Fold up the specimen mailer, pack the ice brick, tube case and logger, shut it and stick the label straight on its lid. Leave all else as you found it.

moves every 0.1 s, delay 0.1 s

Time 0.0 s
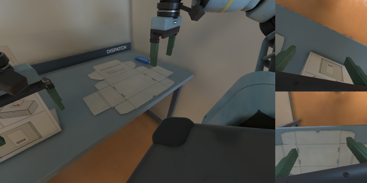C539 R524539347500600500440500420110e596505330 L440556290501600500440501420110e417513218 E447539

hold
E509501
E533504
E566509
E599513
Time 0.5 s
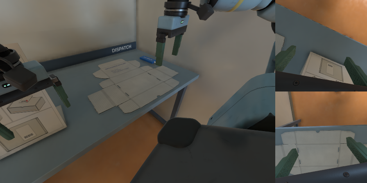C540 R537539344500600500431500428110e607505319 L447556297501600500431500428110e416513228 E454540

E623517
E633518
E627517
E606514
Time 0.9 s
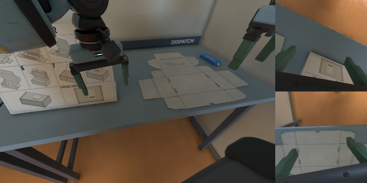C544 R591537310500600500403500474110e638503252 L490554317501600500403500474110e427512274 E485544

E573509
hold
hold
hold
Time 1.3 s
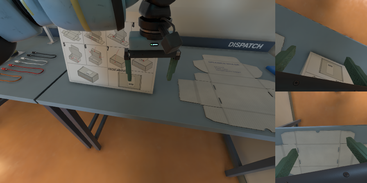C546 R608537286500600500400500499110e639502218 L512554317500600500400500499110e440511292 E500546

hold
hold
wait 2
L478504493500500500460
L455508485500500500460
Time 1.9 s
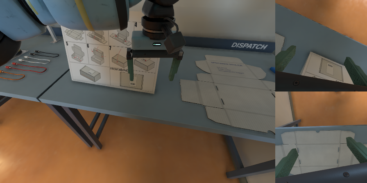C546 R608537285500600500400500499110e638502217 L509554316500600500400500499103e436511292 E500546

L445509483500500500460
L447509483499500500467e445504490
L448509482e446504486
L448509482e448507483
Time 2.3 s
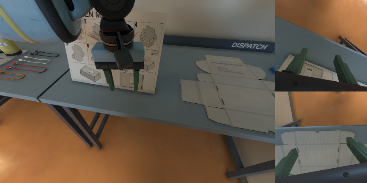C546 R608537285500600500400500499110e639503217 L486559309501600500400501499056e412514288 E500546

L447509483e450509480
L447509483e450511476
L448509483e451512472
L447509482500501501500e455513469
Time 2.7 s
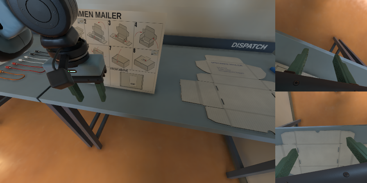C546 R608537285500600500400500499110e639503217 L463563301501600500400501499056e390518277 E500546

L448508483e456514465
L452508484e462513464
L470506490e478509477
hold
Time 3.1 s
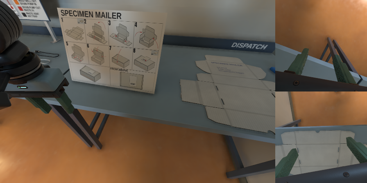C546 R608537285500600500400500499110e639502217 L444566295500600501400500500056e376523265 E500546

hold
hold
hold
hold
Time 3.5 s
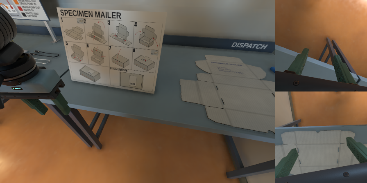C546 R608537285500600500400500499110e639502217 L444566295500600500400500500056e374523264 E500546

R500498500 L500498500
R500493500e500492499 L500492500e500506503
R500486499e499484498 L500485500e501506505
R500479499501500500500e498478497 L500480500e502500505
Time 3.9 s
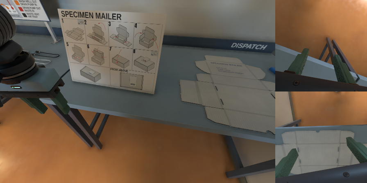C546 R608536286500600501400500499110e638502217 L443565296500600501400500500056e375528266 E500546

R500475500e497476497 L500475500500500500500e503495504
R500475500e497476498 L500475500e503492503
R500479500e498478499 L500479500e503491502
R500481500e498478499 L500481500e503489502
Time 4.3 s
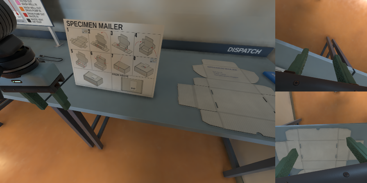C546 R608534288500600501400500499110e637500219 L443563298500600501400500500056e376533270 E500546

R500481500e498478499 L501481500e503488501
R500480500e498478499 L500480500e503488501
R500480500e499479499 L500480500e503488501
R500480500e499478499 L500480500e503488501
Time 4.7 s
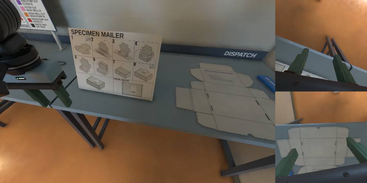C546 R608535290500600501400500499110e636500221 L443563300500600500400500500056e377537273 E500546

R500480500e498477499 L500480500e503488501
R500482500e498478499 L500482500e503490501
R500488501e500480500 L500488500e503494500
R500495501499500500500e501487501 Le503500500
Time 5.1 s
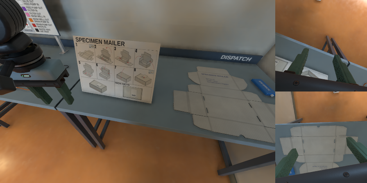C546 R608536294500600501400500499110e636500223 L443565303500600500400500500056e379542276 E500546

R500500501
hold
L500499501500500500500
hold
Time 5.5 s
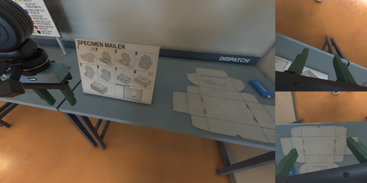C546 R608538294500600500400500499110e636500224 L443567304500600500400500500056e379545277 E500546

L500499500
B501503500
B504509500
B508516500
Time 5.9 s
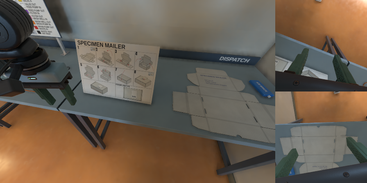C546 R608538294500600500400500499110e635500225 L443567304499600500400499500056e378545277 E500546

B511523500
B513528500
B514531500
B514532500
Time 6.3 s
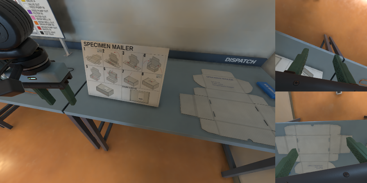C546 R608538294500600500400500499110e636500224 L443567304500600500400500500056e379545277 E500546

B513530500
B512525500
B509519500
B506512500
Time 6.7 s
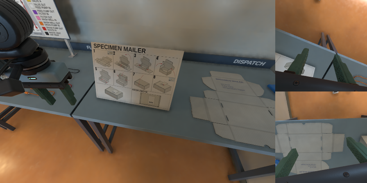C546 R608538294500600500400500499110e636500224 L443567304500600500400500500056e380544276 E500546

hold
L502499499
hold
hold
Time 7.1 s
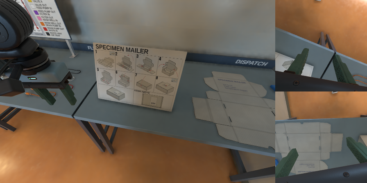C546 R608538294500600500400500499110e636500224 L443567304500600500400500500056e379545277 E500546

hold
hold
hold
hold
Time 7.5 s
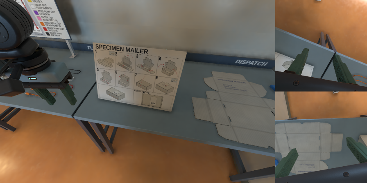C546 R608538294500600500400500499110e636500224 L443567304500600500400500500056e379544277 E500546

hold
R501501502501500500500
R504502504503501500500
R508503506504501500500
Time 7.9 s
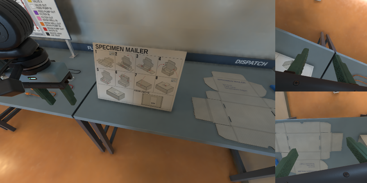C546 R609538295500600502400500500110e637501224 L443567304500600500400500500056e379544277 E500546

R511504509506501500500e504506495
R513505512508502500500e504507493
R516506514510502500500e506511493
R519507517512502500500e508514493
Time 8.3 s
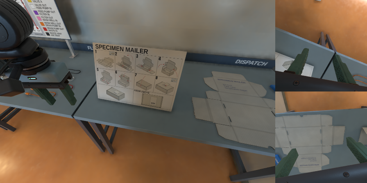C546 R615540300500599514400500502110e639504222 L443567304500600500400500500056e379544277 E500546

R521507520513501500500e508515493
R523508522514501499500e509519493
R524509525516501498500e509521494
R524508527517500498500e509523495
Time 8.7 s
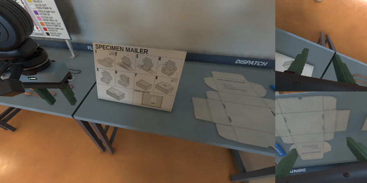C546 R625544310501594535400500504110e642513219 L443567304500600500400500500056e379545277 E500546

R524508529518499497500e509525497
R523508531519499496500e509528498
R520508534519498495500e508529501
R515506537520496494500e507530505
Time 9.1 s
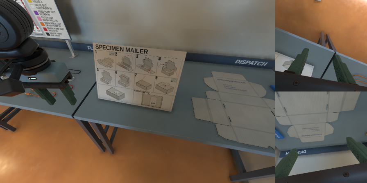C546 R635548324505580559400504502110e646524218 L443567304500600500400500500056e379545277 E500546

R510503539521494493500e506531507
R503501541522492491500e504529512
R495498542522490490500e503528515
R485493543523488488500
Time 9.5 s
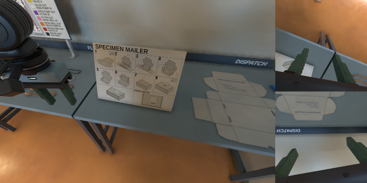C546 R637548341505557582402517494110e648538223 L443567304500600500400500500056e379544277 E500546

R475487544525487486500e499527523 Le499500500
R467480544527485484500e497524527
R465468541529484482500e495519528
R467463534530485480500e494515527
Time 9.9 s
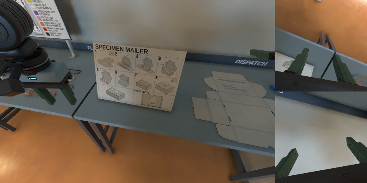C546 R624540360494520598412544485110e647549235 L443567304500600500400500500056e379545277 E500546

R471459527530487478500e493512526
R472458521530489476500e492510526
R472460514529489476500
R468467509528489474500
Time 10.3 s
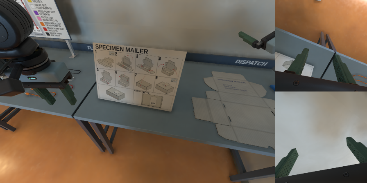C546 R611522370476482595436576498110e644553246 L443567304500600500400500500056e379544277 E500546

R464472505527489473500
R459479501526488473500
R456486497525488473500e488504525
R454495494524488472500
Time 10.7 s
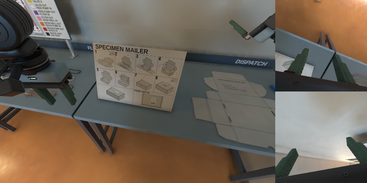C546 R594512371449462577470592525110e639554256 L443567304500600500400500500056e379545277 E500546

R453503492522487472500
R454508490521486471500
R457515490520486472500
R460521489518486473500
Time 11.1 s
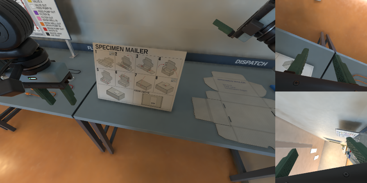C546 R574515367420470552502585552110e633553266 L443567304500600500400500500056e379545277 E500546

R464525489516486473500
R470527489514486474500
R475530489512486475500
R480531490511486476500
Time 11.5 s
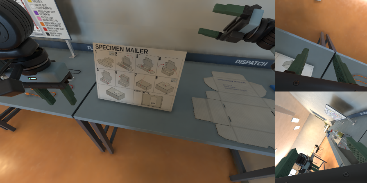C546 R560527362405497530520566572110e628550274 L443567304500600500400500500056e379545277 E500546

R485530491510487477500
R490529491508488478500
R494526492506488480500
R497524493505489482500e488495513
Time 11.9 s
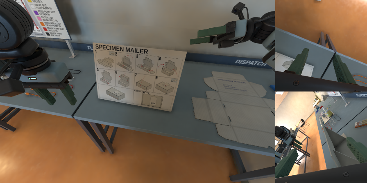C546 R555540359404526513524549584110e623546279 L443567304500600500400500500056e379545277 E500546

R500522494504490483500
R502519494503491485500
R503515495502492487500
R504513496502494489500
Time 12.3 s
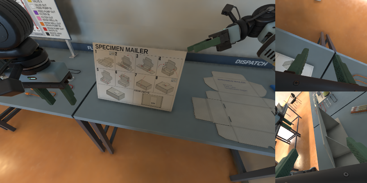C546 R555549356412547502522539590110e619543283 L443567304500600500400500500056e379544277 E500546

R504510497502495491500
R503508498501496493500
R502505498500497494500
R502503499500498497500
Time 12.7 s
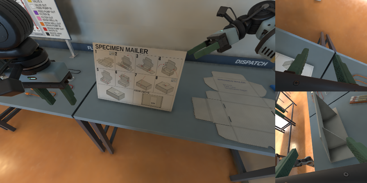C546 R556552355418557497521535591110e617541284 L443567304500600500400500500056e379544277 E500546

R501501499500499499500
R500501500
hold
hold
R488509499500500500460
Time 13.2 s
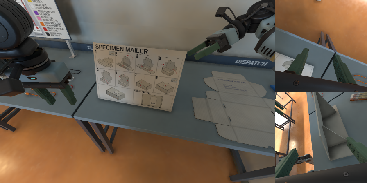C546 R557553355418558496520534592110e617541284 L443567304500600500400500500056e379544277 E500546

R476517498500500500460
R471520498500500500460
R473518499500500500460
R483512499500500500460
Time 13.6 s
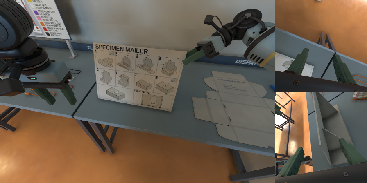C546 R547559354419558496520534592073e616544285 L443567304500600500400500500056e379544277 E500546

hold
hold
R501500500500500500460
hold
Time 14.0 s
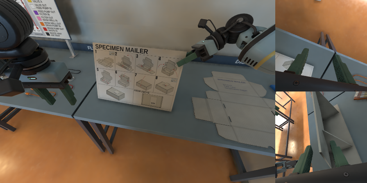C546 R544561354419558497520534592033e615546286 L443567304500600500400500500056e379544277 E500546

hold
hold
hold
hold
R486500494500505500500
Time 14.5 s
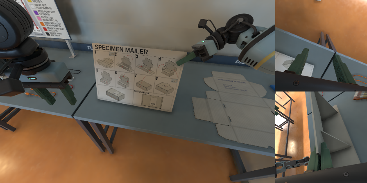C546 R544562354419558497521534592003e615546286 L443567304500600500400500500056e379544277 E500546

R471500489500510500500
R465499486500512501500
R465499488500512501500
R465499490500511500500
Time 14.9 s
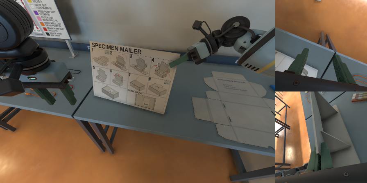C546 R532562350419558509534534588003e619545283 L443567304500600500400500500056e379545277 E500546

R465499493500511500500
R464499495500511501500
R464499496500511501500
R464499499500511501500
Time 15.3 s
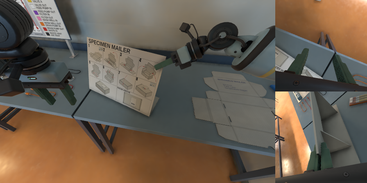C546 R517562347422558523549534580003e616541285 L443567304500600500400500500056e379544277 E500546

R463499502500510501500e480481513
R463499504500510500500e476480514
R464499506501510500500
R465500508500510501500
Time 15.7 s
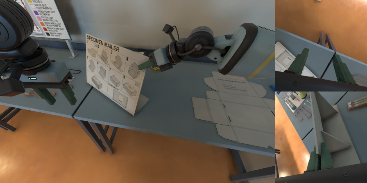C546 R501562348427559536562533571003e605534291 L443567304500600500400500500056e379545277 E500546

R466500511500510501500
R466500513500509501500
R466500515500508501500
R467499517501508501500e463496511
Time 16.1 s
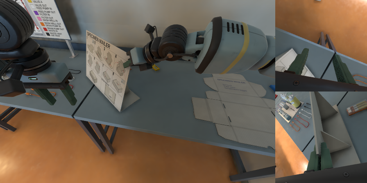C546 R485562353433559546572534561003e590531298 L443567304500600500400500500056e379545277 E500546

R469499520501509501500e462495509
R470499521501508501500
R471499522501508501500
R472499523501508501500
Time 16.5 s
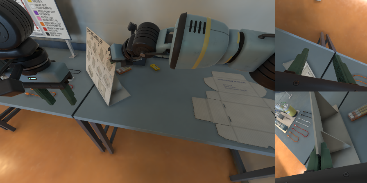C546 R471562361440559554579534551003e572529301 L443567304500600500400500500056e379544277 E500546

R473499525501507501500
R473499526501507501500
R475499524501506500537
R485499515501504500500
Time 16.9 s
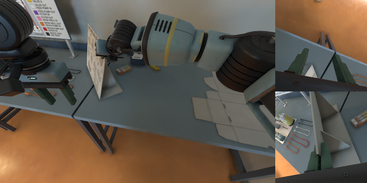C546 R459562372446559560584534542005e553531300 L443567304500600500400500500056e379544277 E500546

hold
hold
hold
hold
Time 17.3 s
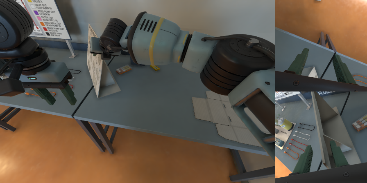C546 R457561374447558562585534540040e551532300 L443567304500600500400500500056e379544277 E500546

hold
hold
hold
R512487487
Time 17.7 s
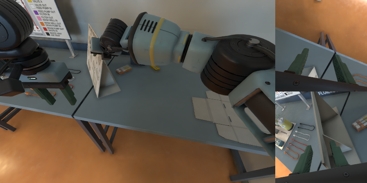C546 R457562375447558562585534540040e551532300 L443567304500600500400500500056e379544277 E500546

R525476474500500500516
R538481474498500499500e546478499
R544496481495501497500e544487496
R548509490493502496500e541494496
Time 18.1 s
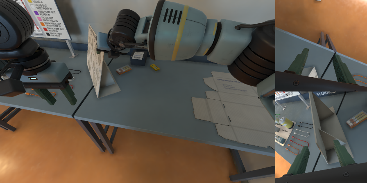C546 R471555365449561561586534539056e569524300 L443567304500600500400500500056e379545277 E500546

R550520496491502495500
R552520498491501495500
R552521497491501495500
R551521497491502495500
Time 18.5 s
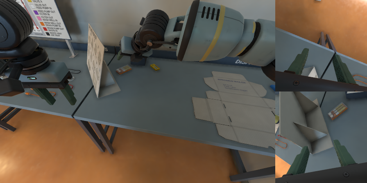C546 R494563363455571554589532532056e586526298 L443567304500600500400500500056e379544277 E500546

R550521497491502495500
R550521497491502495500e530505490
R551521498491502495500e528504489
R550520498492502495500e526506489
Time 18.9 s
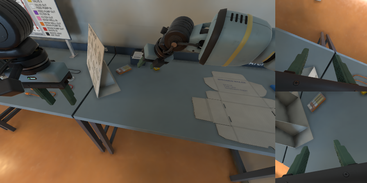C546 R516572362462581545592529526056e600529293 L443567304500600500400500500056e379544277 E500546

R550520498491502495500e524508489
R550520498491502495500e523507488
R550520498492502495500e521506488
R551521497492501495500
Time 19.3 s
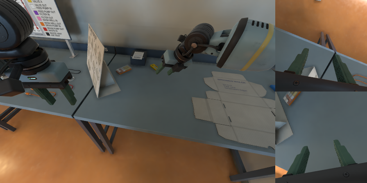C546 R538582361469588535595525519056e610532288 L443567304500600500400500500056e379545277 E500546

R550520497491501496500
R550521498491502495500
R550520498492502495500
R550520498492502495500
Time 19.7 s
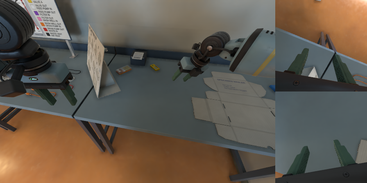C546 R560591360476594524597521514056e617537284 L443568304500600500400500500056e379545277 E500546

R550520498491502495500
R550520498492502495500
R549520497492502495500
R550520497492502495500e502504500
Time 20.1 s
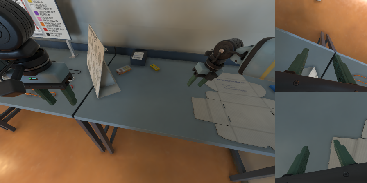C546 R583600359483598513598516509056e620540282 L443568304500600500400500500056e379545277 E500546

R550519498492502495500
R550519498492502495500
R546518498492502495500
R528512498495501497500
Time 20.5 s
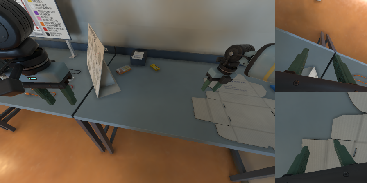C546 R604608358490600501599510505056e619543282 L443567304500600500400500500056e379545277 E500546

hold
R500500500
hold
hold
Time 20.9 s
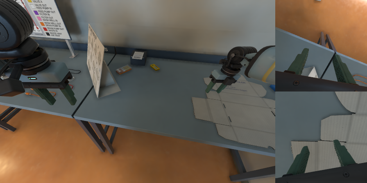C546 R607609358491600500600509504056e619543283 L443567304500600500400500500056e379545277 E500546

B501497498
B503493496
B505488493
B507483490
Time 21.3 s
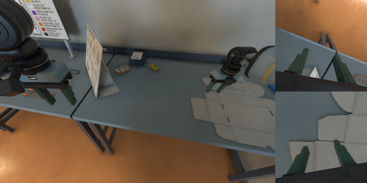C546 R607609358492600500600508504056e619543283 L443567304500600500400500500056e380545277 E500546

B509479487
B511475485
B512471483
B513468481
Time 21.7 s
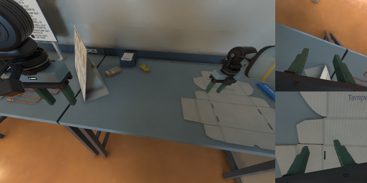C546 R607609358492600500600508504056e619543283 L443567304500600500400500500056e380545277 E500546

B514466479
B514465478
B515463477
B515463477
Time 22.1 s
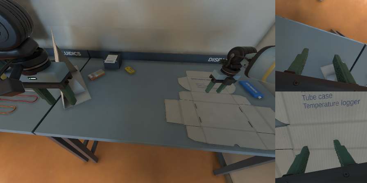C546 R607609358491600500600509504056e619543283 L443567304500600500400500500056e379545277 E500546

B515464478
B515465479
B514466480
B513469481
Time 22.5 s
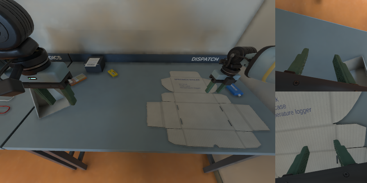C546 R606609358491600500600509504056e619543283 L443567304500600500400500500056e379544277 E500546

B511472483
B510475485
B509479487
B507484490
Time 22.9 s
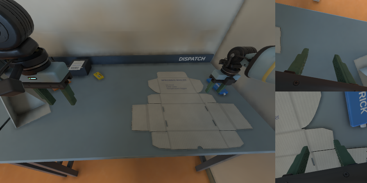C546 R606609358491600500600509504056e619543283 L443567304500600500400500500056e379545277 E500546

B505488493
B503493496
hold
hold
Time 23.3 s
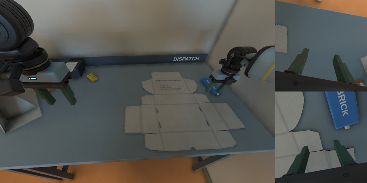C546 R606609358491600500600509505056e619543283 L443567304500600500400500500056e379545277 E500546

hold
hold
L503501503501500499500
L506502506502499498500
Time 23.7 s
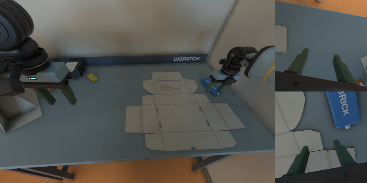C546 R606609358491600500600509504056e619543283 L444567305500600501400500500056e379545277 E500546

L508503509502499498500
L510504513503499497500
L514505517505498495500e503500503
L517505521507498494500e504500504
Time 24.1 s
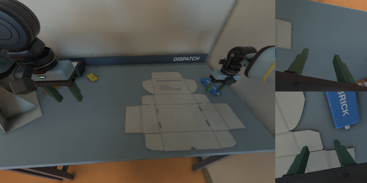C546 R606609358491600500600509504056e619543283 L448569310505600506400506498056e381545278 E500546

L519505524508498494500e505501505
L522506528509498493500e508502507
L524506532510498492500e508502507
L526506534512499492500e511504509
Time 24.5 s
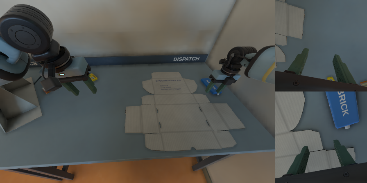C546 R606609358491600500600509504056e619543283 L458571323515597519401516496056e384546282 E500546

L527504537514499492500e511504509
L529504539515500492500e512504509
L531503542516501491500e513504509
L532502543517501491500e513504509
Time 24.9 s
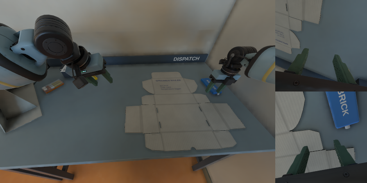C546 R606609358491600500600509504056e619544283 L470573340526588539404528501056e390548286 E500546

L533500542519503492500e515505510
L535497541521505492500e516505510
L536495538521506493500e517506510
L537494535522508494500e518506510
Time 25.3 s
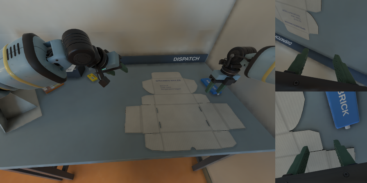C546 R606609358491600500600509504056e619543283 L485572358538570560408536516056e397550290 E500546

L540493531523510494500e518506509
L542491525524512495500e519506509
L544490518525515497500e519506508
L546491511526517498500e520506508
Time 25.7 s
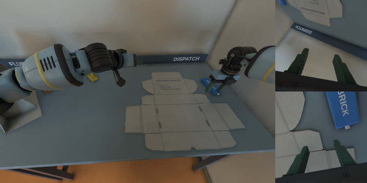C546 R606609358491600500600509504056e619544283 L503569370554543572416531545056e406552294 E500546

L547491504526519499500e521505508
L547491496526521501500e520505507
L545485491528522503500e519502506
L542481487529523505500e519499506
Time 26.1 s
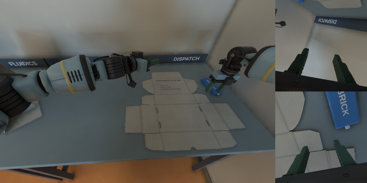C546 R606609358491600500600509504056e619543283 L524564369575516564435505576056e415553298 E500546

L538481482530523507500e518496505
L535487477530524509500
L532496473529525511500
L527507471527525514500e517495504
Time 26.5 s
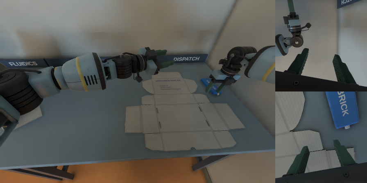C546 R606609358491600500600509504056e619544283 L540559360593505537468460586056e423551300 E500546

L521515471525524517500e517494504
L515525472523524519500e517494503
L509530476521523520500e517494502
L502536480520522522500e517494502
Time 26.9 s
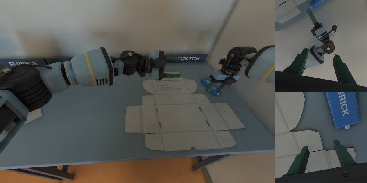C546 R606609358491600500600509504056e619543283 L547568348597524507513429569056e430549301 E500546

L495539485518520524500e515493501
L489539490516518525500e516493501
L483537495514517525500e515493500
L478535499513515525500e515494501
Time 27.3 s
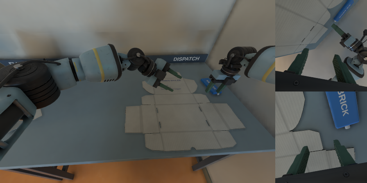C546 R606609358491600500600509504056e619544283 L543585343581558491556427540056e437546302 E500546

L475532503511513524500e513495500
L473527506510511524500e513493499
L471523508509509523500e513495500
L471518509508507522500e510496499
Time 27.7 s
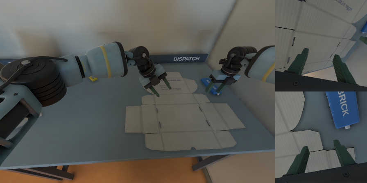C546 R606609358491600500600509504056e619544283 L533596345557582490581445520056e441544302 E500546

L471514510507506520500e510496500
L473509511506505518500e509495499
L475507510505503517500e509497499
L477504509504502515500e507498499
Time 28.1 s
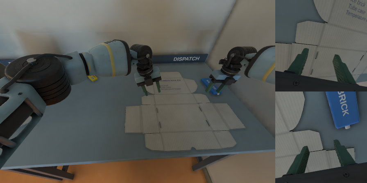C546 R606609358491600500600509504056e619543283 L521602349530595495595470508056e445543302 E500546

L481502507503502512500e507498500
L484501506503502510500e505499500
L488501505502501508500
L492500503501500506500
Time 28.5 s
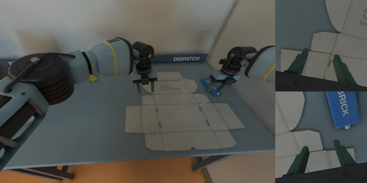C546 R606609358491600500600509504056e619543283 L512603352512599500599488505056e449542301 E500546

L495500502501500503500
hold
hold
hold
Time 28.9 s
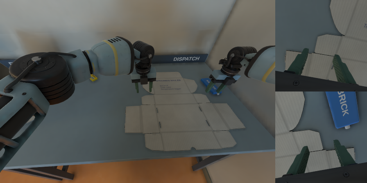C546 R606609358491600500600509504056e619543283 L511603353509600500599491505056e449541301 E500546

hold
hold
L501500500
L502500500
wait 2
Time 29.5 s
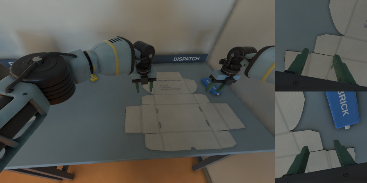C546 R606609358491600500600509504056e619543283 L512603353509600500599491505056e449541301 E500546

hold
R499500500 L485511502
L473520504500501500500
R498500501 L479516503
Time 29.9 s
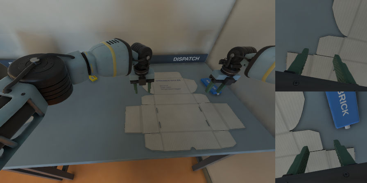C546 R606609358491600500600509504056e619543283 L506608354509600500600491504056e444543302 E500546

hold
R501500500 L501500500
hold
hold
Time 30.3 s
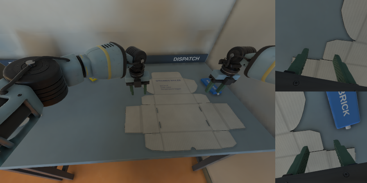C546 R606609358491600500600509504056e619543283 L504609354509600500600491504056e443544302 E500546

hold
hold
L500500500
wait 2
R490511502 L514510502
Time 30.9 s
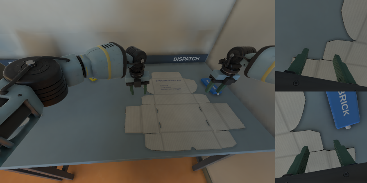C546 R606609358491600500600509504056e619543283 L504609354509600500600491504056e443544302 E500546

R482521503 L527519503
R485523503 L524522502
R494519501 L511519502
R497517500 L504519500
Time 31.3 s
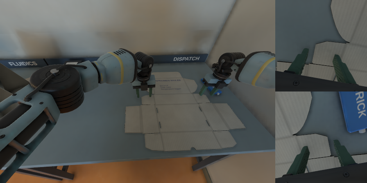C546 R600618359491600499600509504056e616548285 L512618355509600500600491504056e454550300 E500546

R498515500 L502518500
R500509500 L501510500
L500504500
hold
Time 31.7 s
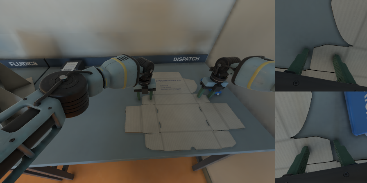C546 R600621360492600500600508504056e615549286 L513622355509600501600491504056e456553300 E500546

hold
R500502500 L501502500
R498500500 L503500500
R495500500 L506500501
R492500500 L508500500
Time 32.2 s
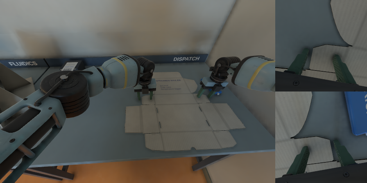C546 R599621359492600500600508504056e615549286 L514622355508600500600492504056e458553299 E500546

R493501499 L506501500
R495501499 L502501500
R490501499 L494501499
R481501498 L486501498
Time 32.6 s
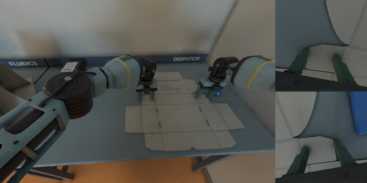C546 R597621359492600500600508504057e615549286 L514622355508600500600492504056e457553299 E500546

R472501496500500501500 L476501498
R467501496 L471502498500501500500
R463501495 L467502498
R460501495500500502500 L464502497
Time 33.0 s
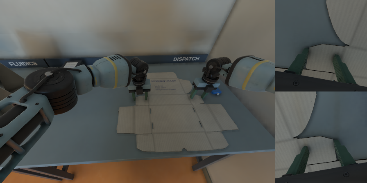C546 R586621357493600500600507503057e613548287 L503622354508600501600492503056e443551302 E500546

R457501494 L461502496499501499500
R455501494499501502500e487497509 L460502496
R455501494 L459502496
R455501494 L459502497
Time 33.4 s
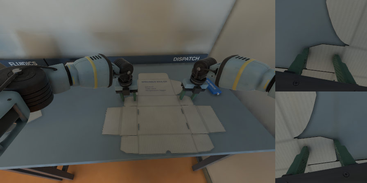C546 R569621355492600500600508502057e608547290 L486621352508600501600492502055e426549301 E500546

R456501494500500501500 L460502497500501500500
R458501494 L462502497
R462501495 L466502497499501499500
R466501495500500502500 L470502497
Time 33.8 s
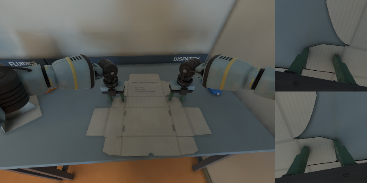C546 R552621353493600500600507501057e601547294 L470621351508600501600492501056e412548297 E500546

R471501496 L475502498
R475501497 L480502499
R484501498 L488502499
hold
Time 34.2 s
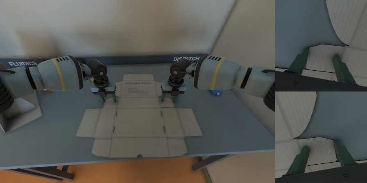C546 R544621351493600500600507501057e597547296 L461621350508600500600492501056e405548295 E500546

hold
hold
R497498498 L501500499e502496501
R497495497 L502496498
R497487499 L504487499
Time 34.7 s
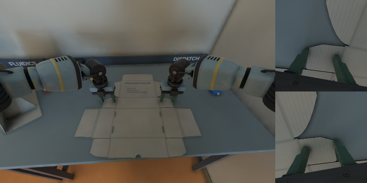C546 R543621351492600500600508501056e598547296 L461621349508600500600492501056e405547295 E500546

R495480500 L507479500
R491476500 L511476501
R488478499 L514478500
R484480500 L518480500
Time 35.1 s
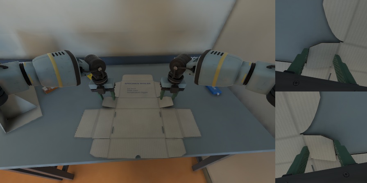C546 R541612351492600500600508501056e597543296 L463613349508600500600492501057e406543295 E500546

R482483500 L521482501
R479487500 L524486501
R481491500500500502500 L522490501500501497500
R496498500500500509500e511501496 L507498501500501490500
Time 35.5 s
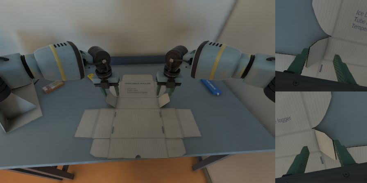C546 R534605351492600500600508501056e593540298 L470606350508600500600492501056e411540297 E500546

R513505500499500518500 L490506500500500482500
R523509501498499525500 L479510500500500475500
R525508501497498528500 L479508501498501471500
R521507502491496524500 L482507502491505475500
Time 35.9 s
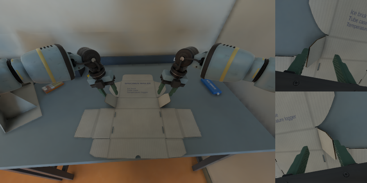C546 R540606351465594498594535502056e608547290 L464607349535594500594465501056e395548289 E500546

R516506504485492518500 L485505504486509481500
R509507504485491515500 L491506504486509484500
R506507503489492513500 L494506503489507486500
R505506502491494511500 L496505502491506488500
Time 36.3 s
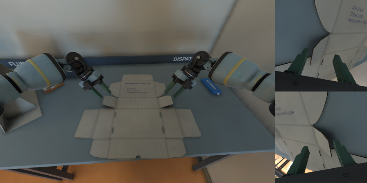C546 R546609352442578477580560502056e601557293 L458610350558578479580440500056e400557291 E500546

R505505502492494511500 L496505502492506489500
R499506500493495511500 L501506501494505489500
R490507499495496511500 L510507499496504489500
R481506496497497508500 L519505496498503492500
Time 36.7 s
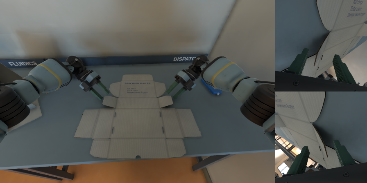C546 R546611352432564464568573501056e587563297 L458612351569564466568427500056e412563295 E500546

R475503493499499504460 L525503494499501497460
R481502494500500498460 L520502495499500502460
R493504498500501493460 L508504498500500506460
R498505500501501491500 L502506500500500508463
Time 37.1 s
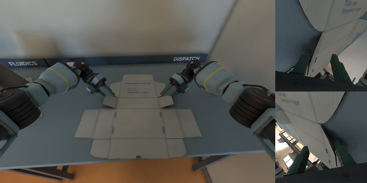C546 R538613350431561461566575501056e587564297 L467614349570562463566425501030e414564295 E500546

R500506500501500491500 L500506500500500509500
R501505500500500493460 L500504499500500507500
R500502500500500497471
hold
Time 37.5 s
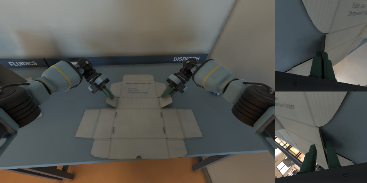C546 R538615350438569462574567501007e587562297 L467615349563568463574432501002e414563296 E500546

hold
L500503500501500501500
hold
hold
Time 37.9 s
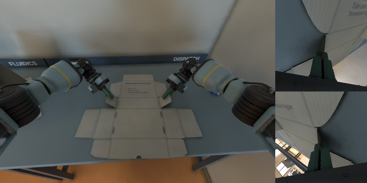C546 R538615350439569462575567501002e587562297 L467615349563568463574432501002e414563296 E500546

R499498498508499503500 L499502498508501499500
R500496496516499505500 L499500496516501496500
R500494495519499506500 L499499494520501495500e457497481
R500494495521497509500 L499499494522502493500
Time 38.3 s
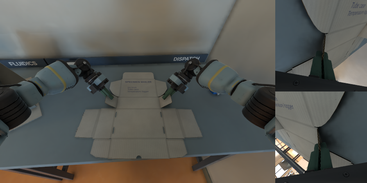C546 R538614349436571472572569511002e601562292 L466613348566570473571430490002e401562291 E500546

R501495494525494514500 L499500493526504488500
R501496492528492518500 L499500492529508483500
R501497491530489519500 L499501491531510483500
R500498492530487518500 L500501491531512484500
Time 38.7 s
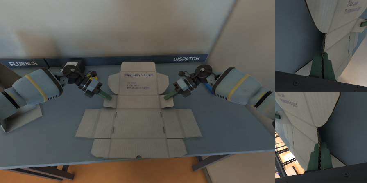C546 R540611347422562493554572544002e616568280 L465611346578562494554428457002e387568279 E500546

R499499492531486516500e513517481 L501502491532514485500
R499499491531485513500e508516485 L502502491532515487500
R498500491532485510500e505517486 L503502490533515490500
R498501490532485508500 L504502489533515493500
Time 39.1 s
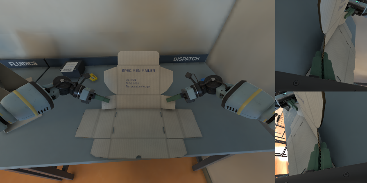C546 R541610343411545501526550582002e621575273 L464610342589545503528450418002e382576271 E500546

R497501490533485506500 L504502489534514495500
R497502489534485504500 L504502488534515497500
R497503489533485503500 L505503488534516498500
R497504490532484501500 L505503489534517500500
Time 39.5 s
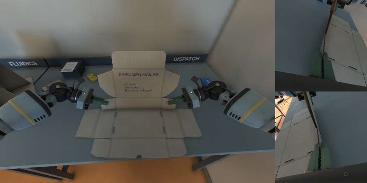C546 R542609339408539503504504600002e623580267 L463610338592538505508496400002e380581265 E500546

R496504491531482499500 L505504490532519503500
R496504493530480496500 L505504491531521505500e504500505
R495504494528478492500 L506504493529523508500
R495503496526477489500 L506503494526524512500
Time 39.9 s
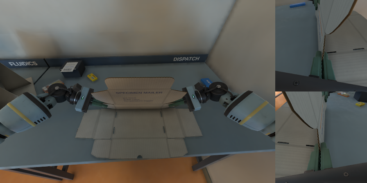C546 R541609336410544497477458588002e622580268 L464610335590543500480542411002e381581267 E500546

R494503496524477485500 L507503494524524515500
R494502496522477482500 L507503494523524518500
R493502496521479480500e493481518 L508504494522523520500
R493502496521481479500 L508505494521521522500
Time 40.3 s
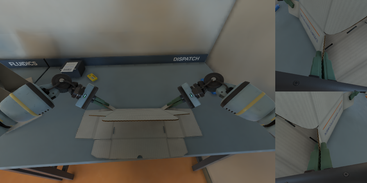C546 R540609334427567488439443554002e619574275 L465609333574567491441558443002e384574274 E500546

R492502496522483477500 L508506493521519524500
R492503495522485476500 L507507492521517525500
R492504495522488476500 L507509491522514525500
R492505494523491476500 L506511491523511525500
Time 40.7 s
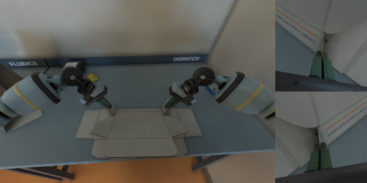C546 R537610331453588498413455522002e618568279 L468609331547588500415546475002e386569279 E500546

R493507493526494478500 L505514490526508524500
R495507496521497486500 L503514493520505516500
R500504501500500501500 L499511497499502500500
R504502507482502514500 L496509503481499487500
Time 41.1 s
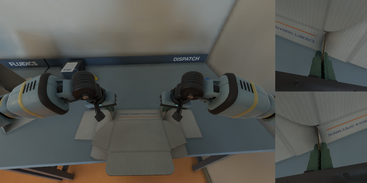C546 R534611328481595525402480503003e615565283 L471610328519595526402521494003e390565283 E500546

R506502510476505521500 L494508506476497479500
R506502509477507523500 L495508505476495476500
R505503508479510524500 L496508504478492475500
R505504507480512524500 L497508503480489475500
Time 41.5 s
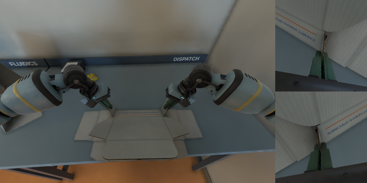C546 R537609332452588498415454525003e619569279 L468609331548588500416547473003e385569277 E500546

R504505505481514525500 L498508502481487475500
R503505503482515524500 L499508502482486476500
R502505502483517523500 L499508502483483476500
R501505501482519522500 L500507501483481478500
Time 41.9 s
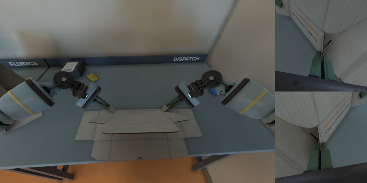C546 R540610334424565494444440557003e622576271 L465610333576564495446560441003e381577269 E500546

R500504500481520521500 L501506500483480480500e492516479
R499503500480521519500 L502505500482480481500e492513479
R497503500478522517500 L503504500480478483500
R496502501477522514500e508505484 L504503500479478486500
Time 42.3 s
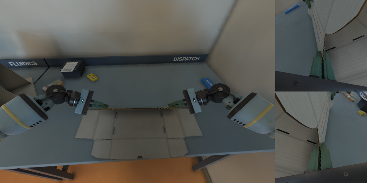C546 R542610334409541508485449585002e627582260 L464611333591541510487551415002e376582259 E500546

R495501501476522511500e508499488 L505502501477478489500
R495500501474521509500e508494492 L505501502475478492500
R494501502473521506500 L506500503474478495500
R494501502477518504500 L506501503477481497500
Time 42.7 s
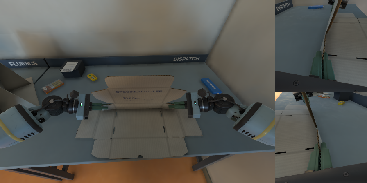C546 R542609336410535527522481596002e632578256 L464610334590534529524518405002e372579255 E500546

R494502501486510503500 L505501501487490498500
hold
R495502499
hold
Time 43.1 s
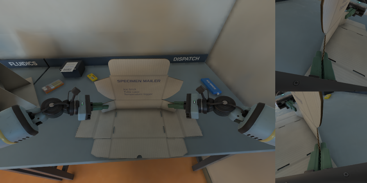C546 R541609336414538534535497594002e633575256 L464610335586537535537503407002e371576255 E500546

R496502500499496502500 L504502500499504500500
R496503502499488501500 L503502502499511500500
R496503504499481501500 L503502504499518500500
R496503505499479501500 L503502505500520500500
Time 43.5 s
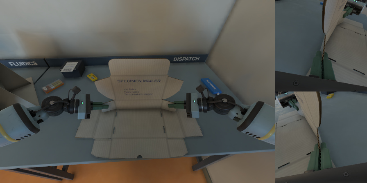C546 R542609337411538524525497597002e630577261 L464610336589537526527502404002e374578259 E500546

R497502504499483501532 L503502504500517500532
R497502502499491501500 L502501502500510499500
R506499500502496497500 L493499500502504504500
R528492499508494487500 L471491498509505514500
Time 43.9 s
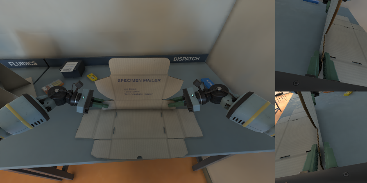C546 R541609338408538505505498600029e625578266 L464610336592538507507502400025e378579264 E500546

R542488492516490478522 L458487492517510522524
R539491480524486476500 L462491479524515524500
R527497469529481478500 L475497468528519523500e476472477
R514500466530476479500 L487500465530524522500
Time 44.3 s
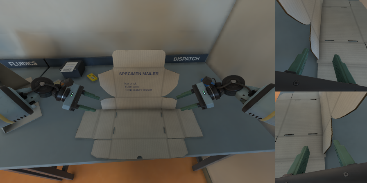C546 R556606332423564506483470594056e635566259 L449606330577563508485530406056e368566257 E500546

R502502470527472478500 L498502470526528522500
R492504480519467477500e494492515 L508504481518533524500
R485504490513464475500e481495535 L515504490512536526500
R482505494510463473500 L518505494510537527500
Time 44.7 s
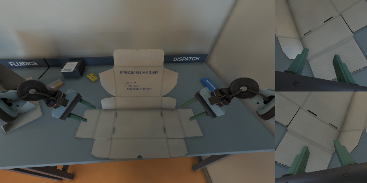C546 R557606321443582505440454565056e636563259 L449607320557582506441546433056e368563258 E500546

R482505494510463473500 L518505494510537527500
R483505493511463473500 L517505493510537527500
R486504494509470478500 L514504494508530522500e531493533
R492502497505484488500 L508502497504516512500
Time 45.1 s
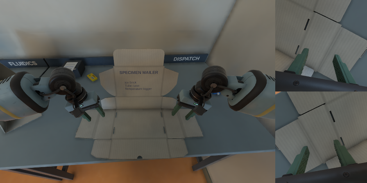C546 R548609318485599498401485507056e620561279 L458610316515599499402515491056e384561279 E500546

hold
L500500500500500500500
hold
hold
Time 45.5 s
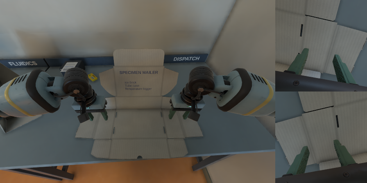C546 R547609317491600500400491499056e619561281 L459610316509600500400509499056e386561280 E500546

hold
R501501500
hold
hold
hold
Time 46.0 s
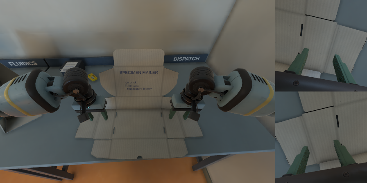C546 R547609317491600500400491499056e619561280 L459610316509600500400509499056e386561280 E500546

B498499500
B487499500
L500500499 B471498501
B457497501
B449497501
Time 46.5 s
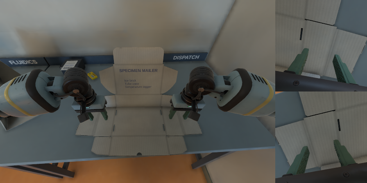C546 R547610317491600499400491499056e619560276 L459610315509600499400509499056e386561276 E500546

B450497501
B457498501
B471499501
B487499501
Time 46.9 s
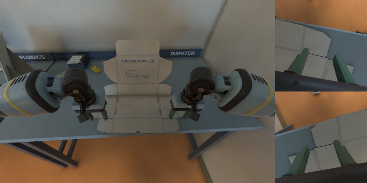C546 R547609317491600500400491499056e619561280 L459610316509600500400509499056e385561280 E500546

hold
hold
hold
hold
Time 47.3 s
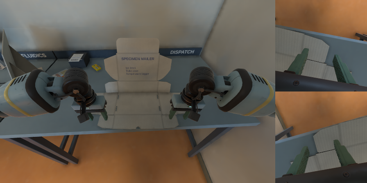C546 R547610317491600500400491499056e619561280 L459610315509600500400509499056e385561280 E500546

hold
hold
hold
R499514500 L500515502
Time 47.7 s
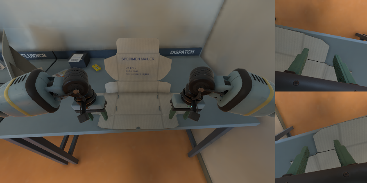C546 R547609317491600500400491499056e619561280 L459610316509600500400509499056e385561280 E500546

R498528500 L501528504
R498530500 L501530503
R498523501 L501524501
R499513500 L501514500
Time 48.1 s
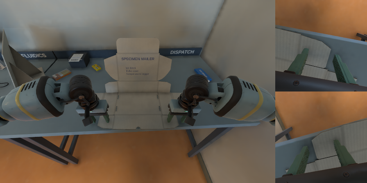C546 R547620317491600500400491499056e618566280 L459620317509600500400509499056e387566279 E500546

hold
hold
R499502500 L502503500
R497500500 L503500500
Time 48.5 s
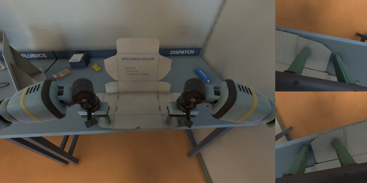C546 R546621318492600500400492499056e618566280 L459621317507600500400507499056e387566280 E500546

R494500500 L506500500
R491500500 L509500500
R493501500 L507501500
hold
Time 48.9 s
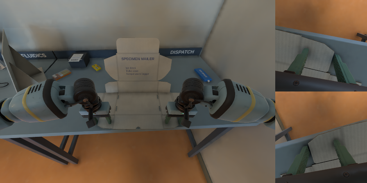C546 R544621318492600500400492499057e616566281 L461621317508600500400508499057e389566281 E500546

R497499500 L503499500
R497495499 L503495500
R496486499 L504487500
R493479500 L507479500
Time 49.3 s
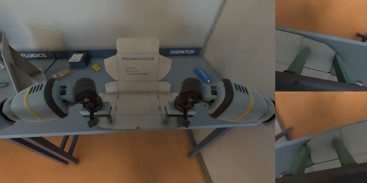C546 R544620317492600500400492499057e616565281 L461620317508600500400508499057e389565281 E500546

R490477500 L511476500
R486478500 L514478500
R483481500 L517481500
R481483500 L519484500
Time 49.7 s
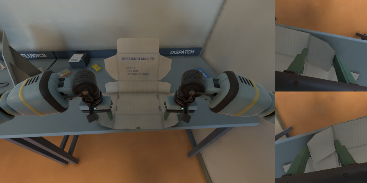C546 R541610317493600500400493499057e613562285 L465610317507600500400507499057e392562285 E500546

R478487500 L522487500
R480491500500500503500 L520491500500501497500
R495498500500500510500 L506498500500500490500
R513506500500500518500 L488506500500500482500
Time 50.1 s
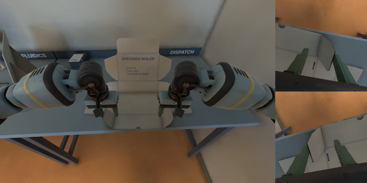C546 R533604317490600500400490499057e611561287 L472604317510600500400510499056e394561287 E500546

R522509499500500525500 L478509499500500475500
R524509498501501529500 L477509498502499471500
R521508497509505526500 L480508496510495473500
R517507496517510522500 L483508495517490478500
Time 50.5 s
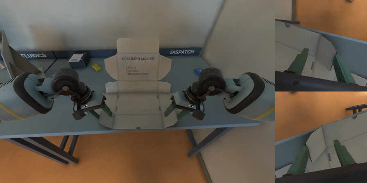C546 R543607317455589503411455500056e631566265 L463607317545589504411545498056e374567265 E500546

R512508495518512522500e534495443 L488509494518487479500
R508510496516512522500 L492510496516488478500e475495451
R498509499510509518500 L502509499511492482500
R487507502505505514500 L513507503506495487500
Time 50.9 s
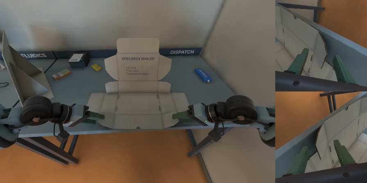C546 R548611315434567533429430500056e641565246 L458611315566567534429570499056e363566246 E500546

R478504506502502508500 L522504506502497492500
R476502506501501502460 L524502507500499498460
R484503505501501496460 L516502505500500504460
R494505502500500492460 L506504502501500508460
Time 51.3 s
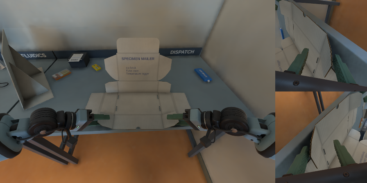C546 R539613317429560537435424499042e638571250 L467613317570561538435576499049e367572250 E500546

R499505500500500491465 L501506500500500509460
R500505500500500492500 L500506500500500508472
R500503501500500495500 L500503501500500505500
hold
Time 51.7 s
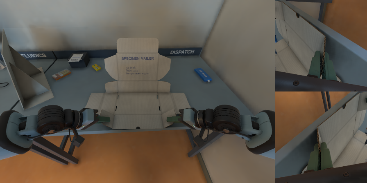C546 R538615317437568537426432499002e636572253 L467615317562568538426568499002e369574253 E500546

hold
hold
hold
R502498503488500502500 L498498503488500497500
R502494506476501505500e492502513 L498494505476499494500e507500512
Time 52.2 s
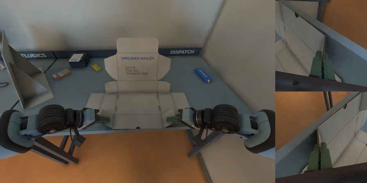C546 R538615318436570533427431504002e635572255 L467615318563570533427569494002e370573255 E500546

R503493507471502509500e490506513 L497492507471498490500e509504512
R504495507470505515500 L497493507470495485500
R504496507469508517500 L497494507470492483500
R503497507468510516500 L497496507470490483500
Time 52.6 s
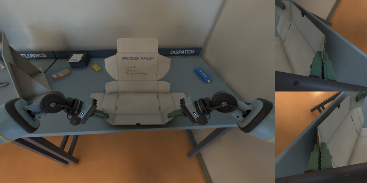C546 R539612322423563508445427540002e632575259 L466612321577564508445572459002e373576258 E500546

R502498507468512515500 L497497508469488484500
R502499507468514514500 L498497507469486486500
R502500507468514511500 L498498507469485489500
R501500507467514508500 L499498508468485491500
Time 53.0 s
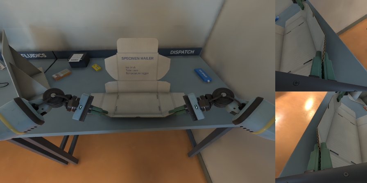C546 R540610325411546499471446579002e629580260 L465611324589546499472553420002e376580259 E500546

R501500509466514506500 L499499510467485494500
R500501509466513503500e495498509 L499499511466486497500
R500502510466514501500e496495510 L499500511467486499500
R500503510466515500500 L500501510467485501500
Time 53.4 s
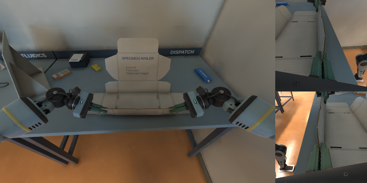C546 R541609329407537496492492599002e627579263 L465610328593537497494508401002e378581262 E500546

R500503509466516497500 L500502509467484503500
R500503508468518495500 L500502508468482506500e496486506
R499503506469520491500 L501502506470481509500e493481505
R498503505471521488500 L501502505472479512500e492477505
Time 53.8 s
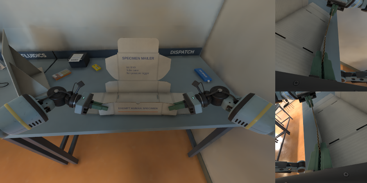C546 R541610332409540502519539590002e627576265 L465610332591540504521461410002e377576264 E500546

R498502504474521485500 L502501504474479515500
R497502503477520482500 L503500503477480518500
R497501503479518480500 L503500503479482519500
R496502504480517479500 L504500503479483521500
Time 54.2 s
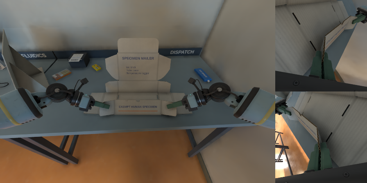C546 R539610334422562512555558560002e629565268 L466610334578562513556442441002e375565268 E500546

R495502504480516477500 L504500504479484522500
R495502506479514475500 L504501506479485524500
R495503507478513474500e464474540 L504502507478487526500
R495504508477511473500e454476542 L505502508476489526500
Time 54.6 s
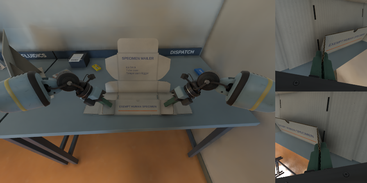C546 R537610336450586504584548525002e619553282 L468610336549587505585453476002e385554281 E500546

R496505508476508473500 L505503509476491525500
R497507508476505476500 L504504508476495522500
R498511507475502480500 L503507507475497518500
R500511503484500490500
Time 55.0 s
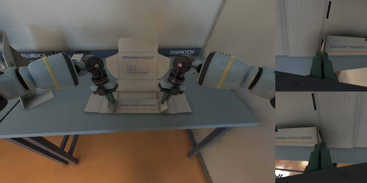C546 R534610340480595477597522505003e596548297 L471611340520596478598479496003e408549297 E500546

R503507498502500503500 L498504498501499497500
R506504493515498512500 L496502493515501487500
R507504491519496518500 L495502491519504480500
R507504491520494522500 L494502491520506477500
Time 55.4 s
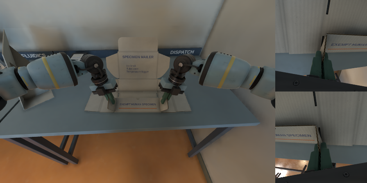C546 R535609338466594491593535515002e609549290 L470610338533594492593466486002e396550290 E500546

R507505492519492524500 L494502492519508475500e453518463
R506505493518489525500 L495503492518511474500e461521463
R505505494517487525500 L496504493517514474500
R504505495516485525500 L497503495517515474500
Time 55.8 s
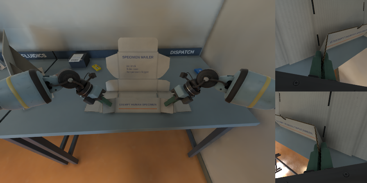C546 R539609335435576506570556545003e625558276 L467610335564576507571445456003e379559275 E500546

R503505497516484525500e510537476 L498503497517516475500e489538474
R503504499516482524500e501539482 L498502499517518475500
R502504499517481522500e493533491 L499502499517519477500
R501503500518480520500 L499501500518520479500
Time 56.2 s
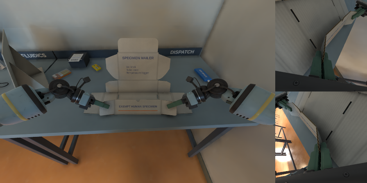C546 R541610334414551498532558575002e626572269 L465611334586551499534442426002e378573268 E500546

R500502500519479518500 L500500500520521481500
R500502499521478516500 L500499500521522483500
R499501499522478514500 L501498500523522486500
R498500498524478511500 L501498499524522488500
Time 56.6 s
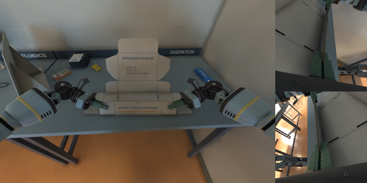C546 R541611334409535480493535593002e617580273 L464611333591536481494465406002e387580273 E500546

R498500496526477509500 L502498498526522491500
R498501495525479506500 L502498497525519494500
R499501494515494503500 L501499496515504497500
R500501494506510501500 L500499495506488498500
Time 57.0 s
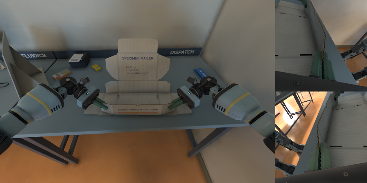C546 R540610332412538471470504595002e614581275 L465611331588539472471496404002e390581275 E500546

R500501493502518501500 L500499493502481498500
R500501493501518502532 L500499494500482498532
R501501496500511502500 L500499497500489497500
R504500500499504500500 L496499500499496499500
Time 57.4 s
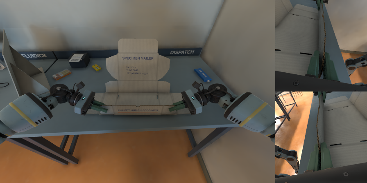C546 R541610330408538493493502600017e624581265 L464610329592538494494499400025e380582264 E500546

R515495502496502494500 L485496502495497506500
R526492502492504487500 L473492502492495513500
R532489502490506484500 L468490501491494516500
R530490501491506485500 L469491501491494516500
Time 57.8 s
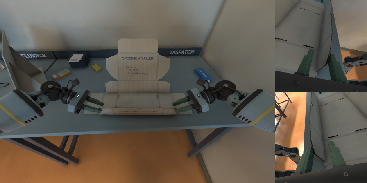C546 R551607331415552494500513599034e629574264 L455607330586552495502488401034e375574263 E500546

R519495502495503490500 L481494501494497510500
hold
R500500500
L500500501500500500500
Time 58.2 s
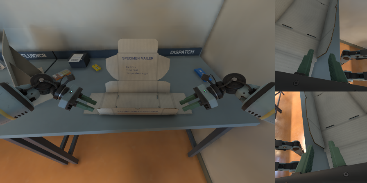C546 R555606331419559493504517598034e630570264 L450606330581559495506483402034e374570263 E500546

R499501503501500498540 L499500500502502501466
R495509519506498484540e488490522 L498504501511515505500
R492517535510495468540 L496508502521529510500
R491522539510494460533 L493509503526535513500
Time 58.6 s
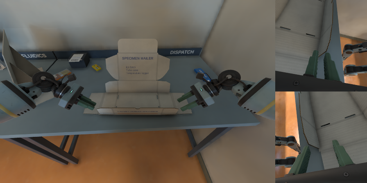C546 R553609339436577496504508600065e625566273 L449607330574566488485499401000e376570267 E500546

R491526532508495460500 L493509503527535513500e510491517
R493527520505497471500 L494508501526535513500
R496525510502498484500 L494507499525534513500
R499516504501499493500 L497507494522529511500
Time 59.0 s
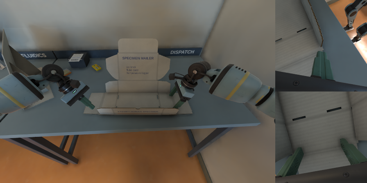C546 R550620348474596500500500600083e610563287 L447611331550585486435526428000e380567272 E500546

L499507486516522508500
R500507499 L503506474509512504500
L508504468503504501500
L521503478
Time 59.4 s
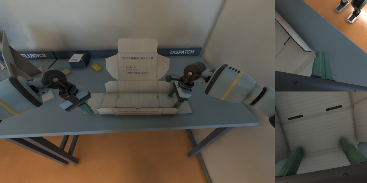C546 R550620349476597501500499600084e610563287 L448613321541591491420530449000e375566268 E500546

L532502495499500500500
R500507499499500500500 L526501513500501501500
L513501527501503502500
L508501537502507504500
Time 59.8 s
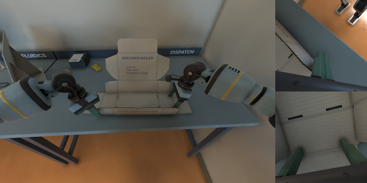C546 R550620349476597501500499600084e609563287 L458614324539591490418529450000e383568275 E500546

L512501541504510506500
L522500536505512507500e538491532
L531501528504513508500
L537506517504513507500
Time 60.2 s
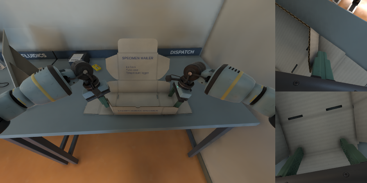C546 R550620349476597501500499600084e610563287 L467614339528595489408523467000e399566289 E500546

L540511505504511506500
L538510490502506504500
L534507479
L523504479
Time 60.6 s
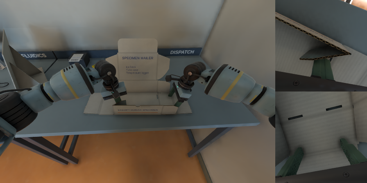C546 R550620349476597501500499600084e610563287 L483618336521597489404518478000e412567294 E500546

L510502487
L493500507
L480499524
L471495524500498499500
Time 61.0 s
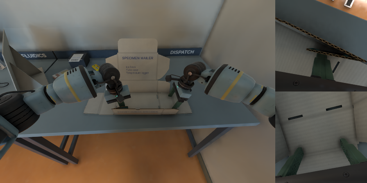C546 R550620349476597501500499600084e610563287 L481618338521597490404518478000e411567294 E500546

L469492514499496498500
L474492506499496497500
L481494501499495497500
L485497500499494496500
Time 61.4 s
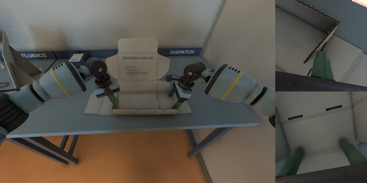C546 R550620349476597501500499600084e610563287 L470615341525596490407522471000e403566291 E500546

L484498503502493493500
L480500513508489486500
L475501524513484479500
L472500532513483475500
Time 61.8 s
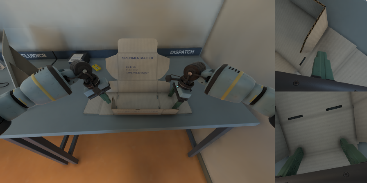C546 R550620349476597501500499600084e610563287 L461614346545589506419543460000e390569282 E500546

L471500536510485474500
L472500540507486474500
L474501544505488476500
L485503545503493486500
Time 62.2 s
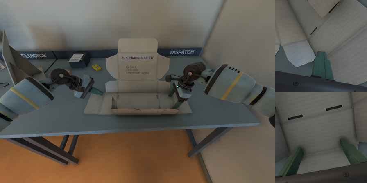C546 R550620349476597501500499600084e610563287 L448613364571565528451574453000e387577275 E500546

L497505543
L504504538
L504504532
L503503528
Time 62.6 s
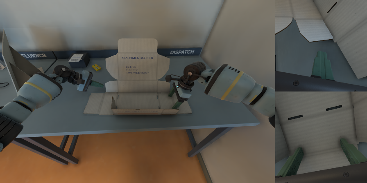C546 R550620349476597501500499600084e610563287 L447616380573561530456576452000e402575287 E500546

L503501518
hold
hold
hold
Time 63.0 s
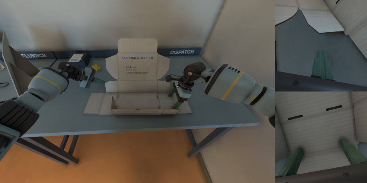C546 R550620349476597501500499600084e610563287 L448616384573562530455576453000e409572291 E500546

hold
hold
L500502501
hold
hold
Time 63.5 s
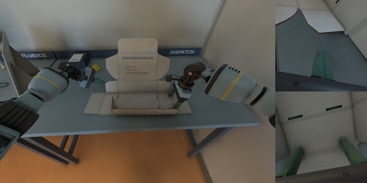C546 R550620349476597501500499600084e610563287 L447616384572562530455576452000e409572291 E500546

hold
L518501497
L534500492
L527497481
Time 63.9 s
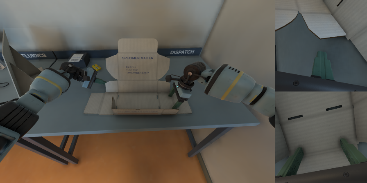C546 R550620349476597501500499600084e610563287 L455616382573562530455576452000e408575290 E500546

L512493471
L506495462
L509498457
L519500460506505507500
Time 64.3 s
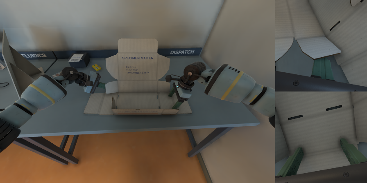C546 R550620349476597501500499600084e610563287 L460614367572562531455576452000e392579278 E500546

L529502467513511517500
L537506479515516526500
L540511491515519532500
L539511507513518533500
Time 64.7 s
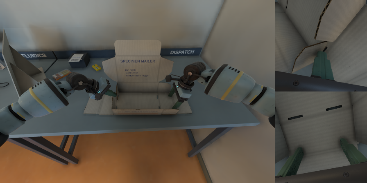C546 R550620349476597501500499600084e610563287 L475616357553579532422560481000e394575282 E500546

L535508520510516531500
L525503523506510522500
L513500518
L497500500499499497500
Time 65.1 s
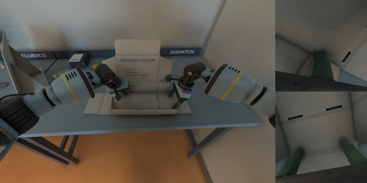C546 R550620349476597501500499600084e609563287 L485618365531589534406533498000e412569294 E500546

L483500481498496487500
L473498477494491479500
L470493485490486473500
L475491495491487476500
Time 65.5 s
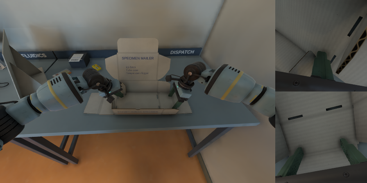C546 R550620349476597501500499600084e610563287 L477617358547582532416553487000e400573287 E500546

R500506499499499500460 L482493500493491483540
R504497494501490502460 L486495503493493487540
R509485488504479505460 L485497504492492489540
R511481482507469508460 L480496498484486497540e491489498
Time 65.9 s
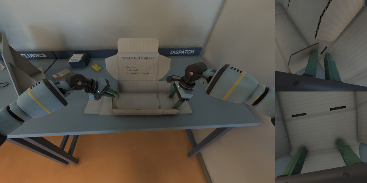C546 R552617346473596500485496599055e613562285 L468614357563571531438571467030e389577276 E500546

R512488478509462509460 L473494489475478507540
R513493476510458510460 L472495487470472512539
R513494474510454510500 L475500487468469513500
R509496469508461509500 L481506488468465513500
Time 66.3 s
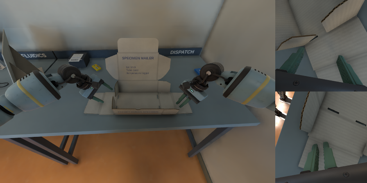C546 R557613336462592494432477569000e623562276 L457612352543588518454539420084e388568280 E500546

R503499464505477505500 L490512489471461512500
R493501464502490502500e515498483 L498518492478465510500
R481502469e507498492 L501523495486476507500
R474502484 L501520497492487504500
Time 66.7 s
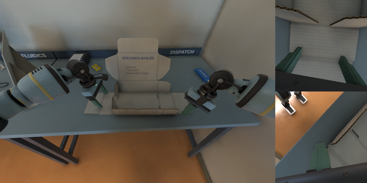C546 R554613321459591490420470552000e629562270 L454620349526597502496503400084e395567286 E500546

R474502502500500500500 L500510499
R480502521501497499500
R489502538503493496500
R488501543504489493500
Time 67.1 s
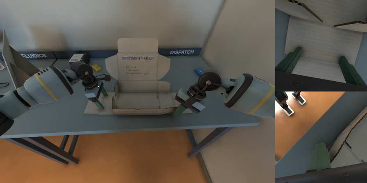C546 R546614328462592490416471547000e620564279 L455621349524597501500501400084e396567286 E500546

R478500538504487492500
R467503528504486492500
R459508517504486492500
R457511502504489494500
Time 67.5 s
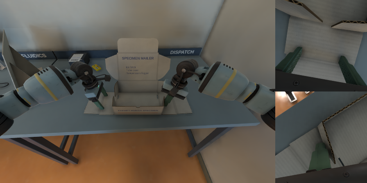C546 R533615341476596489406480527000e600563293 L455621349524597501500501400084e396567286 E500546

R459510486502494497500
R468506479
R481503480
R496501493
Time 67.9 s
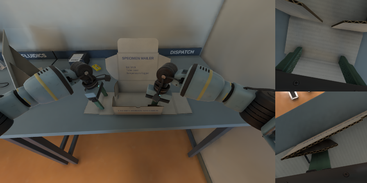C546 R519618333479597489404482521000e593565295 L455621349524597501500501400084e396567286 E500546

R511501514
R522498524500501501500
R530494520500503501500
R529492512499504502500
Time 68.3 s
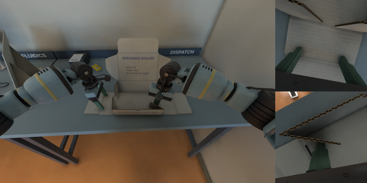C546 R528617340478597490405481523000e597563294 L455620349524597501500501400084e396567286 E500546

R521493505499504502500
R515496501499504502500
R513497498499504502500
R515498502501506506500
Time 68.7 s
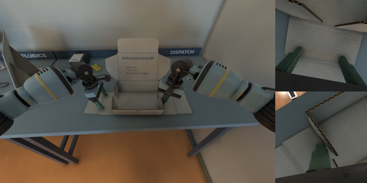C546 R536614341474596490407478529000e603563291 L455621349524597501500501400084e396567286 E500546

R518499510506510511500e529503482
R521500518510513516500e534506475
R523500523513515520500
R519500520511512517500
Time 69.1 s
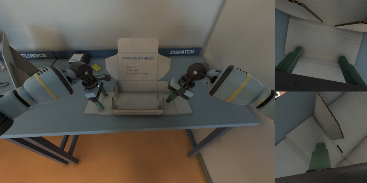C546 R545614348453588510421453541000e617566281 L455621349524597501500501400084e396567286 E500546

R509501510506506508500
R501500503 L500507499499500500500
R499500501500500500500
hold
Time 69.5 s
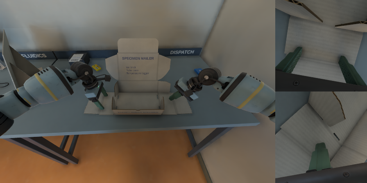C546 R547614350447583517427446542000e620568278 L455621349524597501500501400084e396567286 E500546

hold
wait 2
R499501501
hold
hold
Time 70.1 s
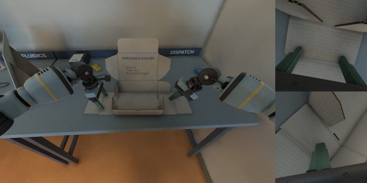C546 R547614350447583516427446542000e620568278 L455621349524597501500501400084e396567286 E500546

R500500501
hold
R502500504500501502500
R512501517502505511500
R523501532503509520500
R525502540503510521500
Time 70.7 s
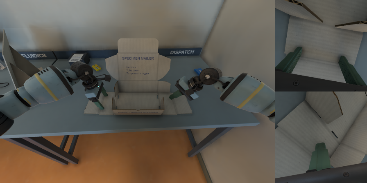C546 R551614355439577521436437544000e621571276 L455621349524597501500501400084e396567286 E500546

R519502542503508518500
R509503542502505510500
R499504541
R488503535
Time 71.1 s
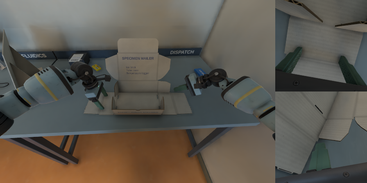C546 R558614373427561530456424547000e609575283 L455621349524597501500501400084e396567286 E500546

R480504525
R474501508
R472498491
R484497476
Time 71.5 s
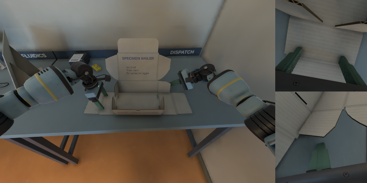C546 R549615380427562530455424547000e602575287 L455621349524597501500501400084e396567286 E500546

R494496465
R492497460502499500500
R483499461504496497500
R474501469509491487500
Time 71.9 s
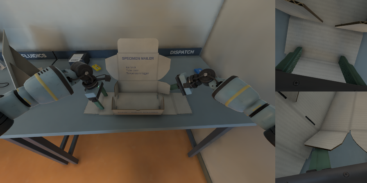C546 R544614365428562531454424545000e615576277 L455621349524597501500501400084e396567286 E500546

R467504479514486476500e498482511
R463508490516483470500
R463511500514483469500
R466509513511485470500
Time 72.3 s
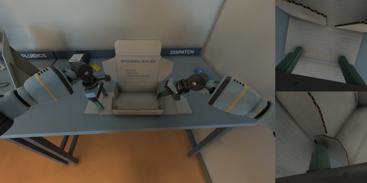C546 R529616357447579532422440518000e609569286 L455621349524597501500501400084e396567286 E500546

R471505522507488473500
R481502522503493483500
R492501514501498495500
R507501494499502506500
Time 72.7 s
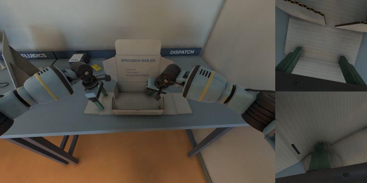C546 R519618365470589533405467501000e593565295 L455621349524597501500501400084e396567286 E500546

R519500478497505515500
R528496478494510523500
R531492487491514527500
R525491496491513523500
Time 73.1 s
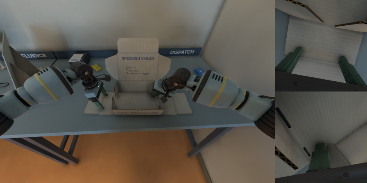C546 R528617357451581532418445514000e611570284 L455621349524597501500501400084e396567286 E500546

R517494501492509516500
R513496503493506513500
R514497504493507511540 L498505499499498500472
R519497501487517505540 L490494499496485503500
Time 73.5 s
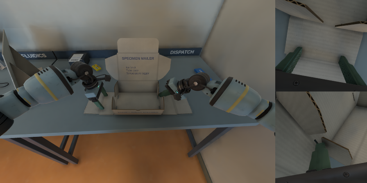C546 R536614357437571531436429531000e617573278 L455621349524597501500501400084e396567286 E500546

R522496496480526498540 L480481499493472506500
R525495493477531494537 L478473500494464506500
R529495492474535493500 L482482499494457505500
R532495492471539493500e500479507 L486492499494452504500
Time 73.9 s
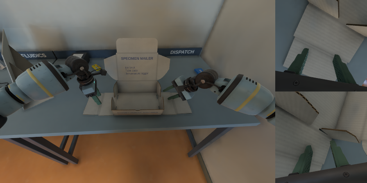C546 R546612355451582531456446572055e620566278 L447613348517599501544494410056e393563285 E500546

R533495493469541493500e496480510 L484497500494449504500
R531496492470542494500e493484511 L481499500494447503500
R525498491474544495500 L479500501493447503500
R518498492479546496500 L480500502494454503500
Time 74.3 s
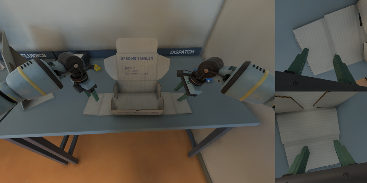C546 R560610352473595514509489599056e618559282 L440611348511599501594490467056e390562283 E500546

R512500494485549497500 L488500501497474502500
R508501496489551497500 L497500500499492501500
R508502496490551496500
R508503497489551496500
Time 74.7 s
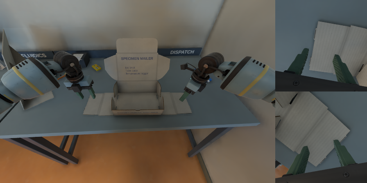C546 R565610349484599507574507566056e617558283 L435611348509600500600491501056e390562283 E500546

R511503499489552496500
R511503500491545497500e497497503
R506502500496525498500
R502500500499508499500 L500500500
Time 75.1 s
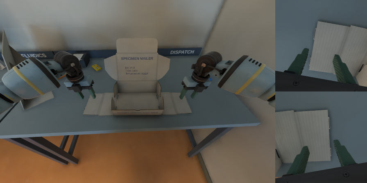C546 R569611348491600500600509503056e616557284 L435611348509600500600491501056e390562283 E500546

hold
hold
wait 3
L500500499
hold
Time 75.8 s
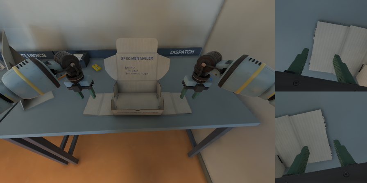C546 R569611349492600500600508500056e616557284 L435611348509600500600491500056e390562283 E500546

hold
R498513501500499500500 L499512497
R496525502500498500500 L499524495500499500500
R496527501 L500527496
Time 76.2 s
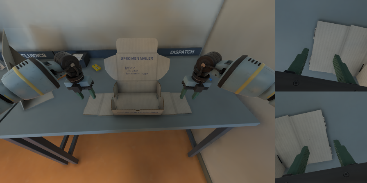C546 R568615349492600500600508501056e614560285 L435615347509600500600491501056e389564282 E500546

R497521501 L501522499
R499512500 L501513500
R500506500
hold
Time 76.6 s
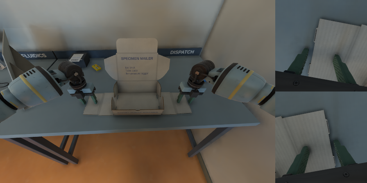C546 R568621350492600501600508502056e613562285 L435621347508600501600492501056e389567282 E500546

hold
R499503500 L502503500
R498501500 L503501500
R494500500 L507500500
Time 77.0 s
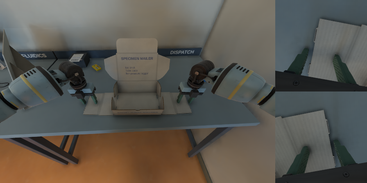C546 R568621349493600500600507502056e613561285 L435621347508600500600492502056e390566282 E500546

R491500500 L510501500
R493501500 L507501500
hold
R497499500 L503499500500500499500
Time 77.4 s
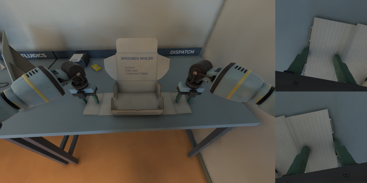C546 R566621349493600500600507501057e612562286 L438621347508600500600492502056e391567283 E500546

R497495500 L504495500
R495486500 L505486500
R492478500 L507478500
R488475500 L511476500
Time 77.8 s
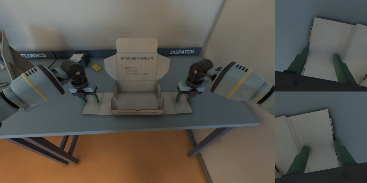C546 R565617349493600500600507501057e612559286 L438617347508600500600492502057e390565283 E500546

R484477500 L516477500
R481480500 L519480500
R479482500 L522482501
R476486500 L524486501e511492509
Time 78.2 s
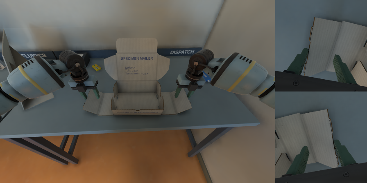C546 R560607349493600500600507501057e610556289 L443608347507600500600493502057e393561286 E500546

R475489500 L526489501
R475491500 L527493500
R479495499 L523496500
R499499500500500504500 L503501500500500496500
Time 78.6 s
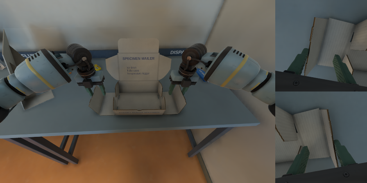C546 R550603349492600500600508502056e604555292 L453603347508600500600492502056e399559290 E500546

R521504501500500506500 L481506500500500493500
R531506501500500508500 L470507499500500491500
R531504501501500509500 L468504500502500490500
R535493505510501507500 L464494504510499494500
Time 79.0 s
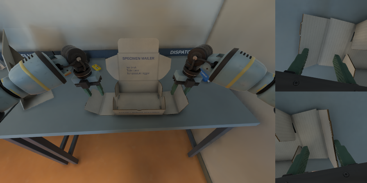C546 R558604349483598500598517502056e613557286 L445605347518598501598482502056e389561283 E500546

R539487509520502502460 L461487508519498499460
R538498514526503497460 L462498513526497504460
R531513516527503494460 L468513515527497507460
R518513511517502495460 L482513511517498505462
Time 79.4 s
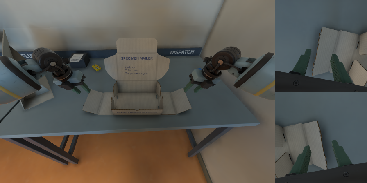C546 R574603354483594530598517504033e628558273 L429603352516594531599483499030e376562270 E500546

R506504505506501498500 L494505504
L499501501501500500500
L500500500
hold
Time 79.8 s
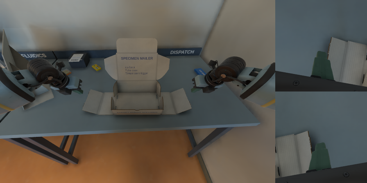C546 R577605356486590540599513504000e629559271 L426606353513590541599486499000e374563268 E500546

hold
hold
R498521504502500499500e498505501 L500521504502500502500
R496539508504500498500 L501539508504499503500
R493534510504501498500 L505535510503499502500
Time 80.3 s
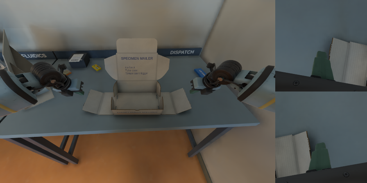C546 R577614358488590543599512504000e627561272 L426614355511589543599489499000e376566268 E500546

R489516510503501499500 L509515511503500501500
R487497507 L512497507
R485483503 L515483503
R482473502500499501500 L518473502500500499500
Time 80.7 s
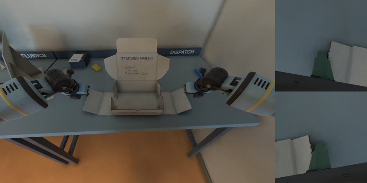C546 R571614361489589545599511504000e624563275 L431614358510588546599489499000e379568271 E500546

R479471500500499502500 L521471501500500497500
R477472498500500503500 L523472499500501497500e506489511
R475473497500499503500 L525474497500501498500
R474474496500499503500 L527475496500500497500
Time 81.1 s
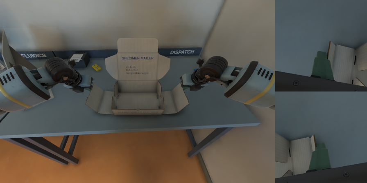C546 R562603360485588545599514505000e622560278 L439603358513588546599486498000e381564275 E500546

R473475495e492488510 L527476496500500497500
R470480496500500503500 L529479498500501497500
R467483499500499504524 L533483500500501496524
R465491500500498506500 L536491501500502494500
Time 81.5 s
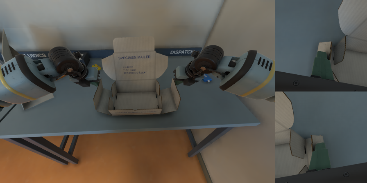C546 R548592359481587545598519506001e616556284 L454593357518587545598481498000e388561282 E500546

R464499501500498508540 L536499502500502493540
R465509501500498508540 L535509502500502492540
R469515501500498508540 L531515502501502492540
R481511500500499505527 L518512501501501495529
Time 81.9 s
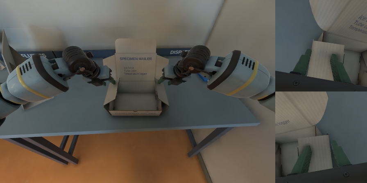C546 R535594359471585544595528509052e611558287 L467594357528585545596471495051e393564285 E500546

hold
R500500500 L500500500
hold
hold
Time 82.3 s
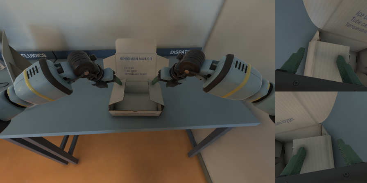C546 R532596359468584544594531509072e609561288 L470596358531583546595468494072e395567285 E500546

R500501500
R507496499500500498468 L500501500
R519488498500501495500
R528484498500502494460
R530486498500502493461
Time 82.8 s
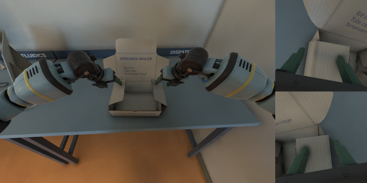C546 R537592358472585544596527508042e612558286 L470596358531583546595468494072e395567285 E500546

R531492498500502493500
R530498499500501493500
R529503501500501494500e512494491
R529505502500501496500
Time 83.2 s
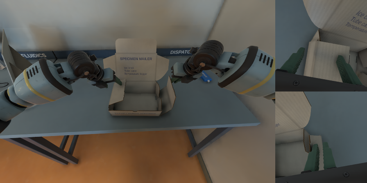C546 R550590358482587545598517506010e618555283 L470596358531583546595468494072e395567285 E500546

R525501500498497496500
R518494496494489492500
R505484492492478488540
R490478488489465485540
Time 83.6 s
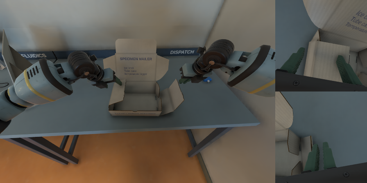C546 R559590357485590541599510512010e620553281 L470596358531583546595468494072e394567285 E500546

R478482487489456484540
R469493488492451486540
R465503490493450489540
R465506491493449490540
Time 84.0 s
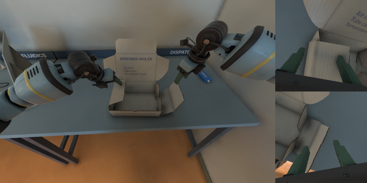C546 R551583352489597519573495568062e611546289 L470596358531583546595468494073e395567285 E500546

R466515493495452494534
R467529497495458502500
R475530499496470506500
R488516500498486504500
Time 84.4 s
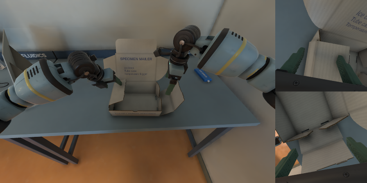C546 R535592349487599501505500600110e596551296 L470596358531583546595468494072e395567285 E500546

hold
hold
hold
hold
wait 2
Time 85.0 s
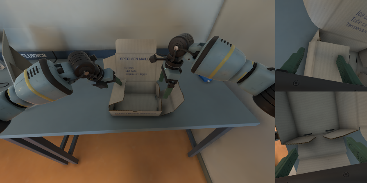C546 R533594349485599500498500600110e596551296 L470596358531584545595468494072e395567285 E500546

R501499500
hold
R500500500
hold
R499502500
R495513499500502500500
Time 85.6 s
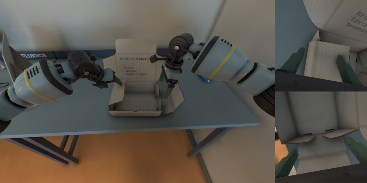C546 R533594349485599500498500600110e596551296 L470596358531584546595468494072e395567285 E500546

R491524497500503500500
R493520497500502500500
R498508499500501500492
R500508498499500500500
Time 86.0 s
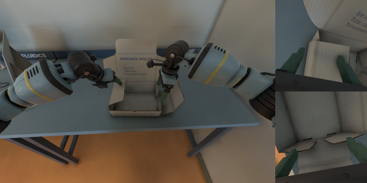C546 R530600348484599501502499600102e595554296 L470596358531583546595468494072e395567286 E500546

R500508499499500500487
R500508499
R500507499498500500487
R500508499
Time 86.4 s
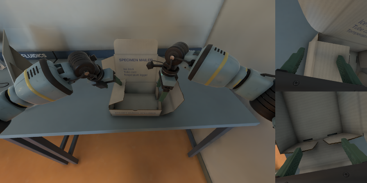C546 R530601347484599502501499600075e596555296 L470596358531583546595468494073e395567286 E500546

R500506500499500500475
R500507499
R499505500 L500502501
L503507500500501501500
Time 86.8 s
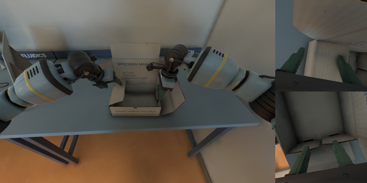C546 R530603347484599501501499600050e596556296 L470596358531583545595468494073e395567285 E500546

R500502500 L506513499500502502500
L508515498499501505500
L508513498499500508486
L506513498500499512500
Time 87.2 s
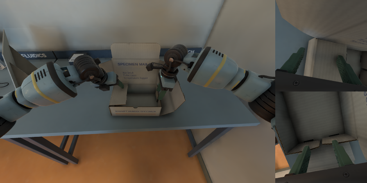C546 R530603347484599501502499600050e596556296 L473602357526586544596475493068e398568287 E500546

L502515499500497515478
L497516500500497513500
L494517500500498510495
L493517500500498507500
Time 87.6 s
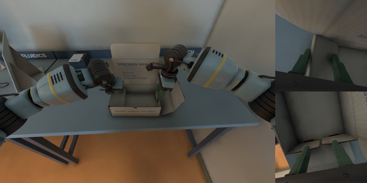C546 R529603347484599501501499600050e595556296 L473608357508589545600493497042e404568290 E500546

L495516500500499505494
L496516500500499504500
L496515500500499503500e501501500
L496511500500499502500
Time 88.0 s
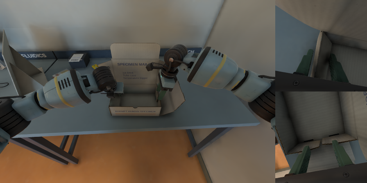C546 R529603347484599501501499600050e595556296 L471615356502589546600499498036e405570290 E500546

L496505501500500501464
L496503501
L496503501500500501500
hold
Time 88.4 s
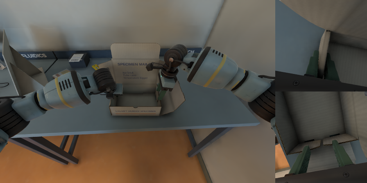C546 R530603347484599501501500600050e596556296 L470616357501589546600499499009e405569290 E500546

L500502499
hold
hold
hold
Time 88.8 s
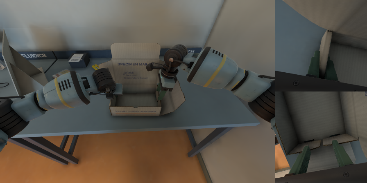C546 R529603347484599501501500600050e596556296 L469616357501589546600499500008e404569290 E500546

hold
hold
R503489501
R506474501500502499460
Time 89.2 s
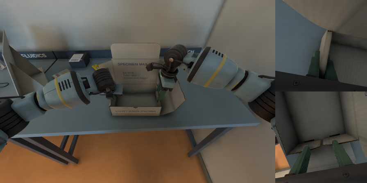C546 R530602347484599500501500600050e596555296 L470616357501589546600499499008e404569290 E500546

R513459501502511495460
R520455501503522492460
R527465503504533496466e518477493
R534480504505541503500
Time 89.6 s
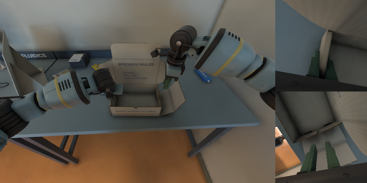C546 R538584347492599508532495595006e600545295 L470616357501589546600499499008e405569290 E500546

R539493506506547509500
R540500507507549513500
R540505507507549515500
R538507508507548515500
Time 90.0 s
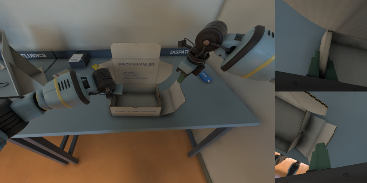C546 R556583350486596525587500548000e617548284 L470615356501589546600499499008e404569290 E500546

R527515509507537512500
R516524510506524509500
R508530510506515507500
R503530510505510506500
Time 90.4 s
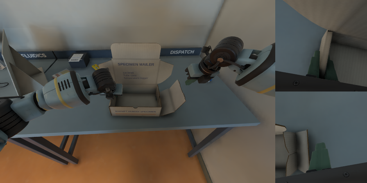C546 R564592354486590540599512509000e624554277 L470615356501589546600499499008e404569290 E500546

R493519507504506505500e500508498
R484505504503504504524
R475492501502502503500
R472486499501500502500
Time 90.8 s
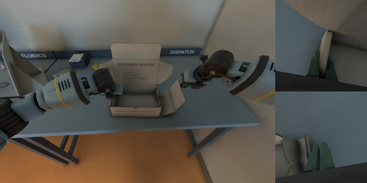C546 R558596356483587545598518503022e622557278 L470616356501589546600499499008e404569290 E500546

R469485499500499503500
R467490499500499504528
R466496500500499504500
R465502501500499505500
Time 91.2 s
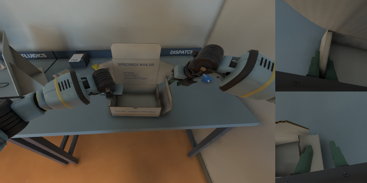C546 R544591356478586545597523504052e616557284 L470616356501589546600499499008e404569290 E500546

R466509502500499506500
R469514502500498506520e486508508
R476516501
R483516500
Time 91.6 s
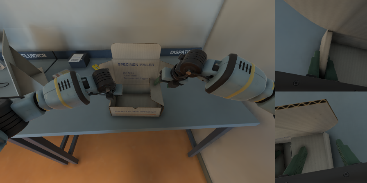C546 R531596357470584545595530506072e609560288 L470616356501589546600499499008e404569290 E500546

R487515499500501498500
R489513499500501495486
R492514499500502490500
R496515499500503485479
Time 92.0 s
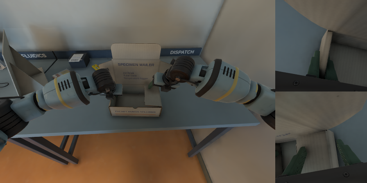C546 R526601356475586545597525504061e605562290 L470616357501589546600499498008e404570290 E500546

R501515499499503485500
R505517500499503488495
R507518500500502492500
R506519500500501495494
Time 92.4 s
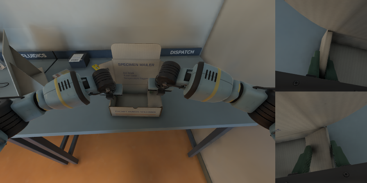C546 R527609356496589546600505500042e597562294 L470616356501589546600499498008e404569290 E500546

R505518500500501496500
R504516500500501496500
R503510500
R504505500499500499463
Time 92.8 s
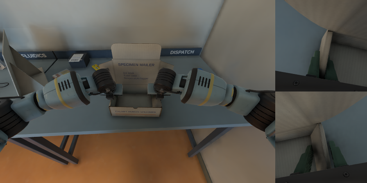C546 R528615356500589546600500499037e596565294 L470616356502589546600499498008e404570290 E500546

hold
R505502501
hold
R500501500
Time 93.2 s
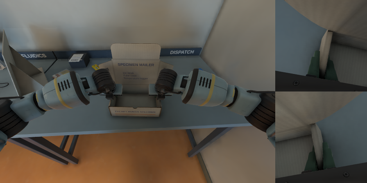C546 R530615356500589545600501498009e596565294 L469616357501589546600499499008e404570290 E500546

hold
hold
hold
hold
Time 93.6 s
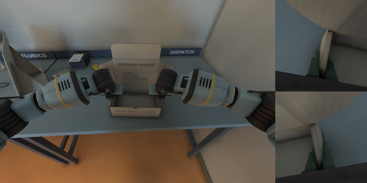C546 R530615356501589545600500498008e597565294 L470616356501589546600499498008e404570290 E500546

hold
hold
R499507500500500500508 L500507501500500501508
R499513500 L500513501
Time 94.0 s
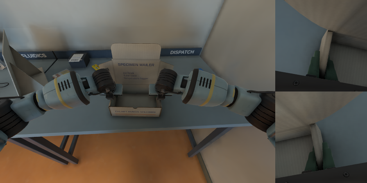C546 R530615356501589545600500498008e597565294 L470616357501589546600499498008e404570290 E500546

R500519500 L500520501
R500524500499499499508 L500524500499500501508
R499523500 L499524500
hold
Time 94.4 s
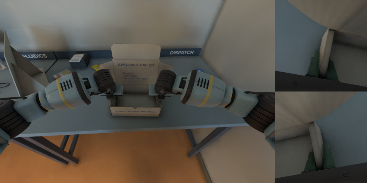C546 R530618356501590543600500498010e595566295 L470618357501590543600499499010e405571291 E500546

hold
R500517503503499500524 L500518503504501501524
hold
hold
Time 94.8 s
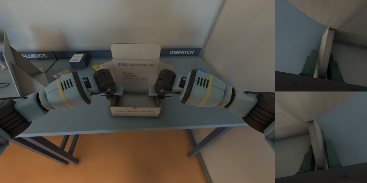C546 R530618356500591541600501498034e595566295 L470618357501591542600499498034e405570291 E500546

hold
R501515504506500498500 L498517504505499502500
R503515504506501493500 L496517504506498506500
R505516503505502489500 L495517504506497510500
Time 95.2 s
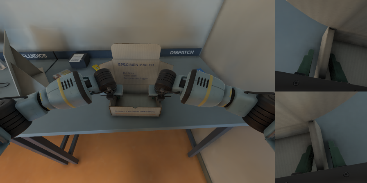C546 R530618356503591541600498498034e594566295 L469618357498591541600503498034e406570292 E500546

R504516503505502491500 L496517504506498508500
R501514504e497503501 L499515504
R499507504506502499500e501500500 L500509504506499501500
R499498504506501502500 L501500504506499498500
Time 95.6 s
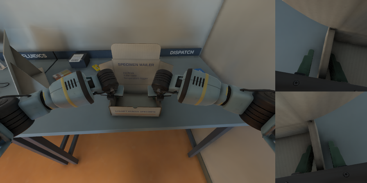C546 R531617356508591541600492498034e593564296 L468618356493591541600508499034e407569292 E500546

R499491504505501503500 L501492504506499497500
R499485503505500503500 L501486504505500496500
R499487502 L501487502
hold
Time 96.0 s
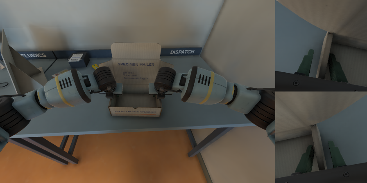C546 R531613356504589545600496498034e596562294 L469613356498589545600503499034e405568291 E500546

R500500500
hold
hold
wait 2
R500502500
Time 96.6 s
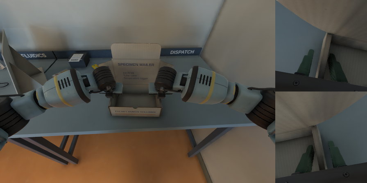C546 R531612356504589546600496498034e596562294 L469613356497589546600503499034e405568291 E500546

hold
hold
hold
R500480492494493499500 L500481493494507502500
R500460485488486497500 L499461486488514504500
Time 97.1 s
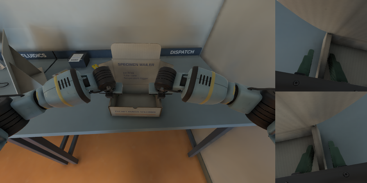C546 R531612355504590544600496499034e596560294 L469613356498590544600504498034e405566291 E500546

R505453483487484497500 L495453481487516504500
R513460483487485498500 L489460479487515503500
R529474487491490501500 L475475479490509501500
R543490491496496504500 L462491477494503499500
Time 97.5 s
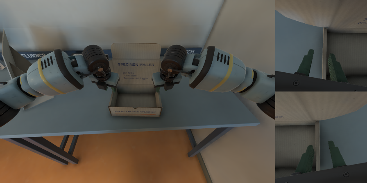C546 R534593348498596528597495523034e603551293 L465594348501596528596506474034e399557291 E500546

R550498493498499505500 L456500476496500497500
R550499496498500505540 L455500476496500497500
R549502503497501503540 L454501477496500498500e462496468
R549506511497503501540 L455501477496499498500e464494466
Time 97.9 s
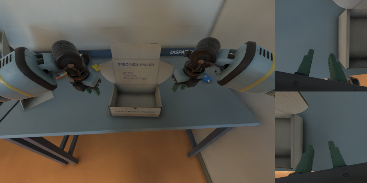C546 R556592346491596525597503524043e619552282 L446593337505597522596501473034e381556278 E500546

R548508518498504499540 L456501477496499497500
R547509521498504499527 L455500477495500497500
R546508523498505498500 L455500477496500497500
R546509523498505498500e500497501 L458501478496500498500
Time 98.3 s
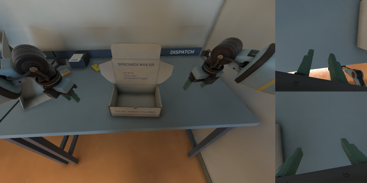C546 R577595354493597522598503519092e623552278 L426593327509598517596496474034e368554261 E500546

R546509522498505498500e498496503 L474500486
R546509522498505498500
R546510523498504498500 L500500501500500500500
R542509521498504498500
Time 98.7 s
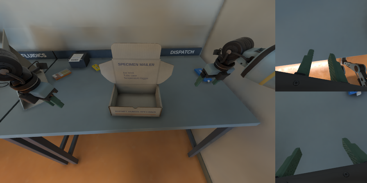C546 R598599364497598519599501511092e621551281 L417593322510598514596494474034e364553255 E500546

R526505513
hold
R500500500500500500500
hold
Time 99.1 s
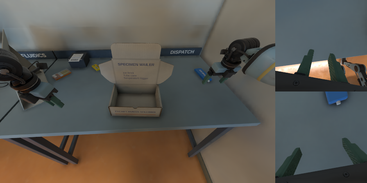C546 R607601368499598517600500509092e619551283 L417593322510598514596494474034e364553255 E500546

hold
hold
hold
R499499501
hold
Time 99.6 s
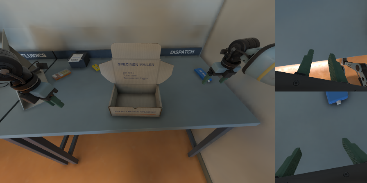C546 R607601368498599517600500509092e618551283 L417593322510598514596494474034e364553255 E500546

hold
hold
B503498501
B512492503
B524484506
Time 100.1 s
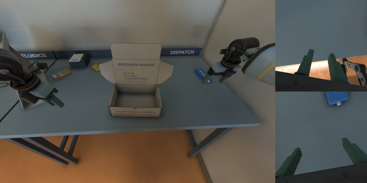C546 R607600369499598518600500509092e619551284 L417593322511598515596494474034e365553256 E500546

B535477508
B543473510
L501501501 B546471511
B544471510
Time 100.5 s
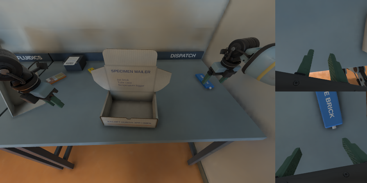C546 R607601368498598517600500509092e618551283 L417593322510598514596494474034e364553254 E500546

B539475509
B530481507
B519488505
hold
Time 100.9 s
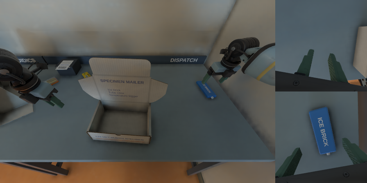C546 R607601368498599517600500509092e617551281 L417593322510599514596494474034e363553253 E500546

hold
hold
hold
hold
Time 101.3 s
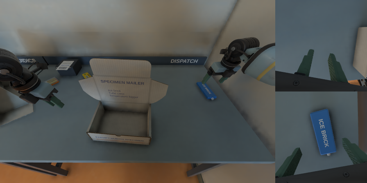C546 R607600368498598517600500509092e618551283 L417593322510598514596494474034e365553255 E500546

hold
hold
hold
R501500502
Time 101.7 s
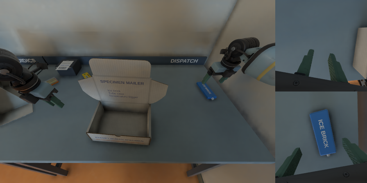C546 R607600368498598517600500509092e618551283 L417593322510598514596494474034e364553255 E500546

R502500504
hold
hold
hold
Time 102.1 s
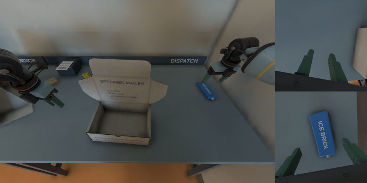C546 R607600369498598517600500509092e617551284 L417593322510598514596494474034e364553255 E500546

hold
hold
R501500500
R501500499
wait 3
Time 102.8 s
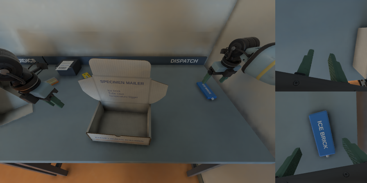C546 R607600369498598517600500509092e618551283 L417593322510598514596494474034e364553255 E500546

R500516505
R501532510500499500500
R501535509
R500528505
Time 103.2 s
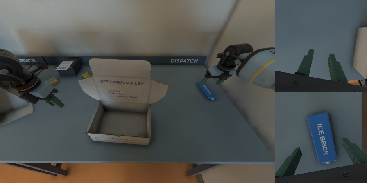C546 R608611372498599517600500509092e614555286 L417593322510598514596494474034e364553254 E500546

R499526502
R500524502
R500515502
R500504501
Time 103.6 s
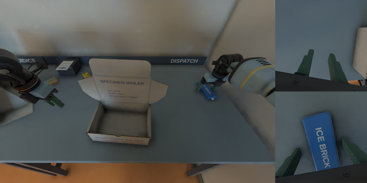C546 R608620373498599517600500509092e611559287 L417593322510598514596494474034e364553255 E500546

hold
R500500499500500500460
R500501500500500500460
R500500500500500500460
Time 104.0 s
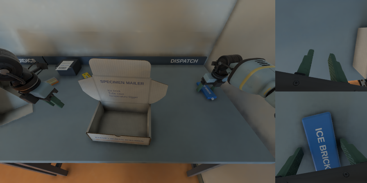C546 R608620373498598517600500509069e611559287 L417593322510598514596494474034e364553255 E500546

R500500500
hold
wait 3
R500499500
R500493500
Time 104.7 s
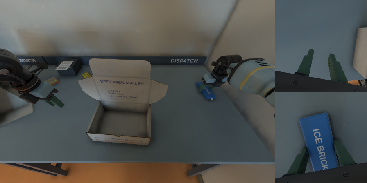C546 R608620373498598517600500509055e611560287 L417593322510598514596494474034e364553255 E500546

R500486500
R501475499
R501466497
R500461496
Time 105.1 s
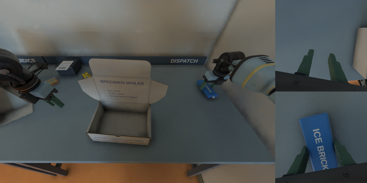C546 R608612373498598517600500509055e613555286 L417593322510598514596494474034e364553255 E500546

R500463496
R500477498
hold
R500500500
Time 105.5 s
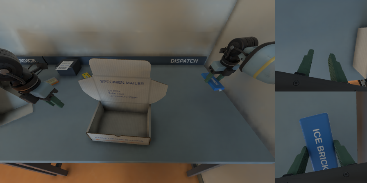C546 R608600371498598517600500509055e615551285 L417593322510598514596494474034e364553255 E500546

hold
R497499499 L498500503500498500540
R480496493500497500500 L487502517501486501540
R463494487500494500500 L475504533502474502537
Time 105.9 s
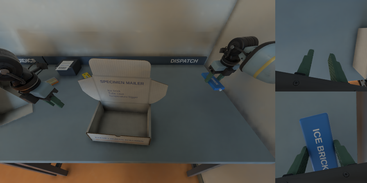C546 R606600371498598517600500510055e616551285 L416593323510598515597494478046e365553256 E500546

R455493484500493500500 L470504540502469503500
R453493484500493500500 L470504541502468503500
R453492484500494500500 L470504542502467503500
R454492484500494501500 L470504541502468503500
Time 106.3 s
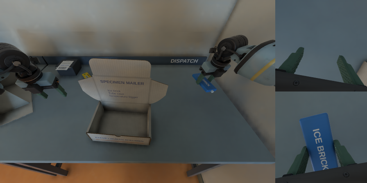C546 R587597364497598517598499520055e617551284 L403595341498598519597497524076e370555264 E500546

R455492484500493501500 L470504541502468504500
R454493484500493500500 L470504540502468504500
R455493485500494500500e489495509 L472504539502470503500
R459493486499494500500 L473503537502472503500
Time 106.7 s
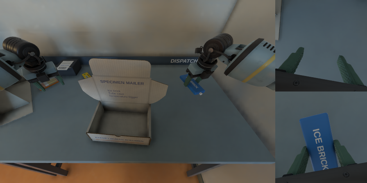C546 R566594357495598517595500530055e614551286 L390597358486598516575500566076e381555277 E500546

R473494490 L482501525502481503500
R490498496
L499499501501499501500
hold
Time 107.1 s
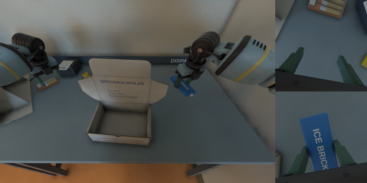C546 R557592353494599516594500534055e611550288 L384597366480597514558500581076e387554283 E500546

L500501500500500500500
B501503495
B503510485
B505518472
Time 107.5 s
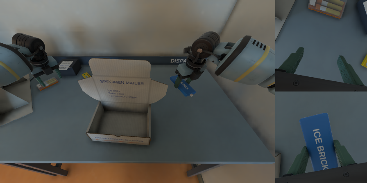C546 R557592353494599516594500534055e611550288 L384598366480597514558500581076e386554283 E500546

R498499501500499500500 B508524462
B510528455
L500500501 B511531451
B511531451
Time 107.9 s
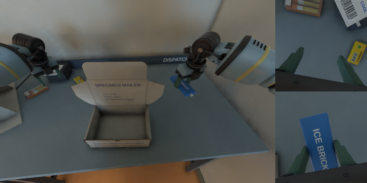C546 R557592353494598516594500534055e611550287 L384598366480597514558500581076e386554286 E500546

B510528454
B508524461
B506518471
R501500499 B504511483
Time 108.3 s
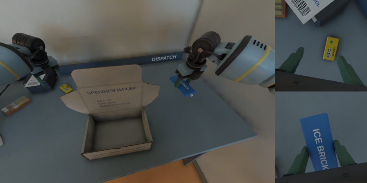C546 R557592353494599516594500534055e612550287 L384598366480597514558500581076e387554284 E500546

hold
hold
hold
hold
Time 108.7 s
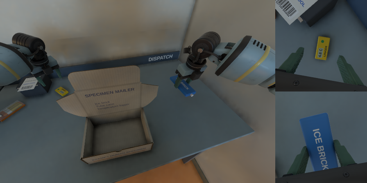C546 R557592353494599516594500534055e611550288 L384597366480597514558500581076e387554283 E500546

hold
hold
hold
R496497477500485500500
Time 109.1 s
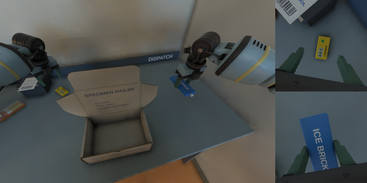C546 R557592353494599516594500534055e611550288 L384598366480597514558500581076e387554283 E500546

R491495455500470500500
R490494445500465501500
R489494445499465501500
R488494446499464500500
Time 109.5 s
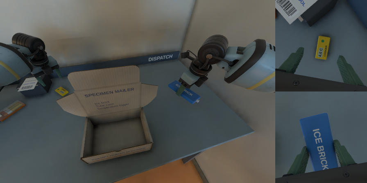C546 R554590335488598513572500570055e621550281 L384597366480597514558500581076e387554283 E500546

R485494448499464500500
R476495452499466500500
R467497459499470500500e488498511
R457499470499478500500e476498521
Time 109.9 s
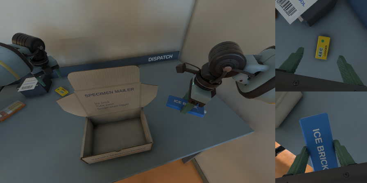C546 R545588313483598506528499596055e621550280 L384597366480597514558500581076e387554283 E500546

R450501481499485500500e465500528
R447502488499489500500
R447502491500491501500
R448501491500491501500
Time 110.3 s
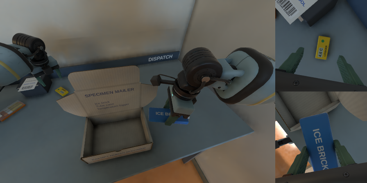C546 R523589305483599500505500600055e604551292 L384598366480597514558500581076e387554283 E500546

R448501491500490501500
R447501492500490500500
R447502492501490500500
R448506491501490501500
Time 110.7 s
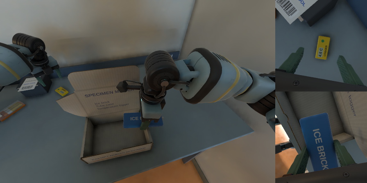C546 R500590302483599498490501600055e581551300 L384598367480597514558500581076e387554283 E500546

R452511492500491501500
R468527494500494500500
R483543497e487520498
R494551499500499501500e498525496
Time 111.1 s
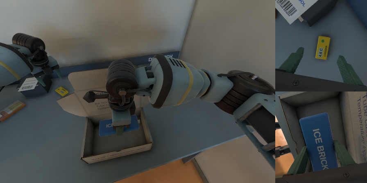C546 R483599299484599496479500598055e567557301 L384598367480597514558500581076e387554283 E500546

R499549499e502525495
R501537500
R501524500500500500515
R501512500
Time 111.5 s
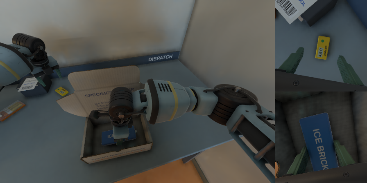C546 R481618299483598496479500598055e567565299 L384598367480597514558500581076e387554283 E500546

hold
hold
hold
hold
L503518502500498500500
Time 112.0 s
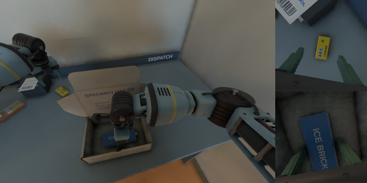C546 R482620299483598496479500598070e568566299 L384598367480597514558500581076e387554283 E500546

L505536504500496500500
R500500500 L503540504500496500500
L500534503
L498530502
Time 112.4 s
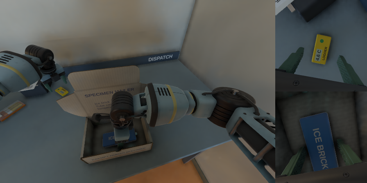C546 R482620298483598496479500598070e568566299 L385611368480597513554500584076e390559284 E500546

L497527501
L499516501
hold
hold
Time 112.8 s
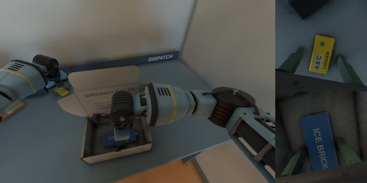C546 R482620299483598496479500598070e568566299 L384621368480597513554500584076e392563284 E500546

L500499500500500500460
L499500500500500500460
L500500500500500500460
L500500500500500500472
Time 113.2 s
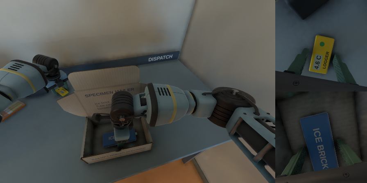C546 R482620299483598496479500598070e568566299 L384621369480597513554500584042e392563284 E500546

hold
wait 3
L500499500
L500494500
L500486500
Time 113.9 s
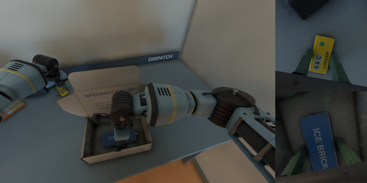C546 R482620299483598496479500598070e568566299 L384620368480597513554500584039e392563284 E500546

L502476499
L504468497
L504463497
L504464497
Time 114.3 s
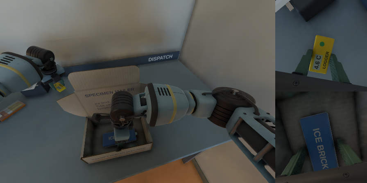C546 R482620299483598496479500598070e568566299 L386607368480597513554500584039e389558284 E500546

L503477498
hold
L500500500
hold
R500497500
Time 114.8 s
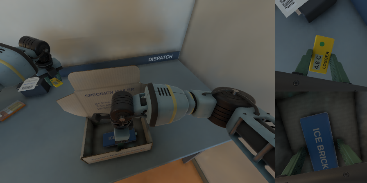C546 R482620299483598496479500598070e568566299 L386601367480597513554500584039e388555284 E500546

R500482500
R500466500
R500459500
R500459500
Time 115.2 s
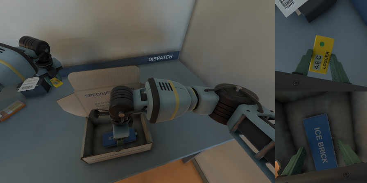C546 R482610298483598496479500598070e568560301 L386601367480597513554500584039e388555284 E500546

R500460501
R500462501
R500476500
hold
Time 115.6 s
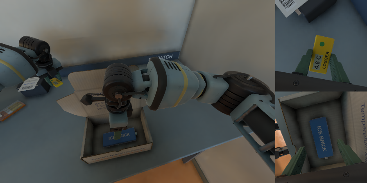C546 R482593299483598496479500598070e567552302 L386601367480597513554500584039e388555284 E500546

hold
hold
hold
B499500500
B493500500
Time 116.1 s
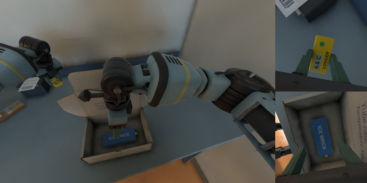C546 R482592298483598496479500598070e567552302 L386601367480597513554500584039e388555284 E500546

B481500501
B468499501
B456499501
B447500501
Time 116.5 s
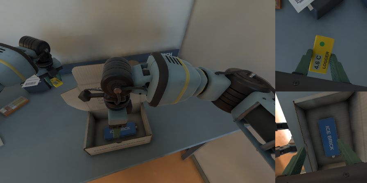C546 R482592298483598496479501598070e567552302 L386601367480597513554500584039e388555283 E500546

B441500501
B439500501
B440499501
B444499502
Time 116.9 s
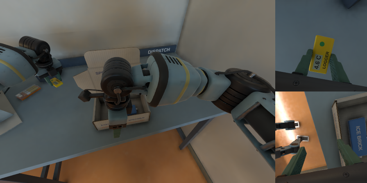C546 R482592299483598496479500598070e567552302 L386601367480597513554500584039e389555284 E500546

B451500502
B462500501
B474500500
B487500500
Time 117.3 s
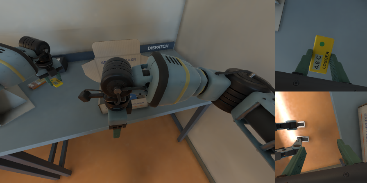C546 R482592299483598496479500598070e567552303 L386600367480597513554500584039e388555285 E500546

hold
hold
hold
hold
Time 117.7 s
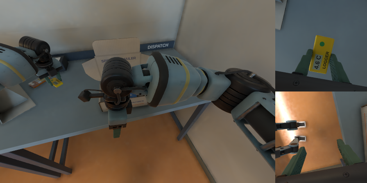C546 R482592298483598496479500598070e567552302 L386601367480597513554500584039e388555283 E500546

hold
hold
hold
R518500504500505500520 L510499485500509499500
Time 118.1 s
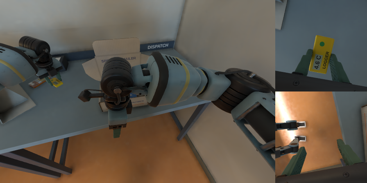C546 R482592299483598496479500598070e567552302 L386601367480597513554500584039e388555284 E500546

R536500506500509500500 L520497470499518498500
R546499507499511499500 L526495460499523497500
R550499508499513499500 L529496456498526497500
R553500510499514499500 L530496454498527497500
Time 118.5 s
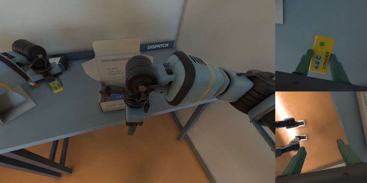C546 R500592302483599498495501600083e585552300 L397599352487597518578499562039e376557271 E500546

R553500510499513499500 L531496454498527496500
R553500509499513499500 L531495454498528496500
R553500509499513499500 L531495453498529496500
R553500509499514498500 L531495453498528496500
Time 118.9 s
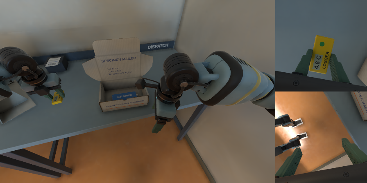C546 R524592306484599500515502599090e606553291 L410597332499598520597496525039e367556259 E500546

R553500509499514498500 L531495453498528496500
R553500507499513499500e540494469 L531495454498528497500
R554500504500514499500 L531495453498529497500
R554499500500515499500 L524496463499523497500
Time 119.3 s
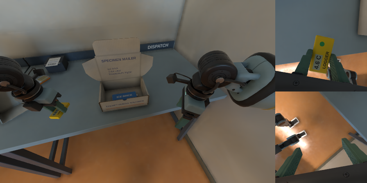C546 R547592309485599503536503593090e625551277 L424595312511598516598492483039e363555251 E500546

R553500495499515499500 L511498482
R552500490499515499500 L503500496
R551500486499516498500
R550500482499517498500 L500500500
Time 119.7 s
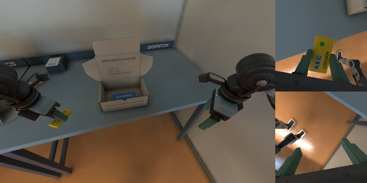C546 R568592306487599505555503584090e636550263 L427594307514598514596490474039e362554249 E500546

R549500478499517499500
R548500475499516499500
R547500474499516499500
R548500474499516499500
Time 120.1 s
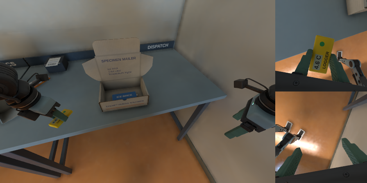C546 R592592295490599507576503564090e647545233 L427594307514598514596490474039e362554249 E500546

R547499474499516499500
R536499480499512499500
R517500490499506499500
hold
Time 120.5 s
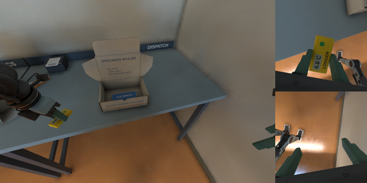C546 R607592287493599507586503550090e648540216 L427594307514598514596490474039e362554250 E500546

hold
hold
hold
hold
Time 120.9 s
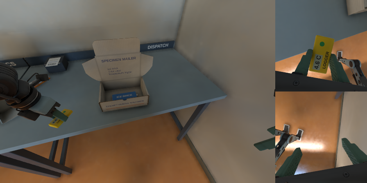C546 R607592286493600507586503550090e648540216 L427594307514598514596490474039e362554250 E500546

R500500502
hold
hold
hold
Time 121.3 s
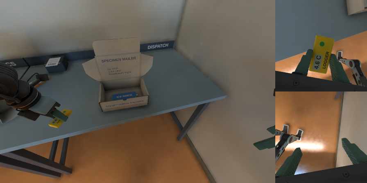C546 R607592287493600507586503550090e648540216 L427594307514598514596490474039e362554250 E500546

B501501501
B501504506
B502509513
B502514519
R498499500 B503518525
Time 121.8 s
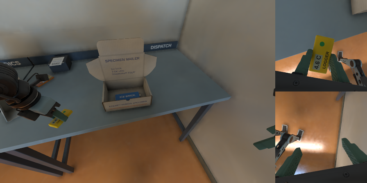C546 R607592287493600507586503550090e648540216 L427594307513598514596491474039e362554249 E500546

B504522530
B504526535
B504529540
B505532544
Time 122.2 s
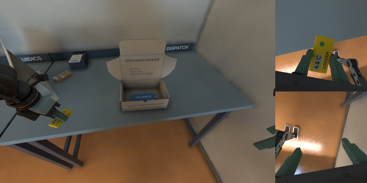C546 R607592287493600507586503550090e648540216 L427594307514598514596490474039e362554249 E500546

B505534547
B505535549
B505536551
B505537552
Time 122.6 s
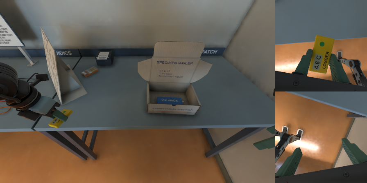C546 R607592287493600507586503550090e648540216 L427594307514598514596490474039e362554249 E500546

B505537551
B505537550
B505535548
B505533546
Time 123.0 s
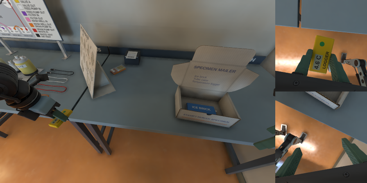C546 R607592287493600507586503550090e649540216 L427594307514598514596490474039e362554249 E500546

B505530542
B505527538
B504524534
B503520528
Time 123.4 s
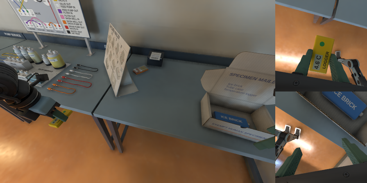C546 R607592287493600507586503550090e649540216 L427594307514598514596490474039e362554249 E500546

B502516522
B502512516
B502507510
B502503505
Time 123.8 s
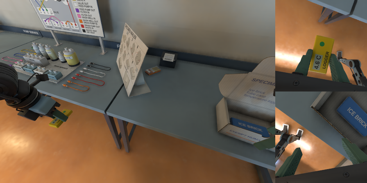C546 R607592287493600507586503550090e649540216 L427594307514598514596490474039e363554250 E500546

B506502510
B514506524
B524511540
B532516553
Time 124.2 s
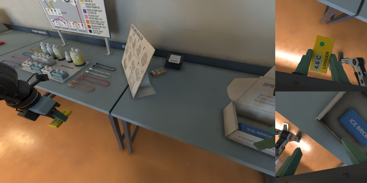C546 R607592287493599507586503550090e648540217 L427594307513598515596491474039e362554250 E500546

B537519562
B540521567
B541521568
B539520565
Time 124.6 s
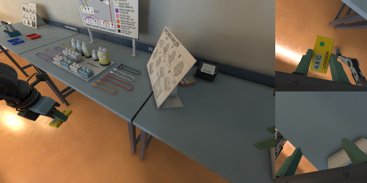C546 R607592287493600507586503550090e648540217 L427594307514598514596490474039e362554249 E500546

B534517557
L500500499500501500500 B527513546
B519509533
B509505517
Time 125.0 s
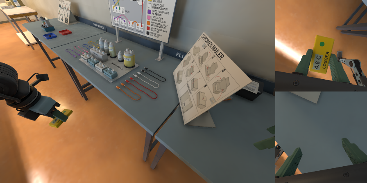C546 R607592287493600506587503550090e649540216 L427595307514598514596490473039e362554249 E500546

hold
hold
hold
hold
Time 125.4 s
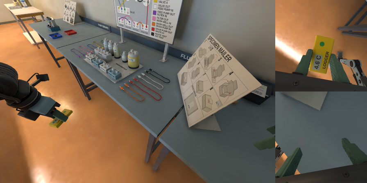C546 R607592287493600507586503550090e648540217 L427594307514598514596490473039e362554250 E500546

L500500501
hold
hold
hold
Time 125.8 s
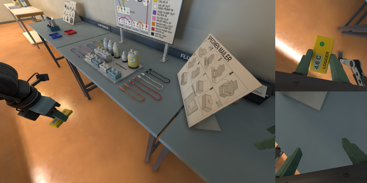C546 R607592287493600507586503550090e648540216 L427594307514598514596490473039e362554250 E500546

hold
R513501510499515500500
R525501520498530500500
R530501524498535500500
R530502523498535500500
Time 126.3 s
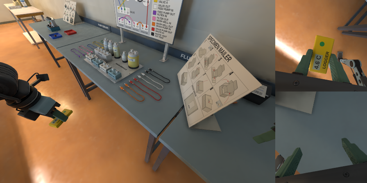C546 R614592293494600507597504523090e649541220 L427594307514598514596490473039e362554250 E500546

R529502523498535499500
R527501524499536499500
R524502526499535499500
R520503528498535500500
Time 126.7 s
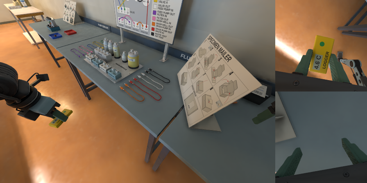C546 R626592303497600506595504469090e648544228 L427594307514598514596490473039e362554250 E500546

R516505534498534500500
R512506541499533499500
R504508547499531499500e487510548
R496509550499529499500
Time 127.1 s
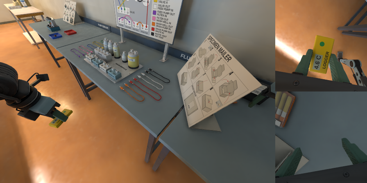C546 R633595319499600503568503426090e644549245 L427594307514598514596490473039e362554250 E500546

R491509552499528499500
R489511552499527499500
R489510552499527499500
R490509549499525499500
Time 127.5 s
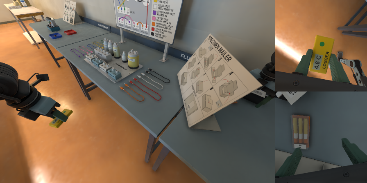C546 R629599342500600501531501405090e632553268 L427594307514598514596490473039e362554250 E500546

R494505530500515499500
R498501510
hold
hold
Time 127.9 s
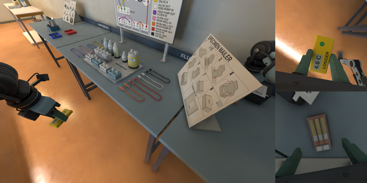C546 R627601352500600500512500401090e626553276 L427594307514598514596490473039e362554250 E500546

R502517502500501500500
R503533503500502500500
R503535502
R502528501
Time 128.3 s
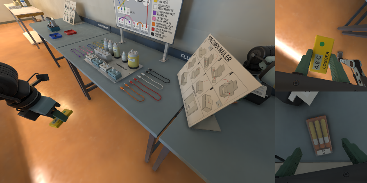C546 R628610353500600500510500401090e624557276 L427594307514598514596490473039e362554249 E500546

R500526501
R499523500
R500514500
R501505500
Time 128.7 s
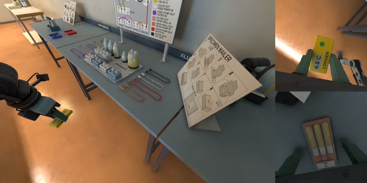C546 R628621353500600500510500401090e623561277 L427594307514598514596490473039e362554249 E500546

hold
R500500500500500500460
R500500500500500500460
R499500500500500500463
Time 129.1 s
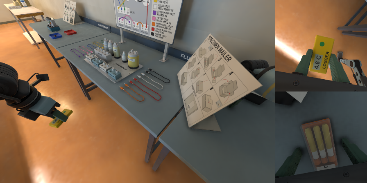C546 R628621353500600500510500401078e623561277 L427594307514598514596490473039e362554250 E500546

hold
hold
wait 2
R501499500500500500494
hold
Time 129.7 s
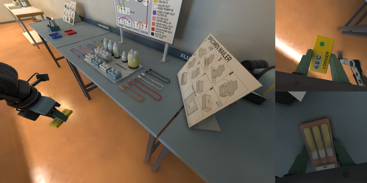C546 R628621353500600500510500401053e623561277 L427594307514598514596490473039e362554250 E500546

R500493500
R500486500
R500476500
R500467500
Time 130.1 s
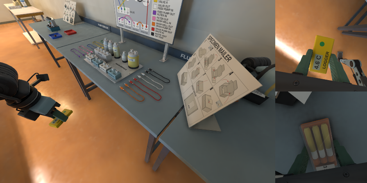C546 R628615353500600500510500401053e624559276 L427594307514598514596490473039e362554249 E500546

R500462500
R500463501
R500477501
R500493500
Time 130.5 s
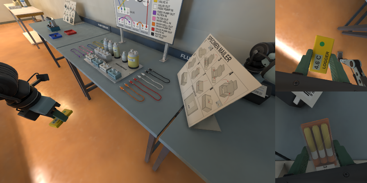C546 R628601353500600500511500401053e625553277 L427594307514598514596490473039e362554250 E500546

hold
R500500500
R500499497500499500500
R503495480501495500500
R508491461501490500500
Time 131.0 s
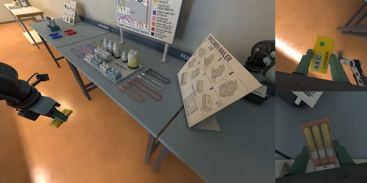C546 R628601352500600500512500401053e628553273 L427594307514598514596490473039e362554249 E500546

R511488452501487501500e534494454
R510488451500486501500e530489452
R508489451500486501500
R506489452500487501500
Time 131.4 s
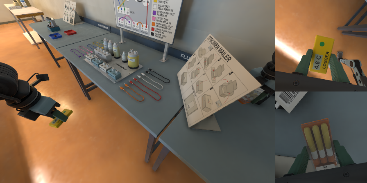C546 R632596331500600502531502405053e642549252 L427594307514598514596490473039e362554250 E500546

R502488451500486501500
R496489451501483501500
R487491454502472501500
R478493456502461501500
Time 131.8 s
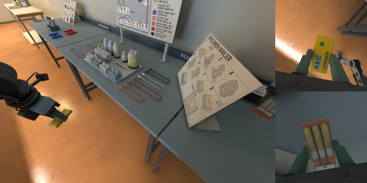C546 R632591311499600504554504416053e648545231 L427594307514598514596490473039e362554249 E500546

R471494459502458502500
R467495462502458502500
R465497464502458501500
R466497467503461501500
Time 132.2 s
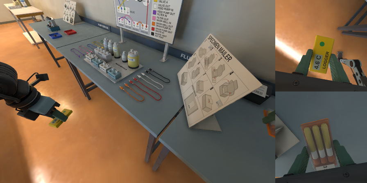C546 R619589293496600506593506464053e648540217 L427594307514598514596490473039e362554250 E500546

R479498479502476501500
R493499493500492501500
hold
hold
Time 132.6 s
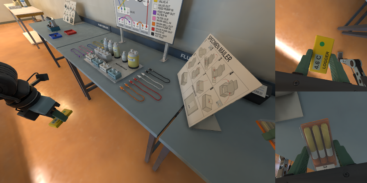C546 R612588286493600507599507492053e648538213 L427594307514598514596490473039e362554250 E500546

B499500499
B495498493
B488494480
B480490466
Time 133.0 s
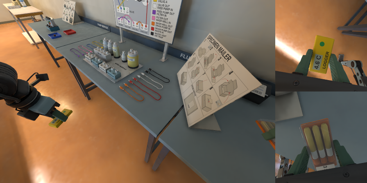C546 R612588286493600506599507492053e649538210 L427594307514598514596490473039e364554250 E500546

B472487453
B465484443
B460483435
B457482430
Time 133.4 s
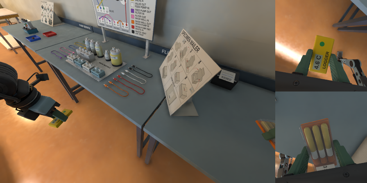C546 R612588286493600507599507492053e650538206 L427594307514598514596490473039e365554251 E500546

B456481427
B457481428
B459483432
B462484438
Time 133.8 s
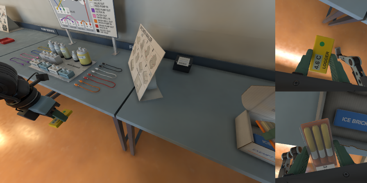C546 R612588286493600507599508492053e649538207 L427594307514598514596490474039e364554251 E500546

R498499500 B468486447
B475489459
B483492472
B492496486
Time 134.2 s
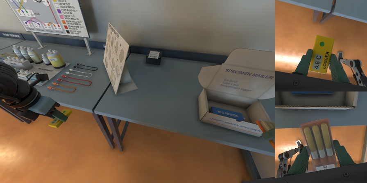C546 R612588286493599507599508492053e648538212 L427594307513598514596491474039e363554250 E500546

B499498495
B501496498
B501491495
B500486491
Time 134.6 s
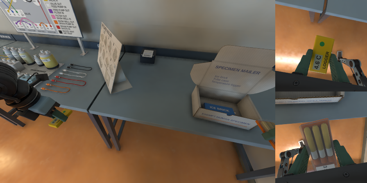C546 R612588286493600507599507492053e650538212 L427594307514598514596490473039e364554250 E500546

B500481487
B500477485
B501474483
B501471481
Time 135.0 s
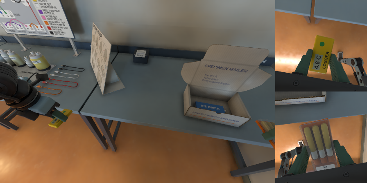C546 R612588286493600507599507492053e650538212 L427594307514598514596490473039e364554251 E500546

B500468479
B500466477
B501464476
B501463476
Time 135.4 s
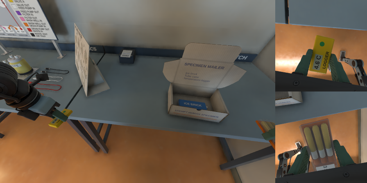C546 R612588286493600507599507492053e648538213 L427594307514598514596490473039e362554250 E500546

B501463476
B501464476
B500465476
B500466477
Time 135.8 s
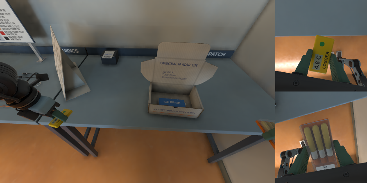C546 R612588286493600507599508492053e650538211 L427594307514598514596490473039e365554251 E500546

B501467479
B501470480
B501473482
B500477485
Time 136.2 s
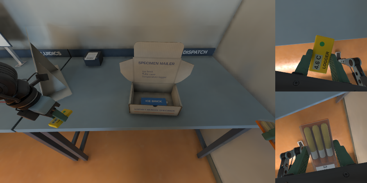C546 R612588286493600507599508492053e649538212 L427594307514598514596490474039e364554250 E500546

B500480487
B501485490
B501489493
B500494496
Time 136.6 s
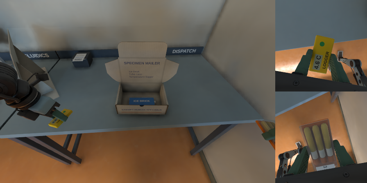C546 R612588286493600507599508492053e648538213 L427594307514598514596491474039e362554250 E500546

hold
hold
hold
hold
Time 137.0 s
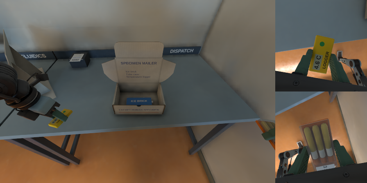C546 R612588286493600507599507492053e648538213 L427594307514598514596490474039e362554250 E500546

hold
hold
hold
R483499517502486501500
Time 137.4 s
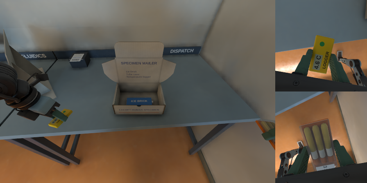C546 R612588286493600507599507492053e648538213 L427594307514598514596490474039e362554249 E500546

R467499535504472502500
R461499542504467502500
R461499542504467502500
R461499540505467502500
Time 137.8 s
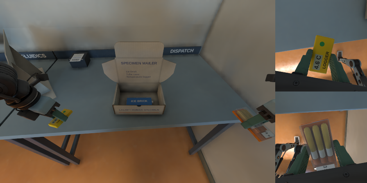C546 R598588300488599508594509532053e648544229 L427594307514598514596490473039e362554249 E500546

R461498540505468502500
R460498538505467502500e480512551
R458499536505467502500e476508549
R456500533504469502500
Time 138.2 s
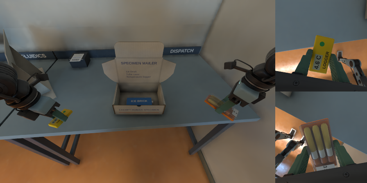C546 R578587319481598507562507578053e638552259 L427594307514598514596490473039e362554249 E500546

R454500530504471502500
R452500527503478502500
R451500525502487501500
R450501521502491501500
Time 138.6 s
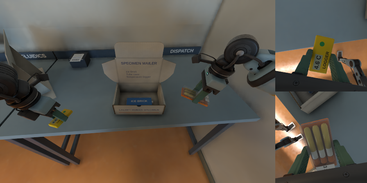C546 R557587332477597503533505594053e623555278 L427594307514598514596490473039e362554250 E500546

R449502518502491501500
R447502516502490501500
R447501515502490501500
R447502514502491501500e458496524
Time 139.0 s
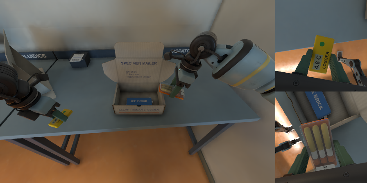C546 R534588339475597502518503598053e605556291 L427594307514598514596490474039e362554250 E500546

R447502513502491501500
R447502513502491500500
R449505513501491499500
R459520511501493494500
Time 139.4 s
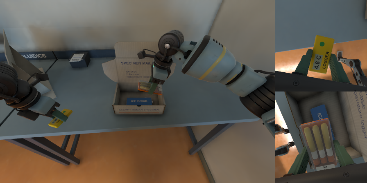C546 R511589345476597500504501600053e584554300 L427594307514598514596490473039e362554250 E500546

R473536507501496489500
R487548503501498484500
R497551501501499483500
R500539500500500489500
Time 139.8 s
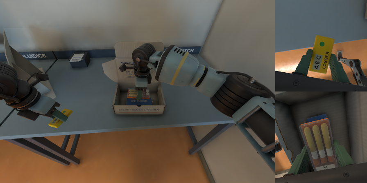C546 R503609347497600500500500600053e567557301 L427594307514598514596490473039e362554250 E500546

R501525500500500497515
R501512499
hold
hold
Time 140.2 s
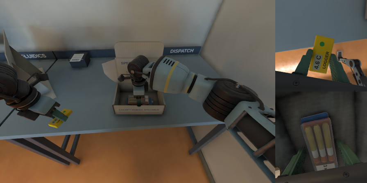C546 R503615347500600500500500600068e565560301 L427594307514598514596490473039e362554250 E500546

hold
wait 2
R500478501500500507500 L522499511502510498500
R500457501500500514500 L543498522505521496500
R503449501500500517500 L552497527506524496500
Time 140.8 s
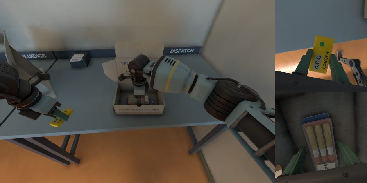C546 R503612347496600500500500600068e568559301 L431594309516598514594489468039e364556253 E500546

R507452499499500515476 L552496527506524496500
R518456499500500506500 L551496526506524496500
R531462498500500497500 L550497526506524495500e532506535
R538467497499500493500 L550497526506524495500
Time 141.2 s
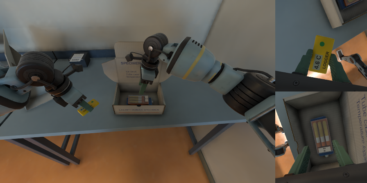C546 R509588346478598500499500600044e582551300 L456592322528595514572489431039e380562275 E500546

R541469497499500492500 L550497526506523495500
R542470499500500492500e522475494 L550497526506523495500
R542469501500500492500e519468494 L550497526506524496500
R540470508500500494500e517467492 L550497525505524496500
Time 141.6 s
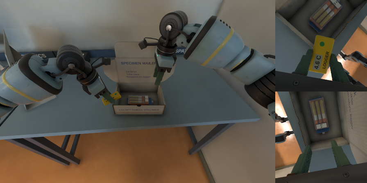C546 R525576345488599500500500600044e589543299 L475591332538592511546491412039e393564285 E500546

R537471516e510472494 L549498525505523496500
R533473525499500500500 L546504524505522498500
R526478531499500501500 L541511522505521501500
R512490534500500501500 L525524514503513509500
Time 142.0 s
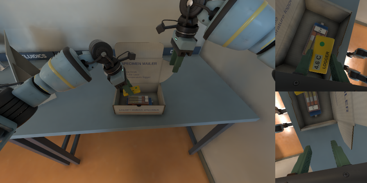C546 R543563354492600500500500600044e591531297 L499593345544590501507498400039e419563298 E500546

R499498535 L508533506502504516500
R492502531 L500536502501500517500
R494502518 L499530501500499510500
L500521500500500504515
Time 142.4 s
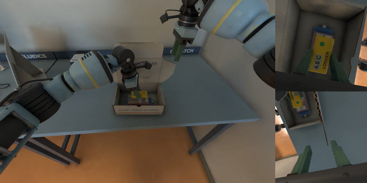C546 R543561367491600499499500600044e577528300 L504606347525597500500500400039e431563299 E500546

L500511500500500501500
hold
hold
hold
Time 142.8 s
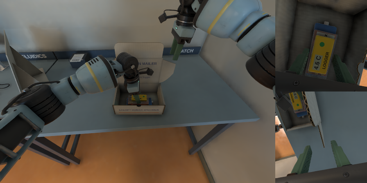C546 R543561368491600500499500600044e577528300 L504611347524597500500500400054e431564299 E500546

hold
L500496499500500498500
L501476499500500489500
L498456500500500482490
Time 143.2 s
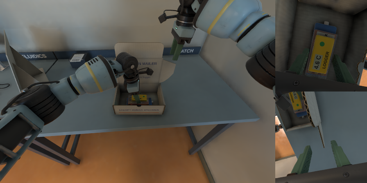C546 R543561368491600500500500600044e577528300 L504609347527596500500500400054e428564299 E500546

L486451499500500485500
L473456498
L463463497499500502500
L456468497499500508500
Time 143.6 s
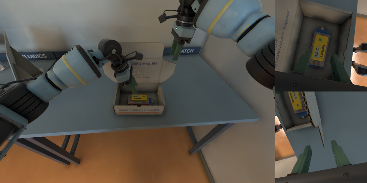C546 R543561368491600500499500600044e577528300 L496588347542591500500500400044e415558297 E500546

L453471498500500510500
L453471499500500511500
L455469506499500512500
L458467515499500513500
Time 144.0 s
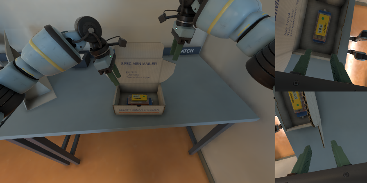C546 R543561368491600500499500600044e577528300 L475575346528596500500500400044e408548296 E500546

L465469526500500514500e510455503
L473471533500500513500e522448504
L488480534500500508500e532461505
L503492531
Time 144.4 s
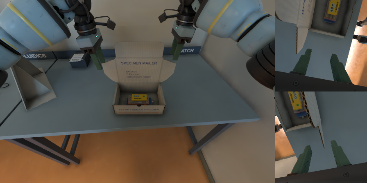C546 R543561368491600500500500600044e577528300 L461562357510599499500499400044e416529297 E500546

L509501531
L508501523501500501500
hold
L501501502
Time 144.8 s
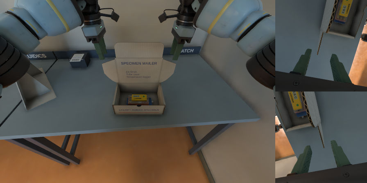C546 R543561368491600500499500600044e577528300 L464561368508600499500499400044e430527299 E500546

hold
hold
hold
L501501500
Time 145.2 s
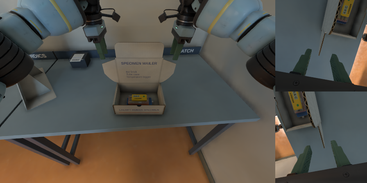C546 R543561368491600500499500600044e577528300 L464561368508600500500500400044e430527300 E500546

R500503500 L501504500
R499514500 L501514500
R498525500 L502525499
R497530500 L502530499
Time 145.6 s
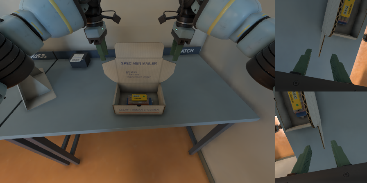C546 R543565368491600500500500600044e579531300 L464565368508600500500500400044e428530300 E500546

R497526500500500500460 L502527500500500500460
R498515500500500500460 L502515500500500500460
R500504500500500500460 L501504499500500500463
hold
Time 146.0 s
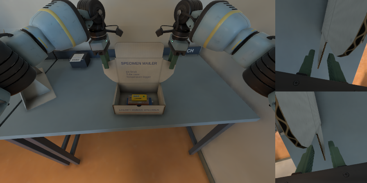C546 R542574368492600500500500600019e580535300 L465574368508600500500500400015e426534300 E500546

hold
hold
hold
hold
R499500498501503500500 L500500499500497499500
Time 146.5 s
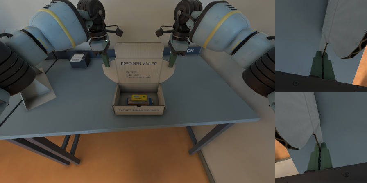C546 R542574368492600500500500600002e580535301 L465574368508600500500500400002e426534300 E500546

R499500493502513500500 L500501493502486499500
R498501488504524501500 L501501488504476499500
R497501486505528501500 L502502485505472499500
R496501486505529502500 L504502485504471498500
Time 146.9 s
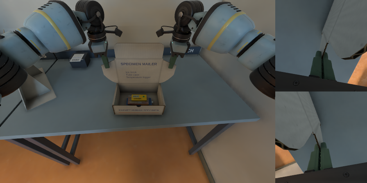C546 R542574364492599506524496597002e589537299 L465574364508599507524504403002e416535298 E500546

R495502486505529502500 L505503486504471497500
R494502487505529503500 L506503487504471497500
R493502488504529503500 L507504488504471497500
R492502489504529504500 L508504489504471497500
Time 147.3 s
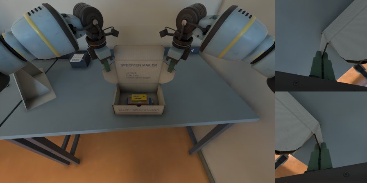C546 R540575358493598517563491577002e597538296 L467575358507598517564509423002e409536296 E500546

R491502490505529504500 L509504490504471496500
R491502491505529504500e504498498 L509504490505471496500
R490502492505528505500 L510504491505472495500
R490502492504528505500 L510504493504472495500
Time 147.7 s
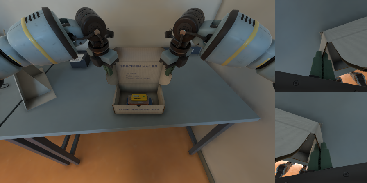C546 R536576354496596526590493542002e599538295 L471576353504596526591507458002e407537295 E500546

R490502493504529505500 L511504494504472495500
R490504494506527506500 L510505494506473495500
R491507491512523506500 L509509490512477495500
R493511487518517505500 L507514486519483495500e489507496
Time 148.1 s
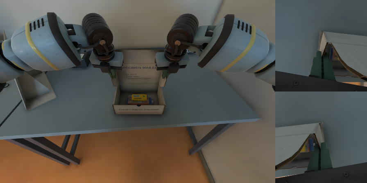C546 R532578350499593535600500502002e600541295 L475578350501594535600500498002e407538295 E500546

R496516483524509503500 L503519483524491497500e485509494
R499520482527502500500 L500522483527498501500
R500523484528497497500 L499525484528502503500
R501522487525496497500 L498524487525504504500
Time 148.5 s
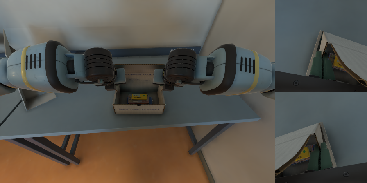C546 R531586343501574567600506492002e606548292 L477586343500574567600494508002e400544293 E500546

R500512492515497498500e503511497 L499515493515503503500
R499503497505499499524
R499498499 L500501501
R502497496
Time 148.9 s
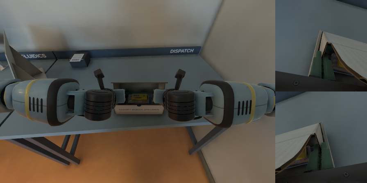C546 R531590340500560580600504496019e607551291 L476591340500561579600495503002e400548292 E500546

R509489487
R518484480500500500518
R530486487499499501500
R536491497496499504500e539489470
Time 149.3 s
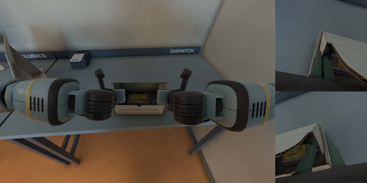C546 R536586334500560580600505497044e615549285 L476591340500561579600496503002e400548292 E500546

R524495500490498512500
R508497499484497520500
R500496499482496523500
R498494498482496523500
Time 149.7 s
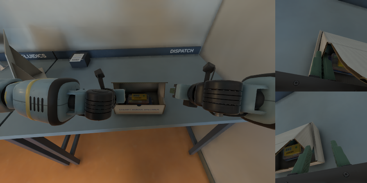C546 R545583333483571568597526498044e629546273 L476591340500561579600496503002e400548292 E500546

R497493498481496524500
R496493498481496524500
R496493498482496523500
R495493498482496524500
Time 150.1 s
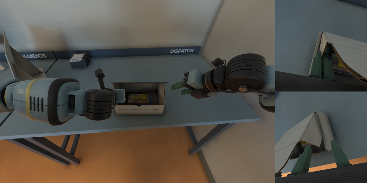C546 R543579333452575545582557492044e634547266 L476591340500561579600496503002e400548292 E500546

R494493498481496524500
R494492497481495524500e501510497
R493492497482495524500e499510500
R493493497482496524500e498517500
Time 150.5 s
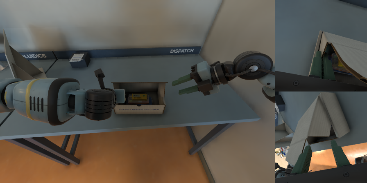C546 R541576332424562522558579478044e635552264 L476591340500561579600496503002e400548292 E500546

R493493497481496524500e496521502
R494493497481496524500
R495492497482496524500
R496491497482496524500
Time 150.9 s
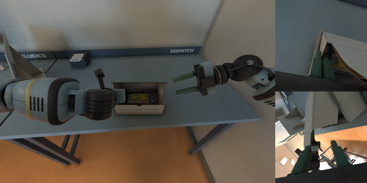C546 R539573331406534504529585457044e632561265 L476591340500561579600496503002e400548292 E500546

R496491498482496524500
R494492499483496523500
R488492499487497517500
R480492499492498510500
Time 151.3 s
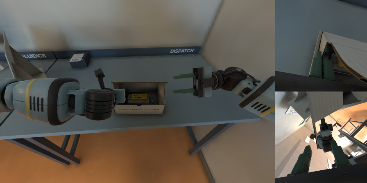C546 R536569330400500493504577437044e628571267 L476591340500561579600496503002e400548292 E500546

R472493499496499505500
R471497498499500501460
R482499498500500500460
R495499499500500500465
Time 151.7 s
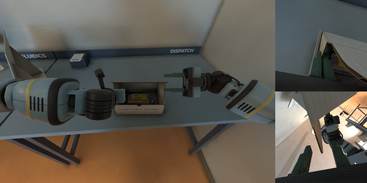C546 R526567330401493492500574433035e624573270 L476591340500561579600496503002e400548292 E500546

hold
hold
hold
hold
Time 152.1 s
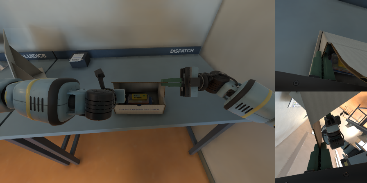C546 R525566330401493492500574433002e624573271 L476591340500561580600496503002e400548292 E500546

hold
L500499499501499500524
L499497496
R500501500 L496490487500500500500
R500502499502500499500 L489484480
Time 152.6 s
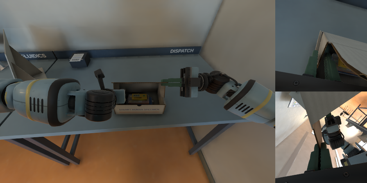C546 R525566330401492492500574433002e624573271 L476590338499560580600496504026e399547292 E500546

R500507496513500499500 L476489485e476490486
R500512492525500500500 L466493494500500500540
R500515492530500500500 L473477499500500500540
R500516493532500500500 L488459500499500500540
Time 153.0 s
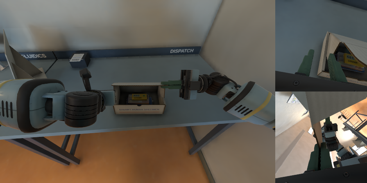C546 R525570327401494491499588453002e624577269 L465584333499560580600496504047e388543284 E500546

R500516494533500500500 L501455502498503502500e497472496
R500516496533500500500 L507462503497508505500e499472497
R500516498532500500500 L508476504494515508500
R500516499532500500500 L508488503491522512500
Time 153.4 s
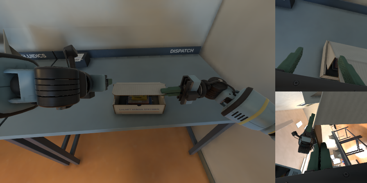C546 R525577325401499489499600500002e622582267 L465566334504563578600501495080e386532282 E500546

R500517501532500500500 L508494502490525513500
R500516502532500500500e497507498 L510494502490526513500
R500515503532500500500 L512494503491526513500
R500514505532500500500 L513495504491526514500
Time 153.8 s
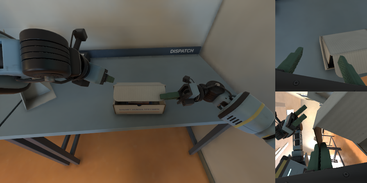C546 R525584325401504490499589546002e620586266 L469563335517575564589516457080e386528281 E500546

R500513507532500500500 L514497504490525514500
R500512507530500500500 L516498503490525513500
R500507504519500500500 L517499502491526513500e522489512
R500503501 L518499501491526514500e527489514
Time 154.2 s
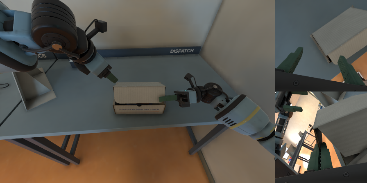C546 R525589328401508493499561579002e618590265 L476562336521587544561523425080e394524286 E500546

L519499499490526514500
L519500499490526514500
L518502499491525513500
L520503498491524512500
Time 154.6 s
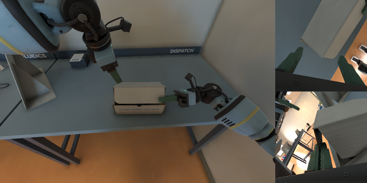C546 R525589328401508493499559581002e618589265 L484561336515596523522520405080e409521293 E500546

R500500500 L530507498494516509500
R500499500499500500500 L540512499498508505500
R500494498488500500500 L546515500
R500488495477500499500 L546516500
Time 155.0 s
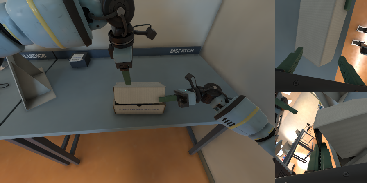C546 R525589328401508493499562578002e618589265 L499565336508599513500514401080e427522298 E500546

R500485495472500499500 L540517500
R500485496471500499500 L531519500
R500484497471500499500 L523520500
R500485498473500499518 L517518500
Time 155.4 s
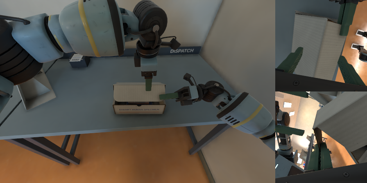C546 R525583326401504491500589545002e620584266 L515573336508599514500514401080e440526300 E500546

R502490499483499499500 L509511500
R506496500493499500500
R522499502
R537501507500501499480
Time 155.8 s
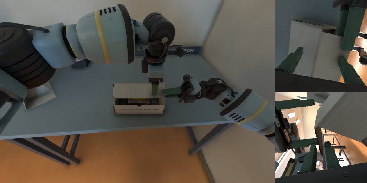C546 R527579326401502489500597524020e623582266 L519577336508599514500514401080e443528300 E500546

R536509523499505494500
R525518538498509489500
R515523547498512485500e494486517
R509526551498513484500e490486521
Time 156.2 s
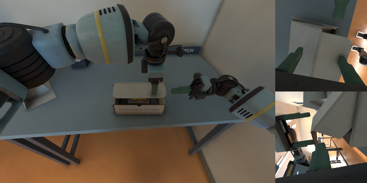C546 R541584338401513499513597521000e623577268 L519577336508599514500514401080e442527300 E500546

R507526552498514483500 L500501500e499496499
R506526553499513484500 Le500496500
R501522553500510487500
R495522550500506490500
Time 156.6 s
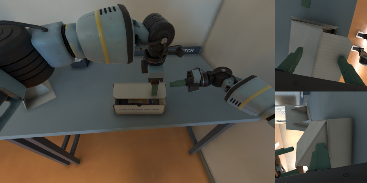C546 R544595361408536517538591514000e614573280 L519577336508599514500514401080e442526300 E500546

R486517544501503493500
R479517536500501495500
R467515520497499497500
R455513503494496498500
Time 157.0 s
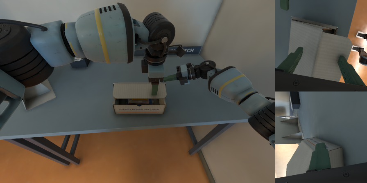C546 R537602378412544519547588512000e594570293 L519577335508599514500514401080e442526300 E500546

R456510493492495499500
R467507488491495500500
R480504486491495500500
R488502486491495500500
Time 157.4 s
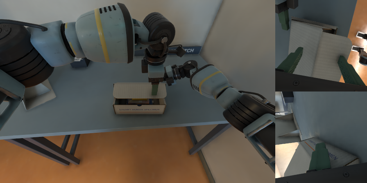C546 R522606376412546509547588505000e584570296 L519577335509599514500514401080e443526300 E500546

R494501490494496500500
R497501495
hold
hold
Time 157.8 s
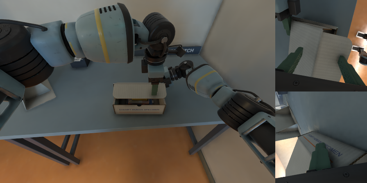C546 R518607371412547499547588501000e580569297 L519577335508599514500514401080e442526300 E500546

L500507502501500500500
L500514504503500500500
L500517506503500500500
L500516508504500500500
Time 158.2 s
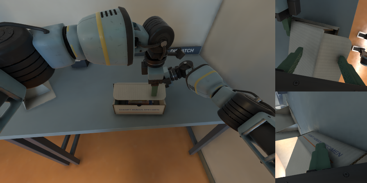C546 R518607371412547499547588501000e580570297 L519581336508598516500516401080e442528300 E500546

L500515510504500500500
L500514513504500500500
L500511515504500500500
L500509515506500500500
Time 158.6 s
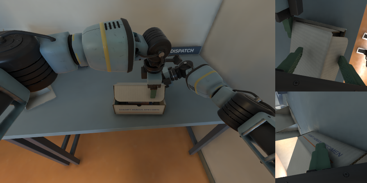C546 R518607372412547499547588501000e580570297 L519587341508598521500521402080e443531301 E500546

L500508506511500500500
L500508496516501500472
L499509492517501500500
L499511492514500500471
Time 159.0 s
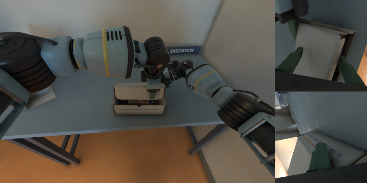C546 R518607371412547499547588501000e580570297 L519589342508594534500534406076e441531301 E500546

L500512492
L501512491500500500513
L500510491491500500500
L500507491483500500527
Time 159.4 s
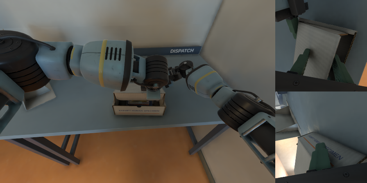C546 R518607371412547500547588500000e581570297 L519594338508590544500544410062e440531301 E500546

L500506490479500500500
L500506490478500500500
L500510490479500500500
L501514491482500500500
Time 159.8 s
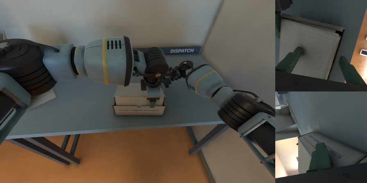C546 R518607371412547500547588500000e581570297 L519596334508598516500516401084e441536301 E500546

L501515494487500500500
L500514497492500500500
L500509498495500500500
hold
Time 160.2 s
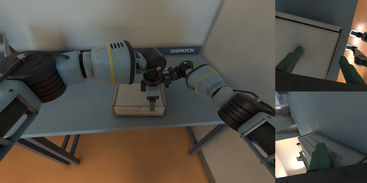C546 R518607371412547500547588501000e581570297 L519601333509600501500501400084e444541302 E500546

L500505498
hold
R503498501500501500500 L500501498
R520491505505503500500 L498483498
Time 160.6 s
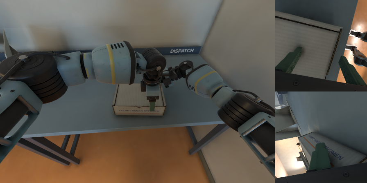C546 R518607371412547500547588500000e581570297 L519601333509600501500501400084e444541302 E500546

R538482508510506500500 L493465496498499500500
R545474504510506498500 L478468491500495499500
R541470498509505497500 L461486485500491499500
R533465492507504494500 L451497484500490498500e446492494
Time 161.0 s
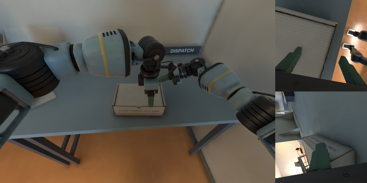C546 R534598373413548512549587508000e601567290 L511591330509600501505500400084e431535301 E500546

R527464489506503490540 L450500483500490498500
R518475495510497481540 L450500482500490499500
R508490504515491471540 L451501482500490499500
R500499513519487464526 L450501484500490499500
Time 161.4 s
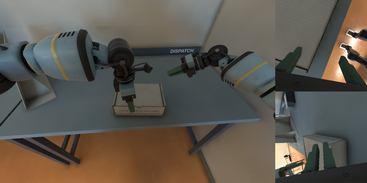C546 R544586371425563520567572520025e610556288 L490591323511599503520501402084e408533295 E500546

R496505517521485461500 L450501484500490499500
R495507519521484460500 L451501483500490499500
R495507519521484460500 L451500482500491499500
R494507519521484460500e471478513 L452500483500491499500e457501465
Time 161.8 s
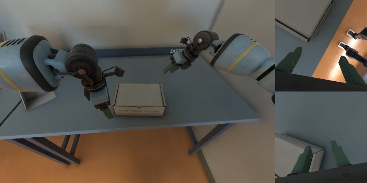C546 R543588378466588532585514552043e599545295 L468591315513599506535501406084e387535283 E500546

R494508519521485460500e470481511 L452501483500490499500e459501462
R494508519521485461500 L452501483500490499500e462505458
R494508519521484461500 L451500483500490499500e463506453
R494508519521484461500 L451501483500490499500e466507449
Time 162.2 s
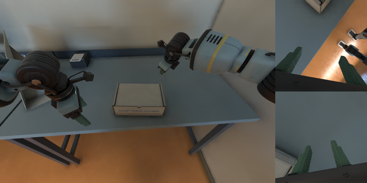C546 R540591386509581558559449563043e586539300 L447591308514599509549501413084e369537263 E500546

R494506518520486464500 L456501484500491499500
R495503511513491478500 L473500491
R498503503504497492500 L491500497
hold
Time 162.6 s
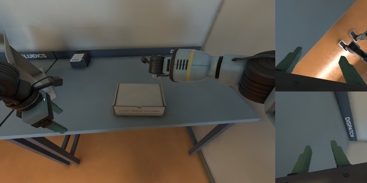C546 R538594392528557577519418554043e578540301 L431592302514598510557500418084e362539250 E500546

R501500500
L500500500500499500500
B502503503
B505507507
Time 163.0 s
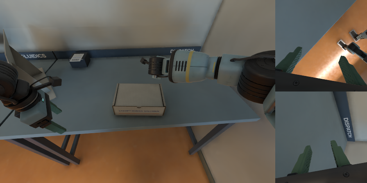C546 R538594392528558577519418554043e577540302 L431591302514599510558500418084e362539250 E500546

B509512512
B512517516
B515521520
B517525524
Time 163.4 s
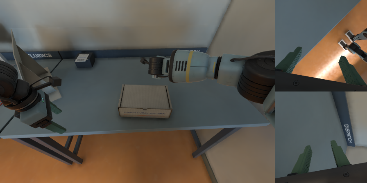C546 R538594392528558577519418554043e575540303 L431591302514599510558500419084e360539250 E500546

B520529528
B522532532
L499501501 B524534534
B525535535
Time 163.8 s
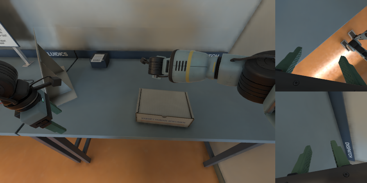C546 R538594392528558577519418554043e574540304 L431591302514599510558500418084e359539250 E500546

B525537536
B526538537
B526538537
B525537536
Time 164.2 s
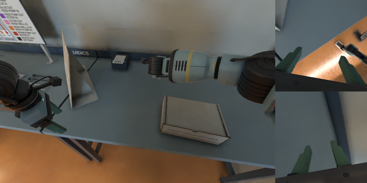C546 R538594392528558577519418554043e574540304 L431591302514598510558500418084e359539250 E500546

B524535534
B523532532
B521530530
B519527527
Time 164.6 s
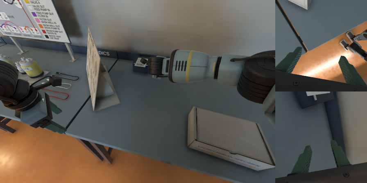C546 R538594392528558577519418554043e575540303 L431591302514598510558500418084e360539250 E500546

B516523523
B513519518
B510514514
B507509510
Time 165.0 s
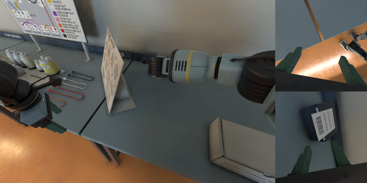C546 R538594392528558577519418554043e578540301 L431592302514598510558500418084e362539250 E500546

B504505505
hold
hold
hold
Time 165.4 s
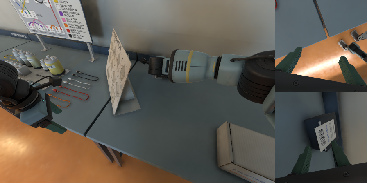C546 R538594392528558577519418554043e578540301 L431591302514598510558500418084e362539250 E500546

hold
hold
hold
R501500500
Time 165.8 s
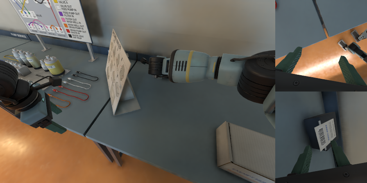C546 R538594392528558577519418554043e578540301 L431591302514599510558500418084e362539250 E500546

hold
hold
R500501500
hold
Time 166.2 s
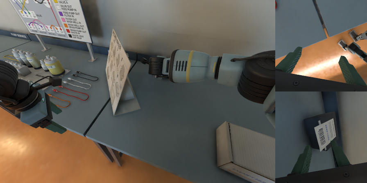C546 R538594392528558577519418554043e578540301 L431591302514599510558500418084e362539250 E500546

hold
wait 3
R501500499
hold
R500499500
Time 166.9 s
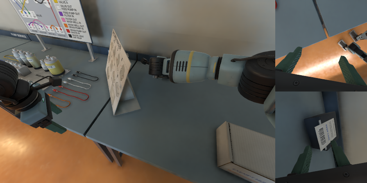C546 R538594392528558577519418554043e578540301 L431591302514598510558500418084e362539250 E500546

hold
R501504504
R505512511500501500500
R507516516
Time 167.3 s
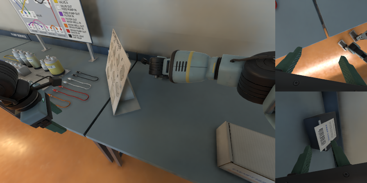C546 R539596394528558577520418554043e577542302 L431591302514598510558500418084e362539250 E500546

R506515516
R505512515
R505511514
R504508511
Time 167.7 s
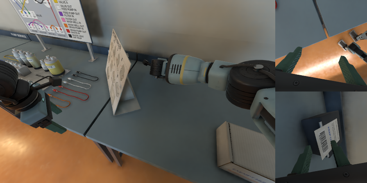C546 R542602401529558577520418554043e572548302 L431591302514599510558500418084e362539250 E500546

hold
hold
hold
R500500500500500500460
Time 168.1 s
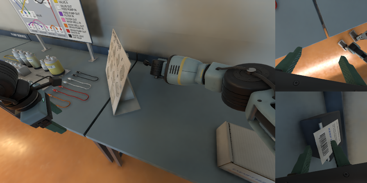C546 R542603402528558577520418554043e571549302 L431591302514598510558500418084e362539250 E500546

R500500500500500500460
R500500500500500500462
hold
hold
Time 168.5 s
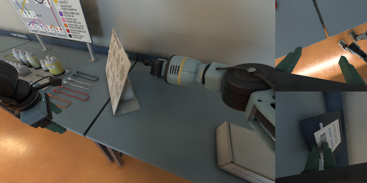C546 R542601403529556577520417553004e572548303 L431591302514598510558500418084e362539251 E500546

hold
R500513499
R500511499
R500510499
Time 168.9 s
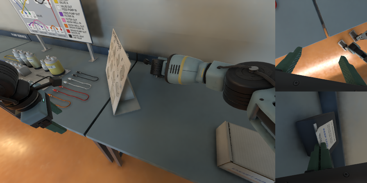C546 R542600403529554579519416551001e572547303 L431592302514598510558500418084e362539251 E500546

R500510499
R499505497
R499495496
R498480494495500502500
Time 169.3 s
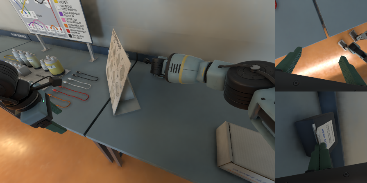C546 R542598402529556578520417552000e572546302 L431592302514599510558500418084e362539250 E500546

R497463493494500502500
R499456495493500502500
R499459497494500502500
R500469498496500501500
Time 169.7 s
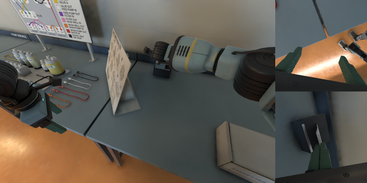C546 R541581400527563573522422559000e575536301 L431591302514598510558500418084e362539250 E500546

R500485499
hold
hold
hold
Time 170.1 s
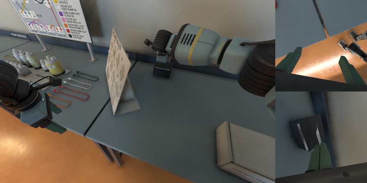C546 R541577400526564572522423560000e575534301 L431591302514599510558500418084e362539250 E500546

hold
B499500499
B492500496
B479501489
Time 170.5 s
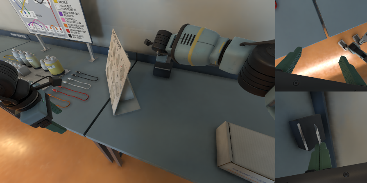C546 R541578400526564572522424561000e575534300 L431592302514599510558500418084e362539249 E500546

B465501481
B453502475
B445503472
B442503470
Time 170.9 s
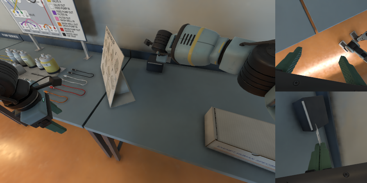C546 R541578400526564572522423560000e575534301 L431591302514599510558500418084e362539250 E500546

B444503470
B449503472
B458503477
B470502484
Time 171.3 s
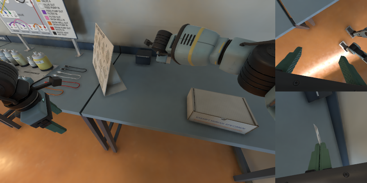C546 R541577400526564572522423560000e575534302 L431591302514598511558501418084e362539251 E500546

B485501492
hold
hold
hold
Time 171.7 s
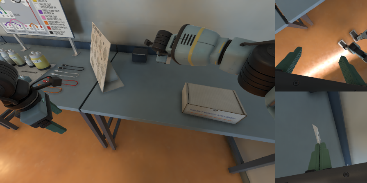C546 R541578400526564572522423560000e575534301 L431591302514599510558500418084e362539250 E500546

hold
hold
hold
hold
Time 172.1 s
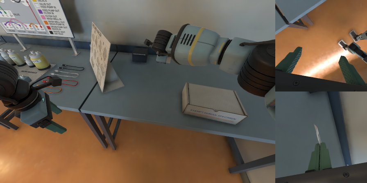C546 R541578400526564572522423560000e575534301 L431591302514598510558500418084e362539250 E500546

R515500484500499500500
R531499467
R540498460500499500500
R539499460500498500500
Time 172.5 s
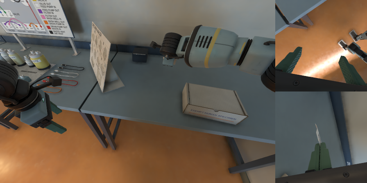C546 R552577389526564573521423560000e592530297 L431591302514598510558500418084e362539250 E500546

R538499460
R538499460499499500500
R538499460499498500500
R539499459e545497464
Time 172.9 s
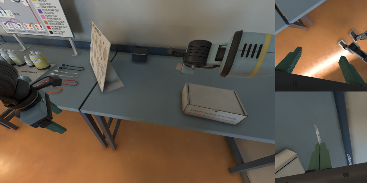C546 R568577371523564573519423561000e615529284 L431591302514598510558500418084e362539250 E500546

R539499459500499500500
R538499460500499500500
R539500460499498500500
R538499460
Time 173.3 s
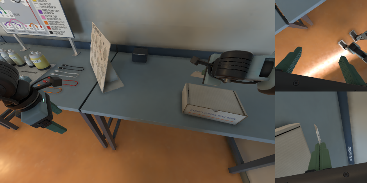C546 R585576354522564574518423561000e633531266 L431592302514598510558500418084e362539250 E500546

R538499459499499500500
R536498462500499500500
R523499476
R508500492
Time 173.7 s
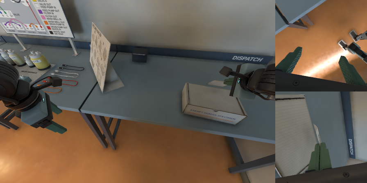C546 R599576339520564574517423562000e644537246 L431592303514598510558500418084e362539251 E500546

hold
hold
R500500500
hold
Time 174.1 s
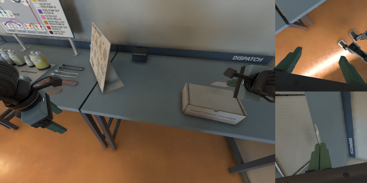C546 R600576339521564574517423562000e644537245 L431592302514598510558500418084e362539250 E500546

R500503500
R500508500
R500512500
R500514500
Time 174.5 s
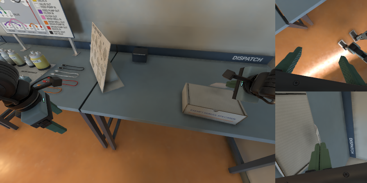C546 R600579339521564574517423562000e644538245 L431592302514598510558500418084e362539250 E500546

R500514498
R499513495
R498511492
R497511490
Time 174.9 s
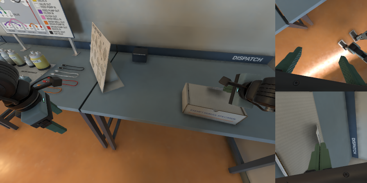C546 R599585337521564574517423562000e644539245 L431592302514599510558500418084e362539250 E500546

R497513490
R498513491
R498514492e502501498
R498515494e501501499
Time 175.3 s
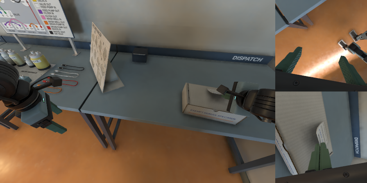C546 R598590333521564574517423562000e645541244 L431592302514599510558500418084e362539250 E500546

R498515496500499501500e500502500
R499516497
R500514497
hold
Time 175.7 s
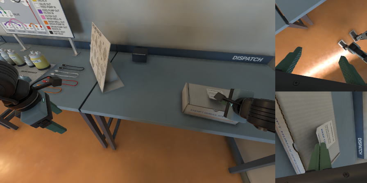C546 R598597331520564574517423562000e645542244 L431592302514599510558500418084e362539250 E500546

R499501500500500500518
R499499500
R500498500
hold
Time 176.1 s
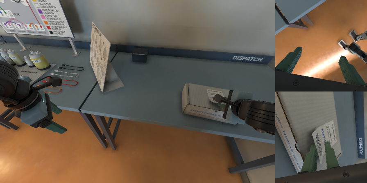C546 R598597331520564574517423562018e645542244 L431592302514598510558500418084e362539250 E500546

R501499499495500501500
R501502498484501503500
R500503498476501506500
R499503497473500507500
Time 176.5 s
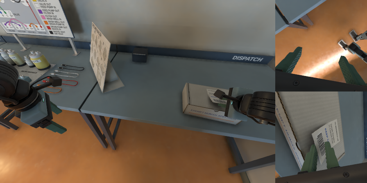C546 R598598330517579559521439576018e644539247 L431592302514598510558500418084e362539250 E500546

R499503496473500507500
R499503495473500507500
R499504494472500508500e487488523
R498504495473501508500e485489527
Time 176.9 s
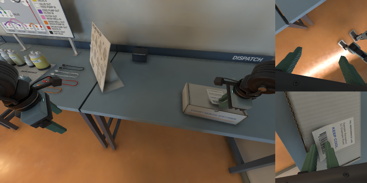C546 R597599328506597522525477594018e639534256 L431591302514599510558500418084e362539250 E500546

R498506496478501506500
R498512497488500503500
R500514498
R500508499
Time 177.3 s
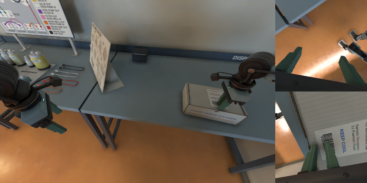C546 R597602328501600502526498596018e636534262 L431592302514598510558500418084e362539250 E500546

hold
hold
R501496500
R501489502
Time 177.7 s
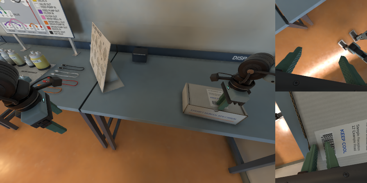C546 R597602327501600502526498596018e636534262 L431592302514599510558500418084e362539250 E500546

R504489515
R507495528
R509500534
R509501533500500500538e485498521
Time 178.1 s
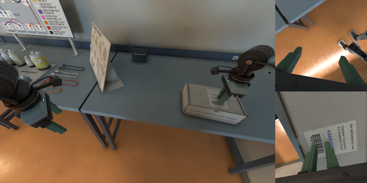C546 R599599338501600502526498596018e632533268 L431592302514599510558500418084e362539250 E500546

R506501522e489498514
R503503509e495500506
R501509502
R500512501
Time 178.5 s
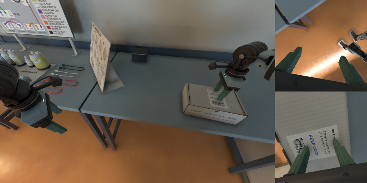C546 R601601344501600502526498597056e628533272 L431592302514598510558500418084e362539251 E500546

R500509500
R500504499
R500498500
R500491500499500500464
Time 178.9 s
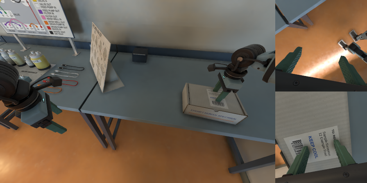C546 R601601344501600503526497596056e629533272 L431592302514599510558500418084e362539250 E500546

R500491499
R500496497
R499501497
R499503498
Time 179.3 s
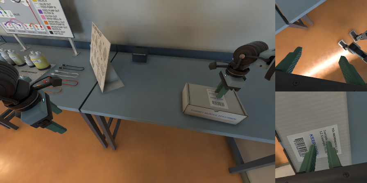C546 R601599343501600502526498596020e629533272 L431592302514598510558500418084e362539250 E500546

R500508498
R500512499
R500509499
hold
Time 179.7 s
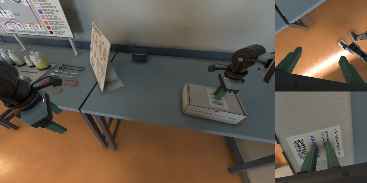C546 R601602343501600503526497596020e629534272 L431592302514598510558500418084e362539251 E500546

hold
R500490500
R496476501499501501540
R479470505501504504540
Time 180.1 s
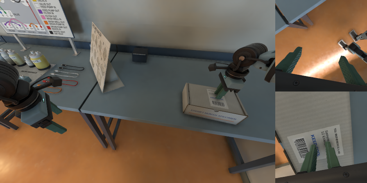C546 R600597343500600502527498596028e629532271 L431592302514599510558500418084e362539250 E500546

R461474509503508508536e491488507
R451479512504510510500
R448482512504511511500
R447484512504511512500
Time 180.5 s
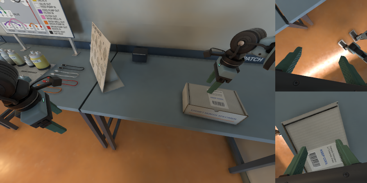C546 R581586347487599508540498591064e625528275 L431591302514599510558500418084e362539250 E500546

R447483513504511512500
R447482513504511512500e484492513
R446483512504511512500
R446483512504511512500
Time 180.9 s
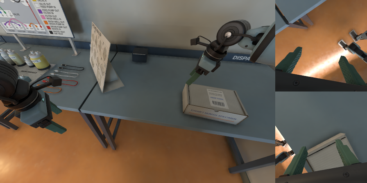C546 R557579353471594517555502583064e618526281 L431591302514599510558500418084e362539250 E500546

R448483512504510511500
R448483513504510511500
R447483513504511512500e479492512
R447483512504511512500
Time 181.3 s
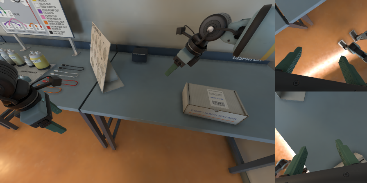C546 R534571358459587528567508573064e609523287 L431591302514599510558500418084e362539250 E500546

R448482512504511512500
R448483512504511511500
R448483513505511511500
R448483512505511512500
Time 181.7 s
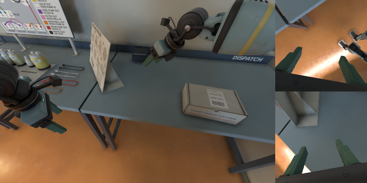C546 R510563363451577540577516562064e597521293 L431592302514599510558500418084e362539250 E500546

R448483512504511512500e466489509
R448482512504511511500
R448482513504511511500
R449484512504511511500
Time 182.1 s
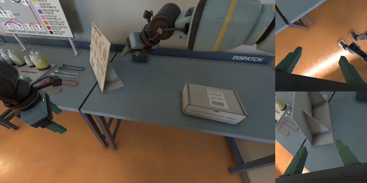C546 R487556369446566553582527550064e580517296 L431592302514599510558500418084e362539250 E500546

R453484511504510511500
R471489507503506507500
hold
hold
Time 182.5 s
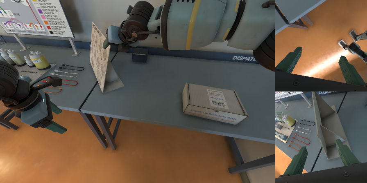C546 R474551372445558560583534543064e569515297 L431592302514598510558500418084e362539250 E500546

hold
R500501500
hold
R499501501
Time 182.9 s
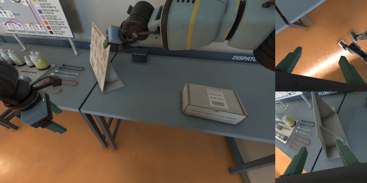C546 R474551372445558560583534544064e569515297 L431592302514598510558500418084e362539250 E500546

R499501501
hold
hold
R489507509500500500480
R479515518
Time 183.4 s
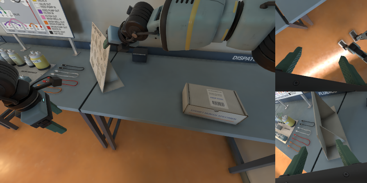C546 R474552373445558560583534544064e566517298 L431592302514598510558500418084e362539251 E500546

R477519520
R480517519
R482516518
R484516517
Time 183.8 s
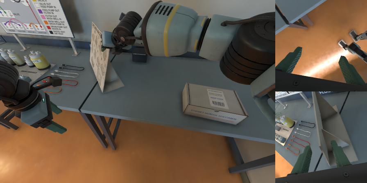C546 R464560381445558560583534543044e552527300 L431592302514599510558500418084e362539250 E500546

R490510511
hold
R501499500
R501499499500500500460
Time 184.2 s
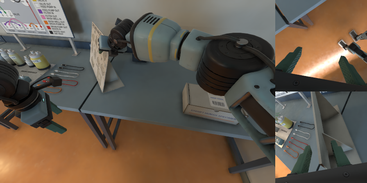C546 R461563385445558560583534543044e547531299 L431592302514599510558500418084e362539250 E500546

R500500500500500500460
R499500500500500500460
R500500500500500500471
hold
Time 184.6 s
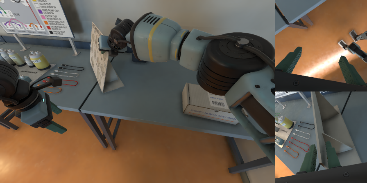C546 R461563385445558560583534543007e547531299 L431592302514598510558500418084e362539250 E500546

hold
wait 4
R500498499
hold
hold
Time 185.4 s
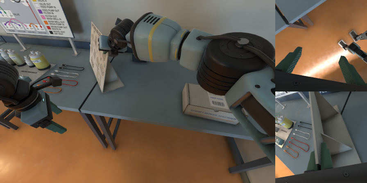C546 R461563385445558560584534543003e547530299 L431592302514599510558500418084e362539250 E500546

hold
R512500490501497501500
R525500479501494501500
R532498475500492500500e553484502
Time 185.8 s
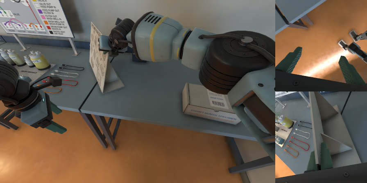C546 R464563381443558558582534546003e558528300 L431592302514598510558500418084e363539250 E500546

R530498474500492500500
R530499477501492500500
R532499479501492501500
R534498481500491501500
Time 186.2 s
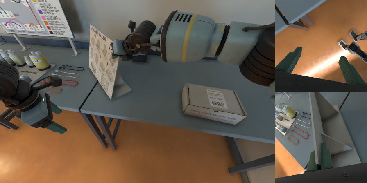C546 R478563371437559550576534556003e578525299 L431592302514598510558500418084e362539250 E500546

R534498482501491501500
R535499485501491501500
R535498488501490501500
R537499490501490501500
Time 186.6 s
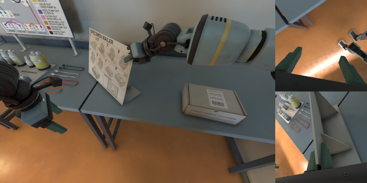C546 R492563363430559540567535566003e595531296 L431592302514598510558500418084e362539250 E500546

R537499492502490501500
R537499495501490501500
R537499498501489502500
R537499502501489502500
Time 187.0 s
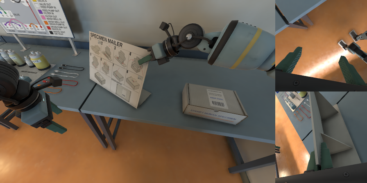C546 R509563360424559527554534577003e606539291 L431592302514598510558500418084e362539250 E500546

R537498505501490502500
R537498507501490501500
R536499508501489501500
R535500511501489502500
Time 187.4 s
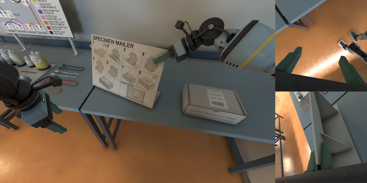C546 R525563362420559513539535585003e608543290 L431592302514598510558500418084e362539250 E500546

R533500514501489502500
R531499515501489501500
R528499514501490501500
R519499510501494502500
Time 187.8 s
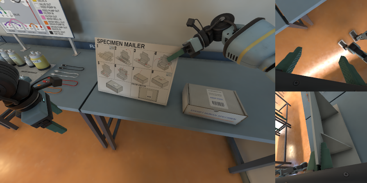C546 R539563366419559499524535590003e602544294 L431592302514599510558500418084e362539250 E500546

R508499504
hold
hold
R499499500500500502540
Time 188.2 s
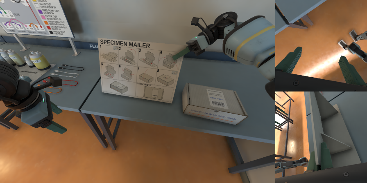C546 R544563369419559495520534592003e597543296 L431592302514599510558500418084e362539251 E500546

R499499500500500502540
R500501500500500501539
hold
hold
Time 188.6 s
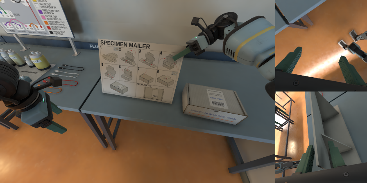C546 R544563369419558495519534592047e597543296 L431592303514598510558500418084e362539251 E500546

hold
hold
R511499497
R528497492500500500534
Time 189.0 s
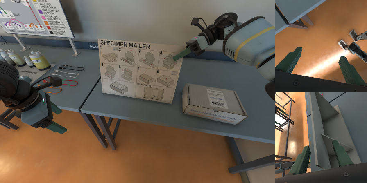C546 R545563368419558495519534592050e599543295 L431592302514598510558500418084e362539250 E500546

R538496488
R539496485
R532497480500503500500
R521497474500507500500e547502466
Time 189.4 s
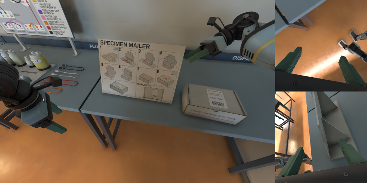C546 R561561362418558497521534592084e612544288 L431592302514598510558500418084e362539250 E500546

R515497469500509500500
R513497465500510500500
R511497467500509500500
R506498481
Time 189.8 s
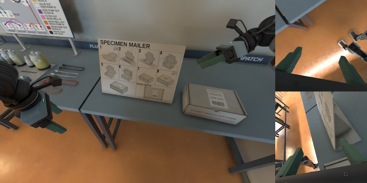C546 R567560347419558509534534588084e631544270 L431592302514598510558500418084e362539250 E500546

hold
hold
hold
R501500499
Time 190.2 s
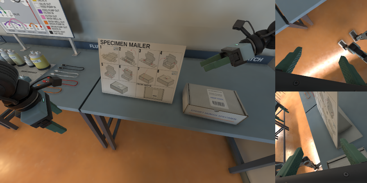C546 R567560346419558509534534588084e632544269 L431592302514599510558500418084e362539250 E500546

hold
R500500500
hold
hold
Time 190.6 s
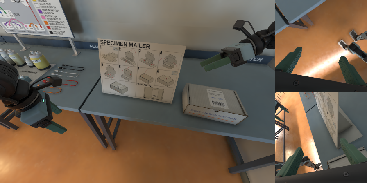C546 R567560346419558509534534588084e632544269 L431592302514599510558500418084e362539250 E500546

hold
hold
hold
hold
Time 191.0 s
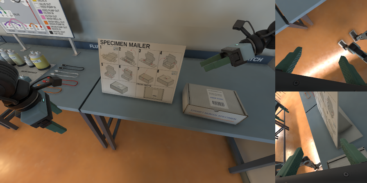C546 R567560346419558509534534588084e632544269 L431592302514599510558500418084e362539250 E500546

hold
hold
hold
hold
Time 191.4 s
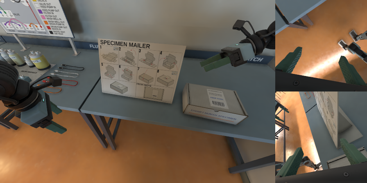C546 R567560346419558509534534588084e632544269 L431592302514599510558500418084e362539250 E500546

done
